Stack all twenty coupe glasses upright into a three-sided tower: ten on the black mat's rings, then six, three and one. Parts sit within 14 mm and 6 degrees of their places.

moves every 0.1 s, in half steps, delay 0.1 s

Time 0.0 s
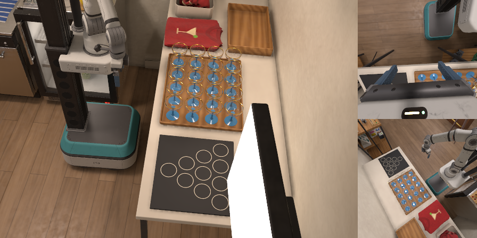C551 R451812557500600500503500600110e416708631

hold
B498500500
B491500502
B483500503
B475500506
B467500508
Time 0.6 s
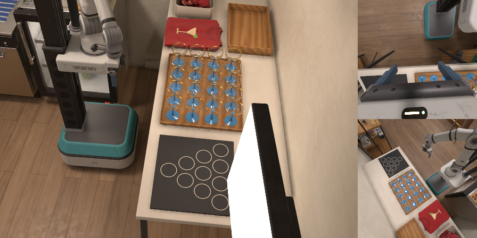C551 R444812558500600500503500600110e410708631

B461499511
B455499513
B451499514
B449499514
B449499514
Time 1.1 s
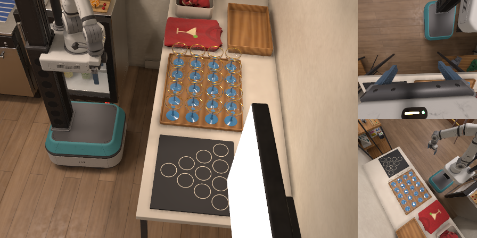C551 R422812560500600500500500600110e386708632

B450499514
B452499513
B456499512
B462498511
B469498509
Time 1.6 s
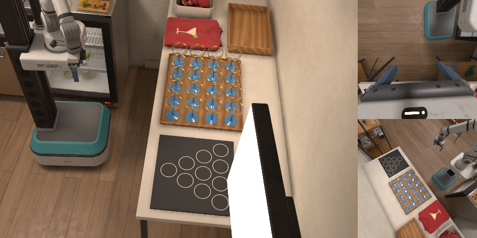C551 R401812562500600500497500600110e361708633

B476498505
B484498501
hold
B501497494
B506497487
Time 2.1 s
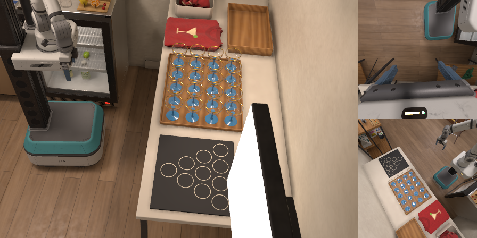C551 R395812563500600500495500600110e355708633

B511497475
R499500498 B516497465
B522497456
B526497448
B530497442
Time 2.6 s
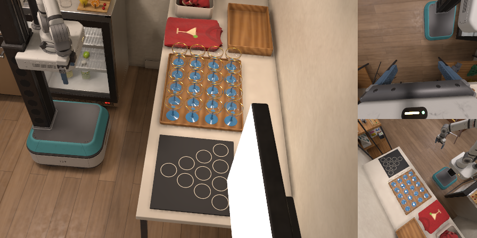C551 R393812555500600500507500600110e362708630

B533498434
B536497425
R500500500 B539497416
B540497409
R499500498 B541497403
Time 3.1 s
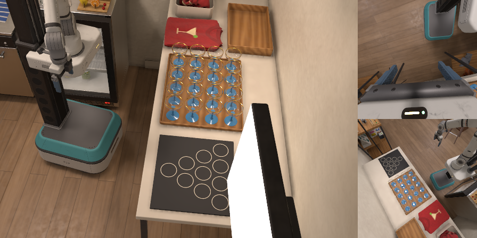C551 R391812541500600500530500596110e377708621

B543494396
B545492395
B543495399
B540496401
B542490409
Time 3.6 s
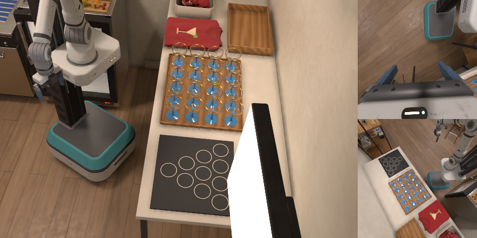C551 R379812528500600500557500582110e388708610

B541490419
B536495429
R501492517 B535492434
B533489447
B528492453
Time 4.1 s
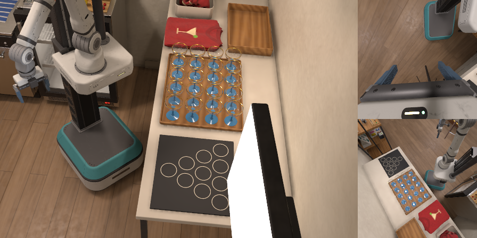C551 R363811518500600500578500562110e397708594

B524492459
R502496506 B521489471
R497506490 B516489477
R500500500 B510490485
R505494506 B505489494
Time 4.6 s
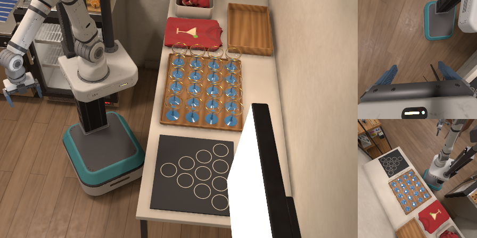C551 R357812514500600500586500550110e401708582

hold
hold
hold
hold
hold
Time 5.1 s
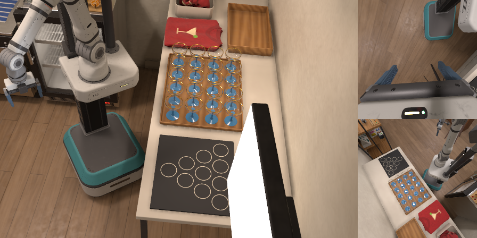C551 R357812513500600500586500550110e401708582

hold
hold
R519508505506506498460 B500500500
R542516513512514496460
R565524516516522495460
R578528523520526493460
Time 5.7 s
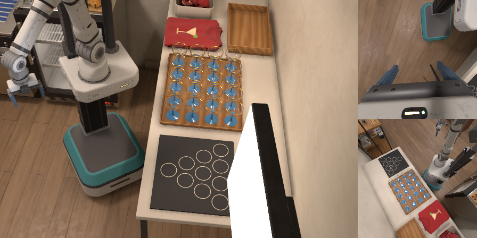C551 R364814515502600506590495544096e402708581

R583532527521528491460
R587532525524528492460
R587530525524528492465
R587530525523528490500
R585530523523528490500
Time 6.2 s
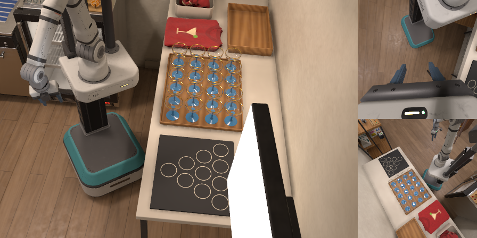C551 R386823522513596525597483517051e404709576

R585532523523528490500
R585532523523528490500
R588530523521528491500
R587528522521530491500
R587530522523530490500
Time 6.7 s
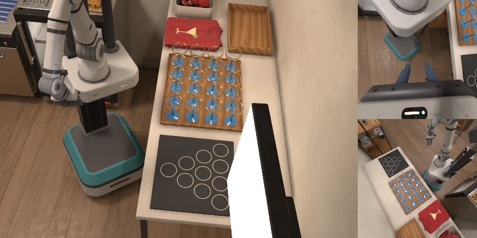C551 R410831529528588539596476486039e406711567

R587530522523528490500
R589530521523528490500
R589528521521530491500
R587528519521530491500
R587528519523528490500
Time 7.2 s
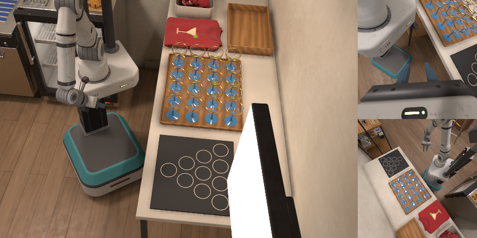C551 R434839535545576547586476456039e410716555

R589530518523528490500
R588530516521530491500
R586528517521530491500
R588528516523530490500
R588530516523530490500
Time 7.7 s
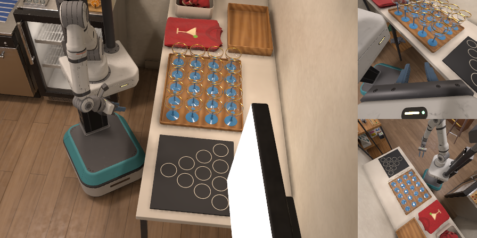C551 R458847541563561548570483430039e418724541

R588530516521530491500
R588528516521530491500
R587528515521530491500
R582528513520528490500
R563522510514522492500
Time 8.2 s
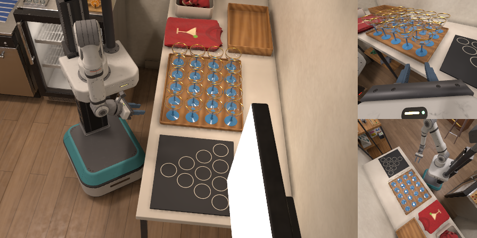C551 R479854545577548541550494413039e430733532

R539514505509514496500
R517506502
hold
hold
hold
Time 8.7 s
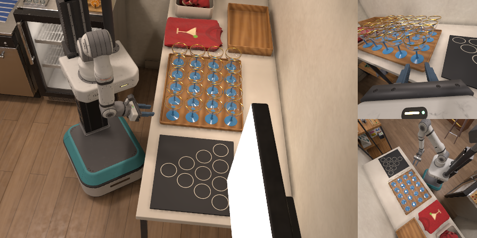C551 R489857547583542536540500408039e438739528

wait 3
R512512506
R528524514
R548536524
R563544530500502500500
R574542534
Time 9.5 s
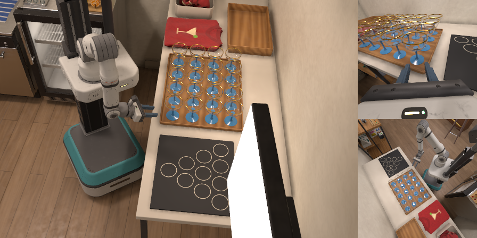C551 R496863551583542536540500408039e451747527

R578536536
R570524532
R559514528500500500485
R543506520
R528502514
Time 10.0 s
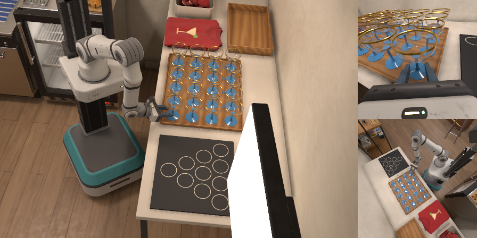C551 R515871559583542536539500408039e469753535

R514500505
hold
R500498500
R500498500500500500477
hold
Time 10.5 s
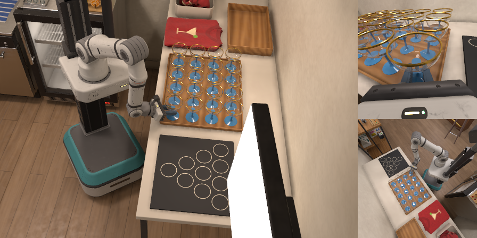C551 R517871560583542535539500408020e470753536

hold
hold
hold
hold
R498478497
R496454491500504500500
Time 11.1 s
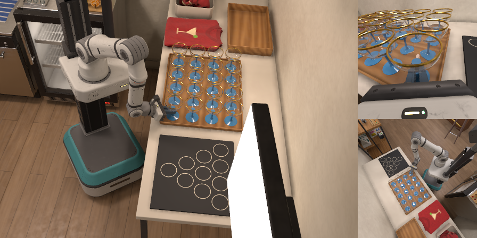C551 R517871560583542535539500408008e470753537

R485442467500512500500
R474442439500520500500
R469448413499528498500
R468458399499534498500
R481470389500536500500
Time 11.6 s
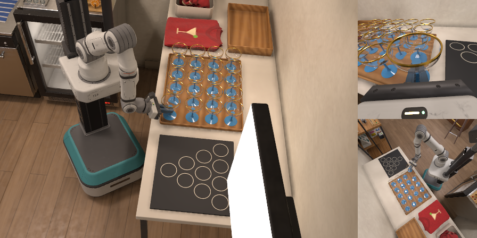C551 R512856545588542520522500403008e453738538

R496478382500536500500
R517486384500534500500
R535494388500530500500
R553502394500526500500
R562506400500524500500
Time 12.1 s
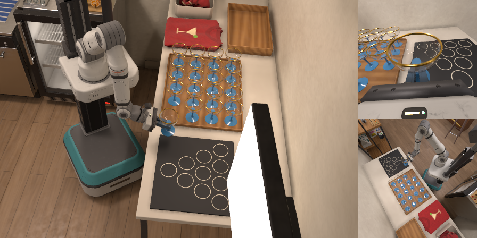C551 R514852517591542495495500400008e449736537

R570510407500522500500
R573512411497520500500
R576514412497520500500
R576514412500518500500
R571512408500518500500
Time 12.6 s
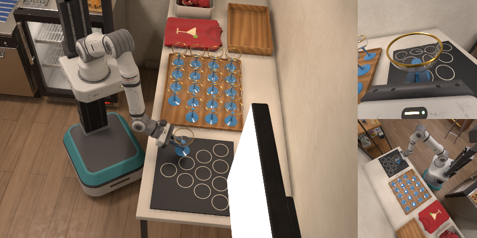C551 R534855489587542476474500404008e460747533

R567510406500518500500
R567508406500518500500
R568508408500516500500
R568510408499514498500
R565512408497512500500
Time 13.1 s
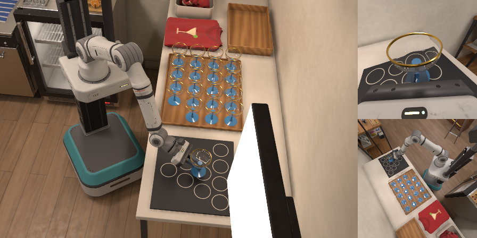C551 R552858463583542463459501409008e468761528

R562514410498510501500
R560514417500508500500
R548512434499506498500
R535510453
R517506477
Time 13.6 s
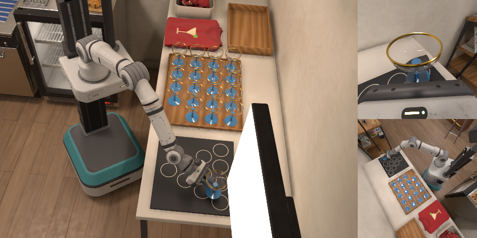C551 R566861443580542457453500412008e472777523

hold
hold
hold
R503498500
hold
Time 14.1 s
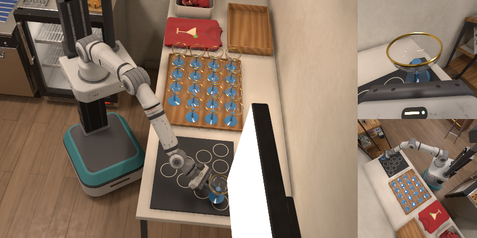C551 R568862440580542457452500412008e473782522

hold
R500498503500502500500
hold
R500498500500500500500
hold
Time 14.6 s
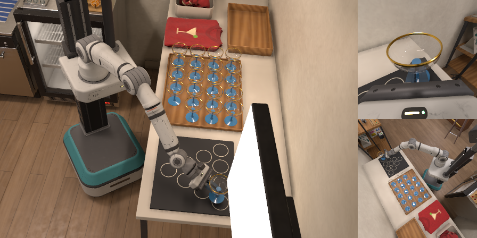C551 R569862440579542456452500413008e473782522

hold
hold
R518516491
R534534482
R529542483
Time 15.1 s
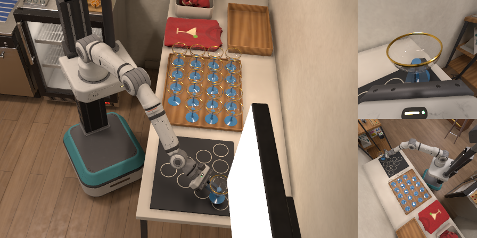C551 R571864439579542456452500412008e475789522

R516530491
R506518498
R503512500500500500520
R500506500
hold
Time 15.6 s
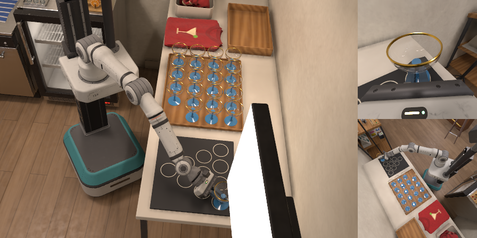C551 R575871437580542456452500412008e476796521

hold
hold
hold
hold
hold
R483496511500500500510
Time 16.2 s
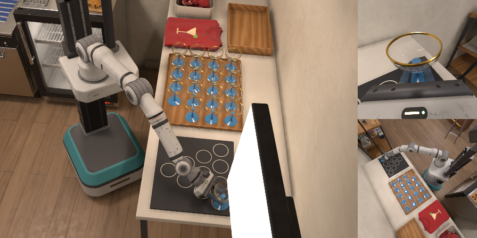C551 R574871436579542456452500412028e476796521

R463492528
R448488550500498500500
R441490570500496500500
R441494585500492500500
R446498594500488500500
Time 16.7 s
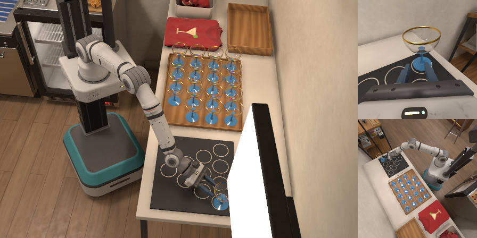C551 R563869449580542458454500411038e473781523

R451498598500484500500
R455498600500482500500
R458500603501480502500
R459500604501478502500
R462500605502478499500
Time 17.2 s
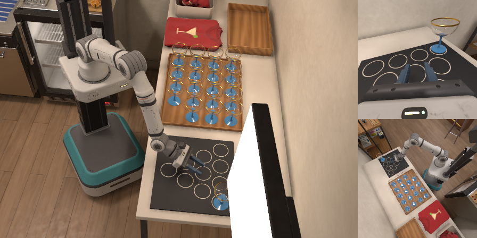C551 R549869475586542470467499406038e469764527

R462500605502476499500
R463498606500474500500
R461498607500474500500
R461500607500474500500
R461500607503474500500
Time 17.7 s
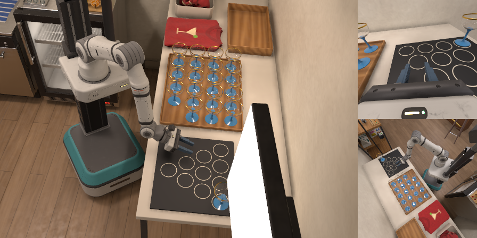C551 R538868504590542489488499401038e467756531

R461500607503474500500
R461498607500474500500
R461498607500474500500
R461500607502474499500
R462500602502476499500
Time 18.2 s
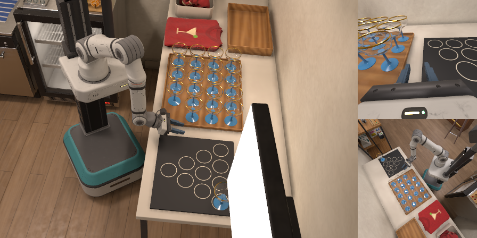C551 R526868535590542512513499401038e466751535

R464500595500478500500
R473500576500482500500
R481500555501488502500
R491500527
hold
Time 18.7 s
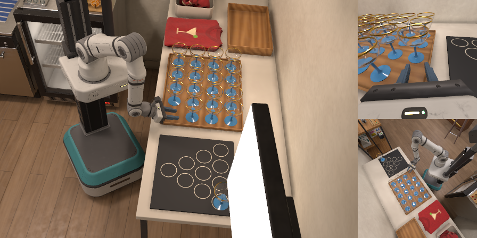C551 R520868552588543523525500403038e468750537

hold
hold
R528504507
R557510515
R583514523
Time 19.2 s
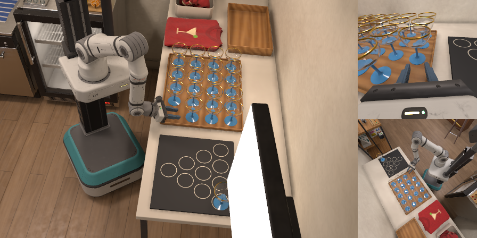C551 R526869554587543523526500403038e473751541

R591512524500500500485
R576508520
R551504514
R525500506
hold
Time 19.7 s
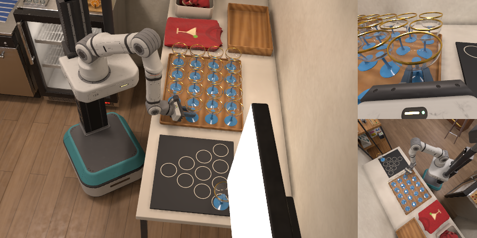C551 R543871559587543524526500403023e482754550

hold
R497500500500500500477
hold
hold
R500498500
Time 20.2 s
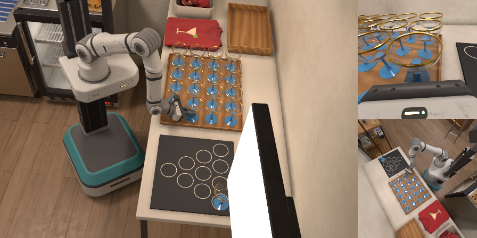C551 R543871559587543524526500403009e482754550

hold
hold
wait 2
R499480498
R494458492499502498500
R485446471499508498500
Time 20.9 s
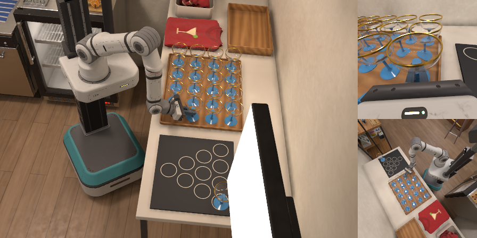C551 R542867558588542523525500403008e480750551

R478446449500514500500
R475452424502522499500
R474460407502528499500
R480470395500530500500
R489478393500530500500
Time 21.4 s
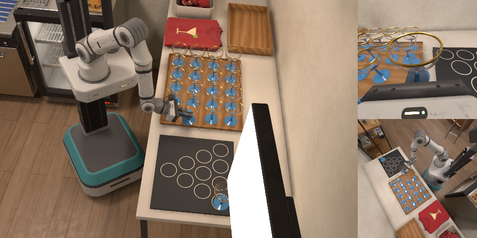C551 R537856540590542507508500400008e469741549

R503486392500530500500
R519496393500528500500
R536506399498526501500
R549512405498524501500
R558516411500520500500
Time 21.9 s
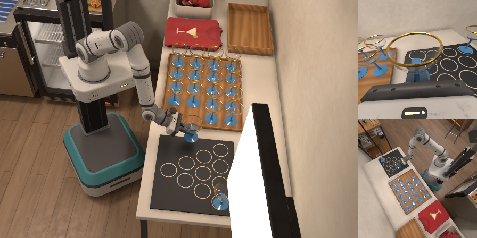C551 R541854511589542484482500402008e465742543

R563518414500518500500
R564518416500516500500
R563514417499516498500
R563510417499514498500
R563508417498512501500
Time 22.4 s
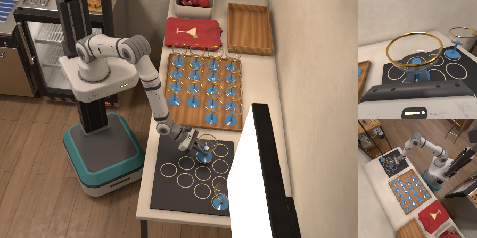C551 R560859485585542469466500406008e473756537

R562508420498510501500
R557510426500508500500
R545512443500506500500
R531510461
R517504482
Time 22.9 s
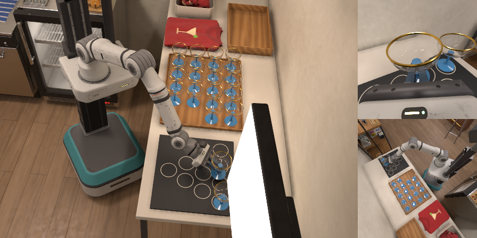C551 R573862467583543464460500408008e478769532

hold
hold
hold
hold
hold
R507518482
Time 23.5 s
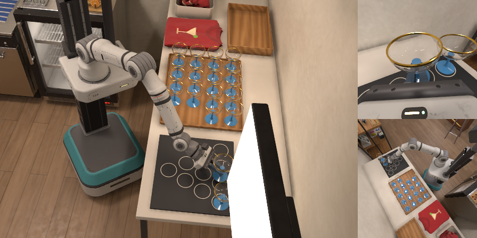C551 R574862467583542464460500408008e478770532

R512536466
R510540470
R505528484
R501518494
R499512498499500498520
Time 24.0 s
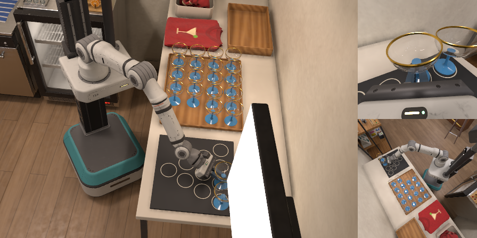C551 R576870461583542464460500408008e479781528

hold
hold
hold
hold
R500500500
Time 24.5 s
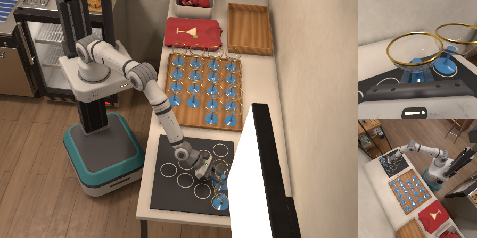C551 R576871461583542464460500408028e480781528

hold
hold
R481494512500502500510
R459490526500500500500
R446490551500496500500
R441492575500492500500
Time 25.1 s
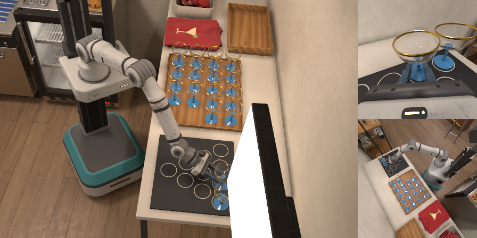C551 R568870467583542464461500408038e477774529

R449496594500486500500
R457496606500480500500
R465498609501476502500
R470498613501472502500
R476498617500470500500
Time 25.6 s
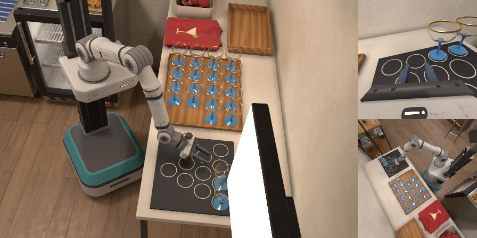C551 R557869494588542480478500403038e475761535

R478498617500470500500
R478498617500468500500
R478498617502468499500
R477500618502468499500
R478498617500468500500
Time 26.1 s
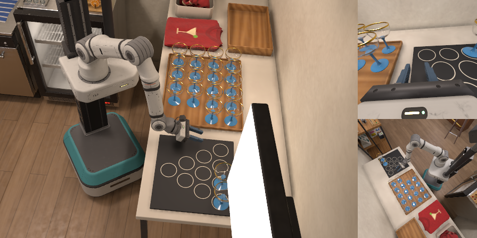C551 R550868525591542505505500400038e476755540

R479498614500472500500
R480498606501474502500
R484498585500480500500
R489498558500486500500
R494500532
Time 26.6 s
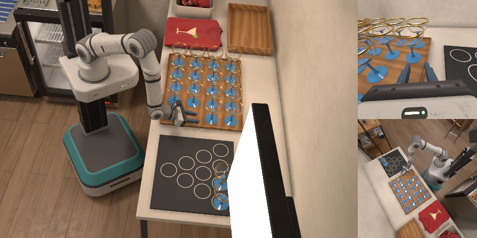C551 R545868550588542522525499403038e478752547

hold
hold
hold
R528506507
R558512514
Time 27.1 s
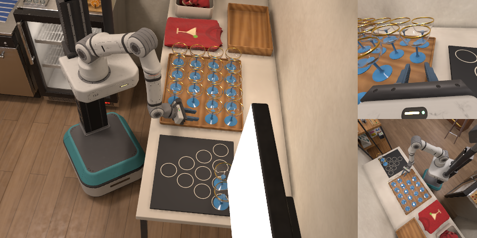C551 R547868552588542523526500403038e480752548

R584514521
R591510524500500500485
R576506520
R550504512
R524502505
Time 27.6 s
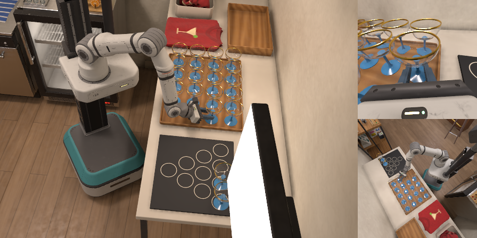C551 R566871557587542524526500404029e488757555

hold
hold
R498498501500500500477
hold
hold
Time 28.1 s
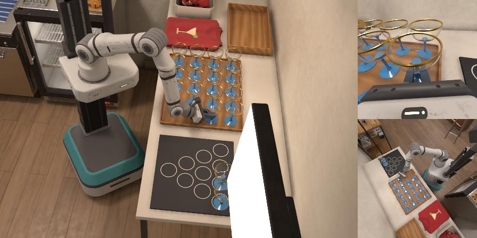C551 R568871557587543523526500403010e489758557

hold
hold
hold
R499476498
R496452491500504500500
R489436466499510498500
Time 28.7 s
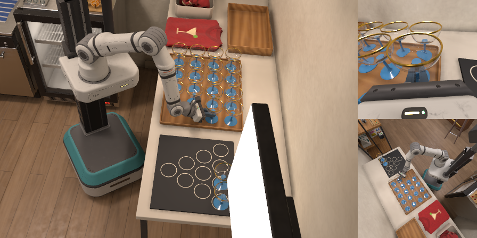C551 R567866556588543522525500403008e487754557

R486432438500518500500
R486436412500524500500
R486446400500528500500
R489456393500532500500
R493464392500534500500
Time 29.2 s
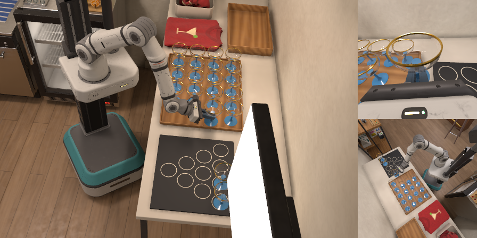C551 R564851533590543502502500400008e475743554

R502484403499530498500
R512508413499524498500
R529530413500522500500
R541540409500522500500
R541544409500522500500
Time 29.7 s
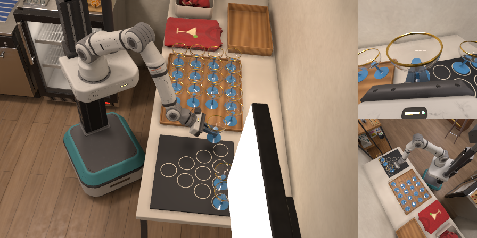C551 R569854508589542481479500402008e477750548

R533544412500518500500
R520534427500512500500
R510524447499508498500
R504510472
hold
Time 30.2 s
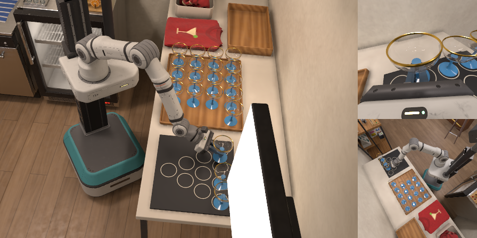C551 R575862491586542472469500405008e481761541

hold
hold
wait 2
R507518482
R513536468
R510540470
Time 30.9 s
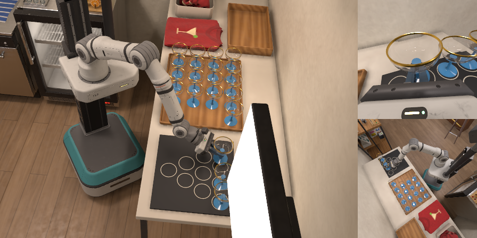C551 R576865488586542472469500405008e482767538

R503530485500502500500
R500518497
R502510499500500500520
R500506500
hold
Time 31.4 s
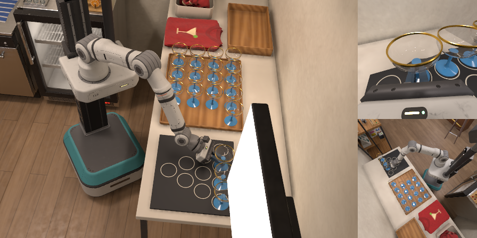C551 R577871485586542472469500405012e483772537

hold
hold
hold
hold
hold
R480496507500500500510
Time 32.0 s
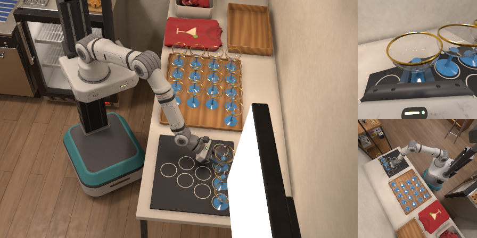C551 R577871485586542472469500405028e483772537

R460492520
R448490544500494500500
R451492570500488500500
R463498593500480500500
R481500610500472500500
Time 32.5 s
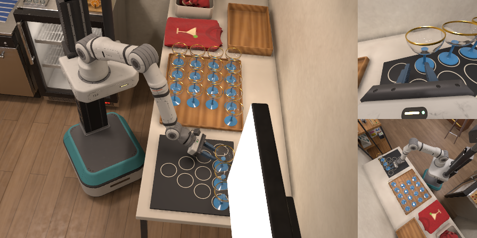C551 R565870499588542479477500403038e480763539

R498498617500466500500
R508496617500464500500
R516494616500464500500
R517496615500464500500
R518494612500468500500
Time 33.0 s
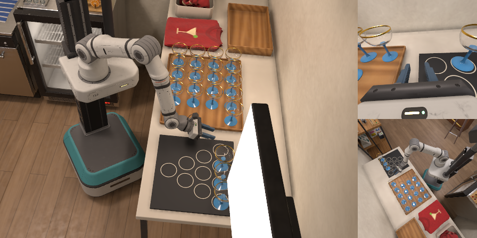C551 R567869531590542507508500400038e483759547

R516494603500472500500
R515496582500478500500
R511498557500486500500
R505498529
hold
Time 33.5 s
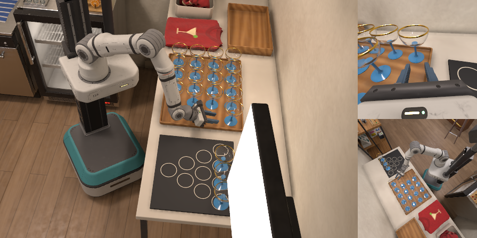C551 R570868550588542522524499403038e487757554

R498500501
hold
R504502502
R528506507
R555510513
R581512521
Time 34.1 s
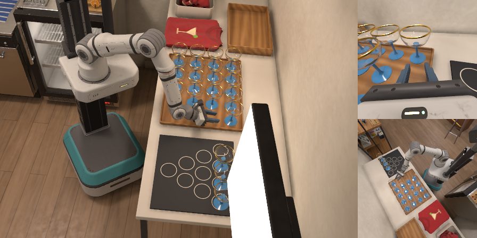C551 R574869551588542522524500403038e490760556

R591512524500500500485
R576508517
R551504511
R525500506
hold
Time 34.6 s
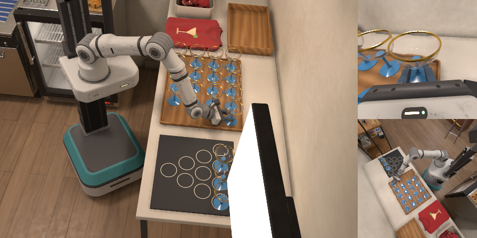C551 R593871556588542522525500403025e496767561

hold
R497498500500500500477
hold
R500500500
hold
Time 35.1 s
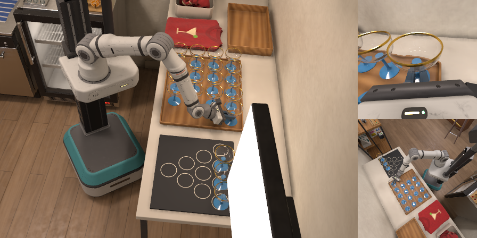C551 R593871556588542522525500403009e496767561

hold
hold
R499478498
R494458495500502500500
R481444482500508500500
R466448465500514500500
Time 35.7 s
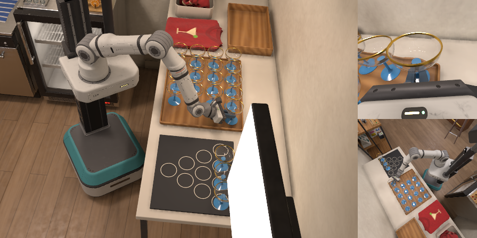C551 R592865555588542521523500403008e493761562

R454458447500520500500
R447470437500524500500
R454480442500522500500
R462490451500520500500
R463502445500522500500
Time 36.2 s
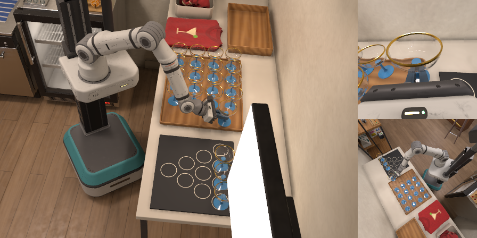C551 R580857541590542504505500400008e485751558

R462512431500526500500
R480518415500526500500
R498522408499524498500
R507520424500518500500
R508512448500512500500
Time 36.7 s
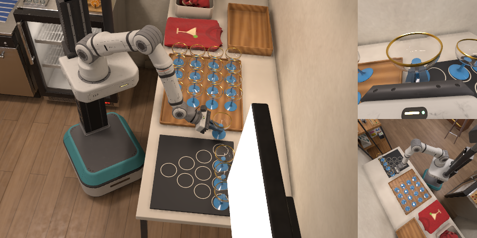C551 R575861520589542484482500402008e484755551

R505504474
hold
hold
R498498501
hold
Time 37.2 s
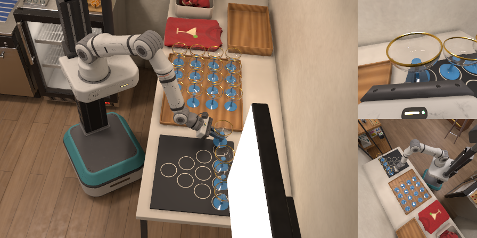C551 R576862515589542481479500402008e484757550

hold
R507518482
R515534466
R513538470
R505530484
R501518494
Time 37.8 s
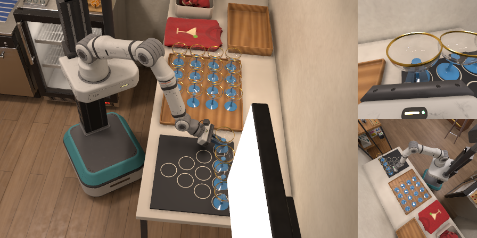C551 R578869509589542481479500402008e486763547

R499512498500500500520
hold
hold
R500500500
hold
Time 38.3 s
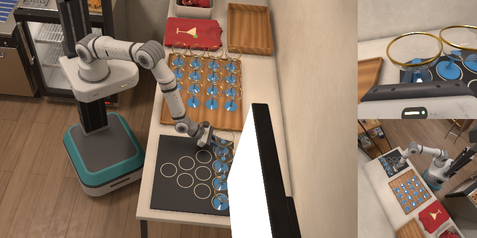C551 R578871509589542481479500402023e487766545

hold
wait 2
R479496506500500500510
R458492514
R433490528500496500500
R420490543500490500500
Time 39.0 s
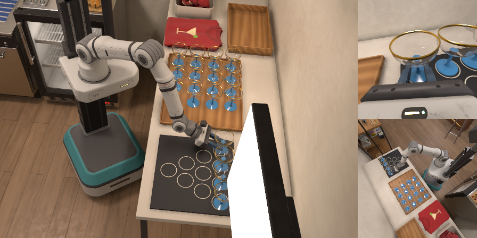C551 R572870511589542481479500402038e484761545

R414494555500482500500
R413498561500476500500
R414498565500470500500
R416498569500468500500
R421498571500466500500
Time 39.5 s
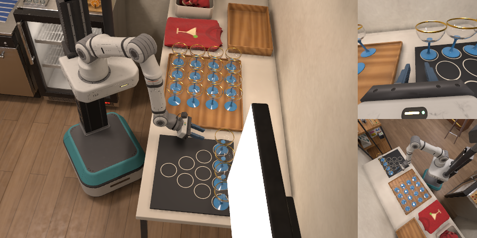C551 R549869526591542499499500400038e476754541

R426498571500464500500
R426498569500464500500
R426498569500464500500
R426498571503462500500
R425500573501462502500
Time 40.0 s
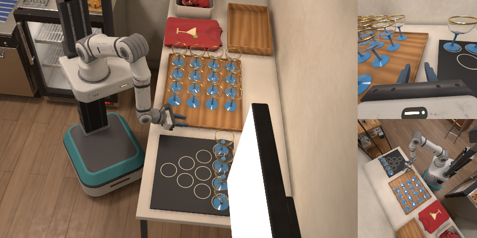C551 R530868543587542525527499404038e469751537

R422500572500464500500
R420500576500466500500
R421500575500470500500
R426498569500476500500
R441500555500482500500
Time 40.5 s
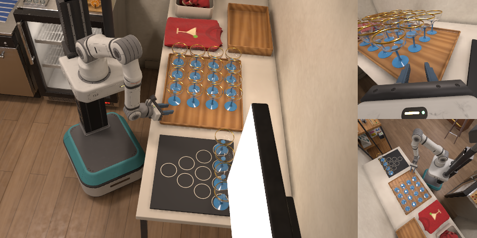C551 R507868565575542552557499418038e463750533

R459500539500488500500
R480500520
R494500505
hold
hold
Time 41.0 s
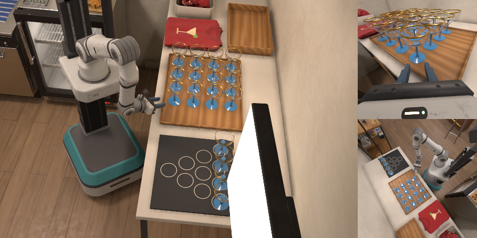C551 R500868571571542557563499422038e462750532

R522506519
R546512538
R568514554
R575512559500500500485
R562508551
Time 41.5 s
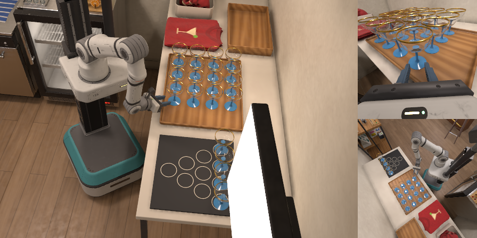C551 R509870578571542557563499422038e472752539

R541504534
R519500515
hold
hold
R500500500500500500477
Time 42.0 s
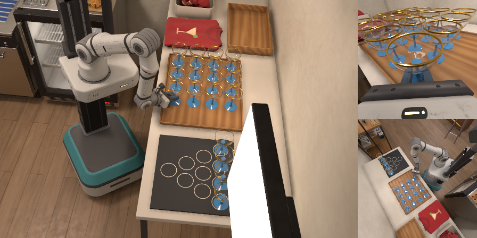C551 R518871586571542557563499422023e481753549

R500500500
hold
hold
hold
hold
R499480496500502500500
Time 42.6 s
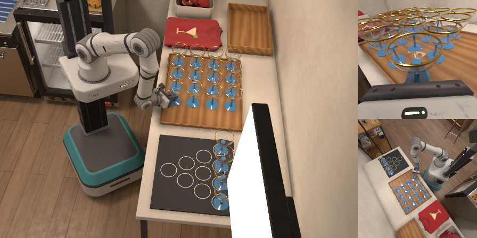C551 R518871586571542557563500422008e481753549

R498458487500504500500
R491448462500512500500
R485450434500520500500
R479456413502528499500
R477464404502534499500
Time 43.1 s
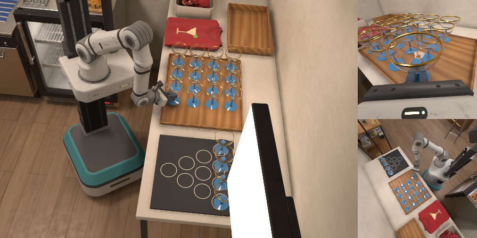C551 R516860576576543548554500416008e468741547

R479474400500536500500
R484478399500536500500
R488482401500536500500
R493486402500536500500
R502490398500536500500
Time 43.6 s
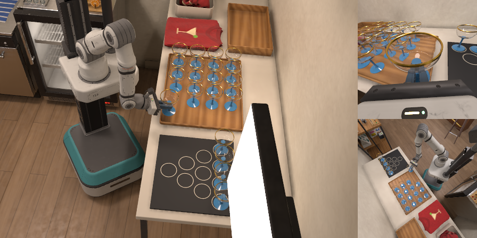C551 R512854551588542524526500403008e456737541

R512492393497536500500
R523498392498534501500
R534502393500532500500
R544506396500530500500
R550510401500526500500
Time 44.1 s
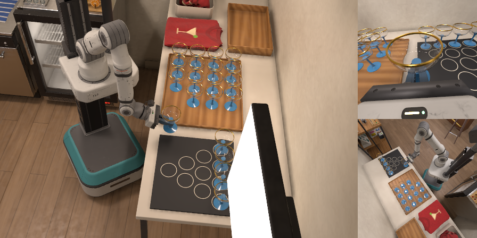C551 R516853523591542495494500400008e453737539

R552512403500524500500
R550512401498526501500
R546510399497524500500
R545508400499522498500
R542508397500522500500
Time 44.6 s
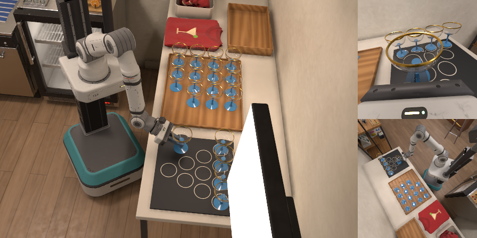C551 R531856492586542472470500405008e459746534

R544510399500520500500
R545510400500518500500
R542512400498516501500
R540512404498514501500
R538512411500510500500
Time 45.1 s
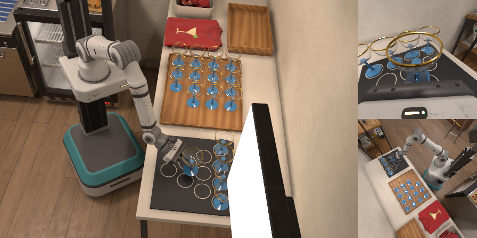C551 R542859465580542458454500411008e464757528

R532512430500506500500
R522510453
R513506478497502500500
hold
R501498502500500500500
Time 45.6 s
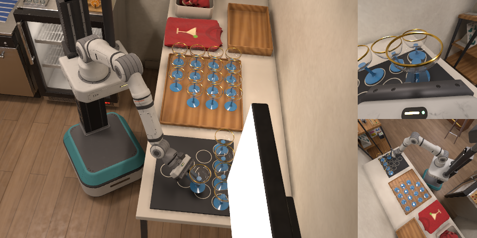C551 R548862451578542454450500414008e466765524

R500498503
hold
R503502500
R520518497
R536534495
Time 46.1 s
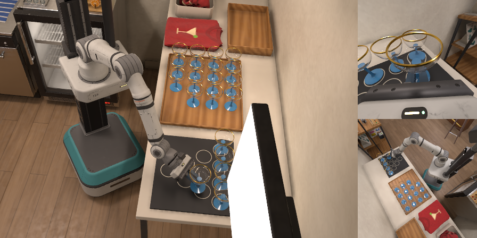C551 R548862451578542455450500413008e466766524

R532540496
R516532498
R504518499
R503510500500500500520
R501506502500500500500
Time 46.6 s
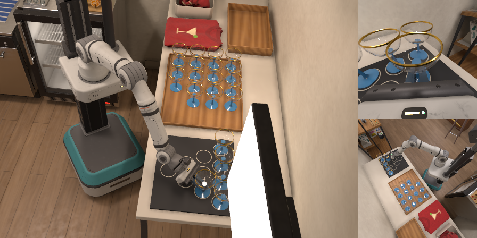C551 R555871450578542455450500413008e470775523

hold
R498500501
hold
hold
hold
hold
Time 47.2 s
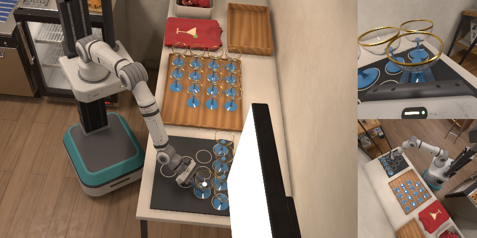C551 R555871450579542455450500413028e470775523

R481496512500500500510
R463492528
R452488552500498500500
R449490574500496500500
R452494592500490500500
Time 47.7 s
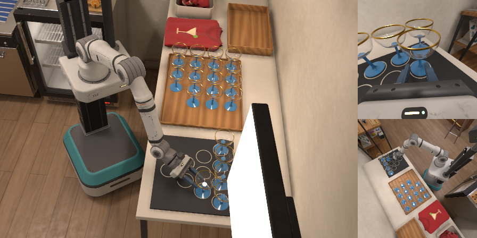C551 R545870460579542456451500413038e467766525

R458496600500486500500
R467498605500484500500
R474498608500480500500
R481498610500476500500
R485498612500474500500
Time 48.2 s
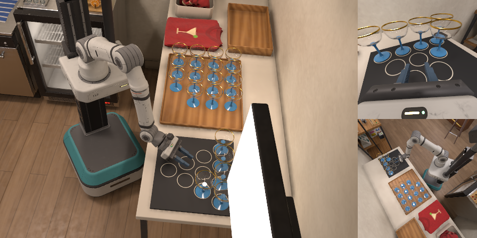C551 R536869485584542467463499407038e466758529

R484500615502474499500
R483498613502472499500
R483500613500470500500
R484500615500470500500
R484498615500470500500
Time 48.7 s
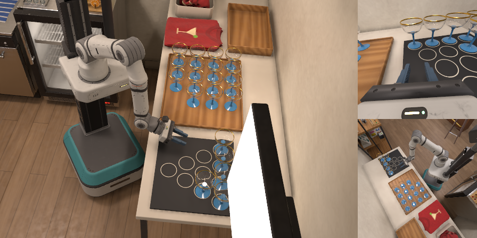C551 R531869519590542491490500401038e468752535

R484498615500468500500
R484500615500468500500
R483500613502468499500
R483498613502468499500
R483498613500470500500
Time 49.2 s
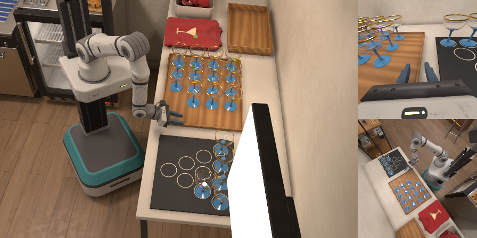C551 R526868550589542517519500402038e472751541

R484498611500470500500
R483498603500472500500
R486500581500478500500
R491500554500486500500
R495500529501492502500
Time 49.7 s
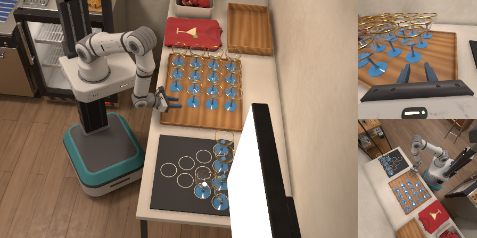C551 R523868573584542534538499408038e478750548

hold
hold
hold
R525504513500508500500
R553510527500516500500
R578514536500520500500
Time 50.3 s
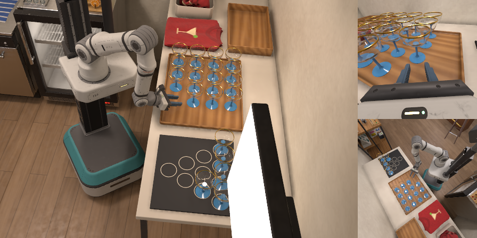C551 R526868577584543533537500407038e483751555

R587512535500522500485
R573508527499514498500
R551504517499506498500
R524500505
hold
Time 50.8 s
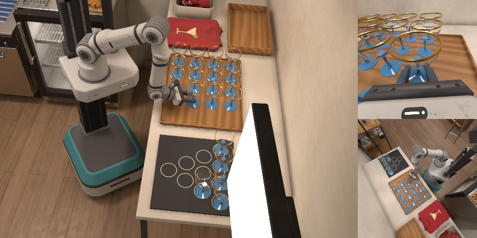C551 R544871584588542522525499403038e492753570

R501498502
R500500500500500500464
R500500500
hold
hold
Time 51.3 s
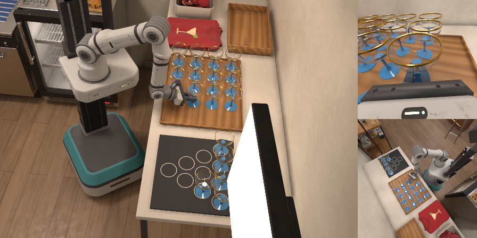C551 R544871584588542522525500403009e492753570

hold
hold
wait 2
R498480497
R493460488500502500500
R484454462500508500500
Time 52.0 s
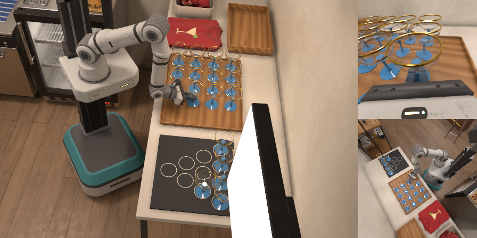C551 R544868583588542522525500403008e491752570

R476458435500516500500
R471468412502522499500
R468476399500526500500
R468484391500528500500
R472488391500528500500
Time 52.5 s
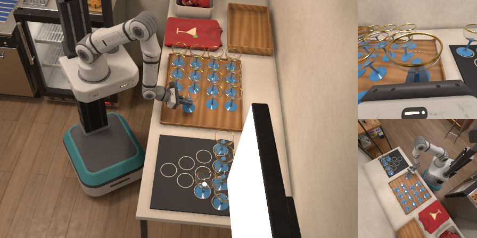C551 R537859562590542506507500400008e479742562

R478492389500526500500
R485492388500526500500
R497496387500526500500
R509500390500524500500
R523504392500520500500
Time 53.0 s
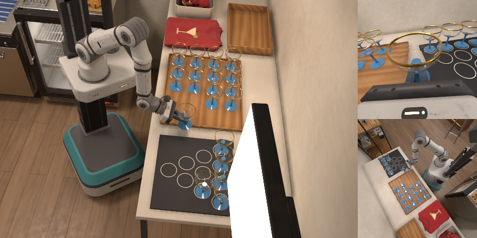C551 R534858529589542483481501402008e469741548

R531504396498518501500
R534502396498518501500
R534500396499516498500
R531504396500514500500
R531506396500514500500
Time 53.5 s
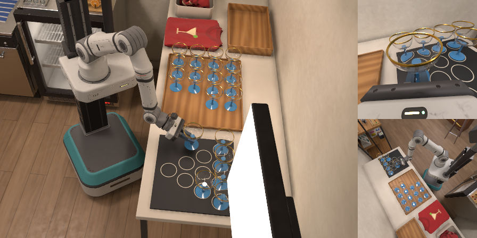C551 R543859500585542470466500406008e468747540

R532508400500512500500
R531510409500510500500
R525510428499508498500
R518508451
R510504477498502501500
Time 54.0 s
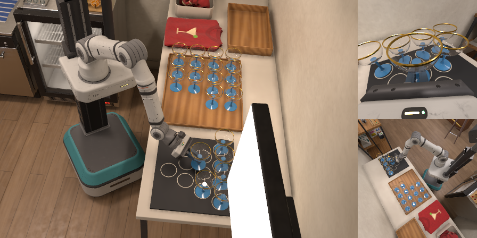C551 R549862479583542463459501409008e469755534

hold
hold
hold
hold
hold
R517518489
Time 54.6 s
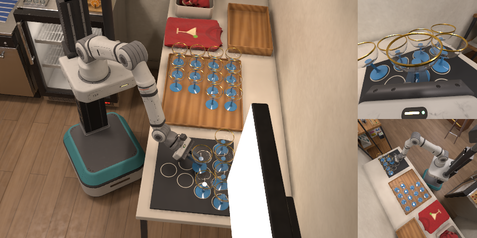C551 R550862477582542462458500409008e470757533

R530536480
R527540482
R514528492
R504518499
R500512500500500500520
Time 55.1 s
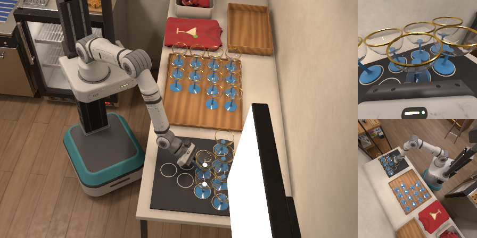C551 R556870474582542462458500409008e473765530

hold
hold
R500500500
hold
hold
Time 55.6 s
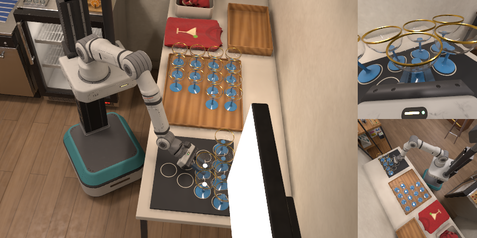C551 R556871474582542462458500409028e474767530

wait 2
R480496510500502500510
R461492525
R452490552499498498500
R453494576500494500500
R461498595500488500500
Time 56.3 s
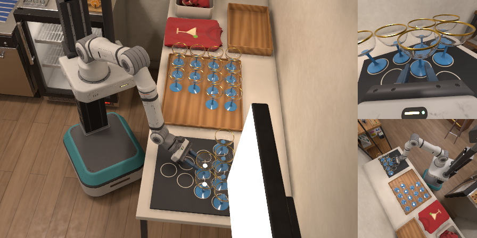C551 R546870484583542463459500409038e472760532

R474498605500484500500
R489498611500480500500
R499498614502478499500
R504496615502476499500
R507496615500476500500
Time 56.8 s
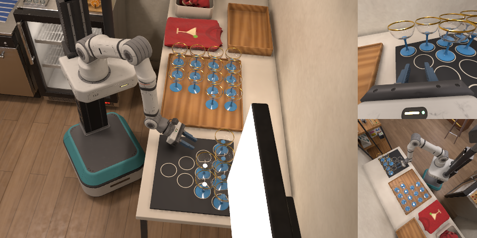C551 R542869511588542476474500403038e473755538

R507496615500474500500
R509496614500472500500
R508496612500472500500
R507498615500472500500
R507498615500472500500
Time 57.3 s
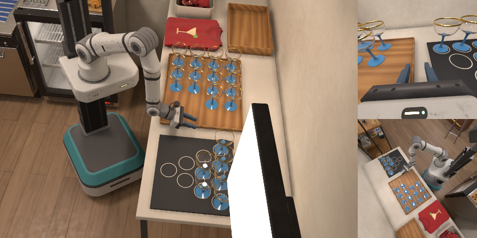C551 R544868545591542501501500400038e481751551

R508498612500474500500
R508498610502474499500
R506498604502476499500
R503500580500480500500
R502498556500486500500
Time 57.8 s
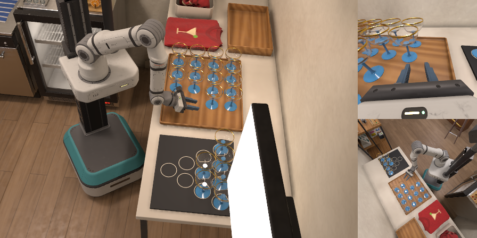C551 R546868573588542521523500403038e487751563

R502498529
hold
hold
hold
hold
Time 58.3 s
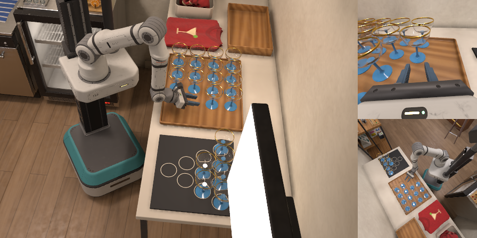C551 R546868576588542523526500403038e488750565

R529506508
R559510515
R583514523
R591512524500500500485
R575508519
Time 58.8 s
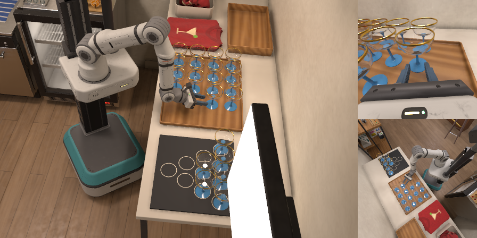C551 R560870580588542523526500403038e491753570

R550504512
R523500507
hold
R500500500
R499500498500500500477
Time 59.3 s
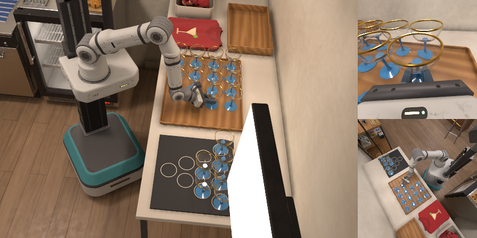C551 R569871582588542523526500403023e495756574

hold
R500498500
hold
hold
hold
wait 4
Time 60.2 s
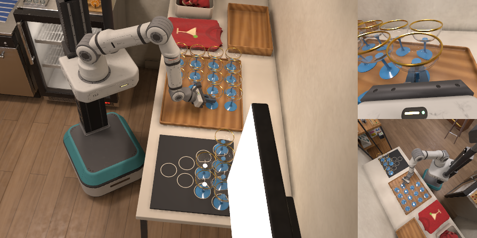C551 R569871582588542523526500403008e495756574

R495476496
R490456490500502500500
R475448467500508500500
R458452442500514500500
R443460422500518500500
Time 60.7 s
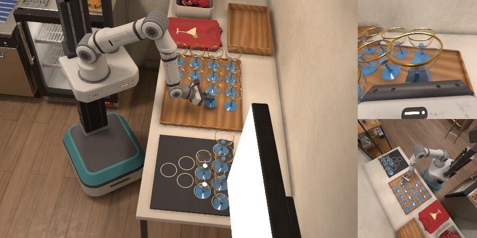C551 R564861575589542518520500402008e488747572

R440470415500520500500
R446478423500518500500
R457486437500516500500
R468490451500514500500
R474492457500512500500
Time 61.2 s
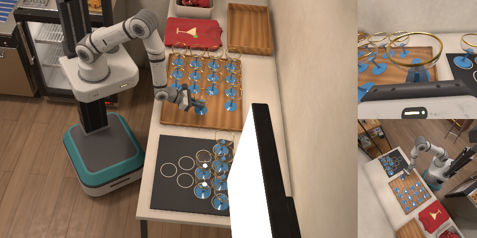C551 R551856556591542504504500400008e478741563

R474494437500516500500
R472498411500522500500
R480504392500524500500
R493510385500524500500
R506514385500524500500
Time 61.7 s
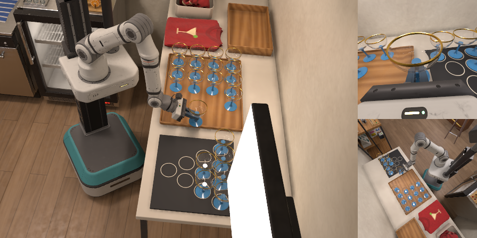C551 R546856532590542487486500401008e473742553

R512516388500522500500
R518518391497520500500
R520518397498516501500
R519514420500512500500
R513510445500508500500
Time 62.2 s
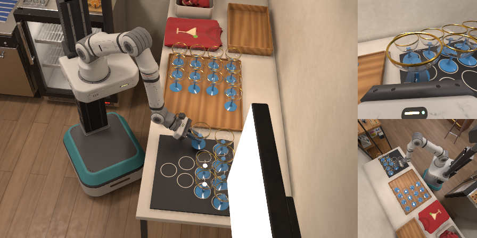C551 R550861506587542474471500404008e473748544

R507506472
hold
hold
hold
R501498502
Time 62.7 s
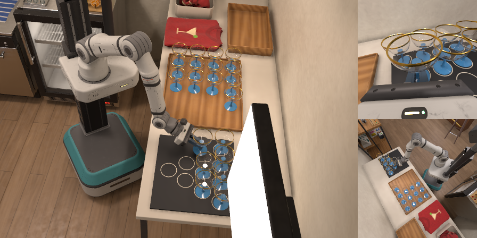C551 R551862501586543471468500405008e473751541

hold
hold
hold
R501500502
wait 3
R516516491
R528534481
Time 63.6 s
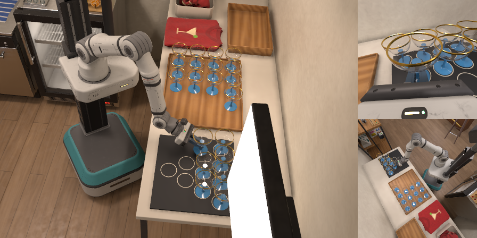C551 R553863500586543471468500405008e474753541

R527540482
R514532492499500498500
R503518498
R502510499500500500520
R500506500
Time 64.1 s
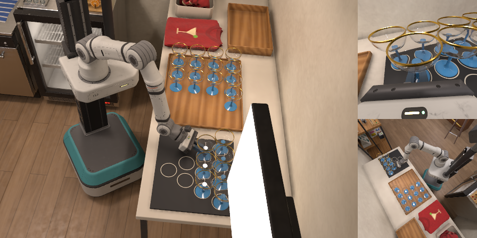C551 R557871498586542471468500405009e478761538

hold
hold
hold
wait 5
R499500498
hold
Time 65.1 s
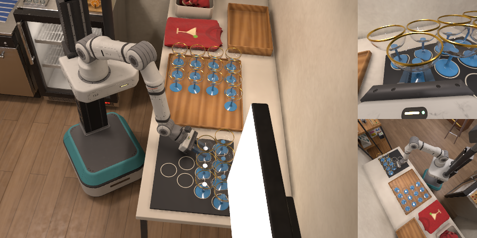C551 R557871498586542471468500405028e478761538

hold
hold
R480496507500502500510
R462492519
R453490541500498500500
R456494561500494500500
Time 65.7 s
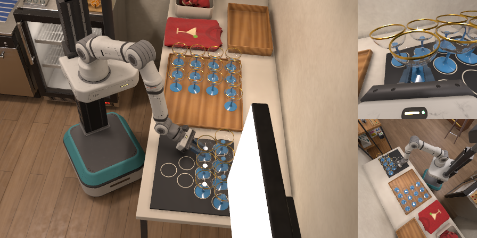C551 R553871499586542471468500405032e477759538

R473496583500488500500
R492498599500482500500
R514496605500478500500
R530494603500476500500
R539494601500476500500
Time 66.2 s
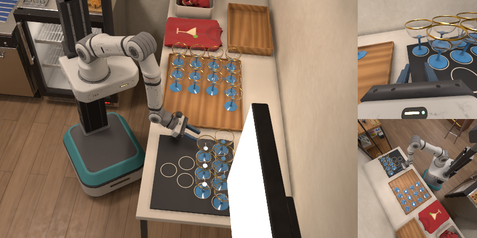C551 R549869525589543484482500402038e480753547

R542494601500476500500
R544496600502476499500
R544496597502476499500
R545498596500476500500
R545498596500476500500
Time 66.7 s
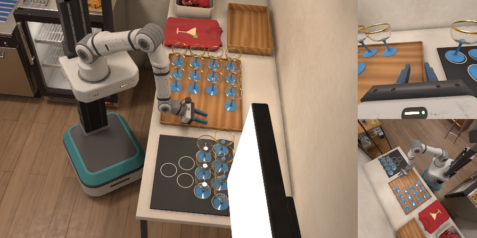C551 R560868552591542504504500400038e487753560

R543498593500478500500
R540498585500480500500
R532498566500486500500
R521500547500490500500
R511498524
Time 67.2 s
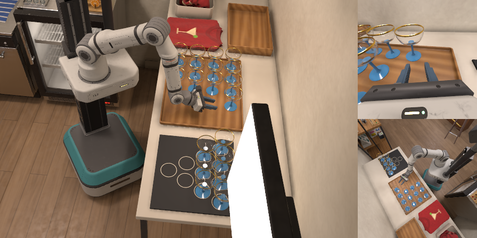C551 R570868573589543518520500402038e492754570

hold
hold
hold
hold
R526506505
R557512512
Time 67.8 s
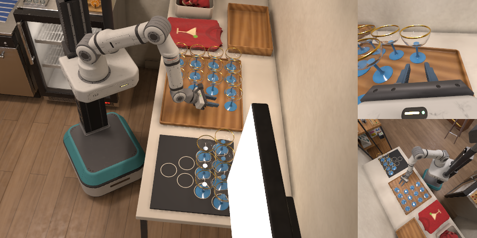C551 R572868576588542520522500403038e493755572

R583516520
R591512521500500500485
R576506517
R551504511
R524500505
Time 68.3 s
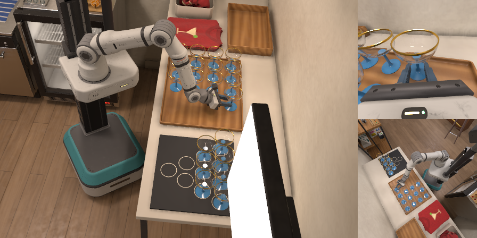C551 R592871580588542520523500403026e500764577

R507500500
hold
R500498500500500500477
hold
hold
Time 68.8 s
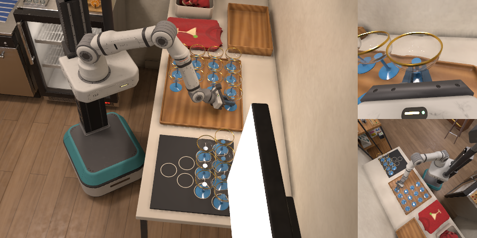C551 R594871581588542520522500403014e500764577

hold
hold
hold
R496480495
R490460487500502500500
R471450465500506500500
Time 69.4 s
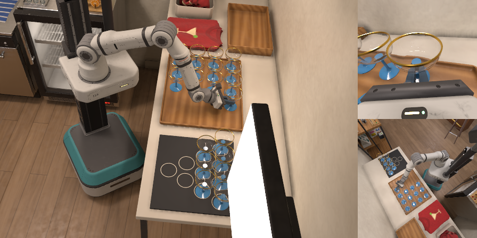C551 R594870581588542520522500403008e499763577

R452456441500510500500
R441466422500514500500
R435476414499516498500
R431482412499518498500
R429486411500518500500
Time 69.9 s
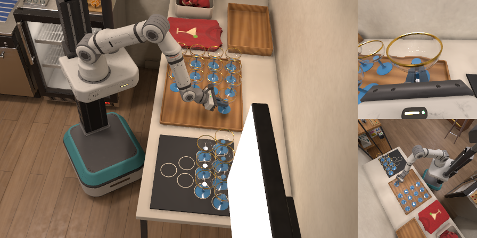C551 R579859562590542510511500401008e488749568

R428488409500518500500
R428490409500520500500
R429490411500520500500
R426492413500520500500
R420492418500522500500
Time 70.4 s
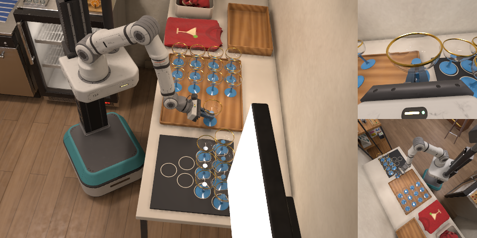C551 R560856537590542493493500400008e477744556

R415496421500522500500
R415498424500522500500
R415500421500522500500
R425500414500522500500
R435500404500522500500
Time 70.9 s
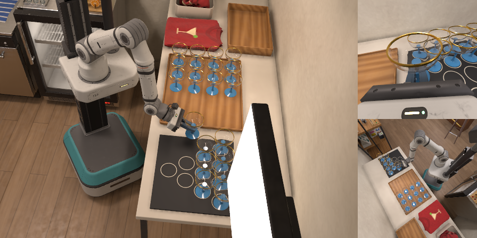C551 R537856515587542475473500404008e466741545

R450502395500522500500
R462504391500522500500
R475506388500520500500
R484510387500518500500
R495516391498514501500
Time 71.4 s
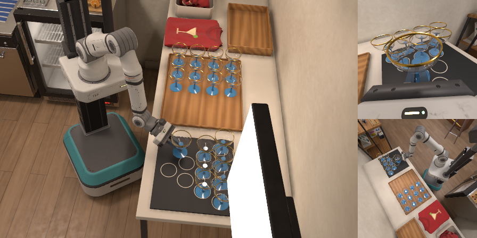C551 R527857489582542461456501410008e459744536

R505520398498512501500
R509520420500510500500
R510516447
R506506475
R504500492
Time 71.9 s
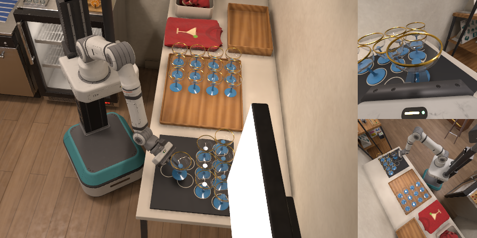C551 R528862464577542453448500415008e458754526

hold
hold
hold
hold
R519516498
R536534495
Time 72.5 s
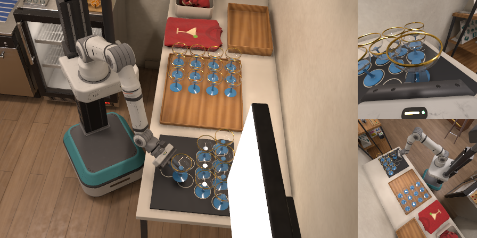C551 R528862464577542453448500415008e458754526

R532540496
R516532498
R506518501
R501510502500502500520
R500506500
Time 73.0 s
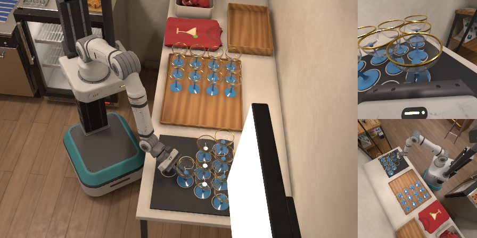C551 R534871463577542453448500415008e464763524

hold
hold
hold
R498498501
hold
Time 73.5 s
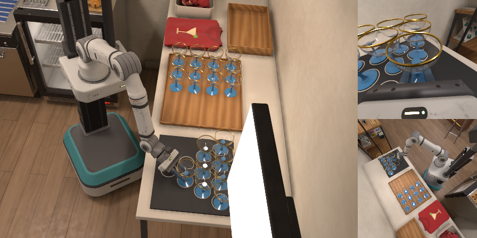C551 R534871463577542452447500415028e464763524

hold
hold
R484496512500500500510
R466492528
R453492554499496498500
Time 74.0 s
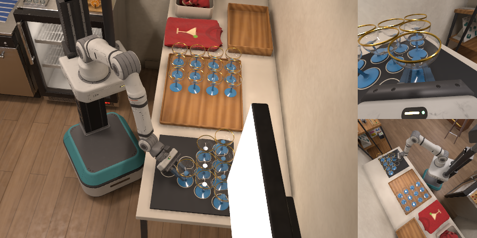C551 R532871465577543452447500415028e463762524

R450494576499490498500
R453498594500484500500
R461498600500480500500
R470498606500474500500
R477498608500470500500
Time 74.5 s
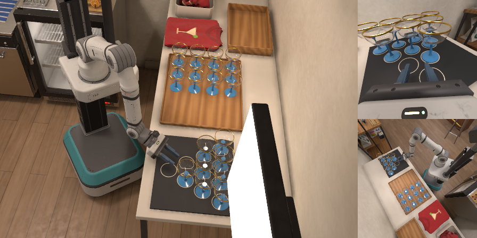C551 R520869487582542462458500409038e459755526

R482498609500466500500
R487498605500464500500
R489498601500464500500
R490498598500464500500
R490498596500464500500
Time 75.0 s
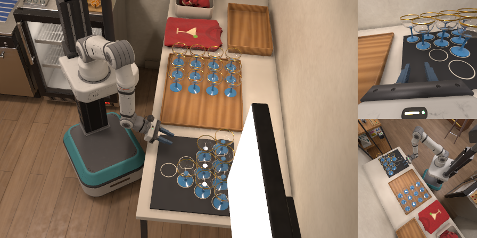C551 R515869515590542489488500401038e458752528

R490496593500462500500
R491498590500462500500
R489498588500464500500
R488500587501464502500
R490498586500464500500
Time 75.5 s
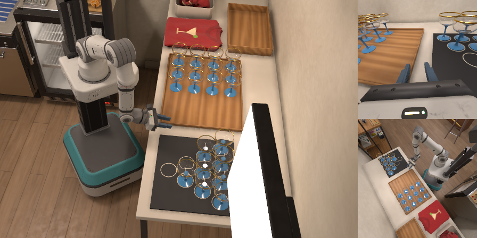C551 R512868542588542522524499403038e459750530

R490498586502464499500
R490498586500464500500
R488500587500464500500
R488500587500466500500
R488500590501466502500
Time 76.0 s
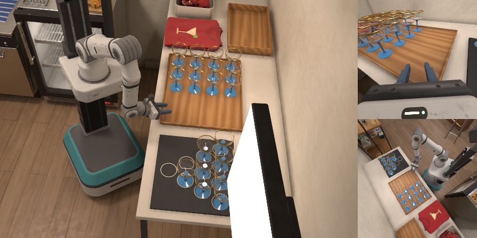C551 R509868566576542549554499416038e465750534

R486498591500464500500
R487498592500464500500
R488498590500468500500
R489498574500474500500
R491500554500482500500
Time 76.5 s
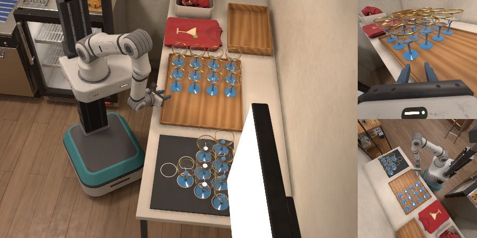C551 R505868588559543568576499435038e473750543

R495500526
R499500508
R500498500502498499500
hold
hold
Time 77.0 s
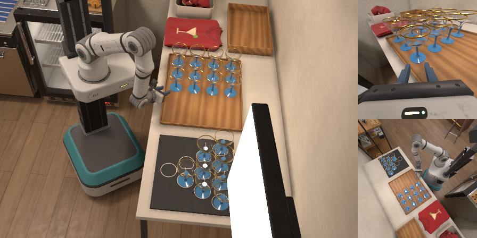C551 R505868593555542572580499440038e477750547

R517506522
R536512548
R554514567
R557512575500502500485
R547508562
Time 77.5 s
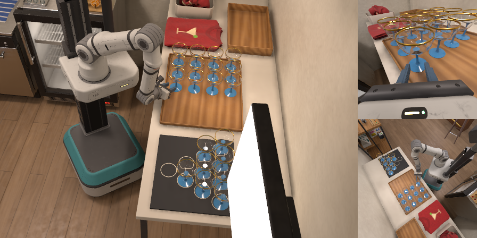C551 R513870604555542572580500440038e485752556

R533504543500500500500
R515500519
R504498505
hold
R500500500500500500477
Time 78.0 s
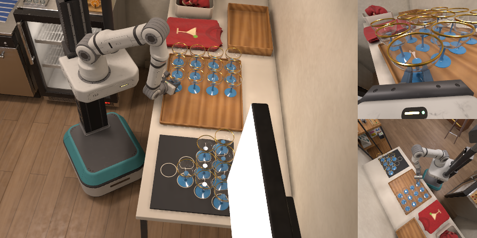C551 R519871612555542572580500439023e491753567

hold
hold
hold
hold
hold
R501480494500502500500
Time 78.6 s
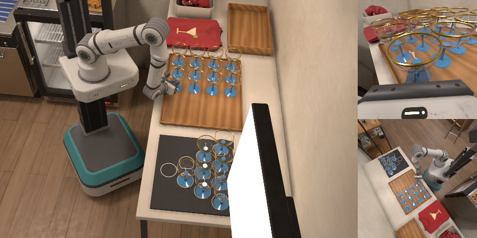C551 R519871612555542572580500439008e491753567

R499460483500506500500
R499454453500514500500
R499462423500524500500
R500472404500532500500
R499480400500536500500
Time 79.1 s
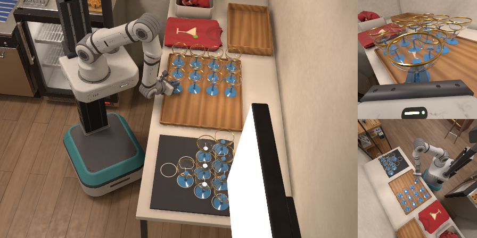C551 R519861597566542562568500427008e480744560

R500486402500538500500
R502490403500538500500
R501492406500538500500
R500494407500538500500
R499494410500538500500
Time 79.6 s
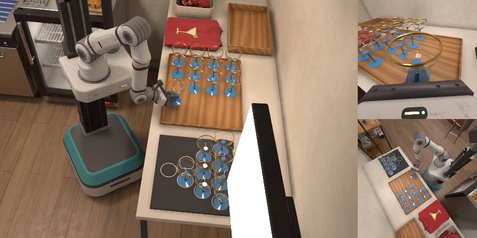C551 R519859570584542535538500408008e470741549

R501494409499538498500
R500494407499536498500
R500494407500536500500
R499494406500538500500
R498494408500536500500
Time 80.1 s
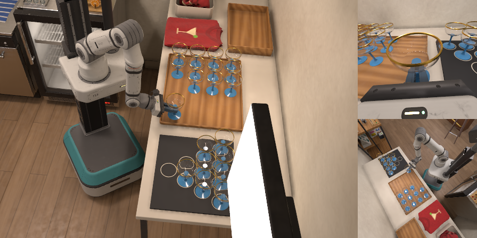C551 R519857545591542504505500400008e464740544

R500496417500532500500
R503496425500528500500
R510500414498528501500
R517502397498530501500
R524508389500530500500
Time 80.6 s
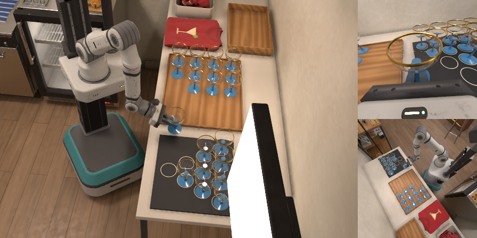C551 R521857521588542479477500403008e461740541

R528512388500528500500
R529514393500524500500
R529516400499520498500
R525512421497514500500
R519508445498508501500
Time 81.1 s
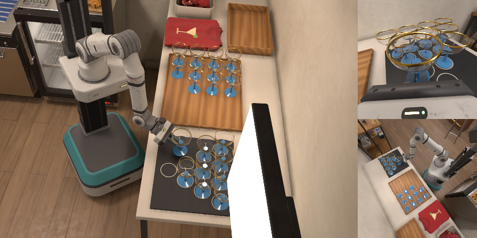C551 R529861493582542462458500409008e463747535

R509504473
hold
hold
hold
hold
R517518489
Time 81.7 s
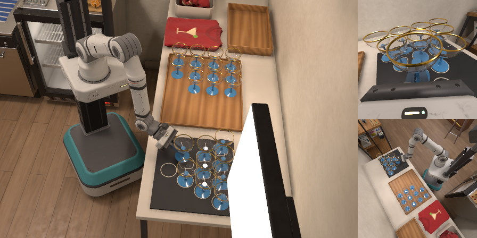C551 R530862490581542460456500410008e463748535

R531536481
R528540484
R514530492
R504518499
R502512499500500500520
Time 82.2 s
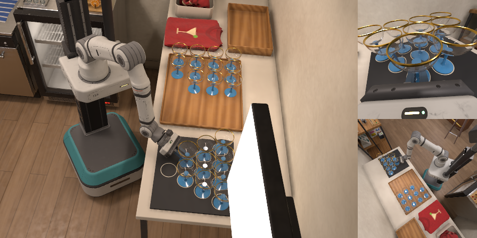C551 R535870487581542460456500410008e468757531

hold
hold
hold
hold
hold
R481496512500500500510
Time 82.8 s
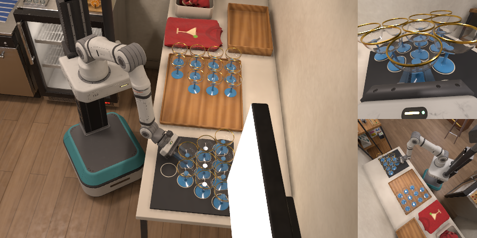C551 R536871486581542460456500410028e468758531

R462492526
R450492550500498500500
R447494573500492500500
R457496593500486500500
R472498602500480500500
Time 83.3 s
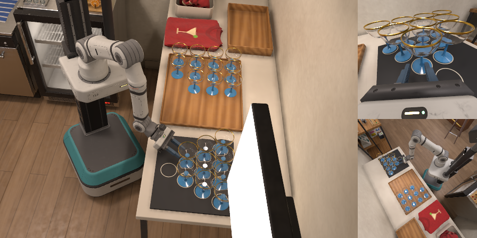C551 R526870497582542462459500409038e466753532

R488498610502474499500
R498496612502470499500
R503496613500466500500
R506496614500464500500
R506496611500464500500
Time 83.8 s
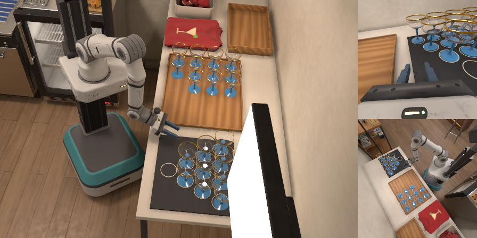C551 R522869529589542486485500401038e469751538

R506496606500464500500
R506498604500464500500
R506500604502464499500
R508500602502464499500
R506498604500464500500
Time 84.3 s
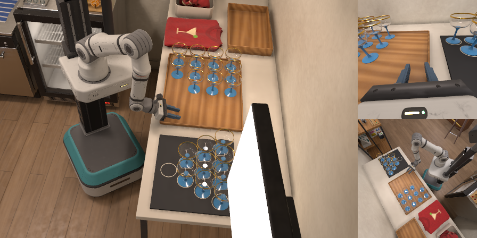C551 R523868558589542516518500402038e476751545

R504498605500464500500
R506498606500464500500
R504500605500466500500
R504500600500470500500
R503498580500476500500
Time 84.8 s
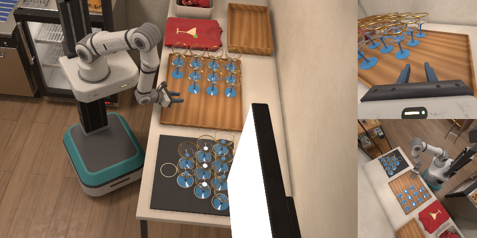C551 R525868586579542543548500412038e485750559

R504498555500484500500
R501500527500492500500
R499500508
hold
hold
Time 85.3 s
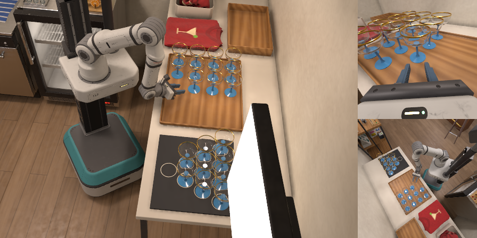C551 R525868597575543551557499418038e487750564

R514504512502508499500
R531508527502516499500
R547510539500524500500
R560510542500528500500
R562510538500524500500
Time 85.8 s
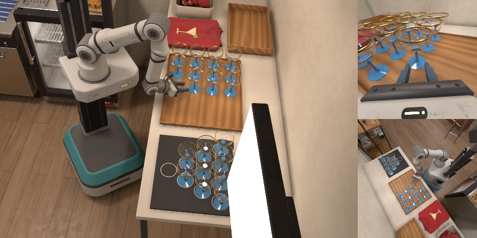C551 R533869603581542541545500411038e492752573

R557508532500516500485
R544504522500508500500
R530500513
R515500506
hold
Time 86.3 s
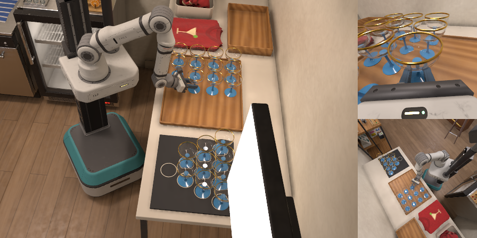C551 R545871609585542533536500407023e496753590

R499500498
R499498498500500500477
hold
R500500500
hold
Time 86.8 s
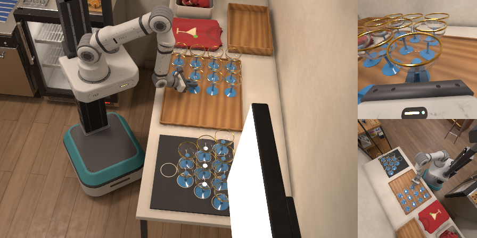C551 R545871609585542533536500407008e496753589

hold
hold
R496482495500502500500
R493462485500504500500
R484456457500510500500
R476462425500516500500
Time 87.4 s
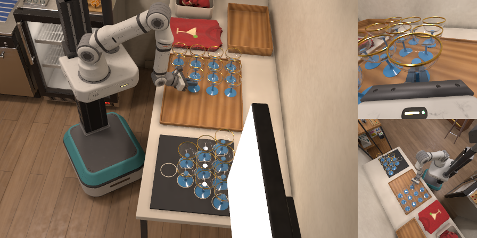C551 R543865605586542529532500405008e491747587

R470472402500520500500
R468480391499524498500
R466486390499526498500
R468490389500526500500
R468492386500526500500
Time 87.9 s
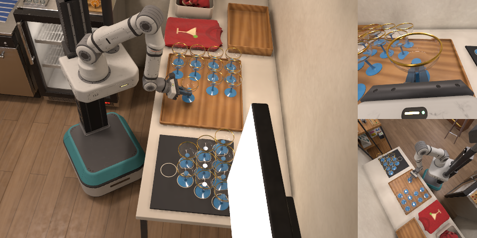C551 R535860576590542510511500401008e483742569

R467492387500526500500
R469494393500526500500
R471496399500524500500
R473496405498522501500
R472496411498522501500
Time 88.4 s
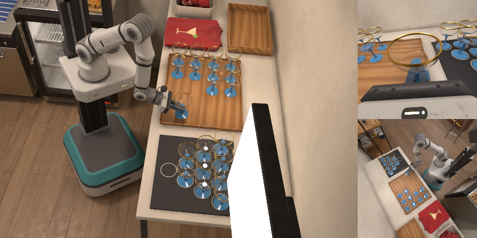C551 R528859550590542492491500400008e475741556

R466496405500524500500
R458498396500524500500
R453498392500526500500
R452498394499526498500
R454498394499524498500
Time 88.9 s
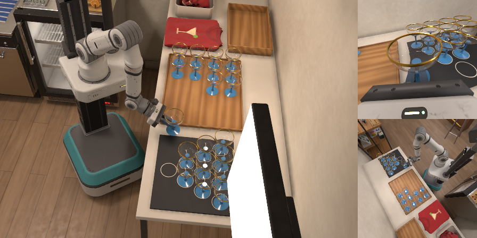C551 R517858523586542472469500405008e464740544

R456500390500524500500
R461502389500524500500
R466504390500522500500
R479508393498518501500
R491512399498514501500
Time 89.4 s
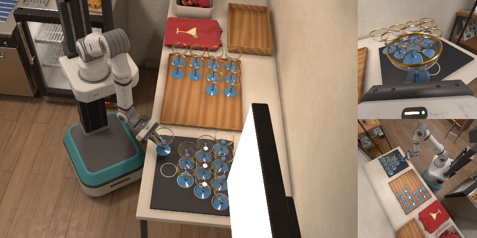C551 R507859492579542455450500414008e453742533

R504512419500510500500
R509512446500506500500
R508506474
R504500495500502500500
R501498502
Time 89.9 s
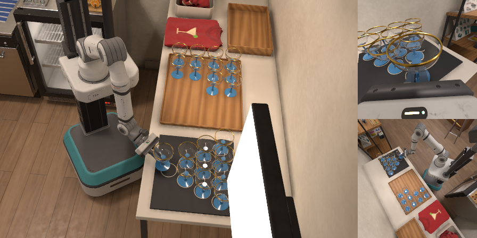C551 R508862476575542449444500417008e451747527

hold
hold
hold
R519518498
R536536495
R534538495
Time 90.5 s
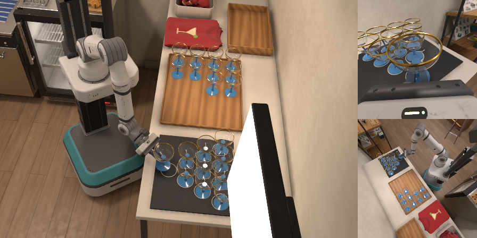C551 R511864476575542449444500417008e455751526

R518530497
R506518501
R503512500500500500520
R500506500
hold
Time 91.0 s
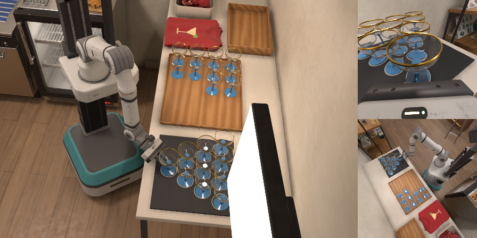C551 R515871476575542449444500417008e458756524

hold
hold
hold
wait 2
R482494513500500500510
R464492532
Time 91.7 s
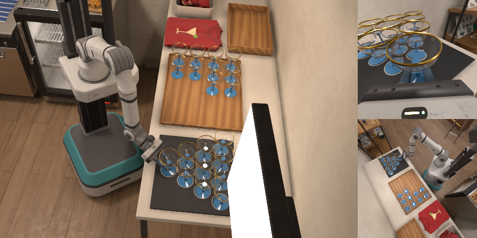C551 R514871476575542449444500417028e457755524

R460492560500498500500
R468496587500494500500
R489498604500488500500
R508500610500482500500
R525500612500478500500
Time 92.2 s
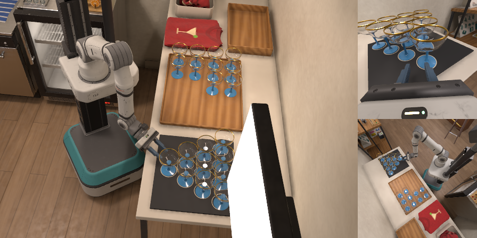C551 R507869497578542454449500414038e459752528

R536498611500476500500
R542496608500474500500
R546496606500474500500
R546496606502472499500
R547496608502470499500
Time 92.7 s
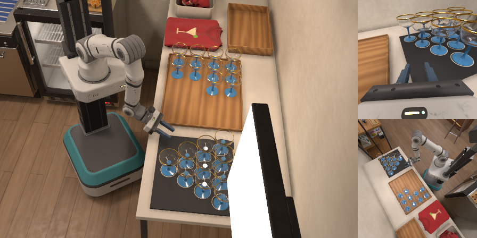C551 R517869527586543473470500405038e471751539

R547496608500470500500
R547498608500472500500
R547498608500472500500
R546498606500470500500
R546498606500470500500
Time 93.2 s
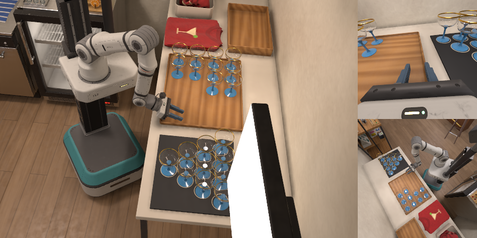C551 R530868556590543497497500400038e483750555

R546498606502472499500
R544498607500474500500
R543498606500474500500
R543498603500474500500
R540500595500476500500
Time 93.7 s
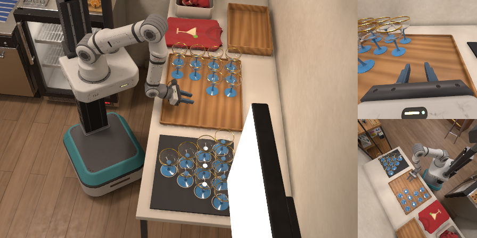C551 R542868585588542520522500402038e491750574

R533498576500482500500
R523498553502488499500
R511498527
R503500508500498500500
hold
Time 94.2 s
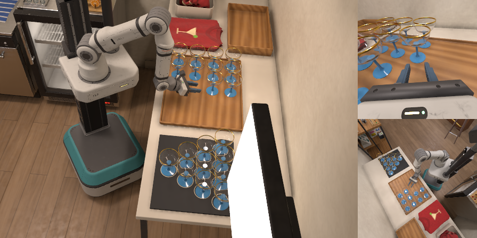C551 R548868600586542530533500406038e493750583

hold
R526506508
R556510518
R579514528
R589512531500500500485
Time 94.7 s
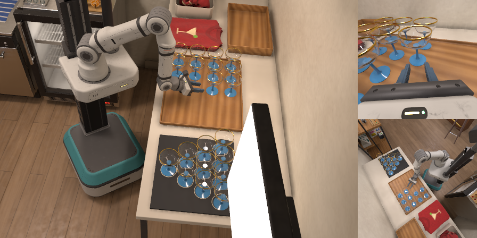C551 R554869602585542531534500406038e494752585

R573508527
R549504518
R523500507
hold
hold
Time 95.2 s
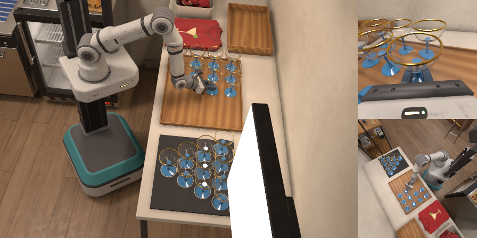C551 R570871608585542531534500406023e498756591

R498500501500500500477
R500500500
hold
hold
hold
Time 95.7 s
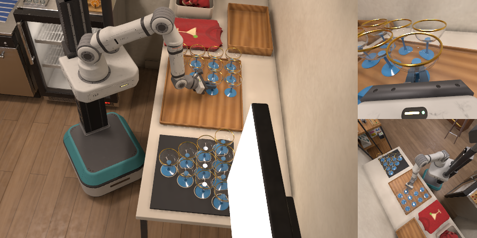C551 R570871608585542531534500406009e498756591

hold
R496480495500502500500
R493458485
R484444459500508500500
R475442431500512500500
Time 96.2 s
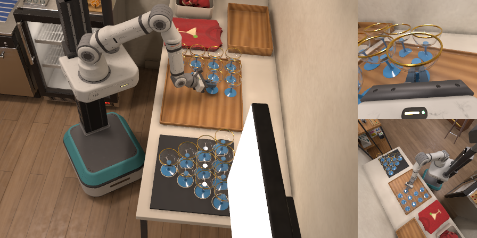C551 R569864604586542528531500405008e493749589

R471446412500516500500
R469452403500518500500
R469458400499520498500
R471460399499520498500
R472462398500520500500
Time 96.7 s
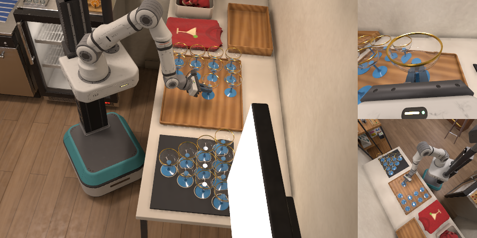C551 R561851578590542513515500401008e481738577

R473462395500520500500
R476462395500522500500
R478462396500522500500
R483462395500520500500
R489462393500520500500
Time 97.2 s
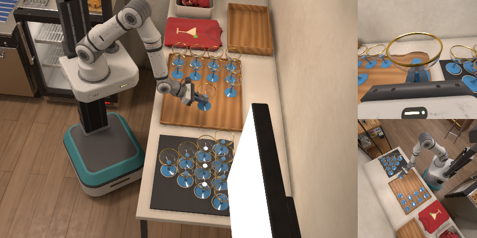C551 R555841549591542496496500400008e469731567

R500464392500520500500
R510466394500518500500
R513470392500516500500
R512474390499516498500
R509480390497516500500
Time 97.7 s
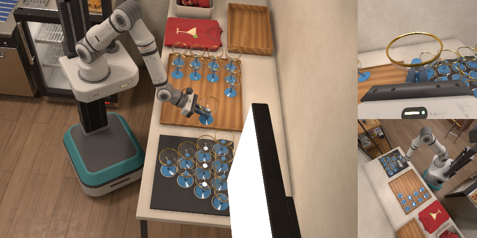C551 R557833519589542482480500402008e463730559

R506486390498516501500
R506492390500516500500
R508496388500516500500
R508498388500514500500
R508498388499514498500
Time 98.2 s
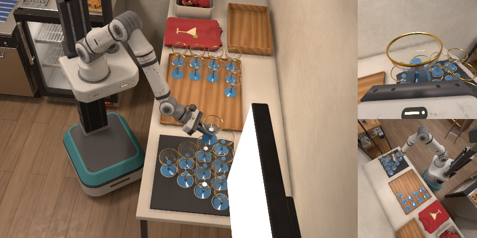C551 R559831492585543470467500405008e463735551

R509500390499514498500
R510502392500512500500
R507506394500512500500
R506510400500510500500
R506510422499508498500
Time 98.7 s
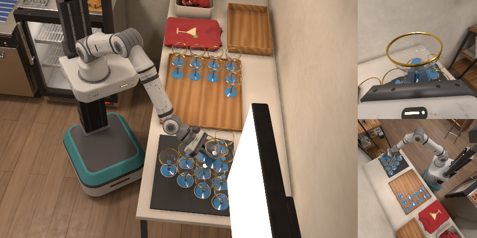C551 R562832460581543460456500410008e465749536

R504510446499506498500
R502504476
R501500494
hold
hold
hold
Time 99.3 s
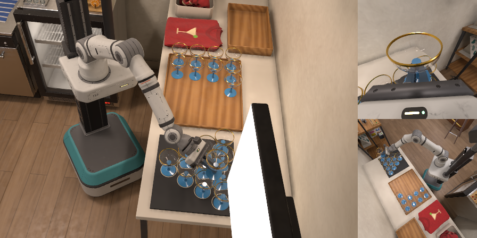C551 R562834452581542458454500411008e466753533

hold
hold
R501498502
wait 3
R516518491
R531536481
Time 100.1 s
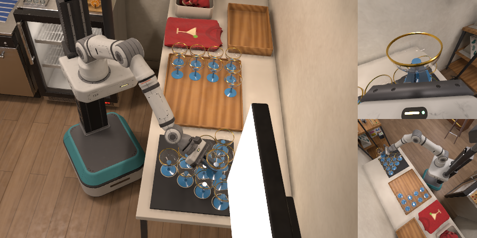C551 R564835452581542458454500411008e467755532

R529542483
R514530492
R502516499
R500510500500500500520
hold
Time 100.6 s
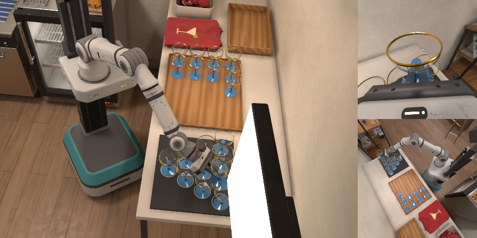C551 R568843449581542458454500411011e470763529

R500502500
hold
hold
hold
hold
R480494513500500500510
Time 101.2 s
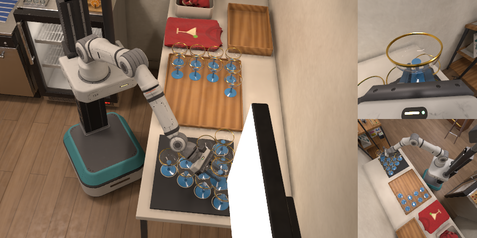C551 R568843449581542458454500411028e471763529

R462492529
R452490556
R455494582500496500500
R468496600500492500500
R482498609500490500500
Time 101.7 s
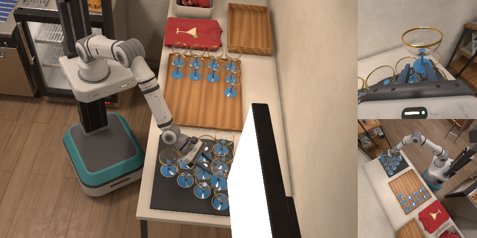C551 R559842460581542459455500411038e467752534

R496500614500486500500
R508498617500484500500
R514498615500484500500
R519500614501482502500
R519504614501480502500
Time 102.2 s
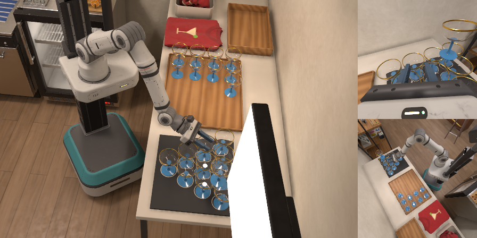C551 R558841494586542470467500406038e467740548

R519504614500480500500
R519510614500480500500
R519516614500480500500
R516524611500480500500
R515528609502480499500
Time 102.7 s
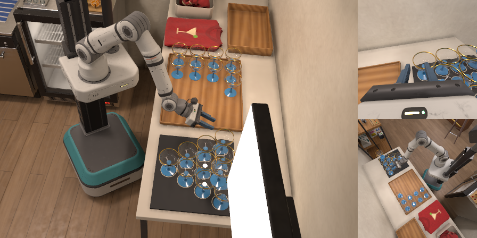C551 R562843522589542484483499401038e471738556

R516532611502480499500
R518534609500480500500
R517536608500478500500
R514534608500478500500
R514534608500480500500
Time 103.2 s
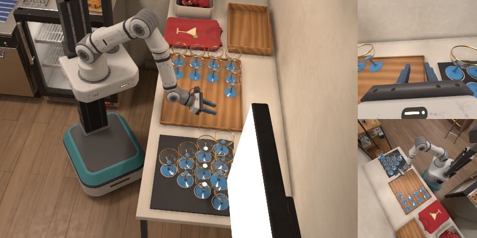C551 R567853554591542503504500400038e482743567

R515534609500480500500
R515536609500478500500
R516536606500480500500
R514534605500480500500
R514530598500482500500
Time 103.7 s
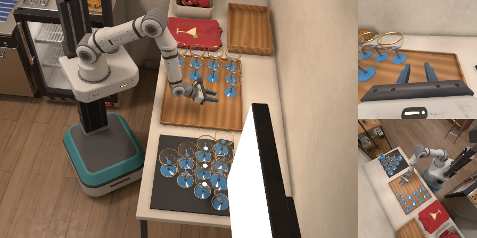C551 R571863584589542520522499402038e492750579

R511524577501486502500
R506518554501490502500
R502508529500494500500
hold
hold
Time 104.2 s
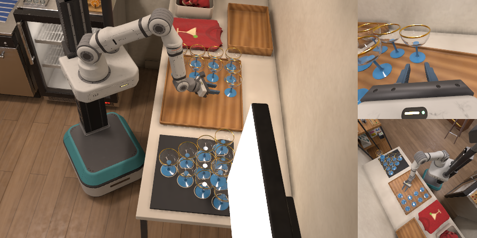C551 R573868599586543528532500405038e496754585

hold
hold
hold
R500500497
hold
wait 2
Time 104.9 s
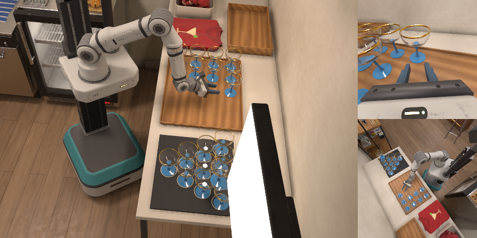C551 R573868599586542529532500405038e496754585

R527506509
R556512518
R581516527
R590512529500500500485
R574508524
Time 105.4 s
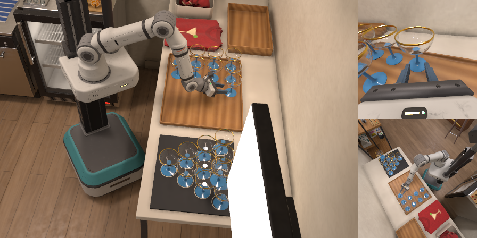C551 R586870603586543529532500405038e499759588

R548504516
R523500507
hold
R500498500
R500498500502500499477
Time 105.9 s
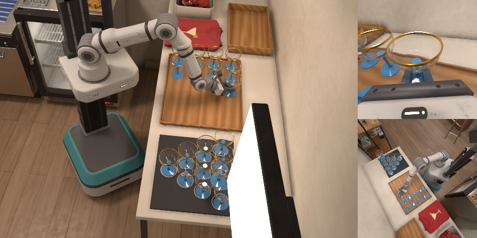C551 R596871606586543529532500405023e502764591

hold
R500500500500500500500
hold
hold
hold
R498478494
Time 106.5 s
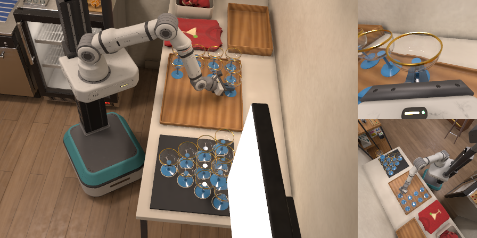C551 R596871606586542529532500405008e502764591

R496458485500502500500
R488442461500506500500
R482438436500510500500
R479442416500514500500
R479448406500516500500
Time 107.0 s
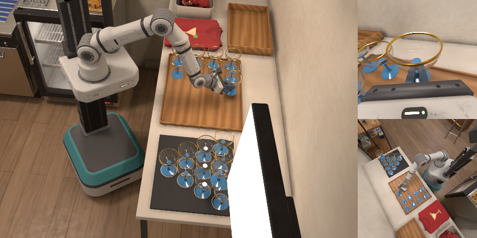C551 R593859596587542524527500404008e494752585

R479452403500516500500
R478454401500516500500
R476456400499518498500
R476458400499518498500
R476460400500518500500
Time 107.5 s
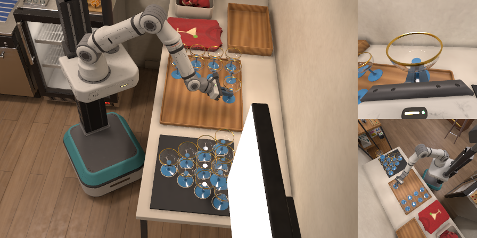C551 R587846569590542510511500401008e485742575

R475460398500518500500
R475460398500518500500
R478460399500518500500
R477464397500518500500
R476468395500518500500
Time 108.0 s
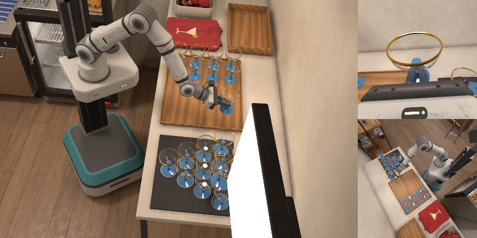C551 R581836541591542495495500400008e475736566

R474476394500518500500
R476482393500518500500
R476490393500518500500
R476496393499518498500
R476498393499518498500
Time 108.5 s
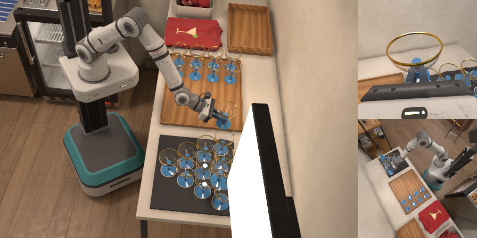C551 R574831512589542481478500402008e470737556

R476502393498518501500
R477506394498516501500
R479510403500514500500
R482512423500512500500
R487508447500508500500
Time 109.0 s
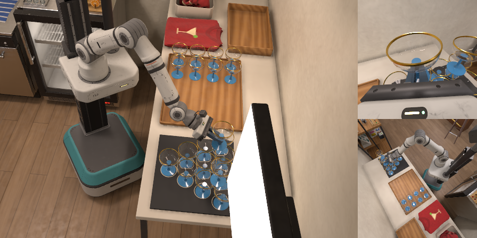C551 R568833484585542468465500406008e469743545

R493502475
R497500492
hold
hold
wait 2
R500498503
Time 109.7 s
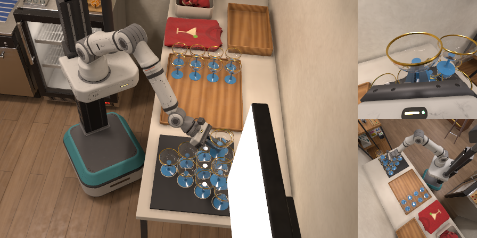C551 R567834479584542466462500407008e468744544

hold
hold
hold
R507518482
R512536466
R510540467
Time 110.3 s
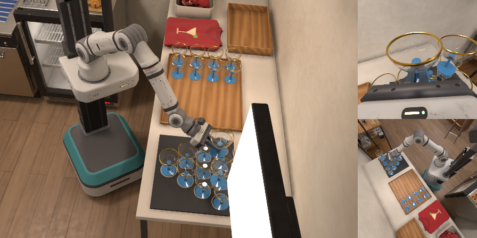C551 R568837477584543466462500407008e470748541

R504530482
R500518497
R500512500499500498520
hold
hold
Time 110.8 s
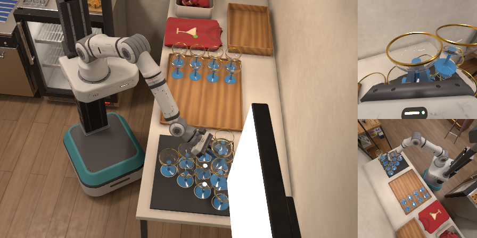C551 R569843473584542466462500407012e472753538

hold
hold
hold
hold
hold
R478496511500502500510
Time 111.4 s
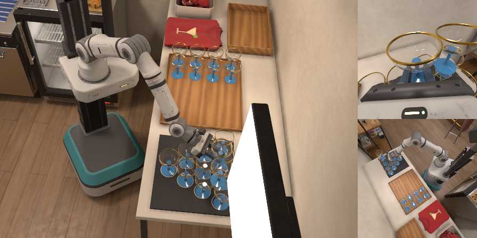C551 R569843473584542466462500407028e472753538

R457492526
R440488550500498500500
R433492571500492500500
R434496588500488500500
R438500597500484500500
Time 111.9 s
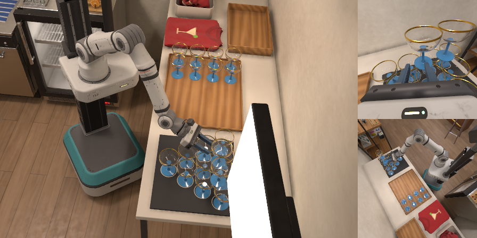C551 R554841488585542469466500406038e465741544

R446506604500480500500
R453510606501476502500
R460514609501474502500
R462518612500470500500
R466522614500466500500
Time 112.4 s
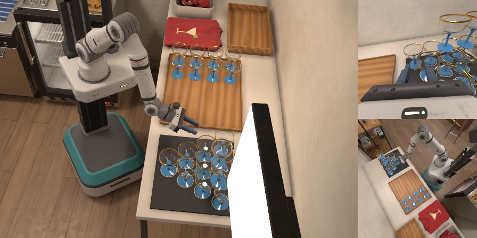C551 R541844517590542488487499401038e461734549

R467524615500464500500
R467526615500464500500
R464528615502462499500
R465528612503460500500
R466528611501460502500
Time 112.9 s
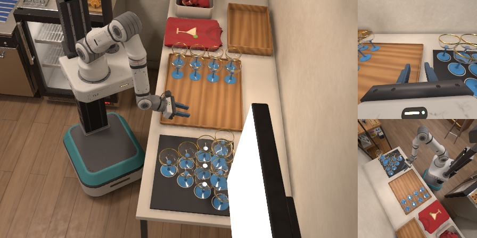C551 R531851547589542518520500402038e463736550

R468526610500462500500
R468524607500462500500
R466526604500460500500
R468526603500460500500
R468524603501462502500
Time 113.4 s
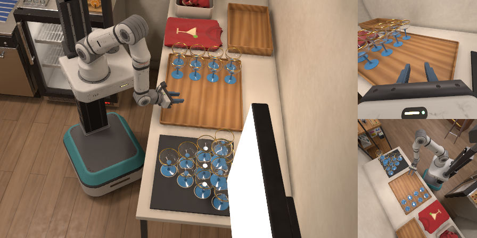C551 R523857573579542545550499413038e469739551

R468524603501462502500
R466524604500462500500
R466526604500462500500
R466524604500464500500
R467524598500466500500
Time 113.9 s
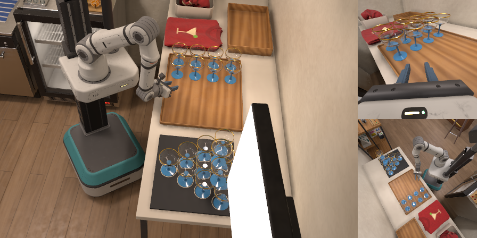C551 R513865604556543571579500439038e482747560

R472518579500474500500
R480512556500482500500
R489506528500490500500
hold
R500500500
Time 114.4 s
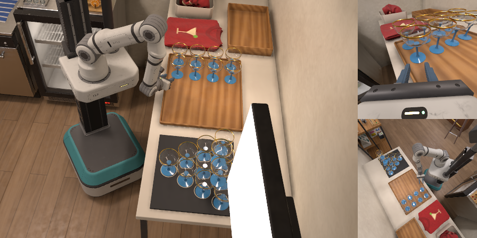C551 R508868617545543579587499451038e488750568

hold
R504500505
R515506523
R529512548
R543514573
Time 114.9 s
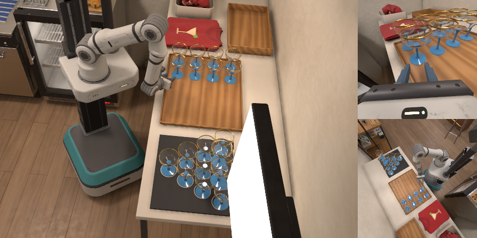C551 R512869622545543579587500451038e491751574

R547512582500500500485
R539508568
R524504545
R513500520
hold
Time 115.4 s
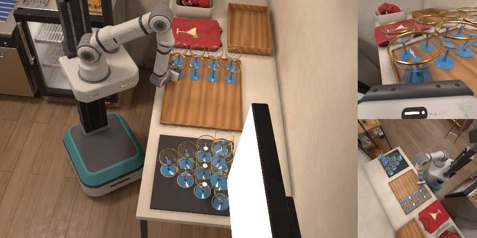C551 R520871637544543579587500451023e496753590

R500498500
R499500498502500499477
R500500500
hold
hold
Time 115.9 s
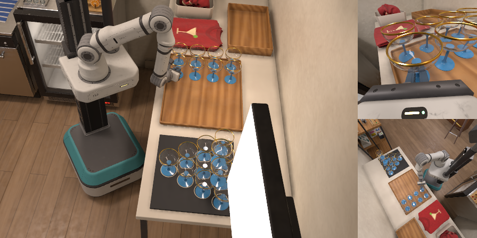C551 R520871637545542579587500451009e496753590

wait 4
R499498498
hold
hold
hold
R500478497
R499458488500504500500
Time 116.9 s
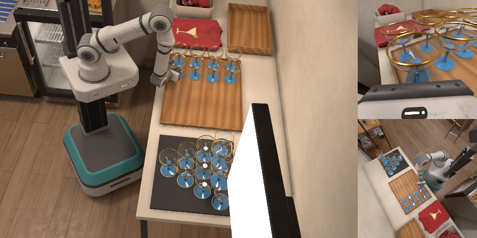C551 R520869637545542579587500451008e495752590

R495450464500510500500
R494454436500518500500
R498464411500526500500
R502474398500532500500
R513480395500534500500
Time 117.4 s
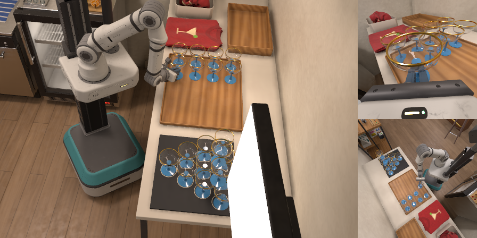C551 R520859621557542571578499438008e486742581

R525482398500534500500
R540482401500536500500
R550482404500536500500
R563480407500536500500
R569478409500534500500
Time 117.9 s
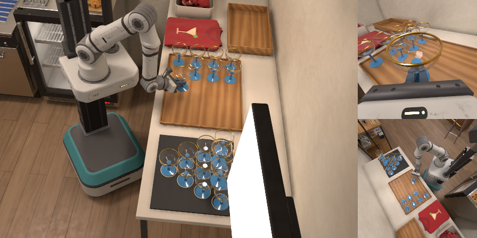C551 R531854592578542546551500414008e476736568

R571478411500534500500
R569476409500534500500
R561470406499534498500
R550466401499534498500
R544464399500532500500
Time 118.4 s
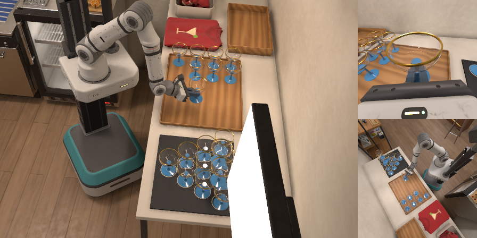C551 R547848569588542523525500403008e473734567

R540460397500532500500
R535460398500532500500
R531460396500530500500
R530462394500528500500
R530466394499526498500
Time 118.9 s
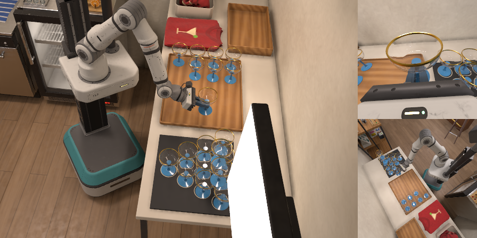C551 R558837538590542495494501400008e466730563

R531472396497524500500
R530480394498524501500
R532490397500520500500
R530500404500516500500
R525506423500512500500
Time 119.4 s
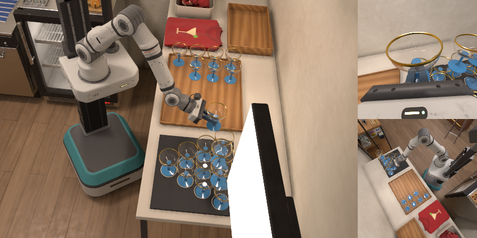C551 R565832513588542479477500403008e467733558

R516508448499508498500
R509504476
hold
hold
R498500501
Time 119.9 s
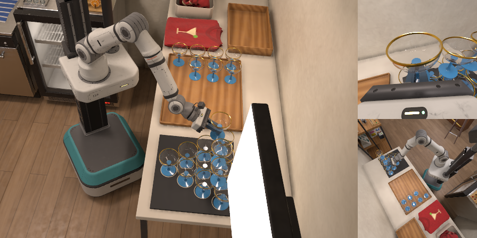C551 R568834503587542474472500404008e469738553

hold
hold
R507518482
R515536466
R513542468
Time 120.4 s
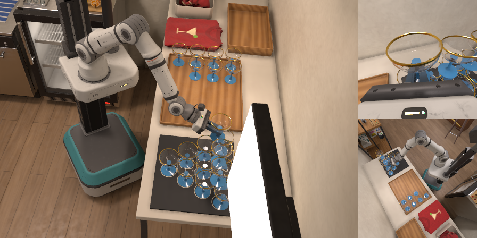C551 R570838499587542475472500404008e471742550

R505532484
R500518497
R502510499500500500520
hold
R498502501
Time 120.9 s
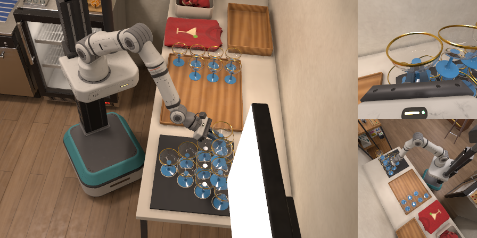C551 R571843497587542475472500404019e474746547

hold
hold
hold
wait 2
R479494509500502500510
R457490520
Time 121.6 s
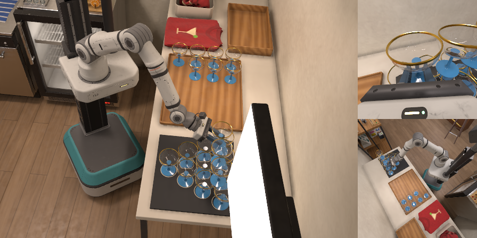C551 R570844497587542475472500404028e473745548

R438490544500498500500
R432494569500494500500
R438500587500488500500
R448506597500484500500
R460516606500482500500
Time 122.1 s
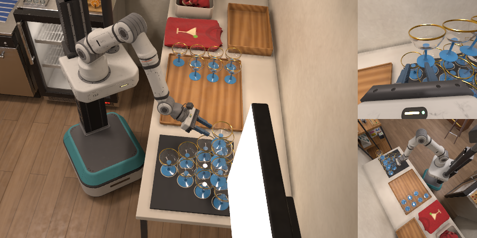C551 R556842511588542478476500403038e467737552

R468522610500478500500
R472524612500476500500
R476526611500474500500
R478528613501472502500
R478528613501470502500
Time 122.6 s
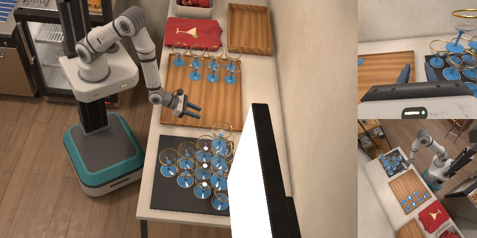C551 R546847540591542495495499400038e469734558

R475528612500470500500
R475530612502470499500
R475528612502468499500
R475528612500468500500
R475528612500468500500
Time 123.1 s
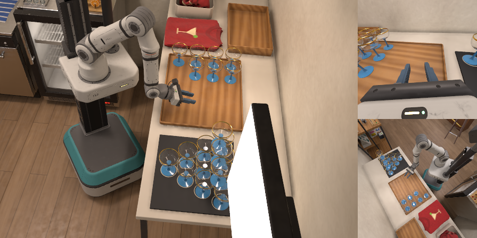C551 R539856574588542523526500403038e478739565

R475530612500468500500
R476528611500466500500
R474528611501468502500
R474526608501470502500
R476526601500472500500
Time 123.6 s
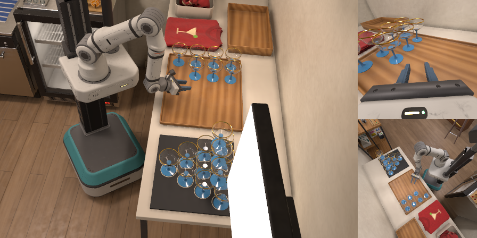C551 R532864604577543548553500415038e489746577

R481520580500478500500
R487514555500484500500
R492506529
hold
hold
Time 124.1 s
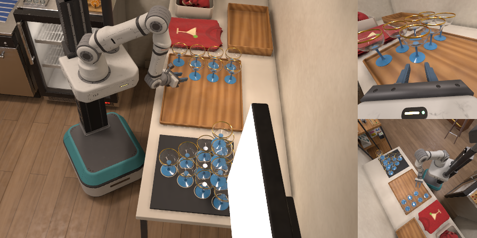C551 R528868620569543558565500424038e493750584

hold
R522506519500508500500
R544512542500516500500
R565514559500520500500
R575510559500520500485
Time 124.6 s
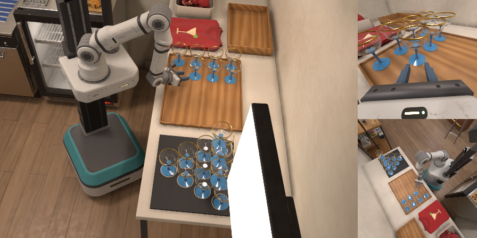C551 R534869626573543553559500419038e495752596

R562508546500514500500
R543504530
R522500513
hold
hold
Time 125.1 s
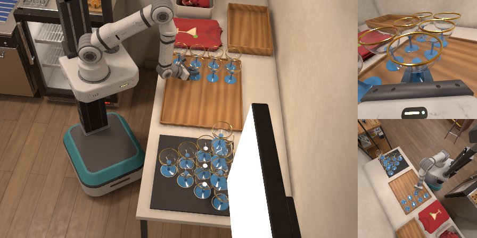C551 R546871635577542547552500415023e496753606

R499500498500500500477
hold
hold
hold
hold
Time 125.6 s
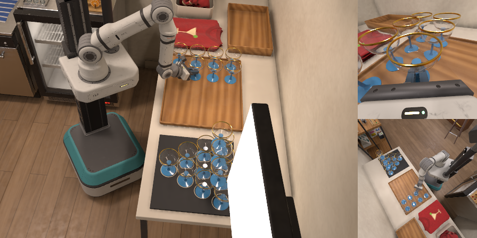C551 R546871635577542547552500415008e496753606

hold
R498480494
R495460484500504500500
R490450454500510500500
R487450427500514500500
R486456405502518499500
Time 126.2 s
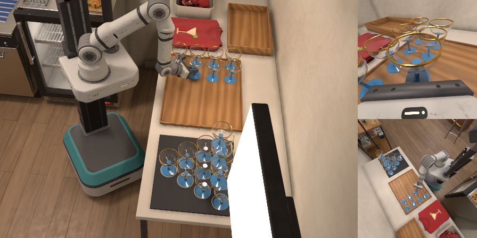C551 R545863628579543543548500412008e489744600

R484462397502522499500
R484466394499524498500
R485468391499524498500
R485470388500524500500
R486472390500524500500
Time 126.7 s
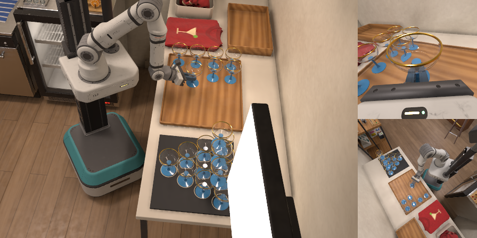C551 R541854602586542528531500405008e482737586

R486472390500524500500
R486472390500526500500
R485472388500526500500
R485474391498524501500
R485474391498524501500
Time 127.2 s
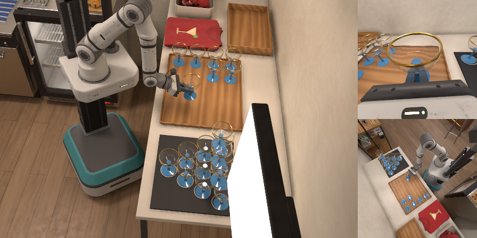C551 R537846569591542506506500400008e468729570

R486472390499524498500
R488472388499524498500
R491472389500524500500
R495472391500522500500
R498472391500520500500
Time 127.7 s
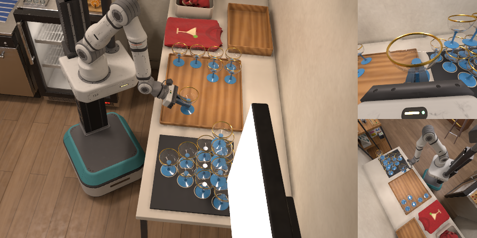C551 R534839539590542486485500401008e458725562

R499474390500520500500
R498478388500520500500
R501482389500518500500
R502484388500518500500
R505488388498516501500
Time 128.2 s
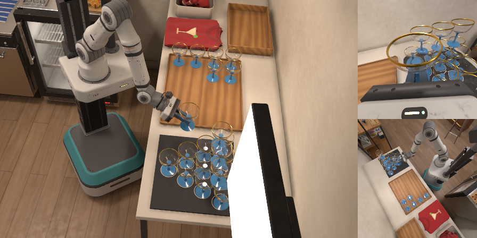C551 R534833511586542472469500405008e453725556

R508490391497516500500
R512494390499514498500
R515498391500512500500
R520504394500510500500
R522508403500510500500
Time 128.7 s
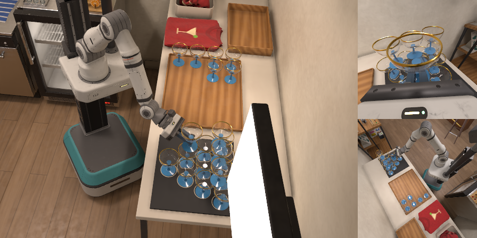C551 R537831481582542461457500410008e453732546

R521510426500508500500
R517508449
R509504476
hold
R500500503
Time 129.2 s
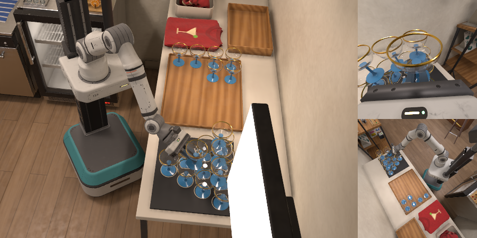C551 R542834463579543457452500412008e456740538

hold
hold
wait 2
R500498503
hold
hold
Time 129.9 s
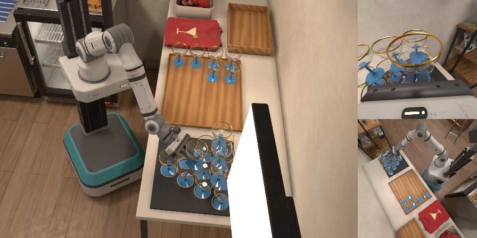C551 R542834463579542457452500412008e456740538

hold
R520518497
R536536495
R534540495
R515530496
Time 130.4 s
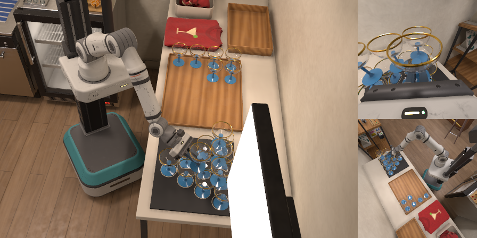C551 R547840462579543457452500412008e461745535

R503518500
R503510500499500498520
R503504500
R498500501
hold
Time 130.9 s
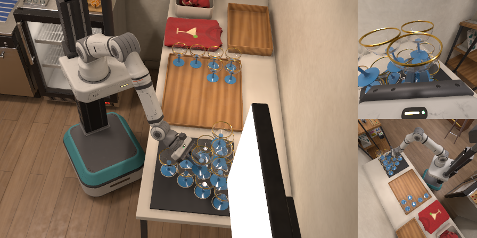C551 R548843462580542456452500412019e462748534

hold
hold
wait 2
R483496511500502500510
R463492528
R452490556500500500500
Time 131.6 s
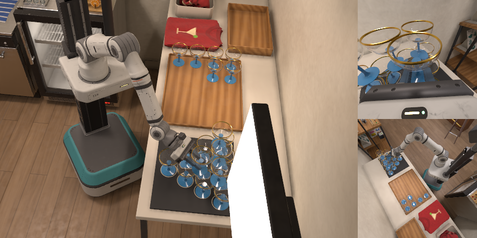C551 R545843464579542456451500413033e460745536

R455494580500496500500
R465498597500492500500
R477502605500488500500
R491504610501486502500
R502504612501484502500
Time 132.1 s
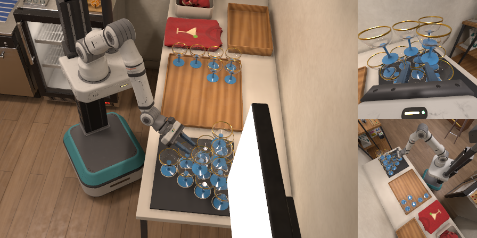C551 R536842487582542461457500410038e458735545

R512504612500482500500
R515508612500480500500
R516512611500480500500
R516516611500478500500
R515520609502478499500
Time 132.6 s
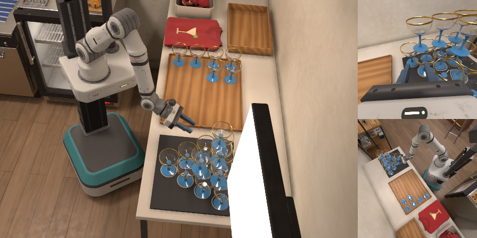C551 R539844518587542475473499404038e463732554

R514524610502478499500
R514526610500478500500
R512526609500476500500
R514526608500476500500
R512526609500476500500
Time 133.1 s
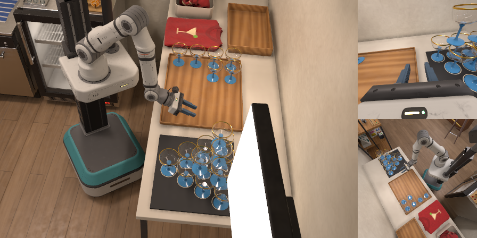C551 R542851548591542494493499400038e472736562

R514524610500476500500
R514524610500474500500
R514526610501474502500
R514524608502476499500
R512524609502476499500
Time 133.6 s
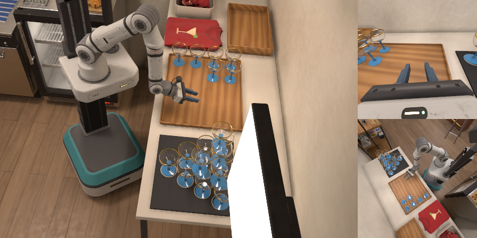C551 R545857575590542512514499401038e481740571

R512524609500476500500
R512524609500476500500
R512524609500476500500
R512524604500476500500
R511522597500478500500
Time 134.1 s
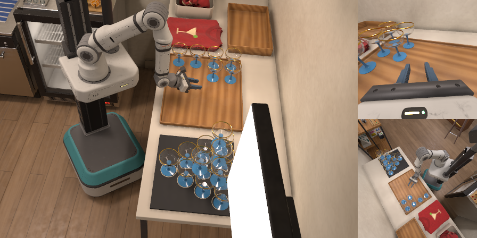C551 R549864607584542534537499407038e492748589

R508518577500484500500
R506512554501488502500
R503506528
hold
hold
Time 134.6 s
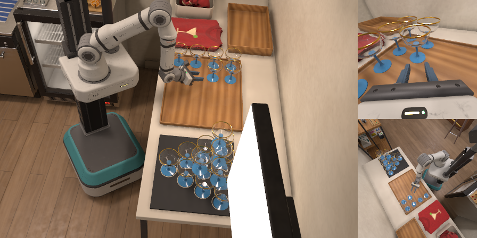C551 R551868622580543543548500412038e494751596

R499498498
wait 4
R499500498
hold
hold
hold
R525504513
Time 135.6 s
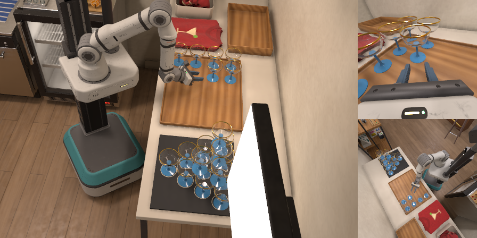C551 R551868622580542543548500412038e494750596

R553510527
R576514540
R582512545500500500485
R569506538
R547504525
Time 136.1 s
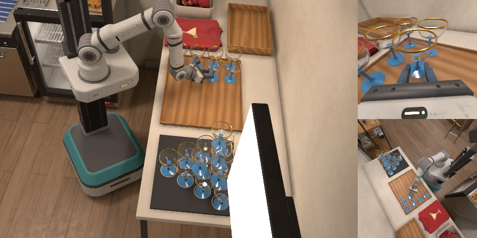C551 R569871632580542543548500412027e498756604

R523500510
R505500504
hold
R499500498500500500477
hold
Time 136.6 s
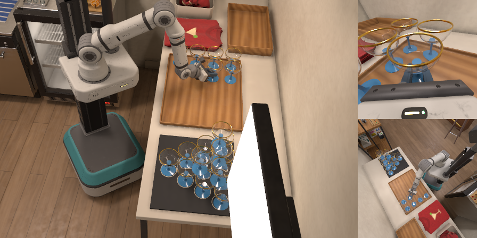C551 R572871633580542543548500412022e498757605

R500500500
hold
hold
hold
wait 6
R496482495
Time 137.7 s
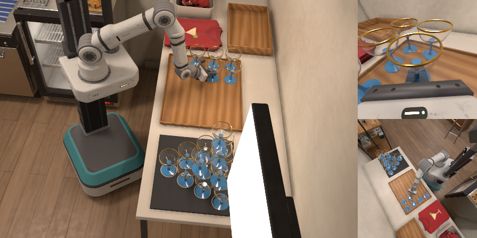C551 R572871633580542543548500412008e498757605

R492462486500502500500
R481448459499508498500
R471448432500512500500
R468452411500514500500
R465460401500516500500
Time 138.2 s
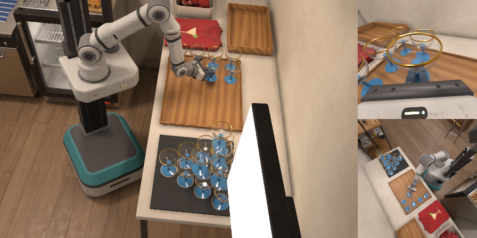C551 R567860622582542538542500409008e492748600

R462466398500518500500
R462468398500520500500
R464470397500520500500
R464472397500520500500
R463472395500522500500
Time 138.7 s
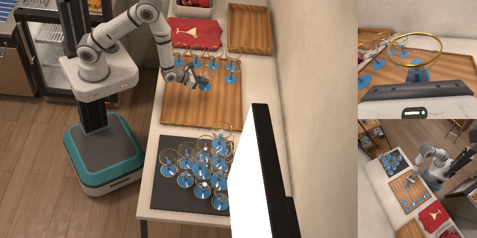C551 R556851592588543522524500403008e481736583

R464472394499522498500
R466472395499522498500
R469472393500524500500
R473472392500524500500
R479472390500524500500
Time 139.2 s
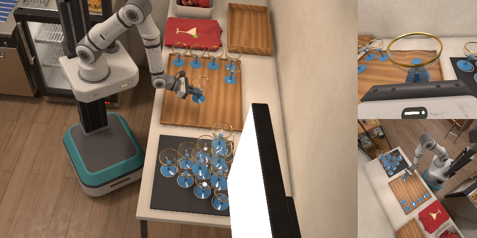C551 R547843563591542503503500400008e469729571

R482472391500524500500
R482474391500522500500
R484472389500522500500
R485474388500522500500
R486476390500522500500
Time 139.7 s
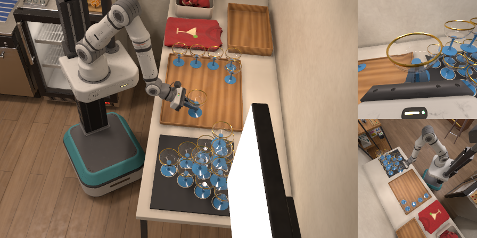C551 R543836532589542484482500402008e460726563

R488478388499520498500
R491480389497518500500
R495486388498518501500
R503494392500518500500
R509502400500514500500
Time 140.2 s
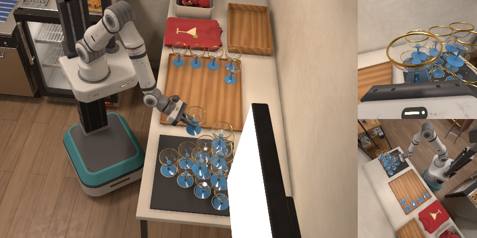C551 R541832505586542470467500406008e456727556

R513508422500510500500
R513508448500506500500
R508504474
R502500493499502498500
hold
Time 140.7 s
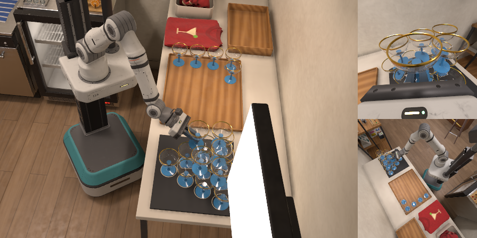C551 R544834489583542465461500408008e458733548

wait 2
R500498500
hold
R500496500
hold
R500498500
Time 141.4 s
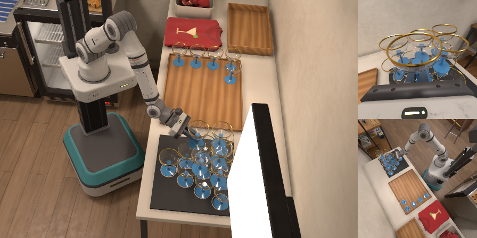C551 R544834489583542464461500408008e458733548

hold
hold
R517518489
R531536481
R527540482
R514530492
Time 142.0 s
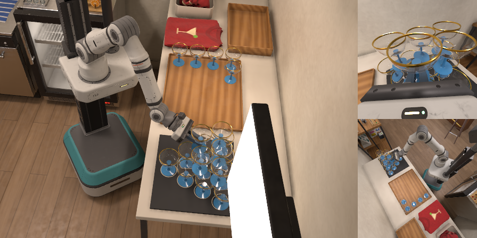C551 R549840486583542464461500408008e462738545

R503518498
R502512499500500500520
hold
hold
hold
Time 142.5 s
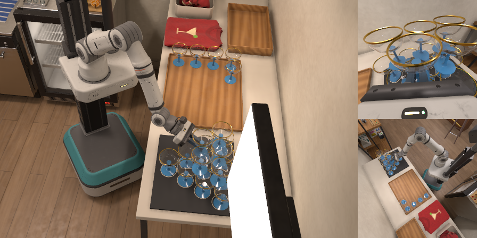C551 R549843486584542464461500408017e464741543

hold
hold
hold
hold
R480496513500500500510
R461492527
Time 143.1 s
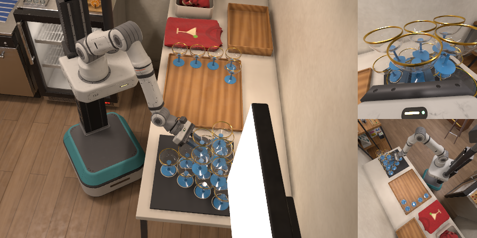C551 R548843487583542464461500408030e463740543

R453492554500498500500
R458498580500494500500
R475504599500488500500
R495510609500484500500
R513516613500480500500
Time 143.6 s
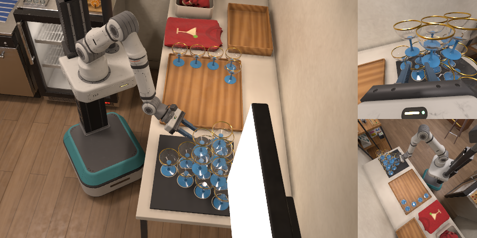C551 R539843509586542471468500405038e461733551

R528520612500478500500
R534522610500478500500
R537522608500476500500
R538522609501476502500
R538524609500476500500
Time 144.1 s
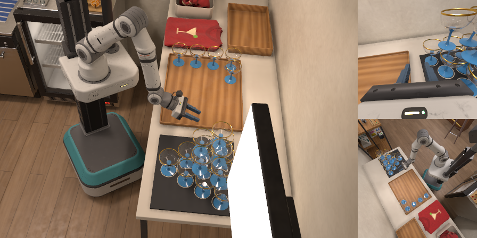C551 R547848536590542487486500401038e468735558

R535524609500476500500
R537524608500476500500
R537524608502476499500
R537524608502476499500
R536524606500476500500
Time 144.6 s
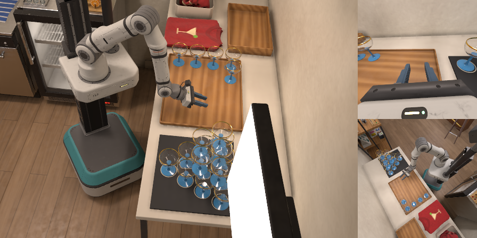C551 R558855568590542509510500401038e482741571

R536524606500476500500
R537524608500478500500
R537524608500478500500
R536524606500478500500
R534524605500480500500
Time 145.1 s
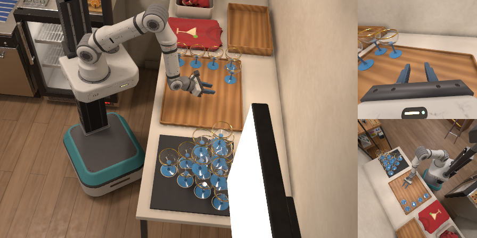C551 R568862598586542528531499405038e492748585

R535524602500482500500
R533522596500482500500
R525516576500486500500
R516510553500490500500
R509504528
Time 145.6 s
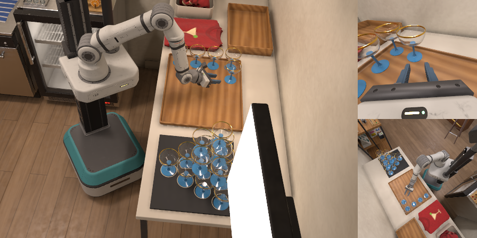C551 R575867619582542539543499410038e496754595

hold
hold
hold
hold
hold
R526506511
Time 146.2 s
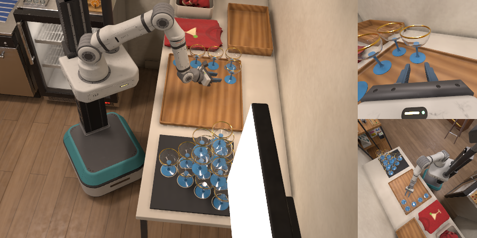C551 R576868621581542540544499410038e497755597

R554512524
R576514537
R583512543500500500485
R568508534
R547504522
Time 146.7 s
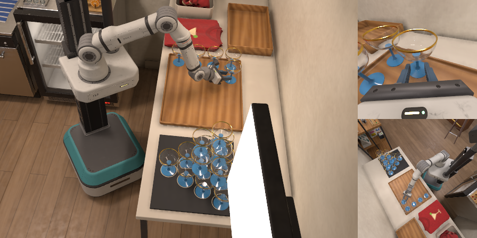C551 R593871630581542540544499410032e501763602

R523500510
hold
hold
R500500500500500500477
hold
hold
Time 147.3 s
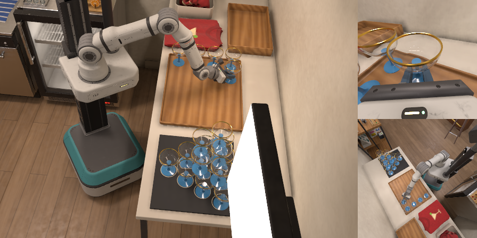C551 R597871632581542540544499410018e503766604

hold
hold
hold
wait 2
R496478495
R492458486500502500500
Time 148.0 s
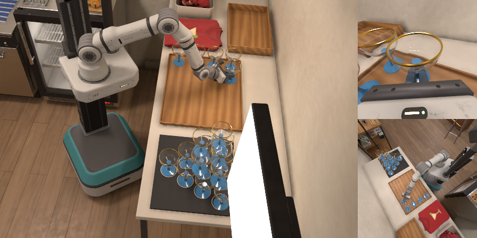C551 R597871632581542540544500410008e502765604

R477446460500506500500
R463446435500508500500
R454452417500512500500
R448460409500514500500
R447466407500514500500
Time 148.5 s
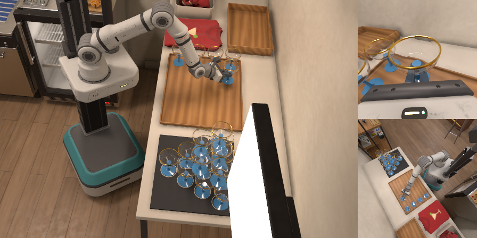C551 R588858616584542534537500407010e494750595

R447470404500514500500
R446472403500516500500
R446470403502518499500
R446472403500518500500
R446474403500518500500
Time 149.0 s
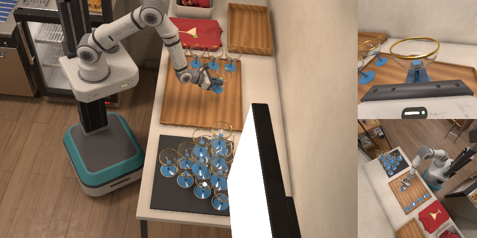C551 R575850593588542523525500403008e486741585

R446476403500518500500
R445476401500518500500
R445476401500520500500
R443476402500520500500
R445478404500520500500
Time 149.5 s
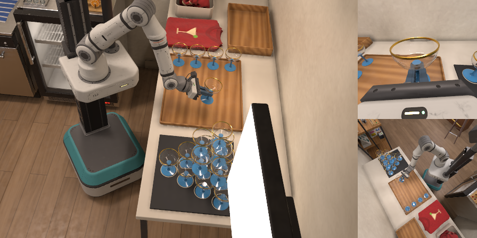C551 R559843563591542506506500400008e472731571

R443478402500522500500
R443478402500522500500
R443476402500522500500
R442478401500522500500
R442478401498522501500
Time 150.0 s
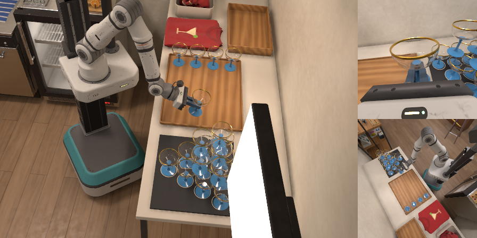C551 R543837537590542488486500401008e459726562

R443478402498524501500
R445478401499524498500
R445482398500522500500
R448482396500522500500
R451486396500522500500
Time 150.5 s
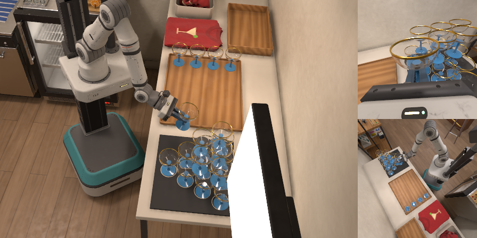C551 R530832512586542471468500405008e450724557

R458490396500522500500
R474502394500520500500
R488510398499516498500
R502516420498510501500
R507514447498506501500
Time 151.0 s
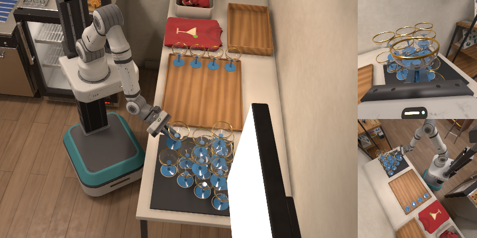C551 R521832484579542456452500413008e446727548

R506506475
R502502493
hold
hold
hold
hold
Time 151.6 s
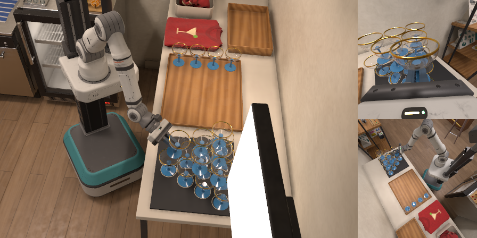C551 R522834476578542454449500414008e447730544

R521510494497500492500
R538520491493500488500
R536526491492500486500
R520520497492500486500
R506514501492500483500
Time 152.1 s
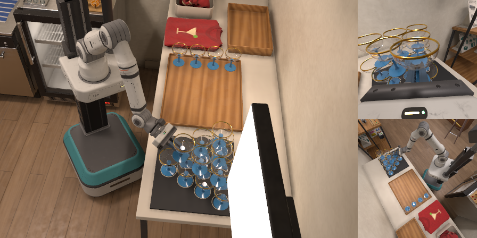C551 R528838475582532452449500414008e454738538

R501512502492500486500
R498510501496500491500
R498504501498500497520
R498502501
R500500500
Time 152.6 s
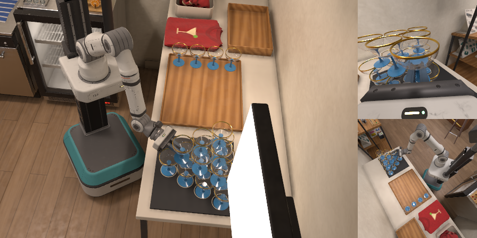C551 R528841475584524451449500414014e456742535

hold
hold
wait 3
R481496515500500500510
R461494532501500502500
R452498562505498506500
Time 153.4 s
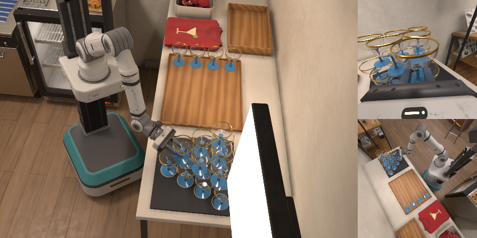C551 R527841476584524451449500414028e455741535

R454506588507492512500
R466514607507486515500
R479520614507480515500
R494526618507476515500
R505528619505472514500
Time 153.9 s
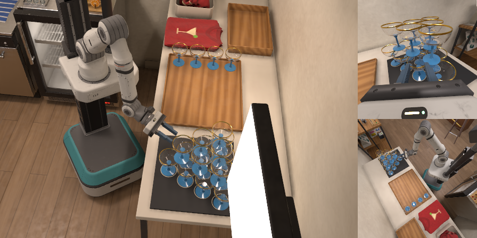C551 R516843499584535460457500410038e451733543

R514528620504468509500
R518528619502464503500
R520530618500464500500
R520530615500462500500
R517530615500462500500
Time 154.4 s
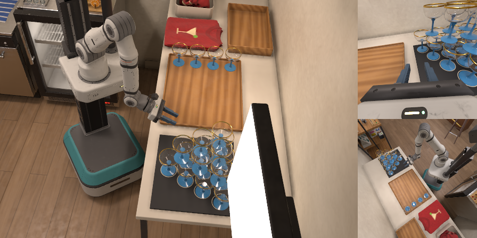C551 R520851535590542489488500401038e461735548

R516528613500462500500
R515528612500460500500
R511526610500460500500
R504522608502462499500
R500522608500462500500
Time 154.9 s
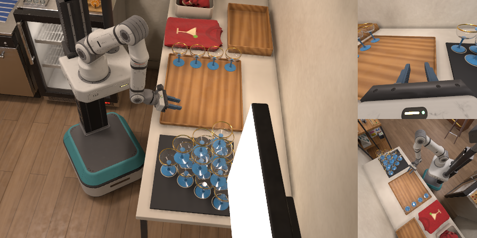C551 R523859565588542521524499403038e473742552

R497520608500462500500
R492516609500462500500
R487514608501462502500
R484512608501462502500
R481510607500462500500
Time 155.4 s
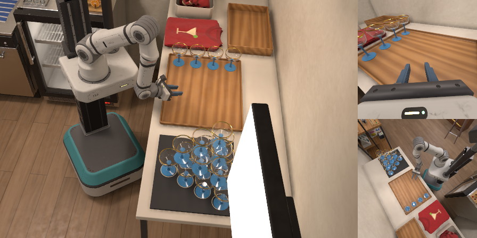C551 R521863594575543551556500417038e483746563

R478510610500462500500
R476510611500462500500
R475510612500462500500
R474508611500464500500
R474508605502466499500
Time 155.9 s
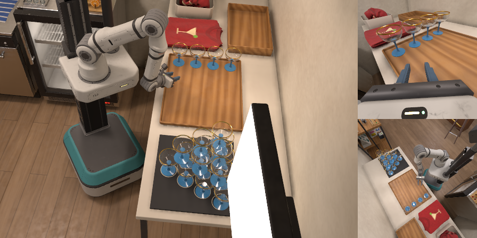C551 R515866625553543573581500442038e491749582

R481506585502474499500
R486504558500484500500
R493502530500492500500
hold
hold
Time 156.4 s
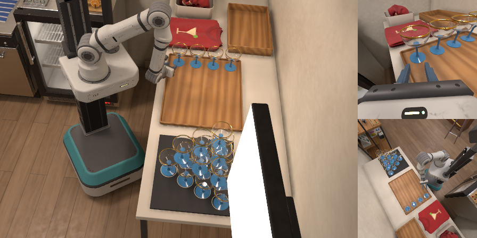C551 R511868641540542581590499457038e494750593

hold
R509504526500508500500
R521510554500516500500
R535514579500520500500
R544512584500520500485
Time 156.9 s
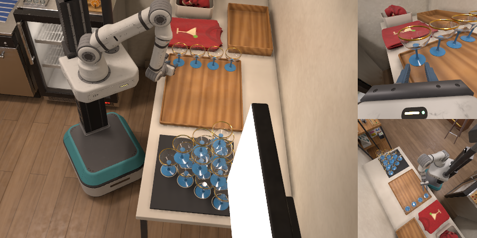C551 R513869647544542579588499452038e495751600

R536508568500514500500
R527504545
R516500521
hold
hold
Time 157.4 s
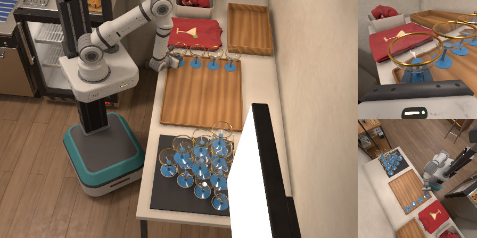C551 R522871662552542574582500443023e493753619

R499500498500500500477
hold
hold
R500500500
hold
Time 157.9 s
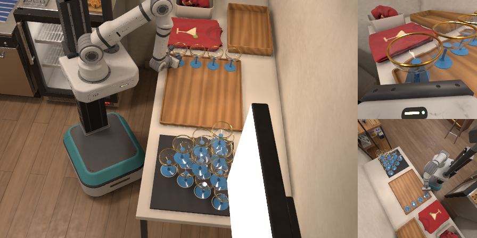C551 R521871662552542574582500443008e493753618

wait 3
R500502500
hold
hold
R499478498
R498454494
R491436479500504500500
R489432458500508500500
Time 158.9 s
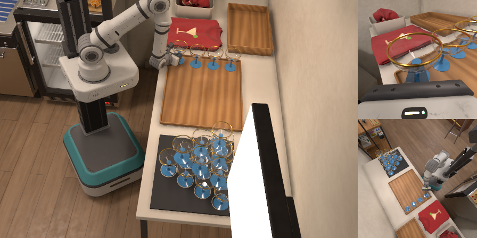C551 R521863660552543574582500442008e488745616

R503442435500514500500
R523456417500520500500
R543468407500526500500
R556472402502528499500
R559474400502528499500
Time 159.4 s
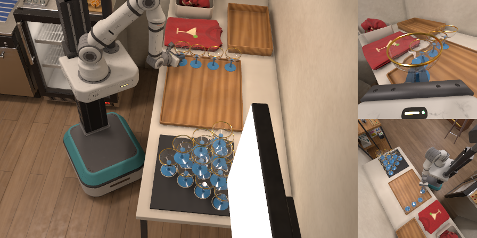C551 R528851638566542562569500428008e480734600

R556472399500528500500
R548468398500528500500
R538466395500528500500
R529462393500528500500
R520458391499528498500
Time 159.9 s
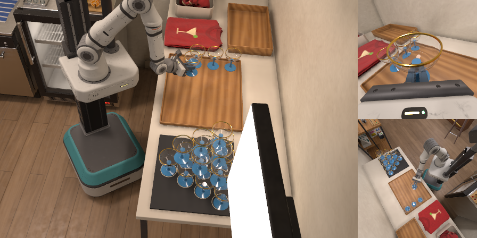C551 R540842610579542544548501412008e472727587

R510456392499528498500
R505456391500528500500
R503454392500528500500
R503454392500528500500
R506454392498528501500
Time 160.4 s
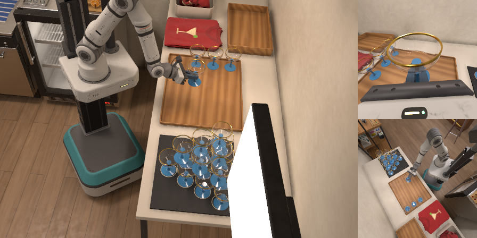C551 R542830580588542522524500403008e458720579

R508456391498528501500
R510456392500526500500
R513458392499524498500
R516458392499524498500
R516458392500524500500
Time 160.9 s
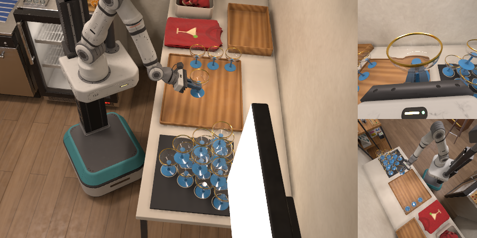C551 R545820553591542502503500400008e449717576

R513456392500522500500
R512456393500522500500
R510458392500522500500
R510462392499520498500
R512468390499520498500
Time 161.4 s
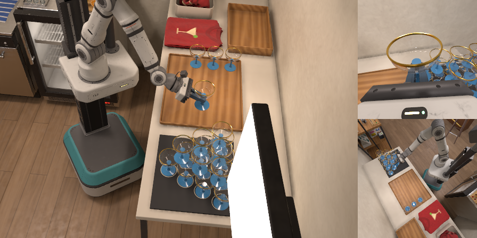C551 R549809524589542484482500402008e445716572

R512474388500518500500
R512480388500518500500
R514486386500518500500
R515494388500516500500
R515500388497514500500
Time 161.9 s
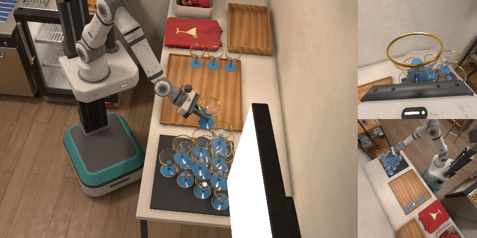C551 R553803493585543470466501406008e448721562

R512506390497514500500
R511510399500512500500
R509510420500508500500
R508508444499506498500
R504504472
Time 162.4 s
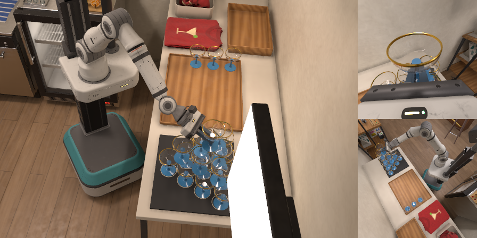C551 R556805467582542461457500410008e454730549

R501502492500502500500
hold
hold
hold
hold
R518516494
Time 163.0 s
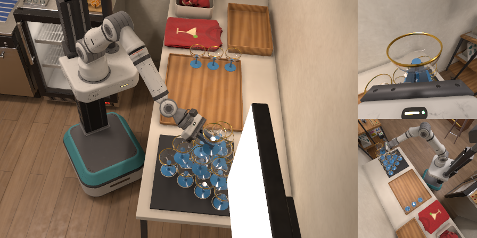C551 R556806464581542460456500410008e455732547

R533534485
R531540484
R514530492
R503516500
R501510502500500500520
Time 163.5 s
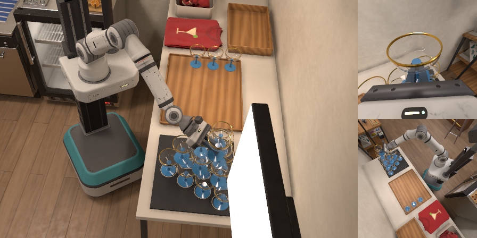C551 R562813461581542460456500410008e460739543

R500506500
hold
R498500501
hold
hold
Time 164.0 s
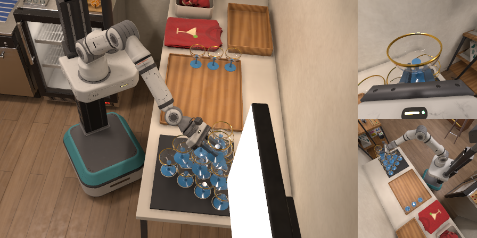C551 R562815462581542460456500410028e461739542

R480496513500500500510
R460492530
R447488556
R445492580500496500500
R451496598500492500500
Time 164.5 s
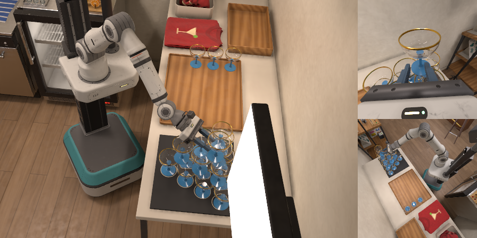C551 R553813470581542460456500410038e456733547

R459500604500492500500
R468504610500490500500
R478508613500486500500
R486514614500484500500
R492518614501482502500
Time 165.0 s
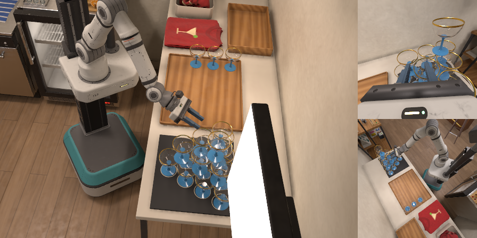C551 R543815502585542469466500406038e448720562

R497524615501482502500
R499530614500480500500
R499534611500480500500
R498538610500480500500
R495542609502478499500
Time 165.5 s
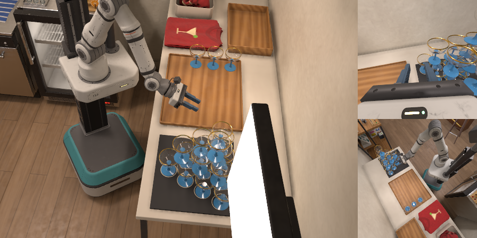C551 R542823533589542484483499402038e450719569

R497546608502478499500
R496546606500478500500
R497546608501478502500
R497544608501476502500
R497546608500476500500
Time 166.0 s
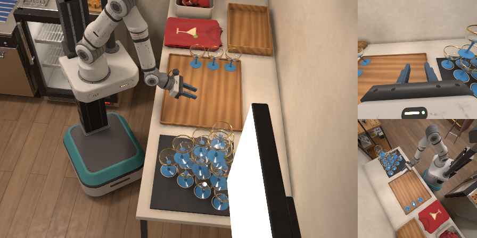C551 R541835562591542503503500400038e460723573

R497546608500476500500
R495544609500474500500
R492542609500474500500
R491542607502474499500
R490542608502474499500
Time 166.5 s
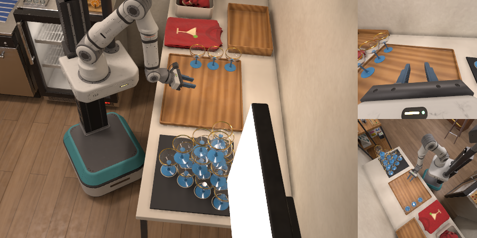C551 R539847591588542523526499403038e474731581

R488542610500474500500
R485542609500474500500
R482540609500472500500
R481540607501472502500
R480540606501474502500
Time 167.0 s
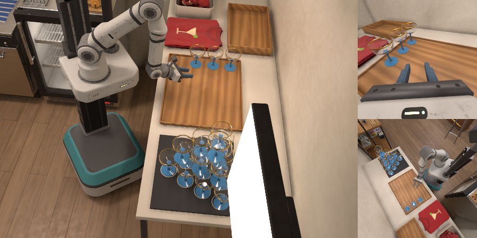C551 R535858618580542542547499412038e485739591

R479538604500476500500
R477536598500476500500
R481528577500480500500
R488520554500486500500
R493510528
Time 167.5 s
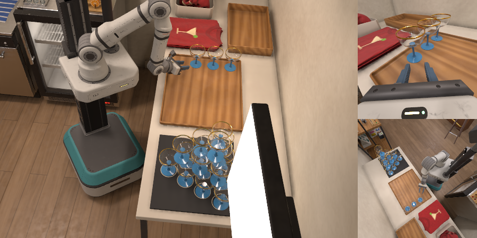C551 R530867644569543558565499424038e493750610

hold
hold
hold
R523504517
R547510539
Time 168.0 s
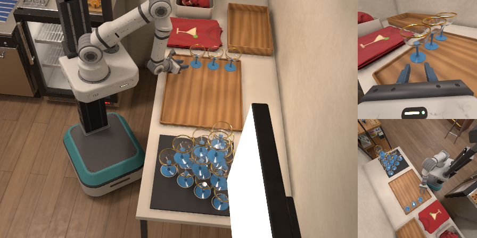C551 R530868645569543559565500424038e493750611

R565512556
R572512561500500500485
R560508550
R540504533
R518500514
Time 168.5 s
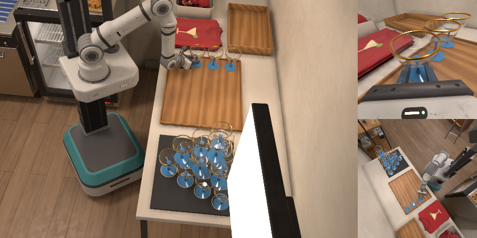C551 R547871660569543559565500424029e493754621

hold
R500500500
R500500500500500500477
hold
hold
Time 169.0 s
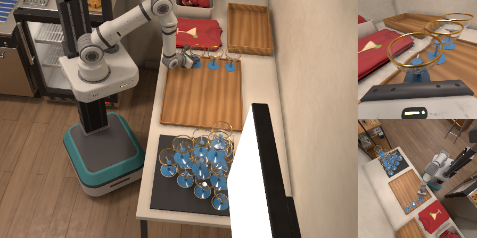C551 R547871661569542559565500424010e493754621

hold
hold
hold
R498478497
R493456490
R484440469500504500500
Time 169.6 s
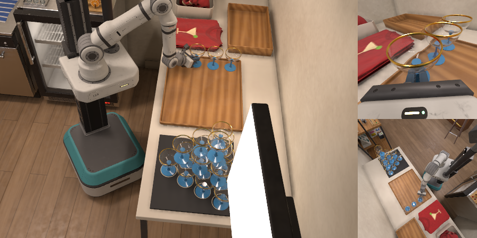C551 R547867660569543559565500424008e491750620

R476434445502508499500
R473438425502512499500
R473444412500516500500
R476450405500518500500
R480452402500518500500
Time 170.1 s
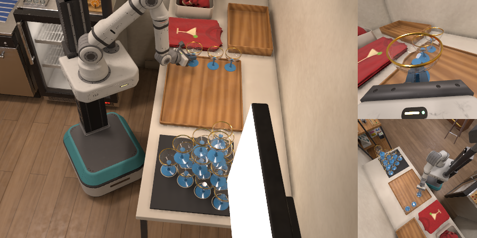C551 R540851639575542550555500417008e480734607

R491456399500520500500
R500458397500522500500
R510458397499524498500
R517458397499524498500
R524460399500524500500
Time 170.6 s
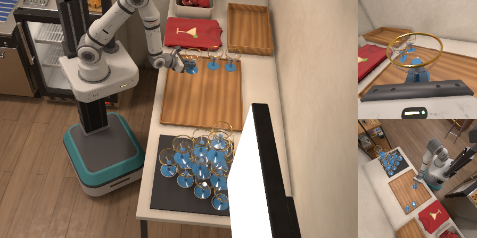C551 R541839611584542534538500407008e468725593

R528462398500524500500
R527462397500524500500
R521460396500524500500
R517460397500524500500
R514458396500522500500
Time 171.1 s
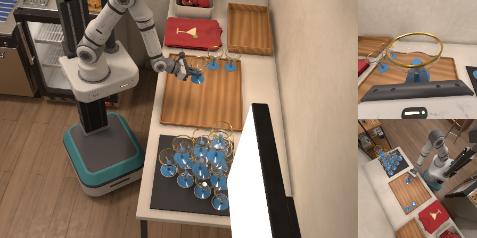C551 R547830586589542517519500402008e460720585

R512460398500522500500
R511460396499522498500
R514460396497520500500
R514460396498520501500
R515460398500520500500
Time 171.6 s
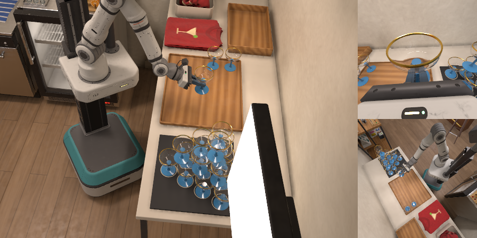C551 R551819558591542499499500400008e452717579

R515460398500520500500
R515460398500518500500
R512460398500518500500
R513464395499518498500
R514468396499516498500
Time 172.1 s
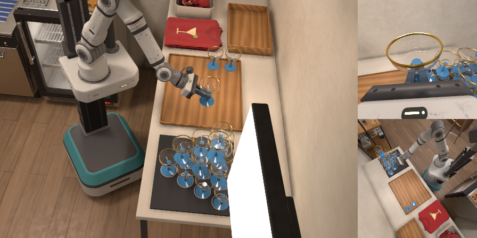C551 R555808527589542482481500402008e448717573

R516476395500516500500
R514482393500516500500
R514494396500514500500
R516502402499512498500
R513506425499510498500
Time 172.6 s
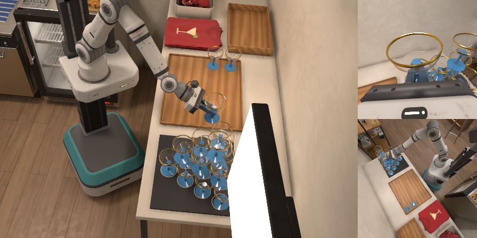C551 R559805501586542472469500405008e451721565

R508508448500506500500
R503504475500504500500
hold
hold
hold
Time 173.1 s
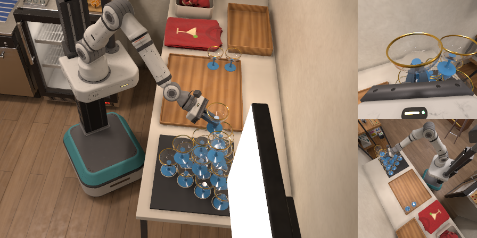C551 R561806491585542468465500406008e455725559

hold
hold
R508518481
R513534465
R513540468
R505530484
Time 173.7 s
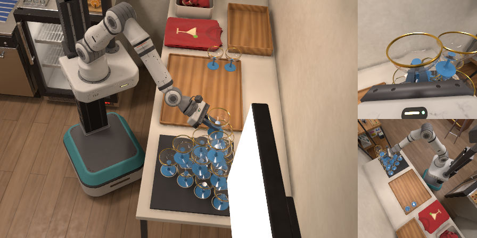C551 R563811487585542468465500406008e457728555

R500516497
R500512500500500500520
hold
R500500500
hold
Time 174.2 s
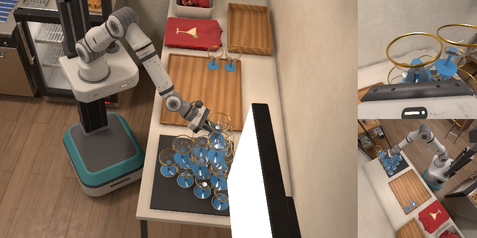C551 R563815486585542468465500406013e460731552

hold
hold
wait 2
R479496509500500500510
R455492524
R440490550
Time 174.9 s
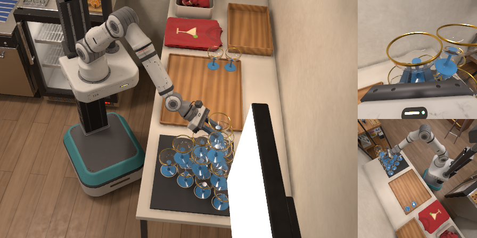C551 R562815486585542468465500406028e459731553

R437496576500496500500
R450506596500492500500
R464516605500488500500
R482526612500484500500
R495532612500482500500
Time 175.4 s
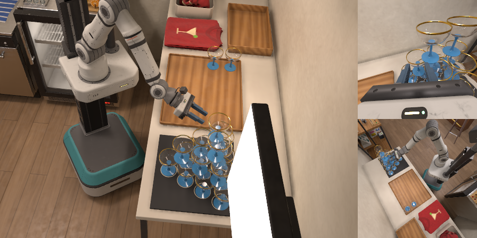C551 R547816510587542473471500404038e450720565

R503536613500480500500
R508538612500478500500
R509540611501478502500
R511540610501478502500
R509540611500478500500
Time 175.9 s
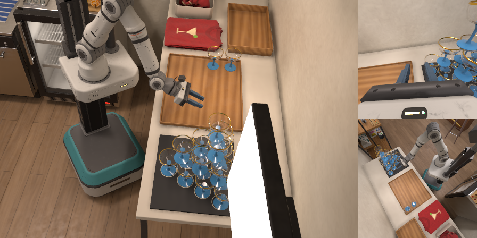C551 R548826540590542490489500401038e456721571

R506544611500478500500
R505546609500476500500
R507544608500476500500
R508544610500476500500
R508542610500476500500
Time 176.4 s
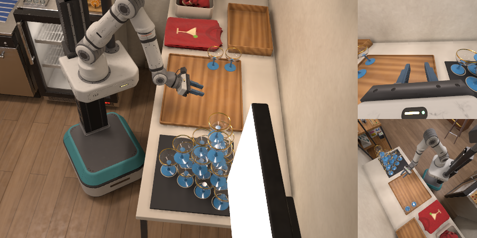C551 R550838570590542509510500401038e468727577

R505542609500476500500
R505542609502476499500
R507544608502476499500
R508544610501476502500
R505544609500476500500
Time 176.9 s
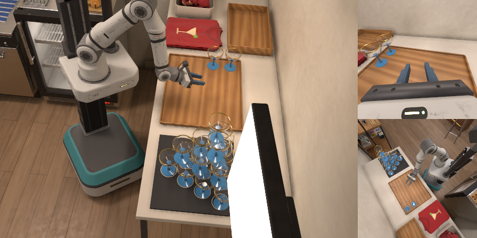C551 R552850600586542529532500405038e481736587

R505542609500476500500
R507542608500476500500
R506542606500478500500
R504542605500480500500
R505540599500480500500
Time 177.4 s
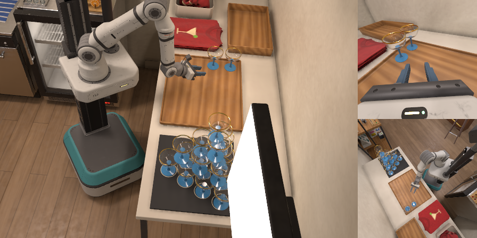C551 R553860627579542545549499413038e490744599

R504532578500484500500
R501520554500490500500
R501510527500494500500
R499502508
hold
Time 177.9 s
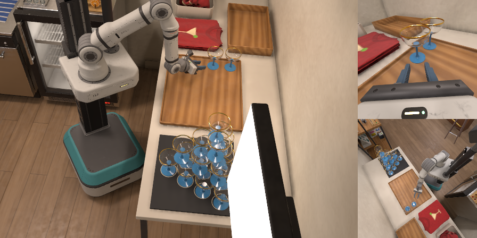C551 R554868645573542554560499420038e494752610

hold
R523506517
R548512534
R569514548
R577510555500500500485
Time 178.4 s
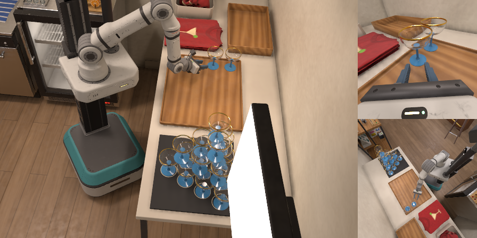C551 R561870650573542554560499420038e496756614

R562508546
R541504531
R519500515
hold
hold
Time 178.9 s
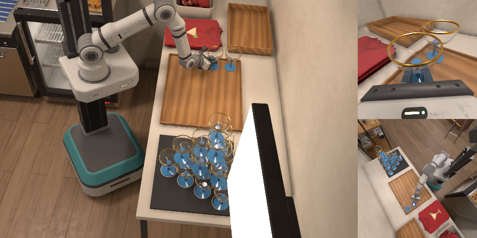C551 R573871659573542554560499420023e497760618

R499500498500500500477
hold
hold
R500500500
hold
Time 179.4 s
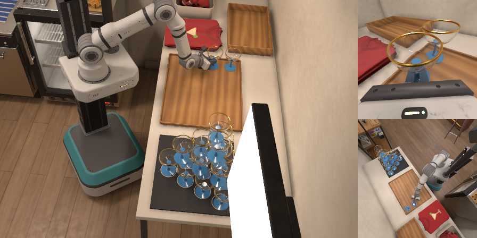C551 R573871659573542554560500420008e497760618

hold
R498480497
R493458488500502500500
R481442465500506500500
R468438439500508500500
R464442419502510499500
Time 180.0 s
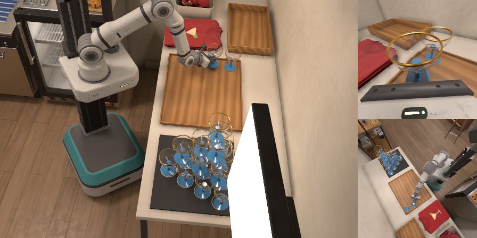C551 R570862654574543552558500418008e492749614

R461450412502512499500
R460456407500514500500
R460456405500516500500
R460458402500516500500
R463460402500516500500
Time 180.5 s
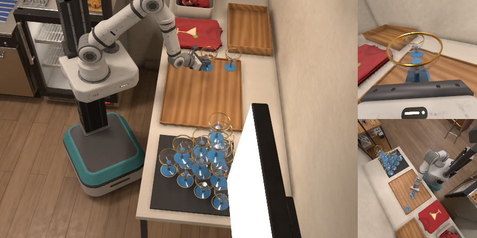C551 R560850632579542544548500412008e484738603

R465460401500518500500
R465460401500520500500
R468460399500520500500
R471462396500522500500
R478462396500522500500
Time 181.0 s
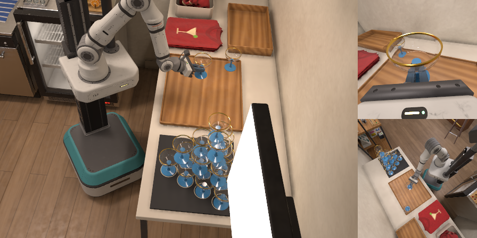C551 R550840605586542530533500406008e471727590

R484462394500522500500
R486462392500522500500
R486460392500524500500
R482460393499524498500
R480460395499522498500
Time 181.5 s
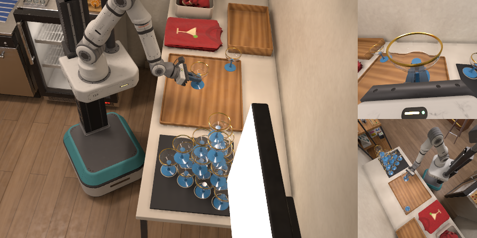C551 R546829576590542512513500401008e457719581

R480462395500522500500
R480460395500522500500
R480460395498522501500
R482462393498524501500
R483462395500522500500
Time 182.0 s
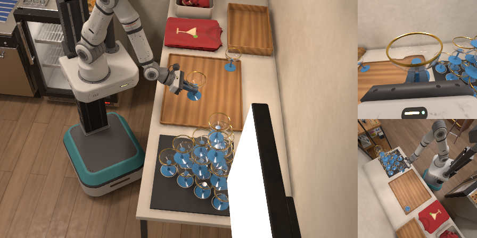C551 R540819547590542493492500400008e445715576

R483462395500520500500
R482462393500520500500
R482462393499520498500
R484466394499520498500
R485472391500520500500
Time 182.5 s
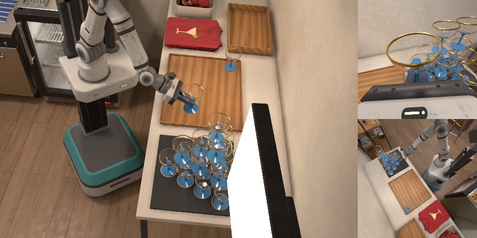C551 R535808515587542474472500404008e438714571

R486478390500518500500
R490484392500518500500
R499494393500516500500
R508504401498512501500
R513508422497508500500
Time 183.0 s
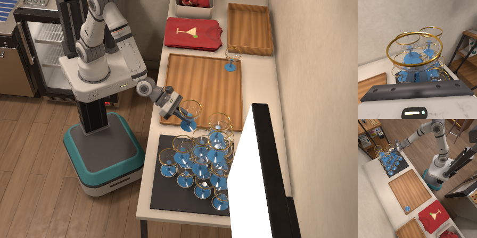C551 R533804485582543461457500410008e441719560

R513508448499506498500
R506506475
hold
hold
R501498502
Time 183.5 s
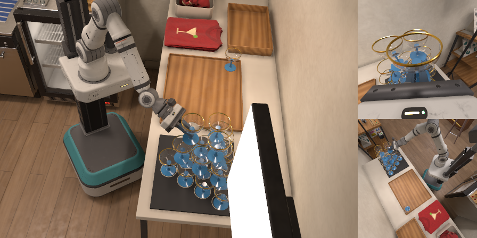C551 R535806475581542458454500411008e444721556

R506502501
R520518497
R536532495
R532536496
R517530499
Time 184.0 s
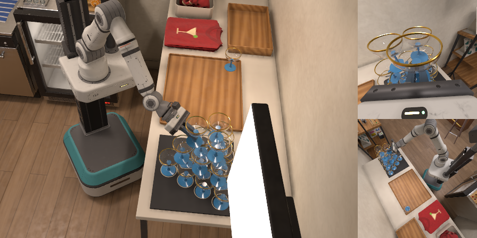C551 R541811475581542458454500411008e447724553

R503520500
R500512500500500500520
R500506500
hold
hold
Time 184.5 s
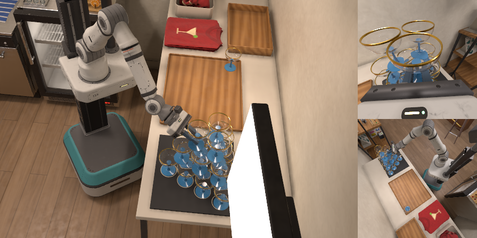C551 R542815475581542458454500411028e450727551

hold
hold
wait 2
R481496512500502500510
R463494528
R453492554500498500500
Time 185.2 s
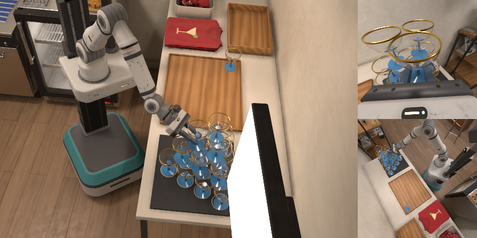C551 R538814477580542458453500412038e448725553

R454496578500494500500
R469504594500492500500
R487514605500488500500
R507522608500484500500
R520528605500480500500
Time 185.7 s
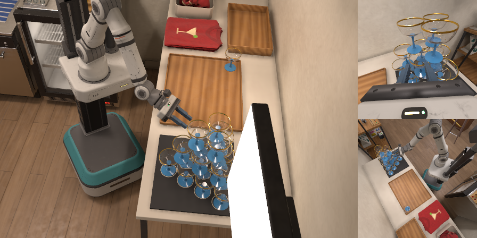C551 R532817503584542465461500408038e443718563

R529530604500478500500
R533532603500478500500
R536534603501478502500
R536536601501478502500
R538534599500478500500
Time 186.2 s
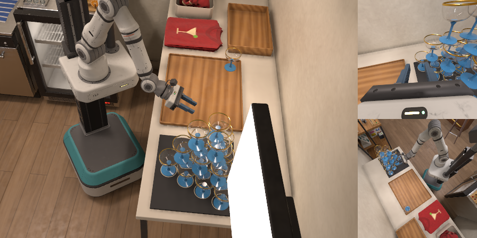C551 R540825530589542482480500402038e451720568

R536536601502478499500
R535536599502478499500
R534538600500476500500
R534538600500476500500
R534536600500478500500
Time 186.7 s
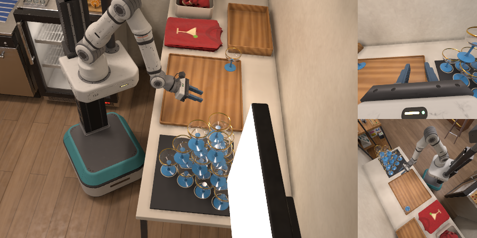C551 R550836558591542501501500400038e464725572

R534536600500478500500
R532536599500478500500
R532536599500478500500
R532536599500478500500
R534536600500478500500
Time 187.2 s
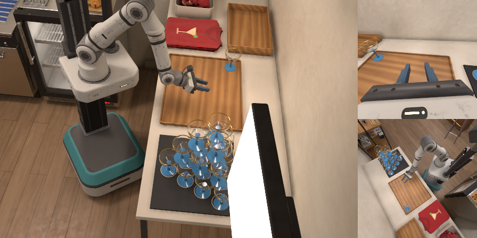C551 R559846585589542519521499402038e477733581

R534536600500480500500
R532536599502480499500
R532536599502480499500
R533536596500480500500
R532536599500482500500
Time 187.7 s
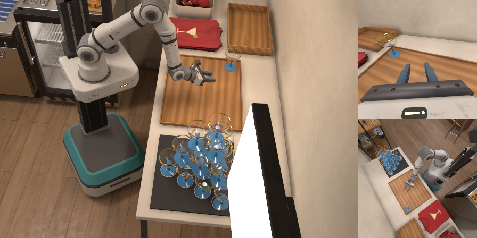C551 R568856612584542535539500408038e489743592

R532536599500482500500
R531536597500484500500
R530534593500484500500
R528532587500486500500
R522526569500488500500
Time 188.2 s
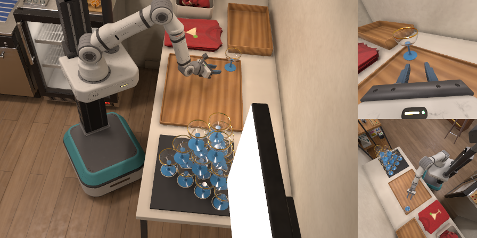C551 R576865636578542547552499414038e495752603

R515518549500492500500
R508506524
R502502506
hold
hold
R524504515
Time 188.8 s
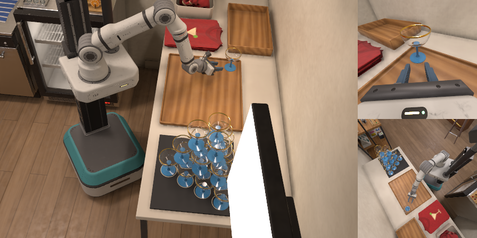C551 R578868645576542550555499417038e498758609

R550510532
R571514547
R579512551501500502485
R564506542
R542504529
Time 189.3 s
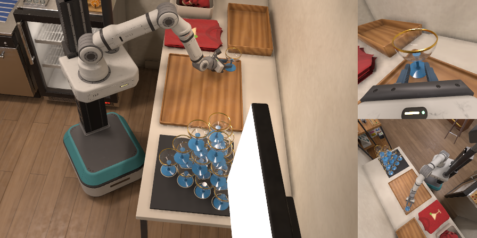C551 R595871656575542551556500417034e502768615

R521500514
hold
hold
R499498498499500498477
hold
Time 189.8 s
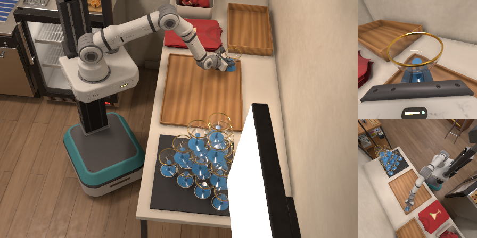C551 R598871657575542550556500417015e502770616

hold
hold
hold
hold
R498478497
R494456489500502500500
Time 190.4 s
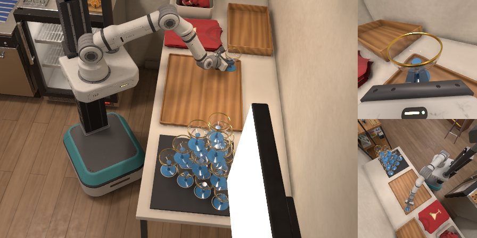C551 R598871657575542550556500417008e502770616

R487434467500504500500
R479426443500506500500
R476424425500510500500
R474430419500512500500
R475436414500512500500
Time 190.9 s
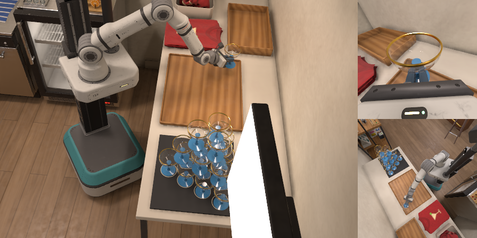C551 R593851642579542545549500413008e493750608

R475440411500512500500
R477440410500514500500
R475440411500514500500
R474442409500514500500
R474444407500514500500
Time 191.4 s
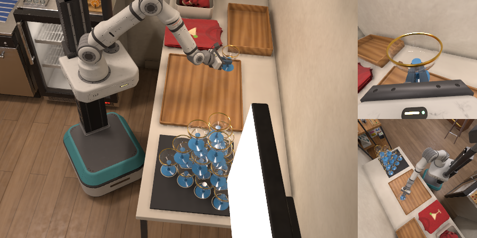C551 R586835617584542535538500408008e481735597

R475446404500516500500
R475446404500516500500
R474446407500516500500
R474448407500516500500
R476448405500516500500
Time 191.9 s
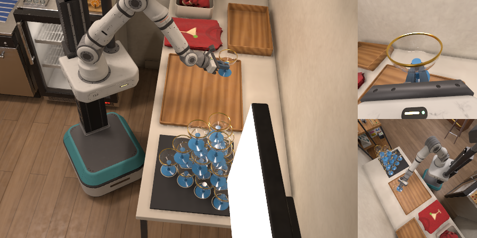C551 R579821591588542522524500403008e468725588

R476446405500518500500
R474444407500518500500
R474444407500516500500
R473446405500516500500
R473446405499518498500
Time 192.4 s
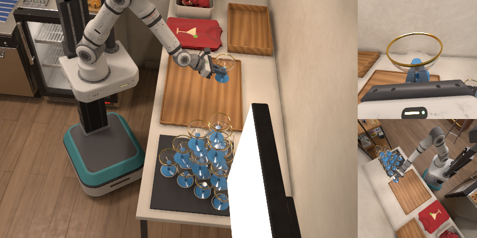C551 R573807568590542510511500401008e457719583

R473446405499518498500
R474446407500518500500
R475446404500518500500
R475446404500518500500
R474446407500518500500
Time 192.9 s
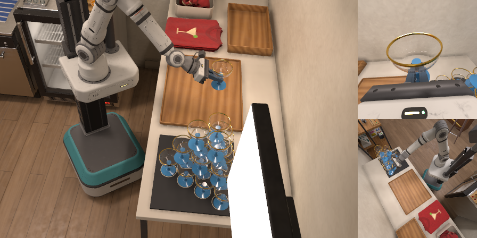C551 R565793542591542495494500400008e446714580

R474448407498518501500
R473448405498518501500
R472452401500518500500
R472460398499518498500
R474468397499518498500
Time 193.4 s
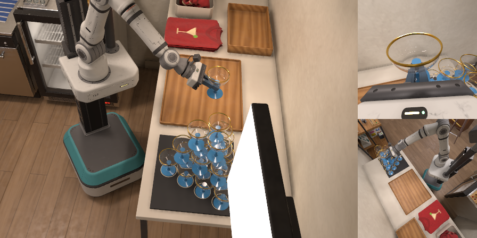C551 R558779513588542478476500403008e439713576

R476478395500516500500
R476488393500516500500
R477498394500516500500
R478506401500516500500
R483508422499512498500
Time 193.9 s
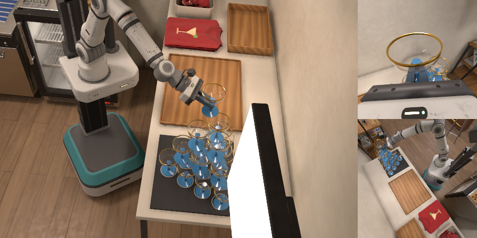C551 R552776487584543467463500407008e441716568

R487506447499508498500
R492502473500506500500
R498500494
hold
hold
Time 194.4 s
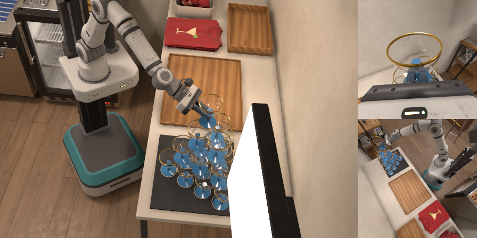C551 R550778477582542462458500409008e443718562

R518518491
R535536483
R531540484
R514530492
R502516499
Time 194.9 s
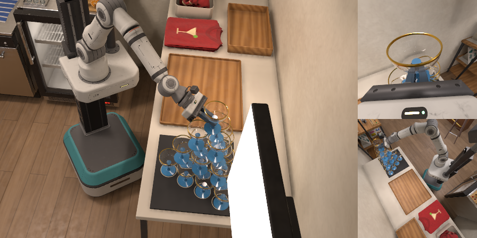C551 R556785474582543462458500409008e448722558

R501510502500500500520
hold
R500502500
hold
hold
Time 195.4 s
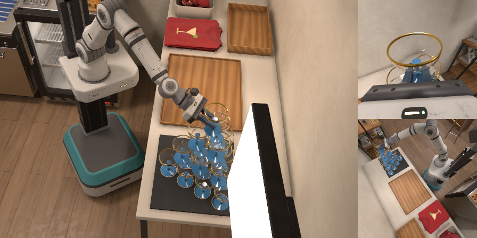C551 R556787474582542462458500409028e449723557

hold
R498498501
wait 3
R479496509500500500540
R459494519500500500540
R436488531499500498540
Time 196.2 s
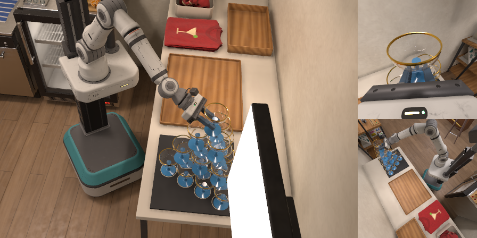C551 R554787474582543462458500409028e448722558

R423486538500500500540
R413484541500500500540
R409484542500500500540
R416488539500498500540
R430490533501498502540
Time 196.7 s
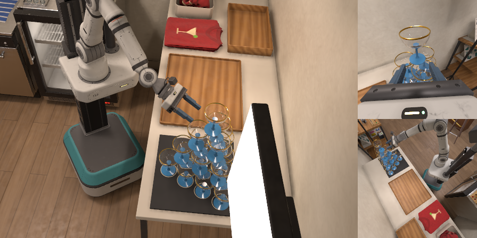C551 R531783485583541462458500409071e431712572

R453494524501500502535
R474496515
R489498506
R497500500
hold
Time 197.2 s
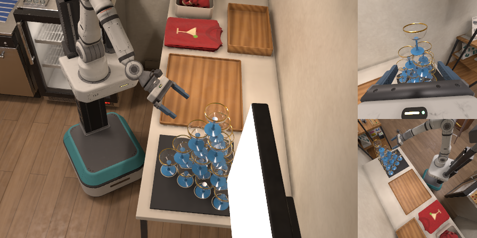C551 R522781490582542462458500409110e426710577

hold
hold
hold
hold
hold
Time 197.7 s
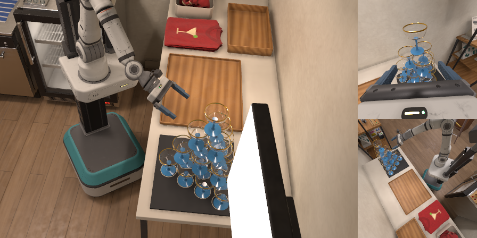C551 R522782490582542462458500409110e426710577

hold
hold
hold
hold
hold
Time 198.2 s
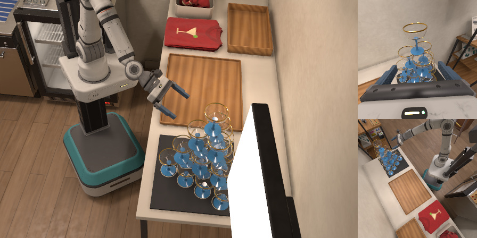C551 R522782490582542462458500409110e426710577

done
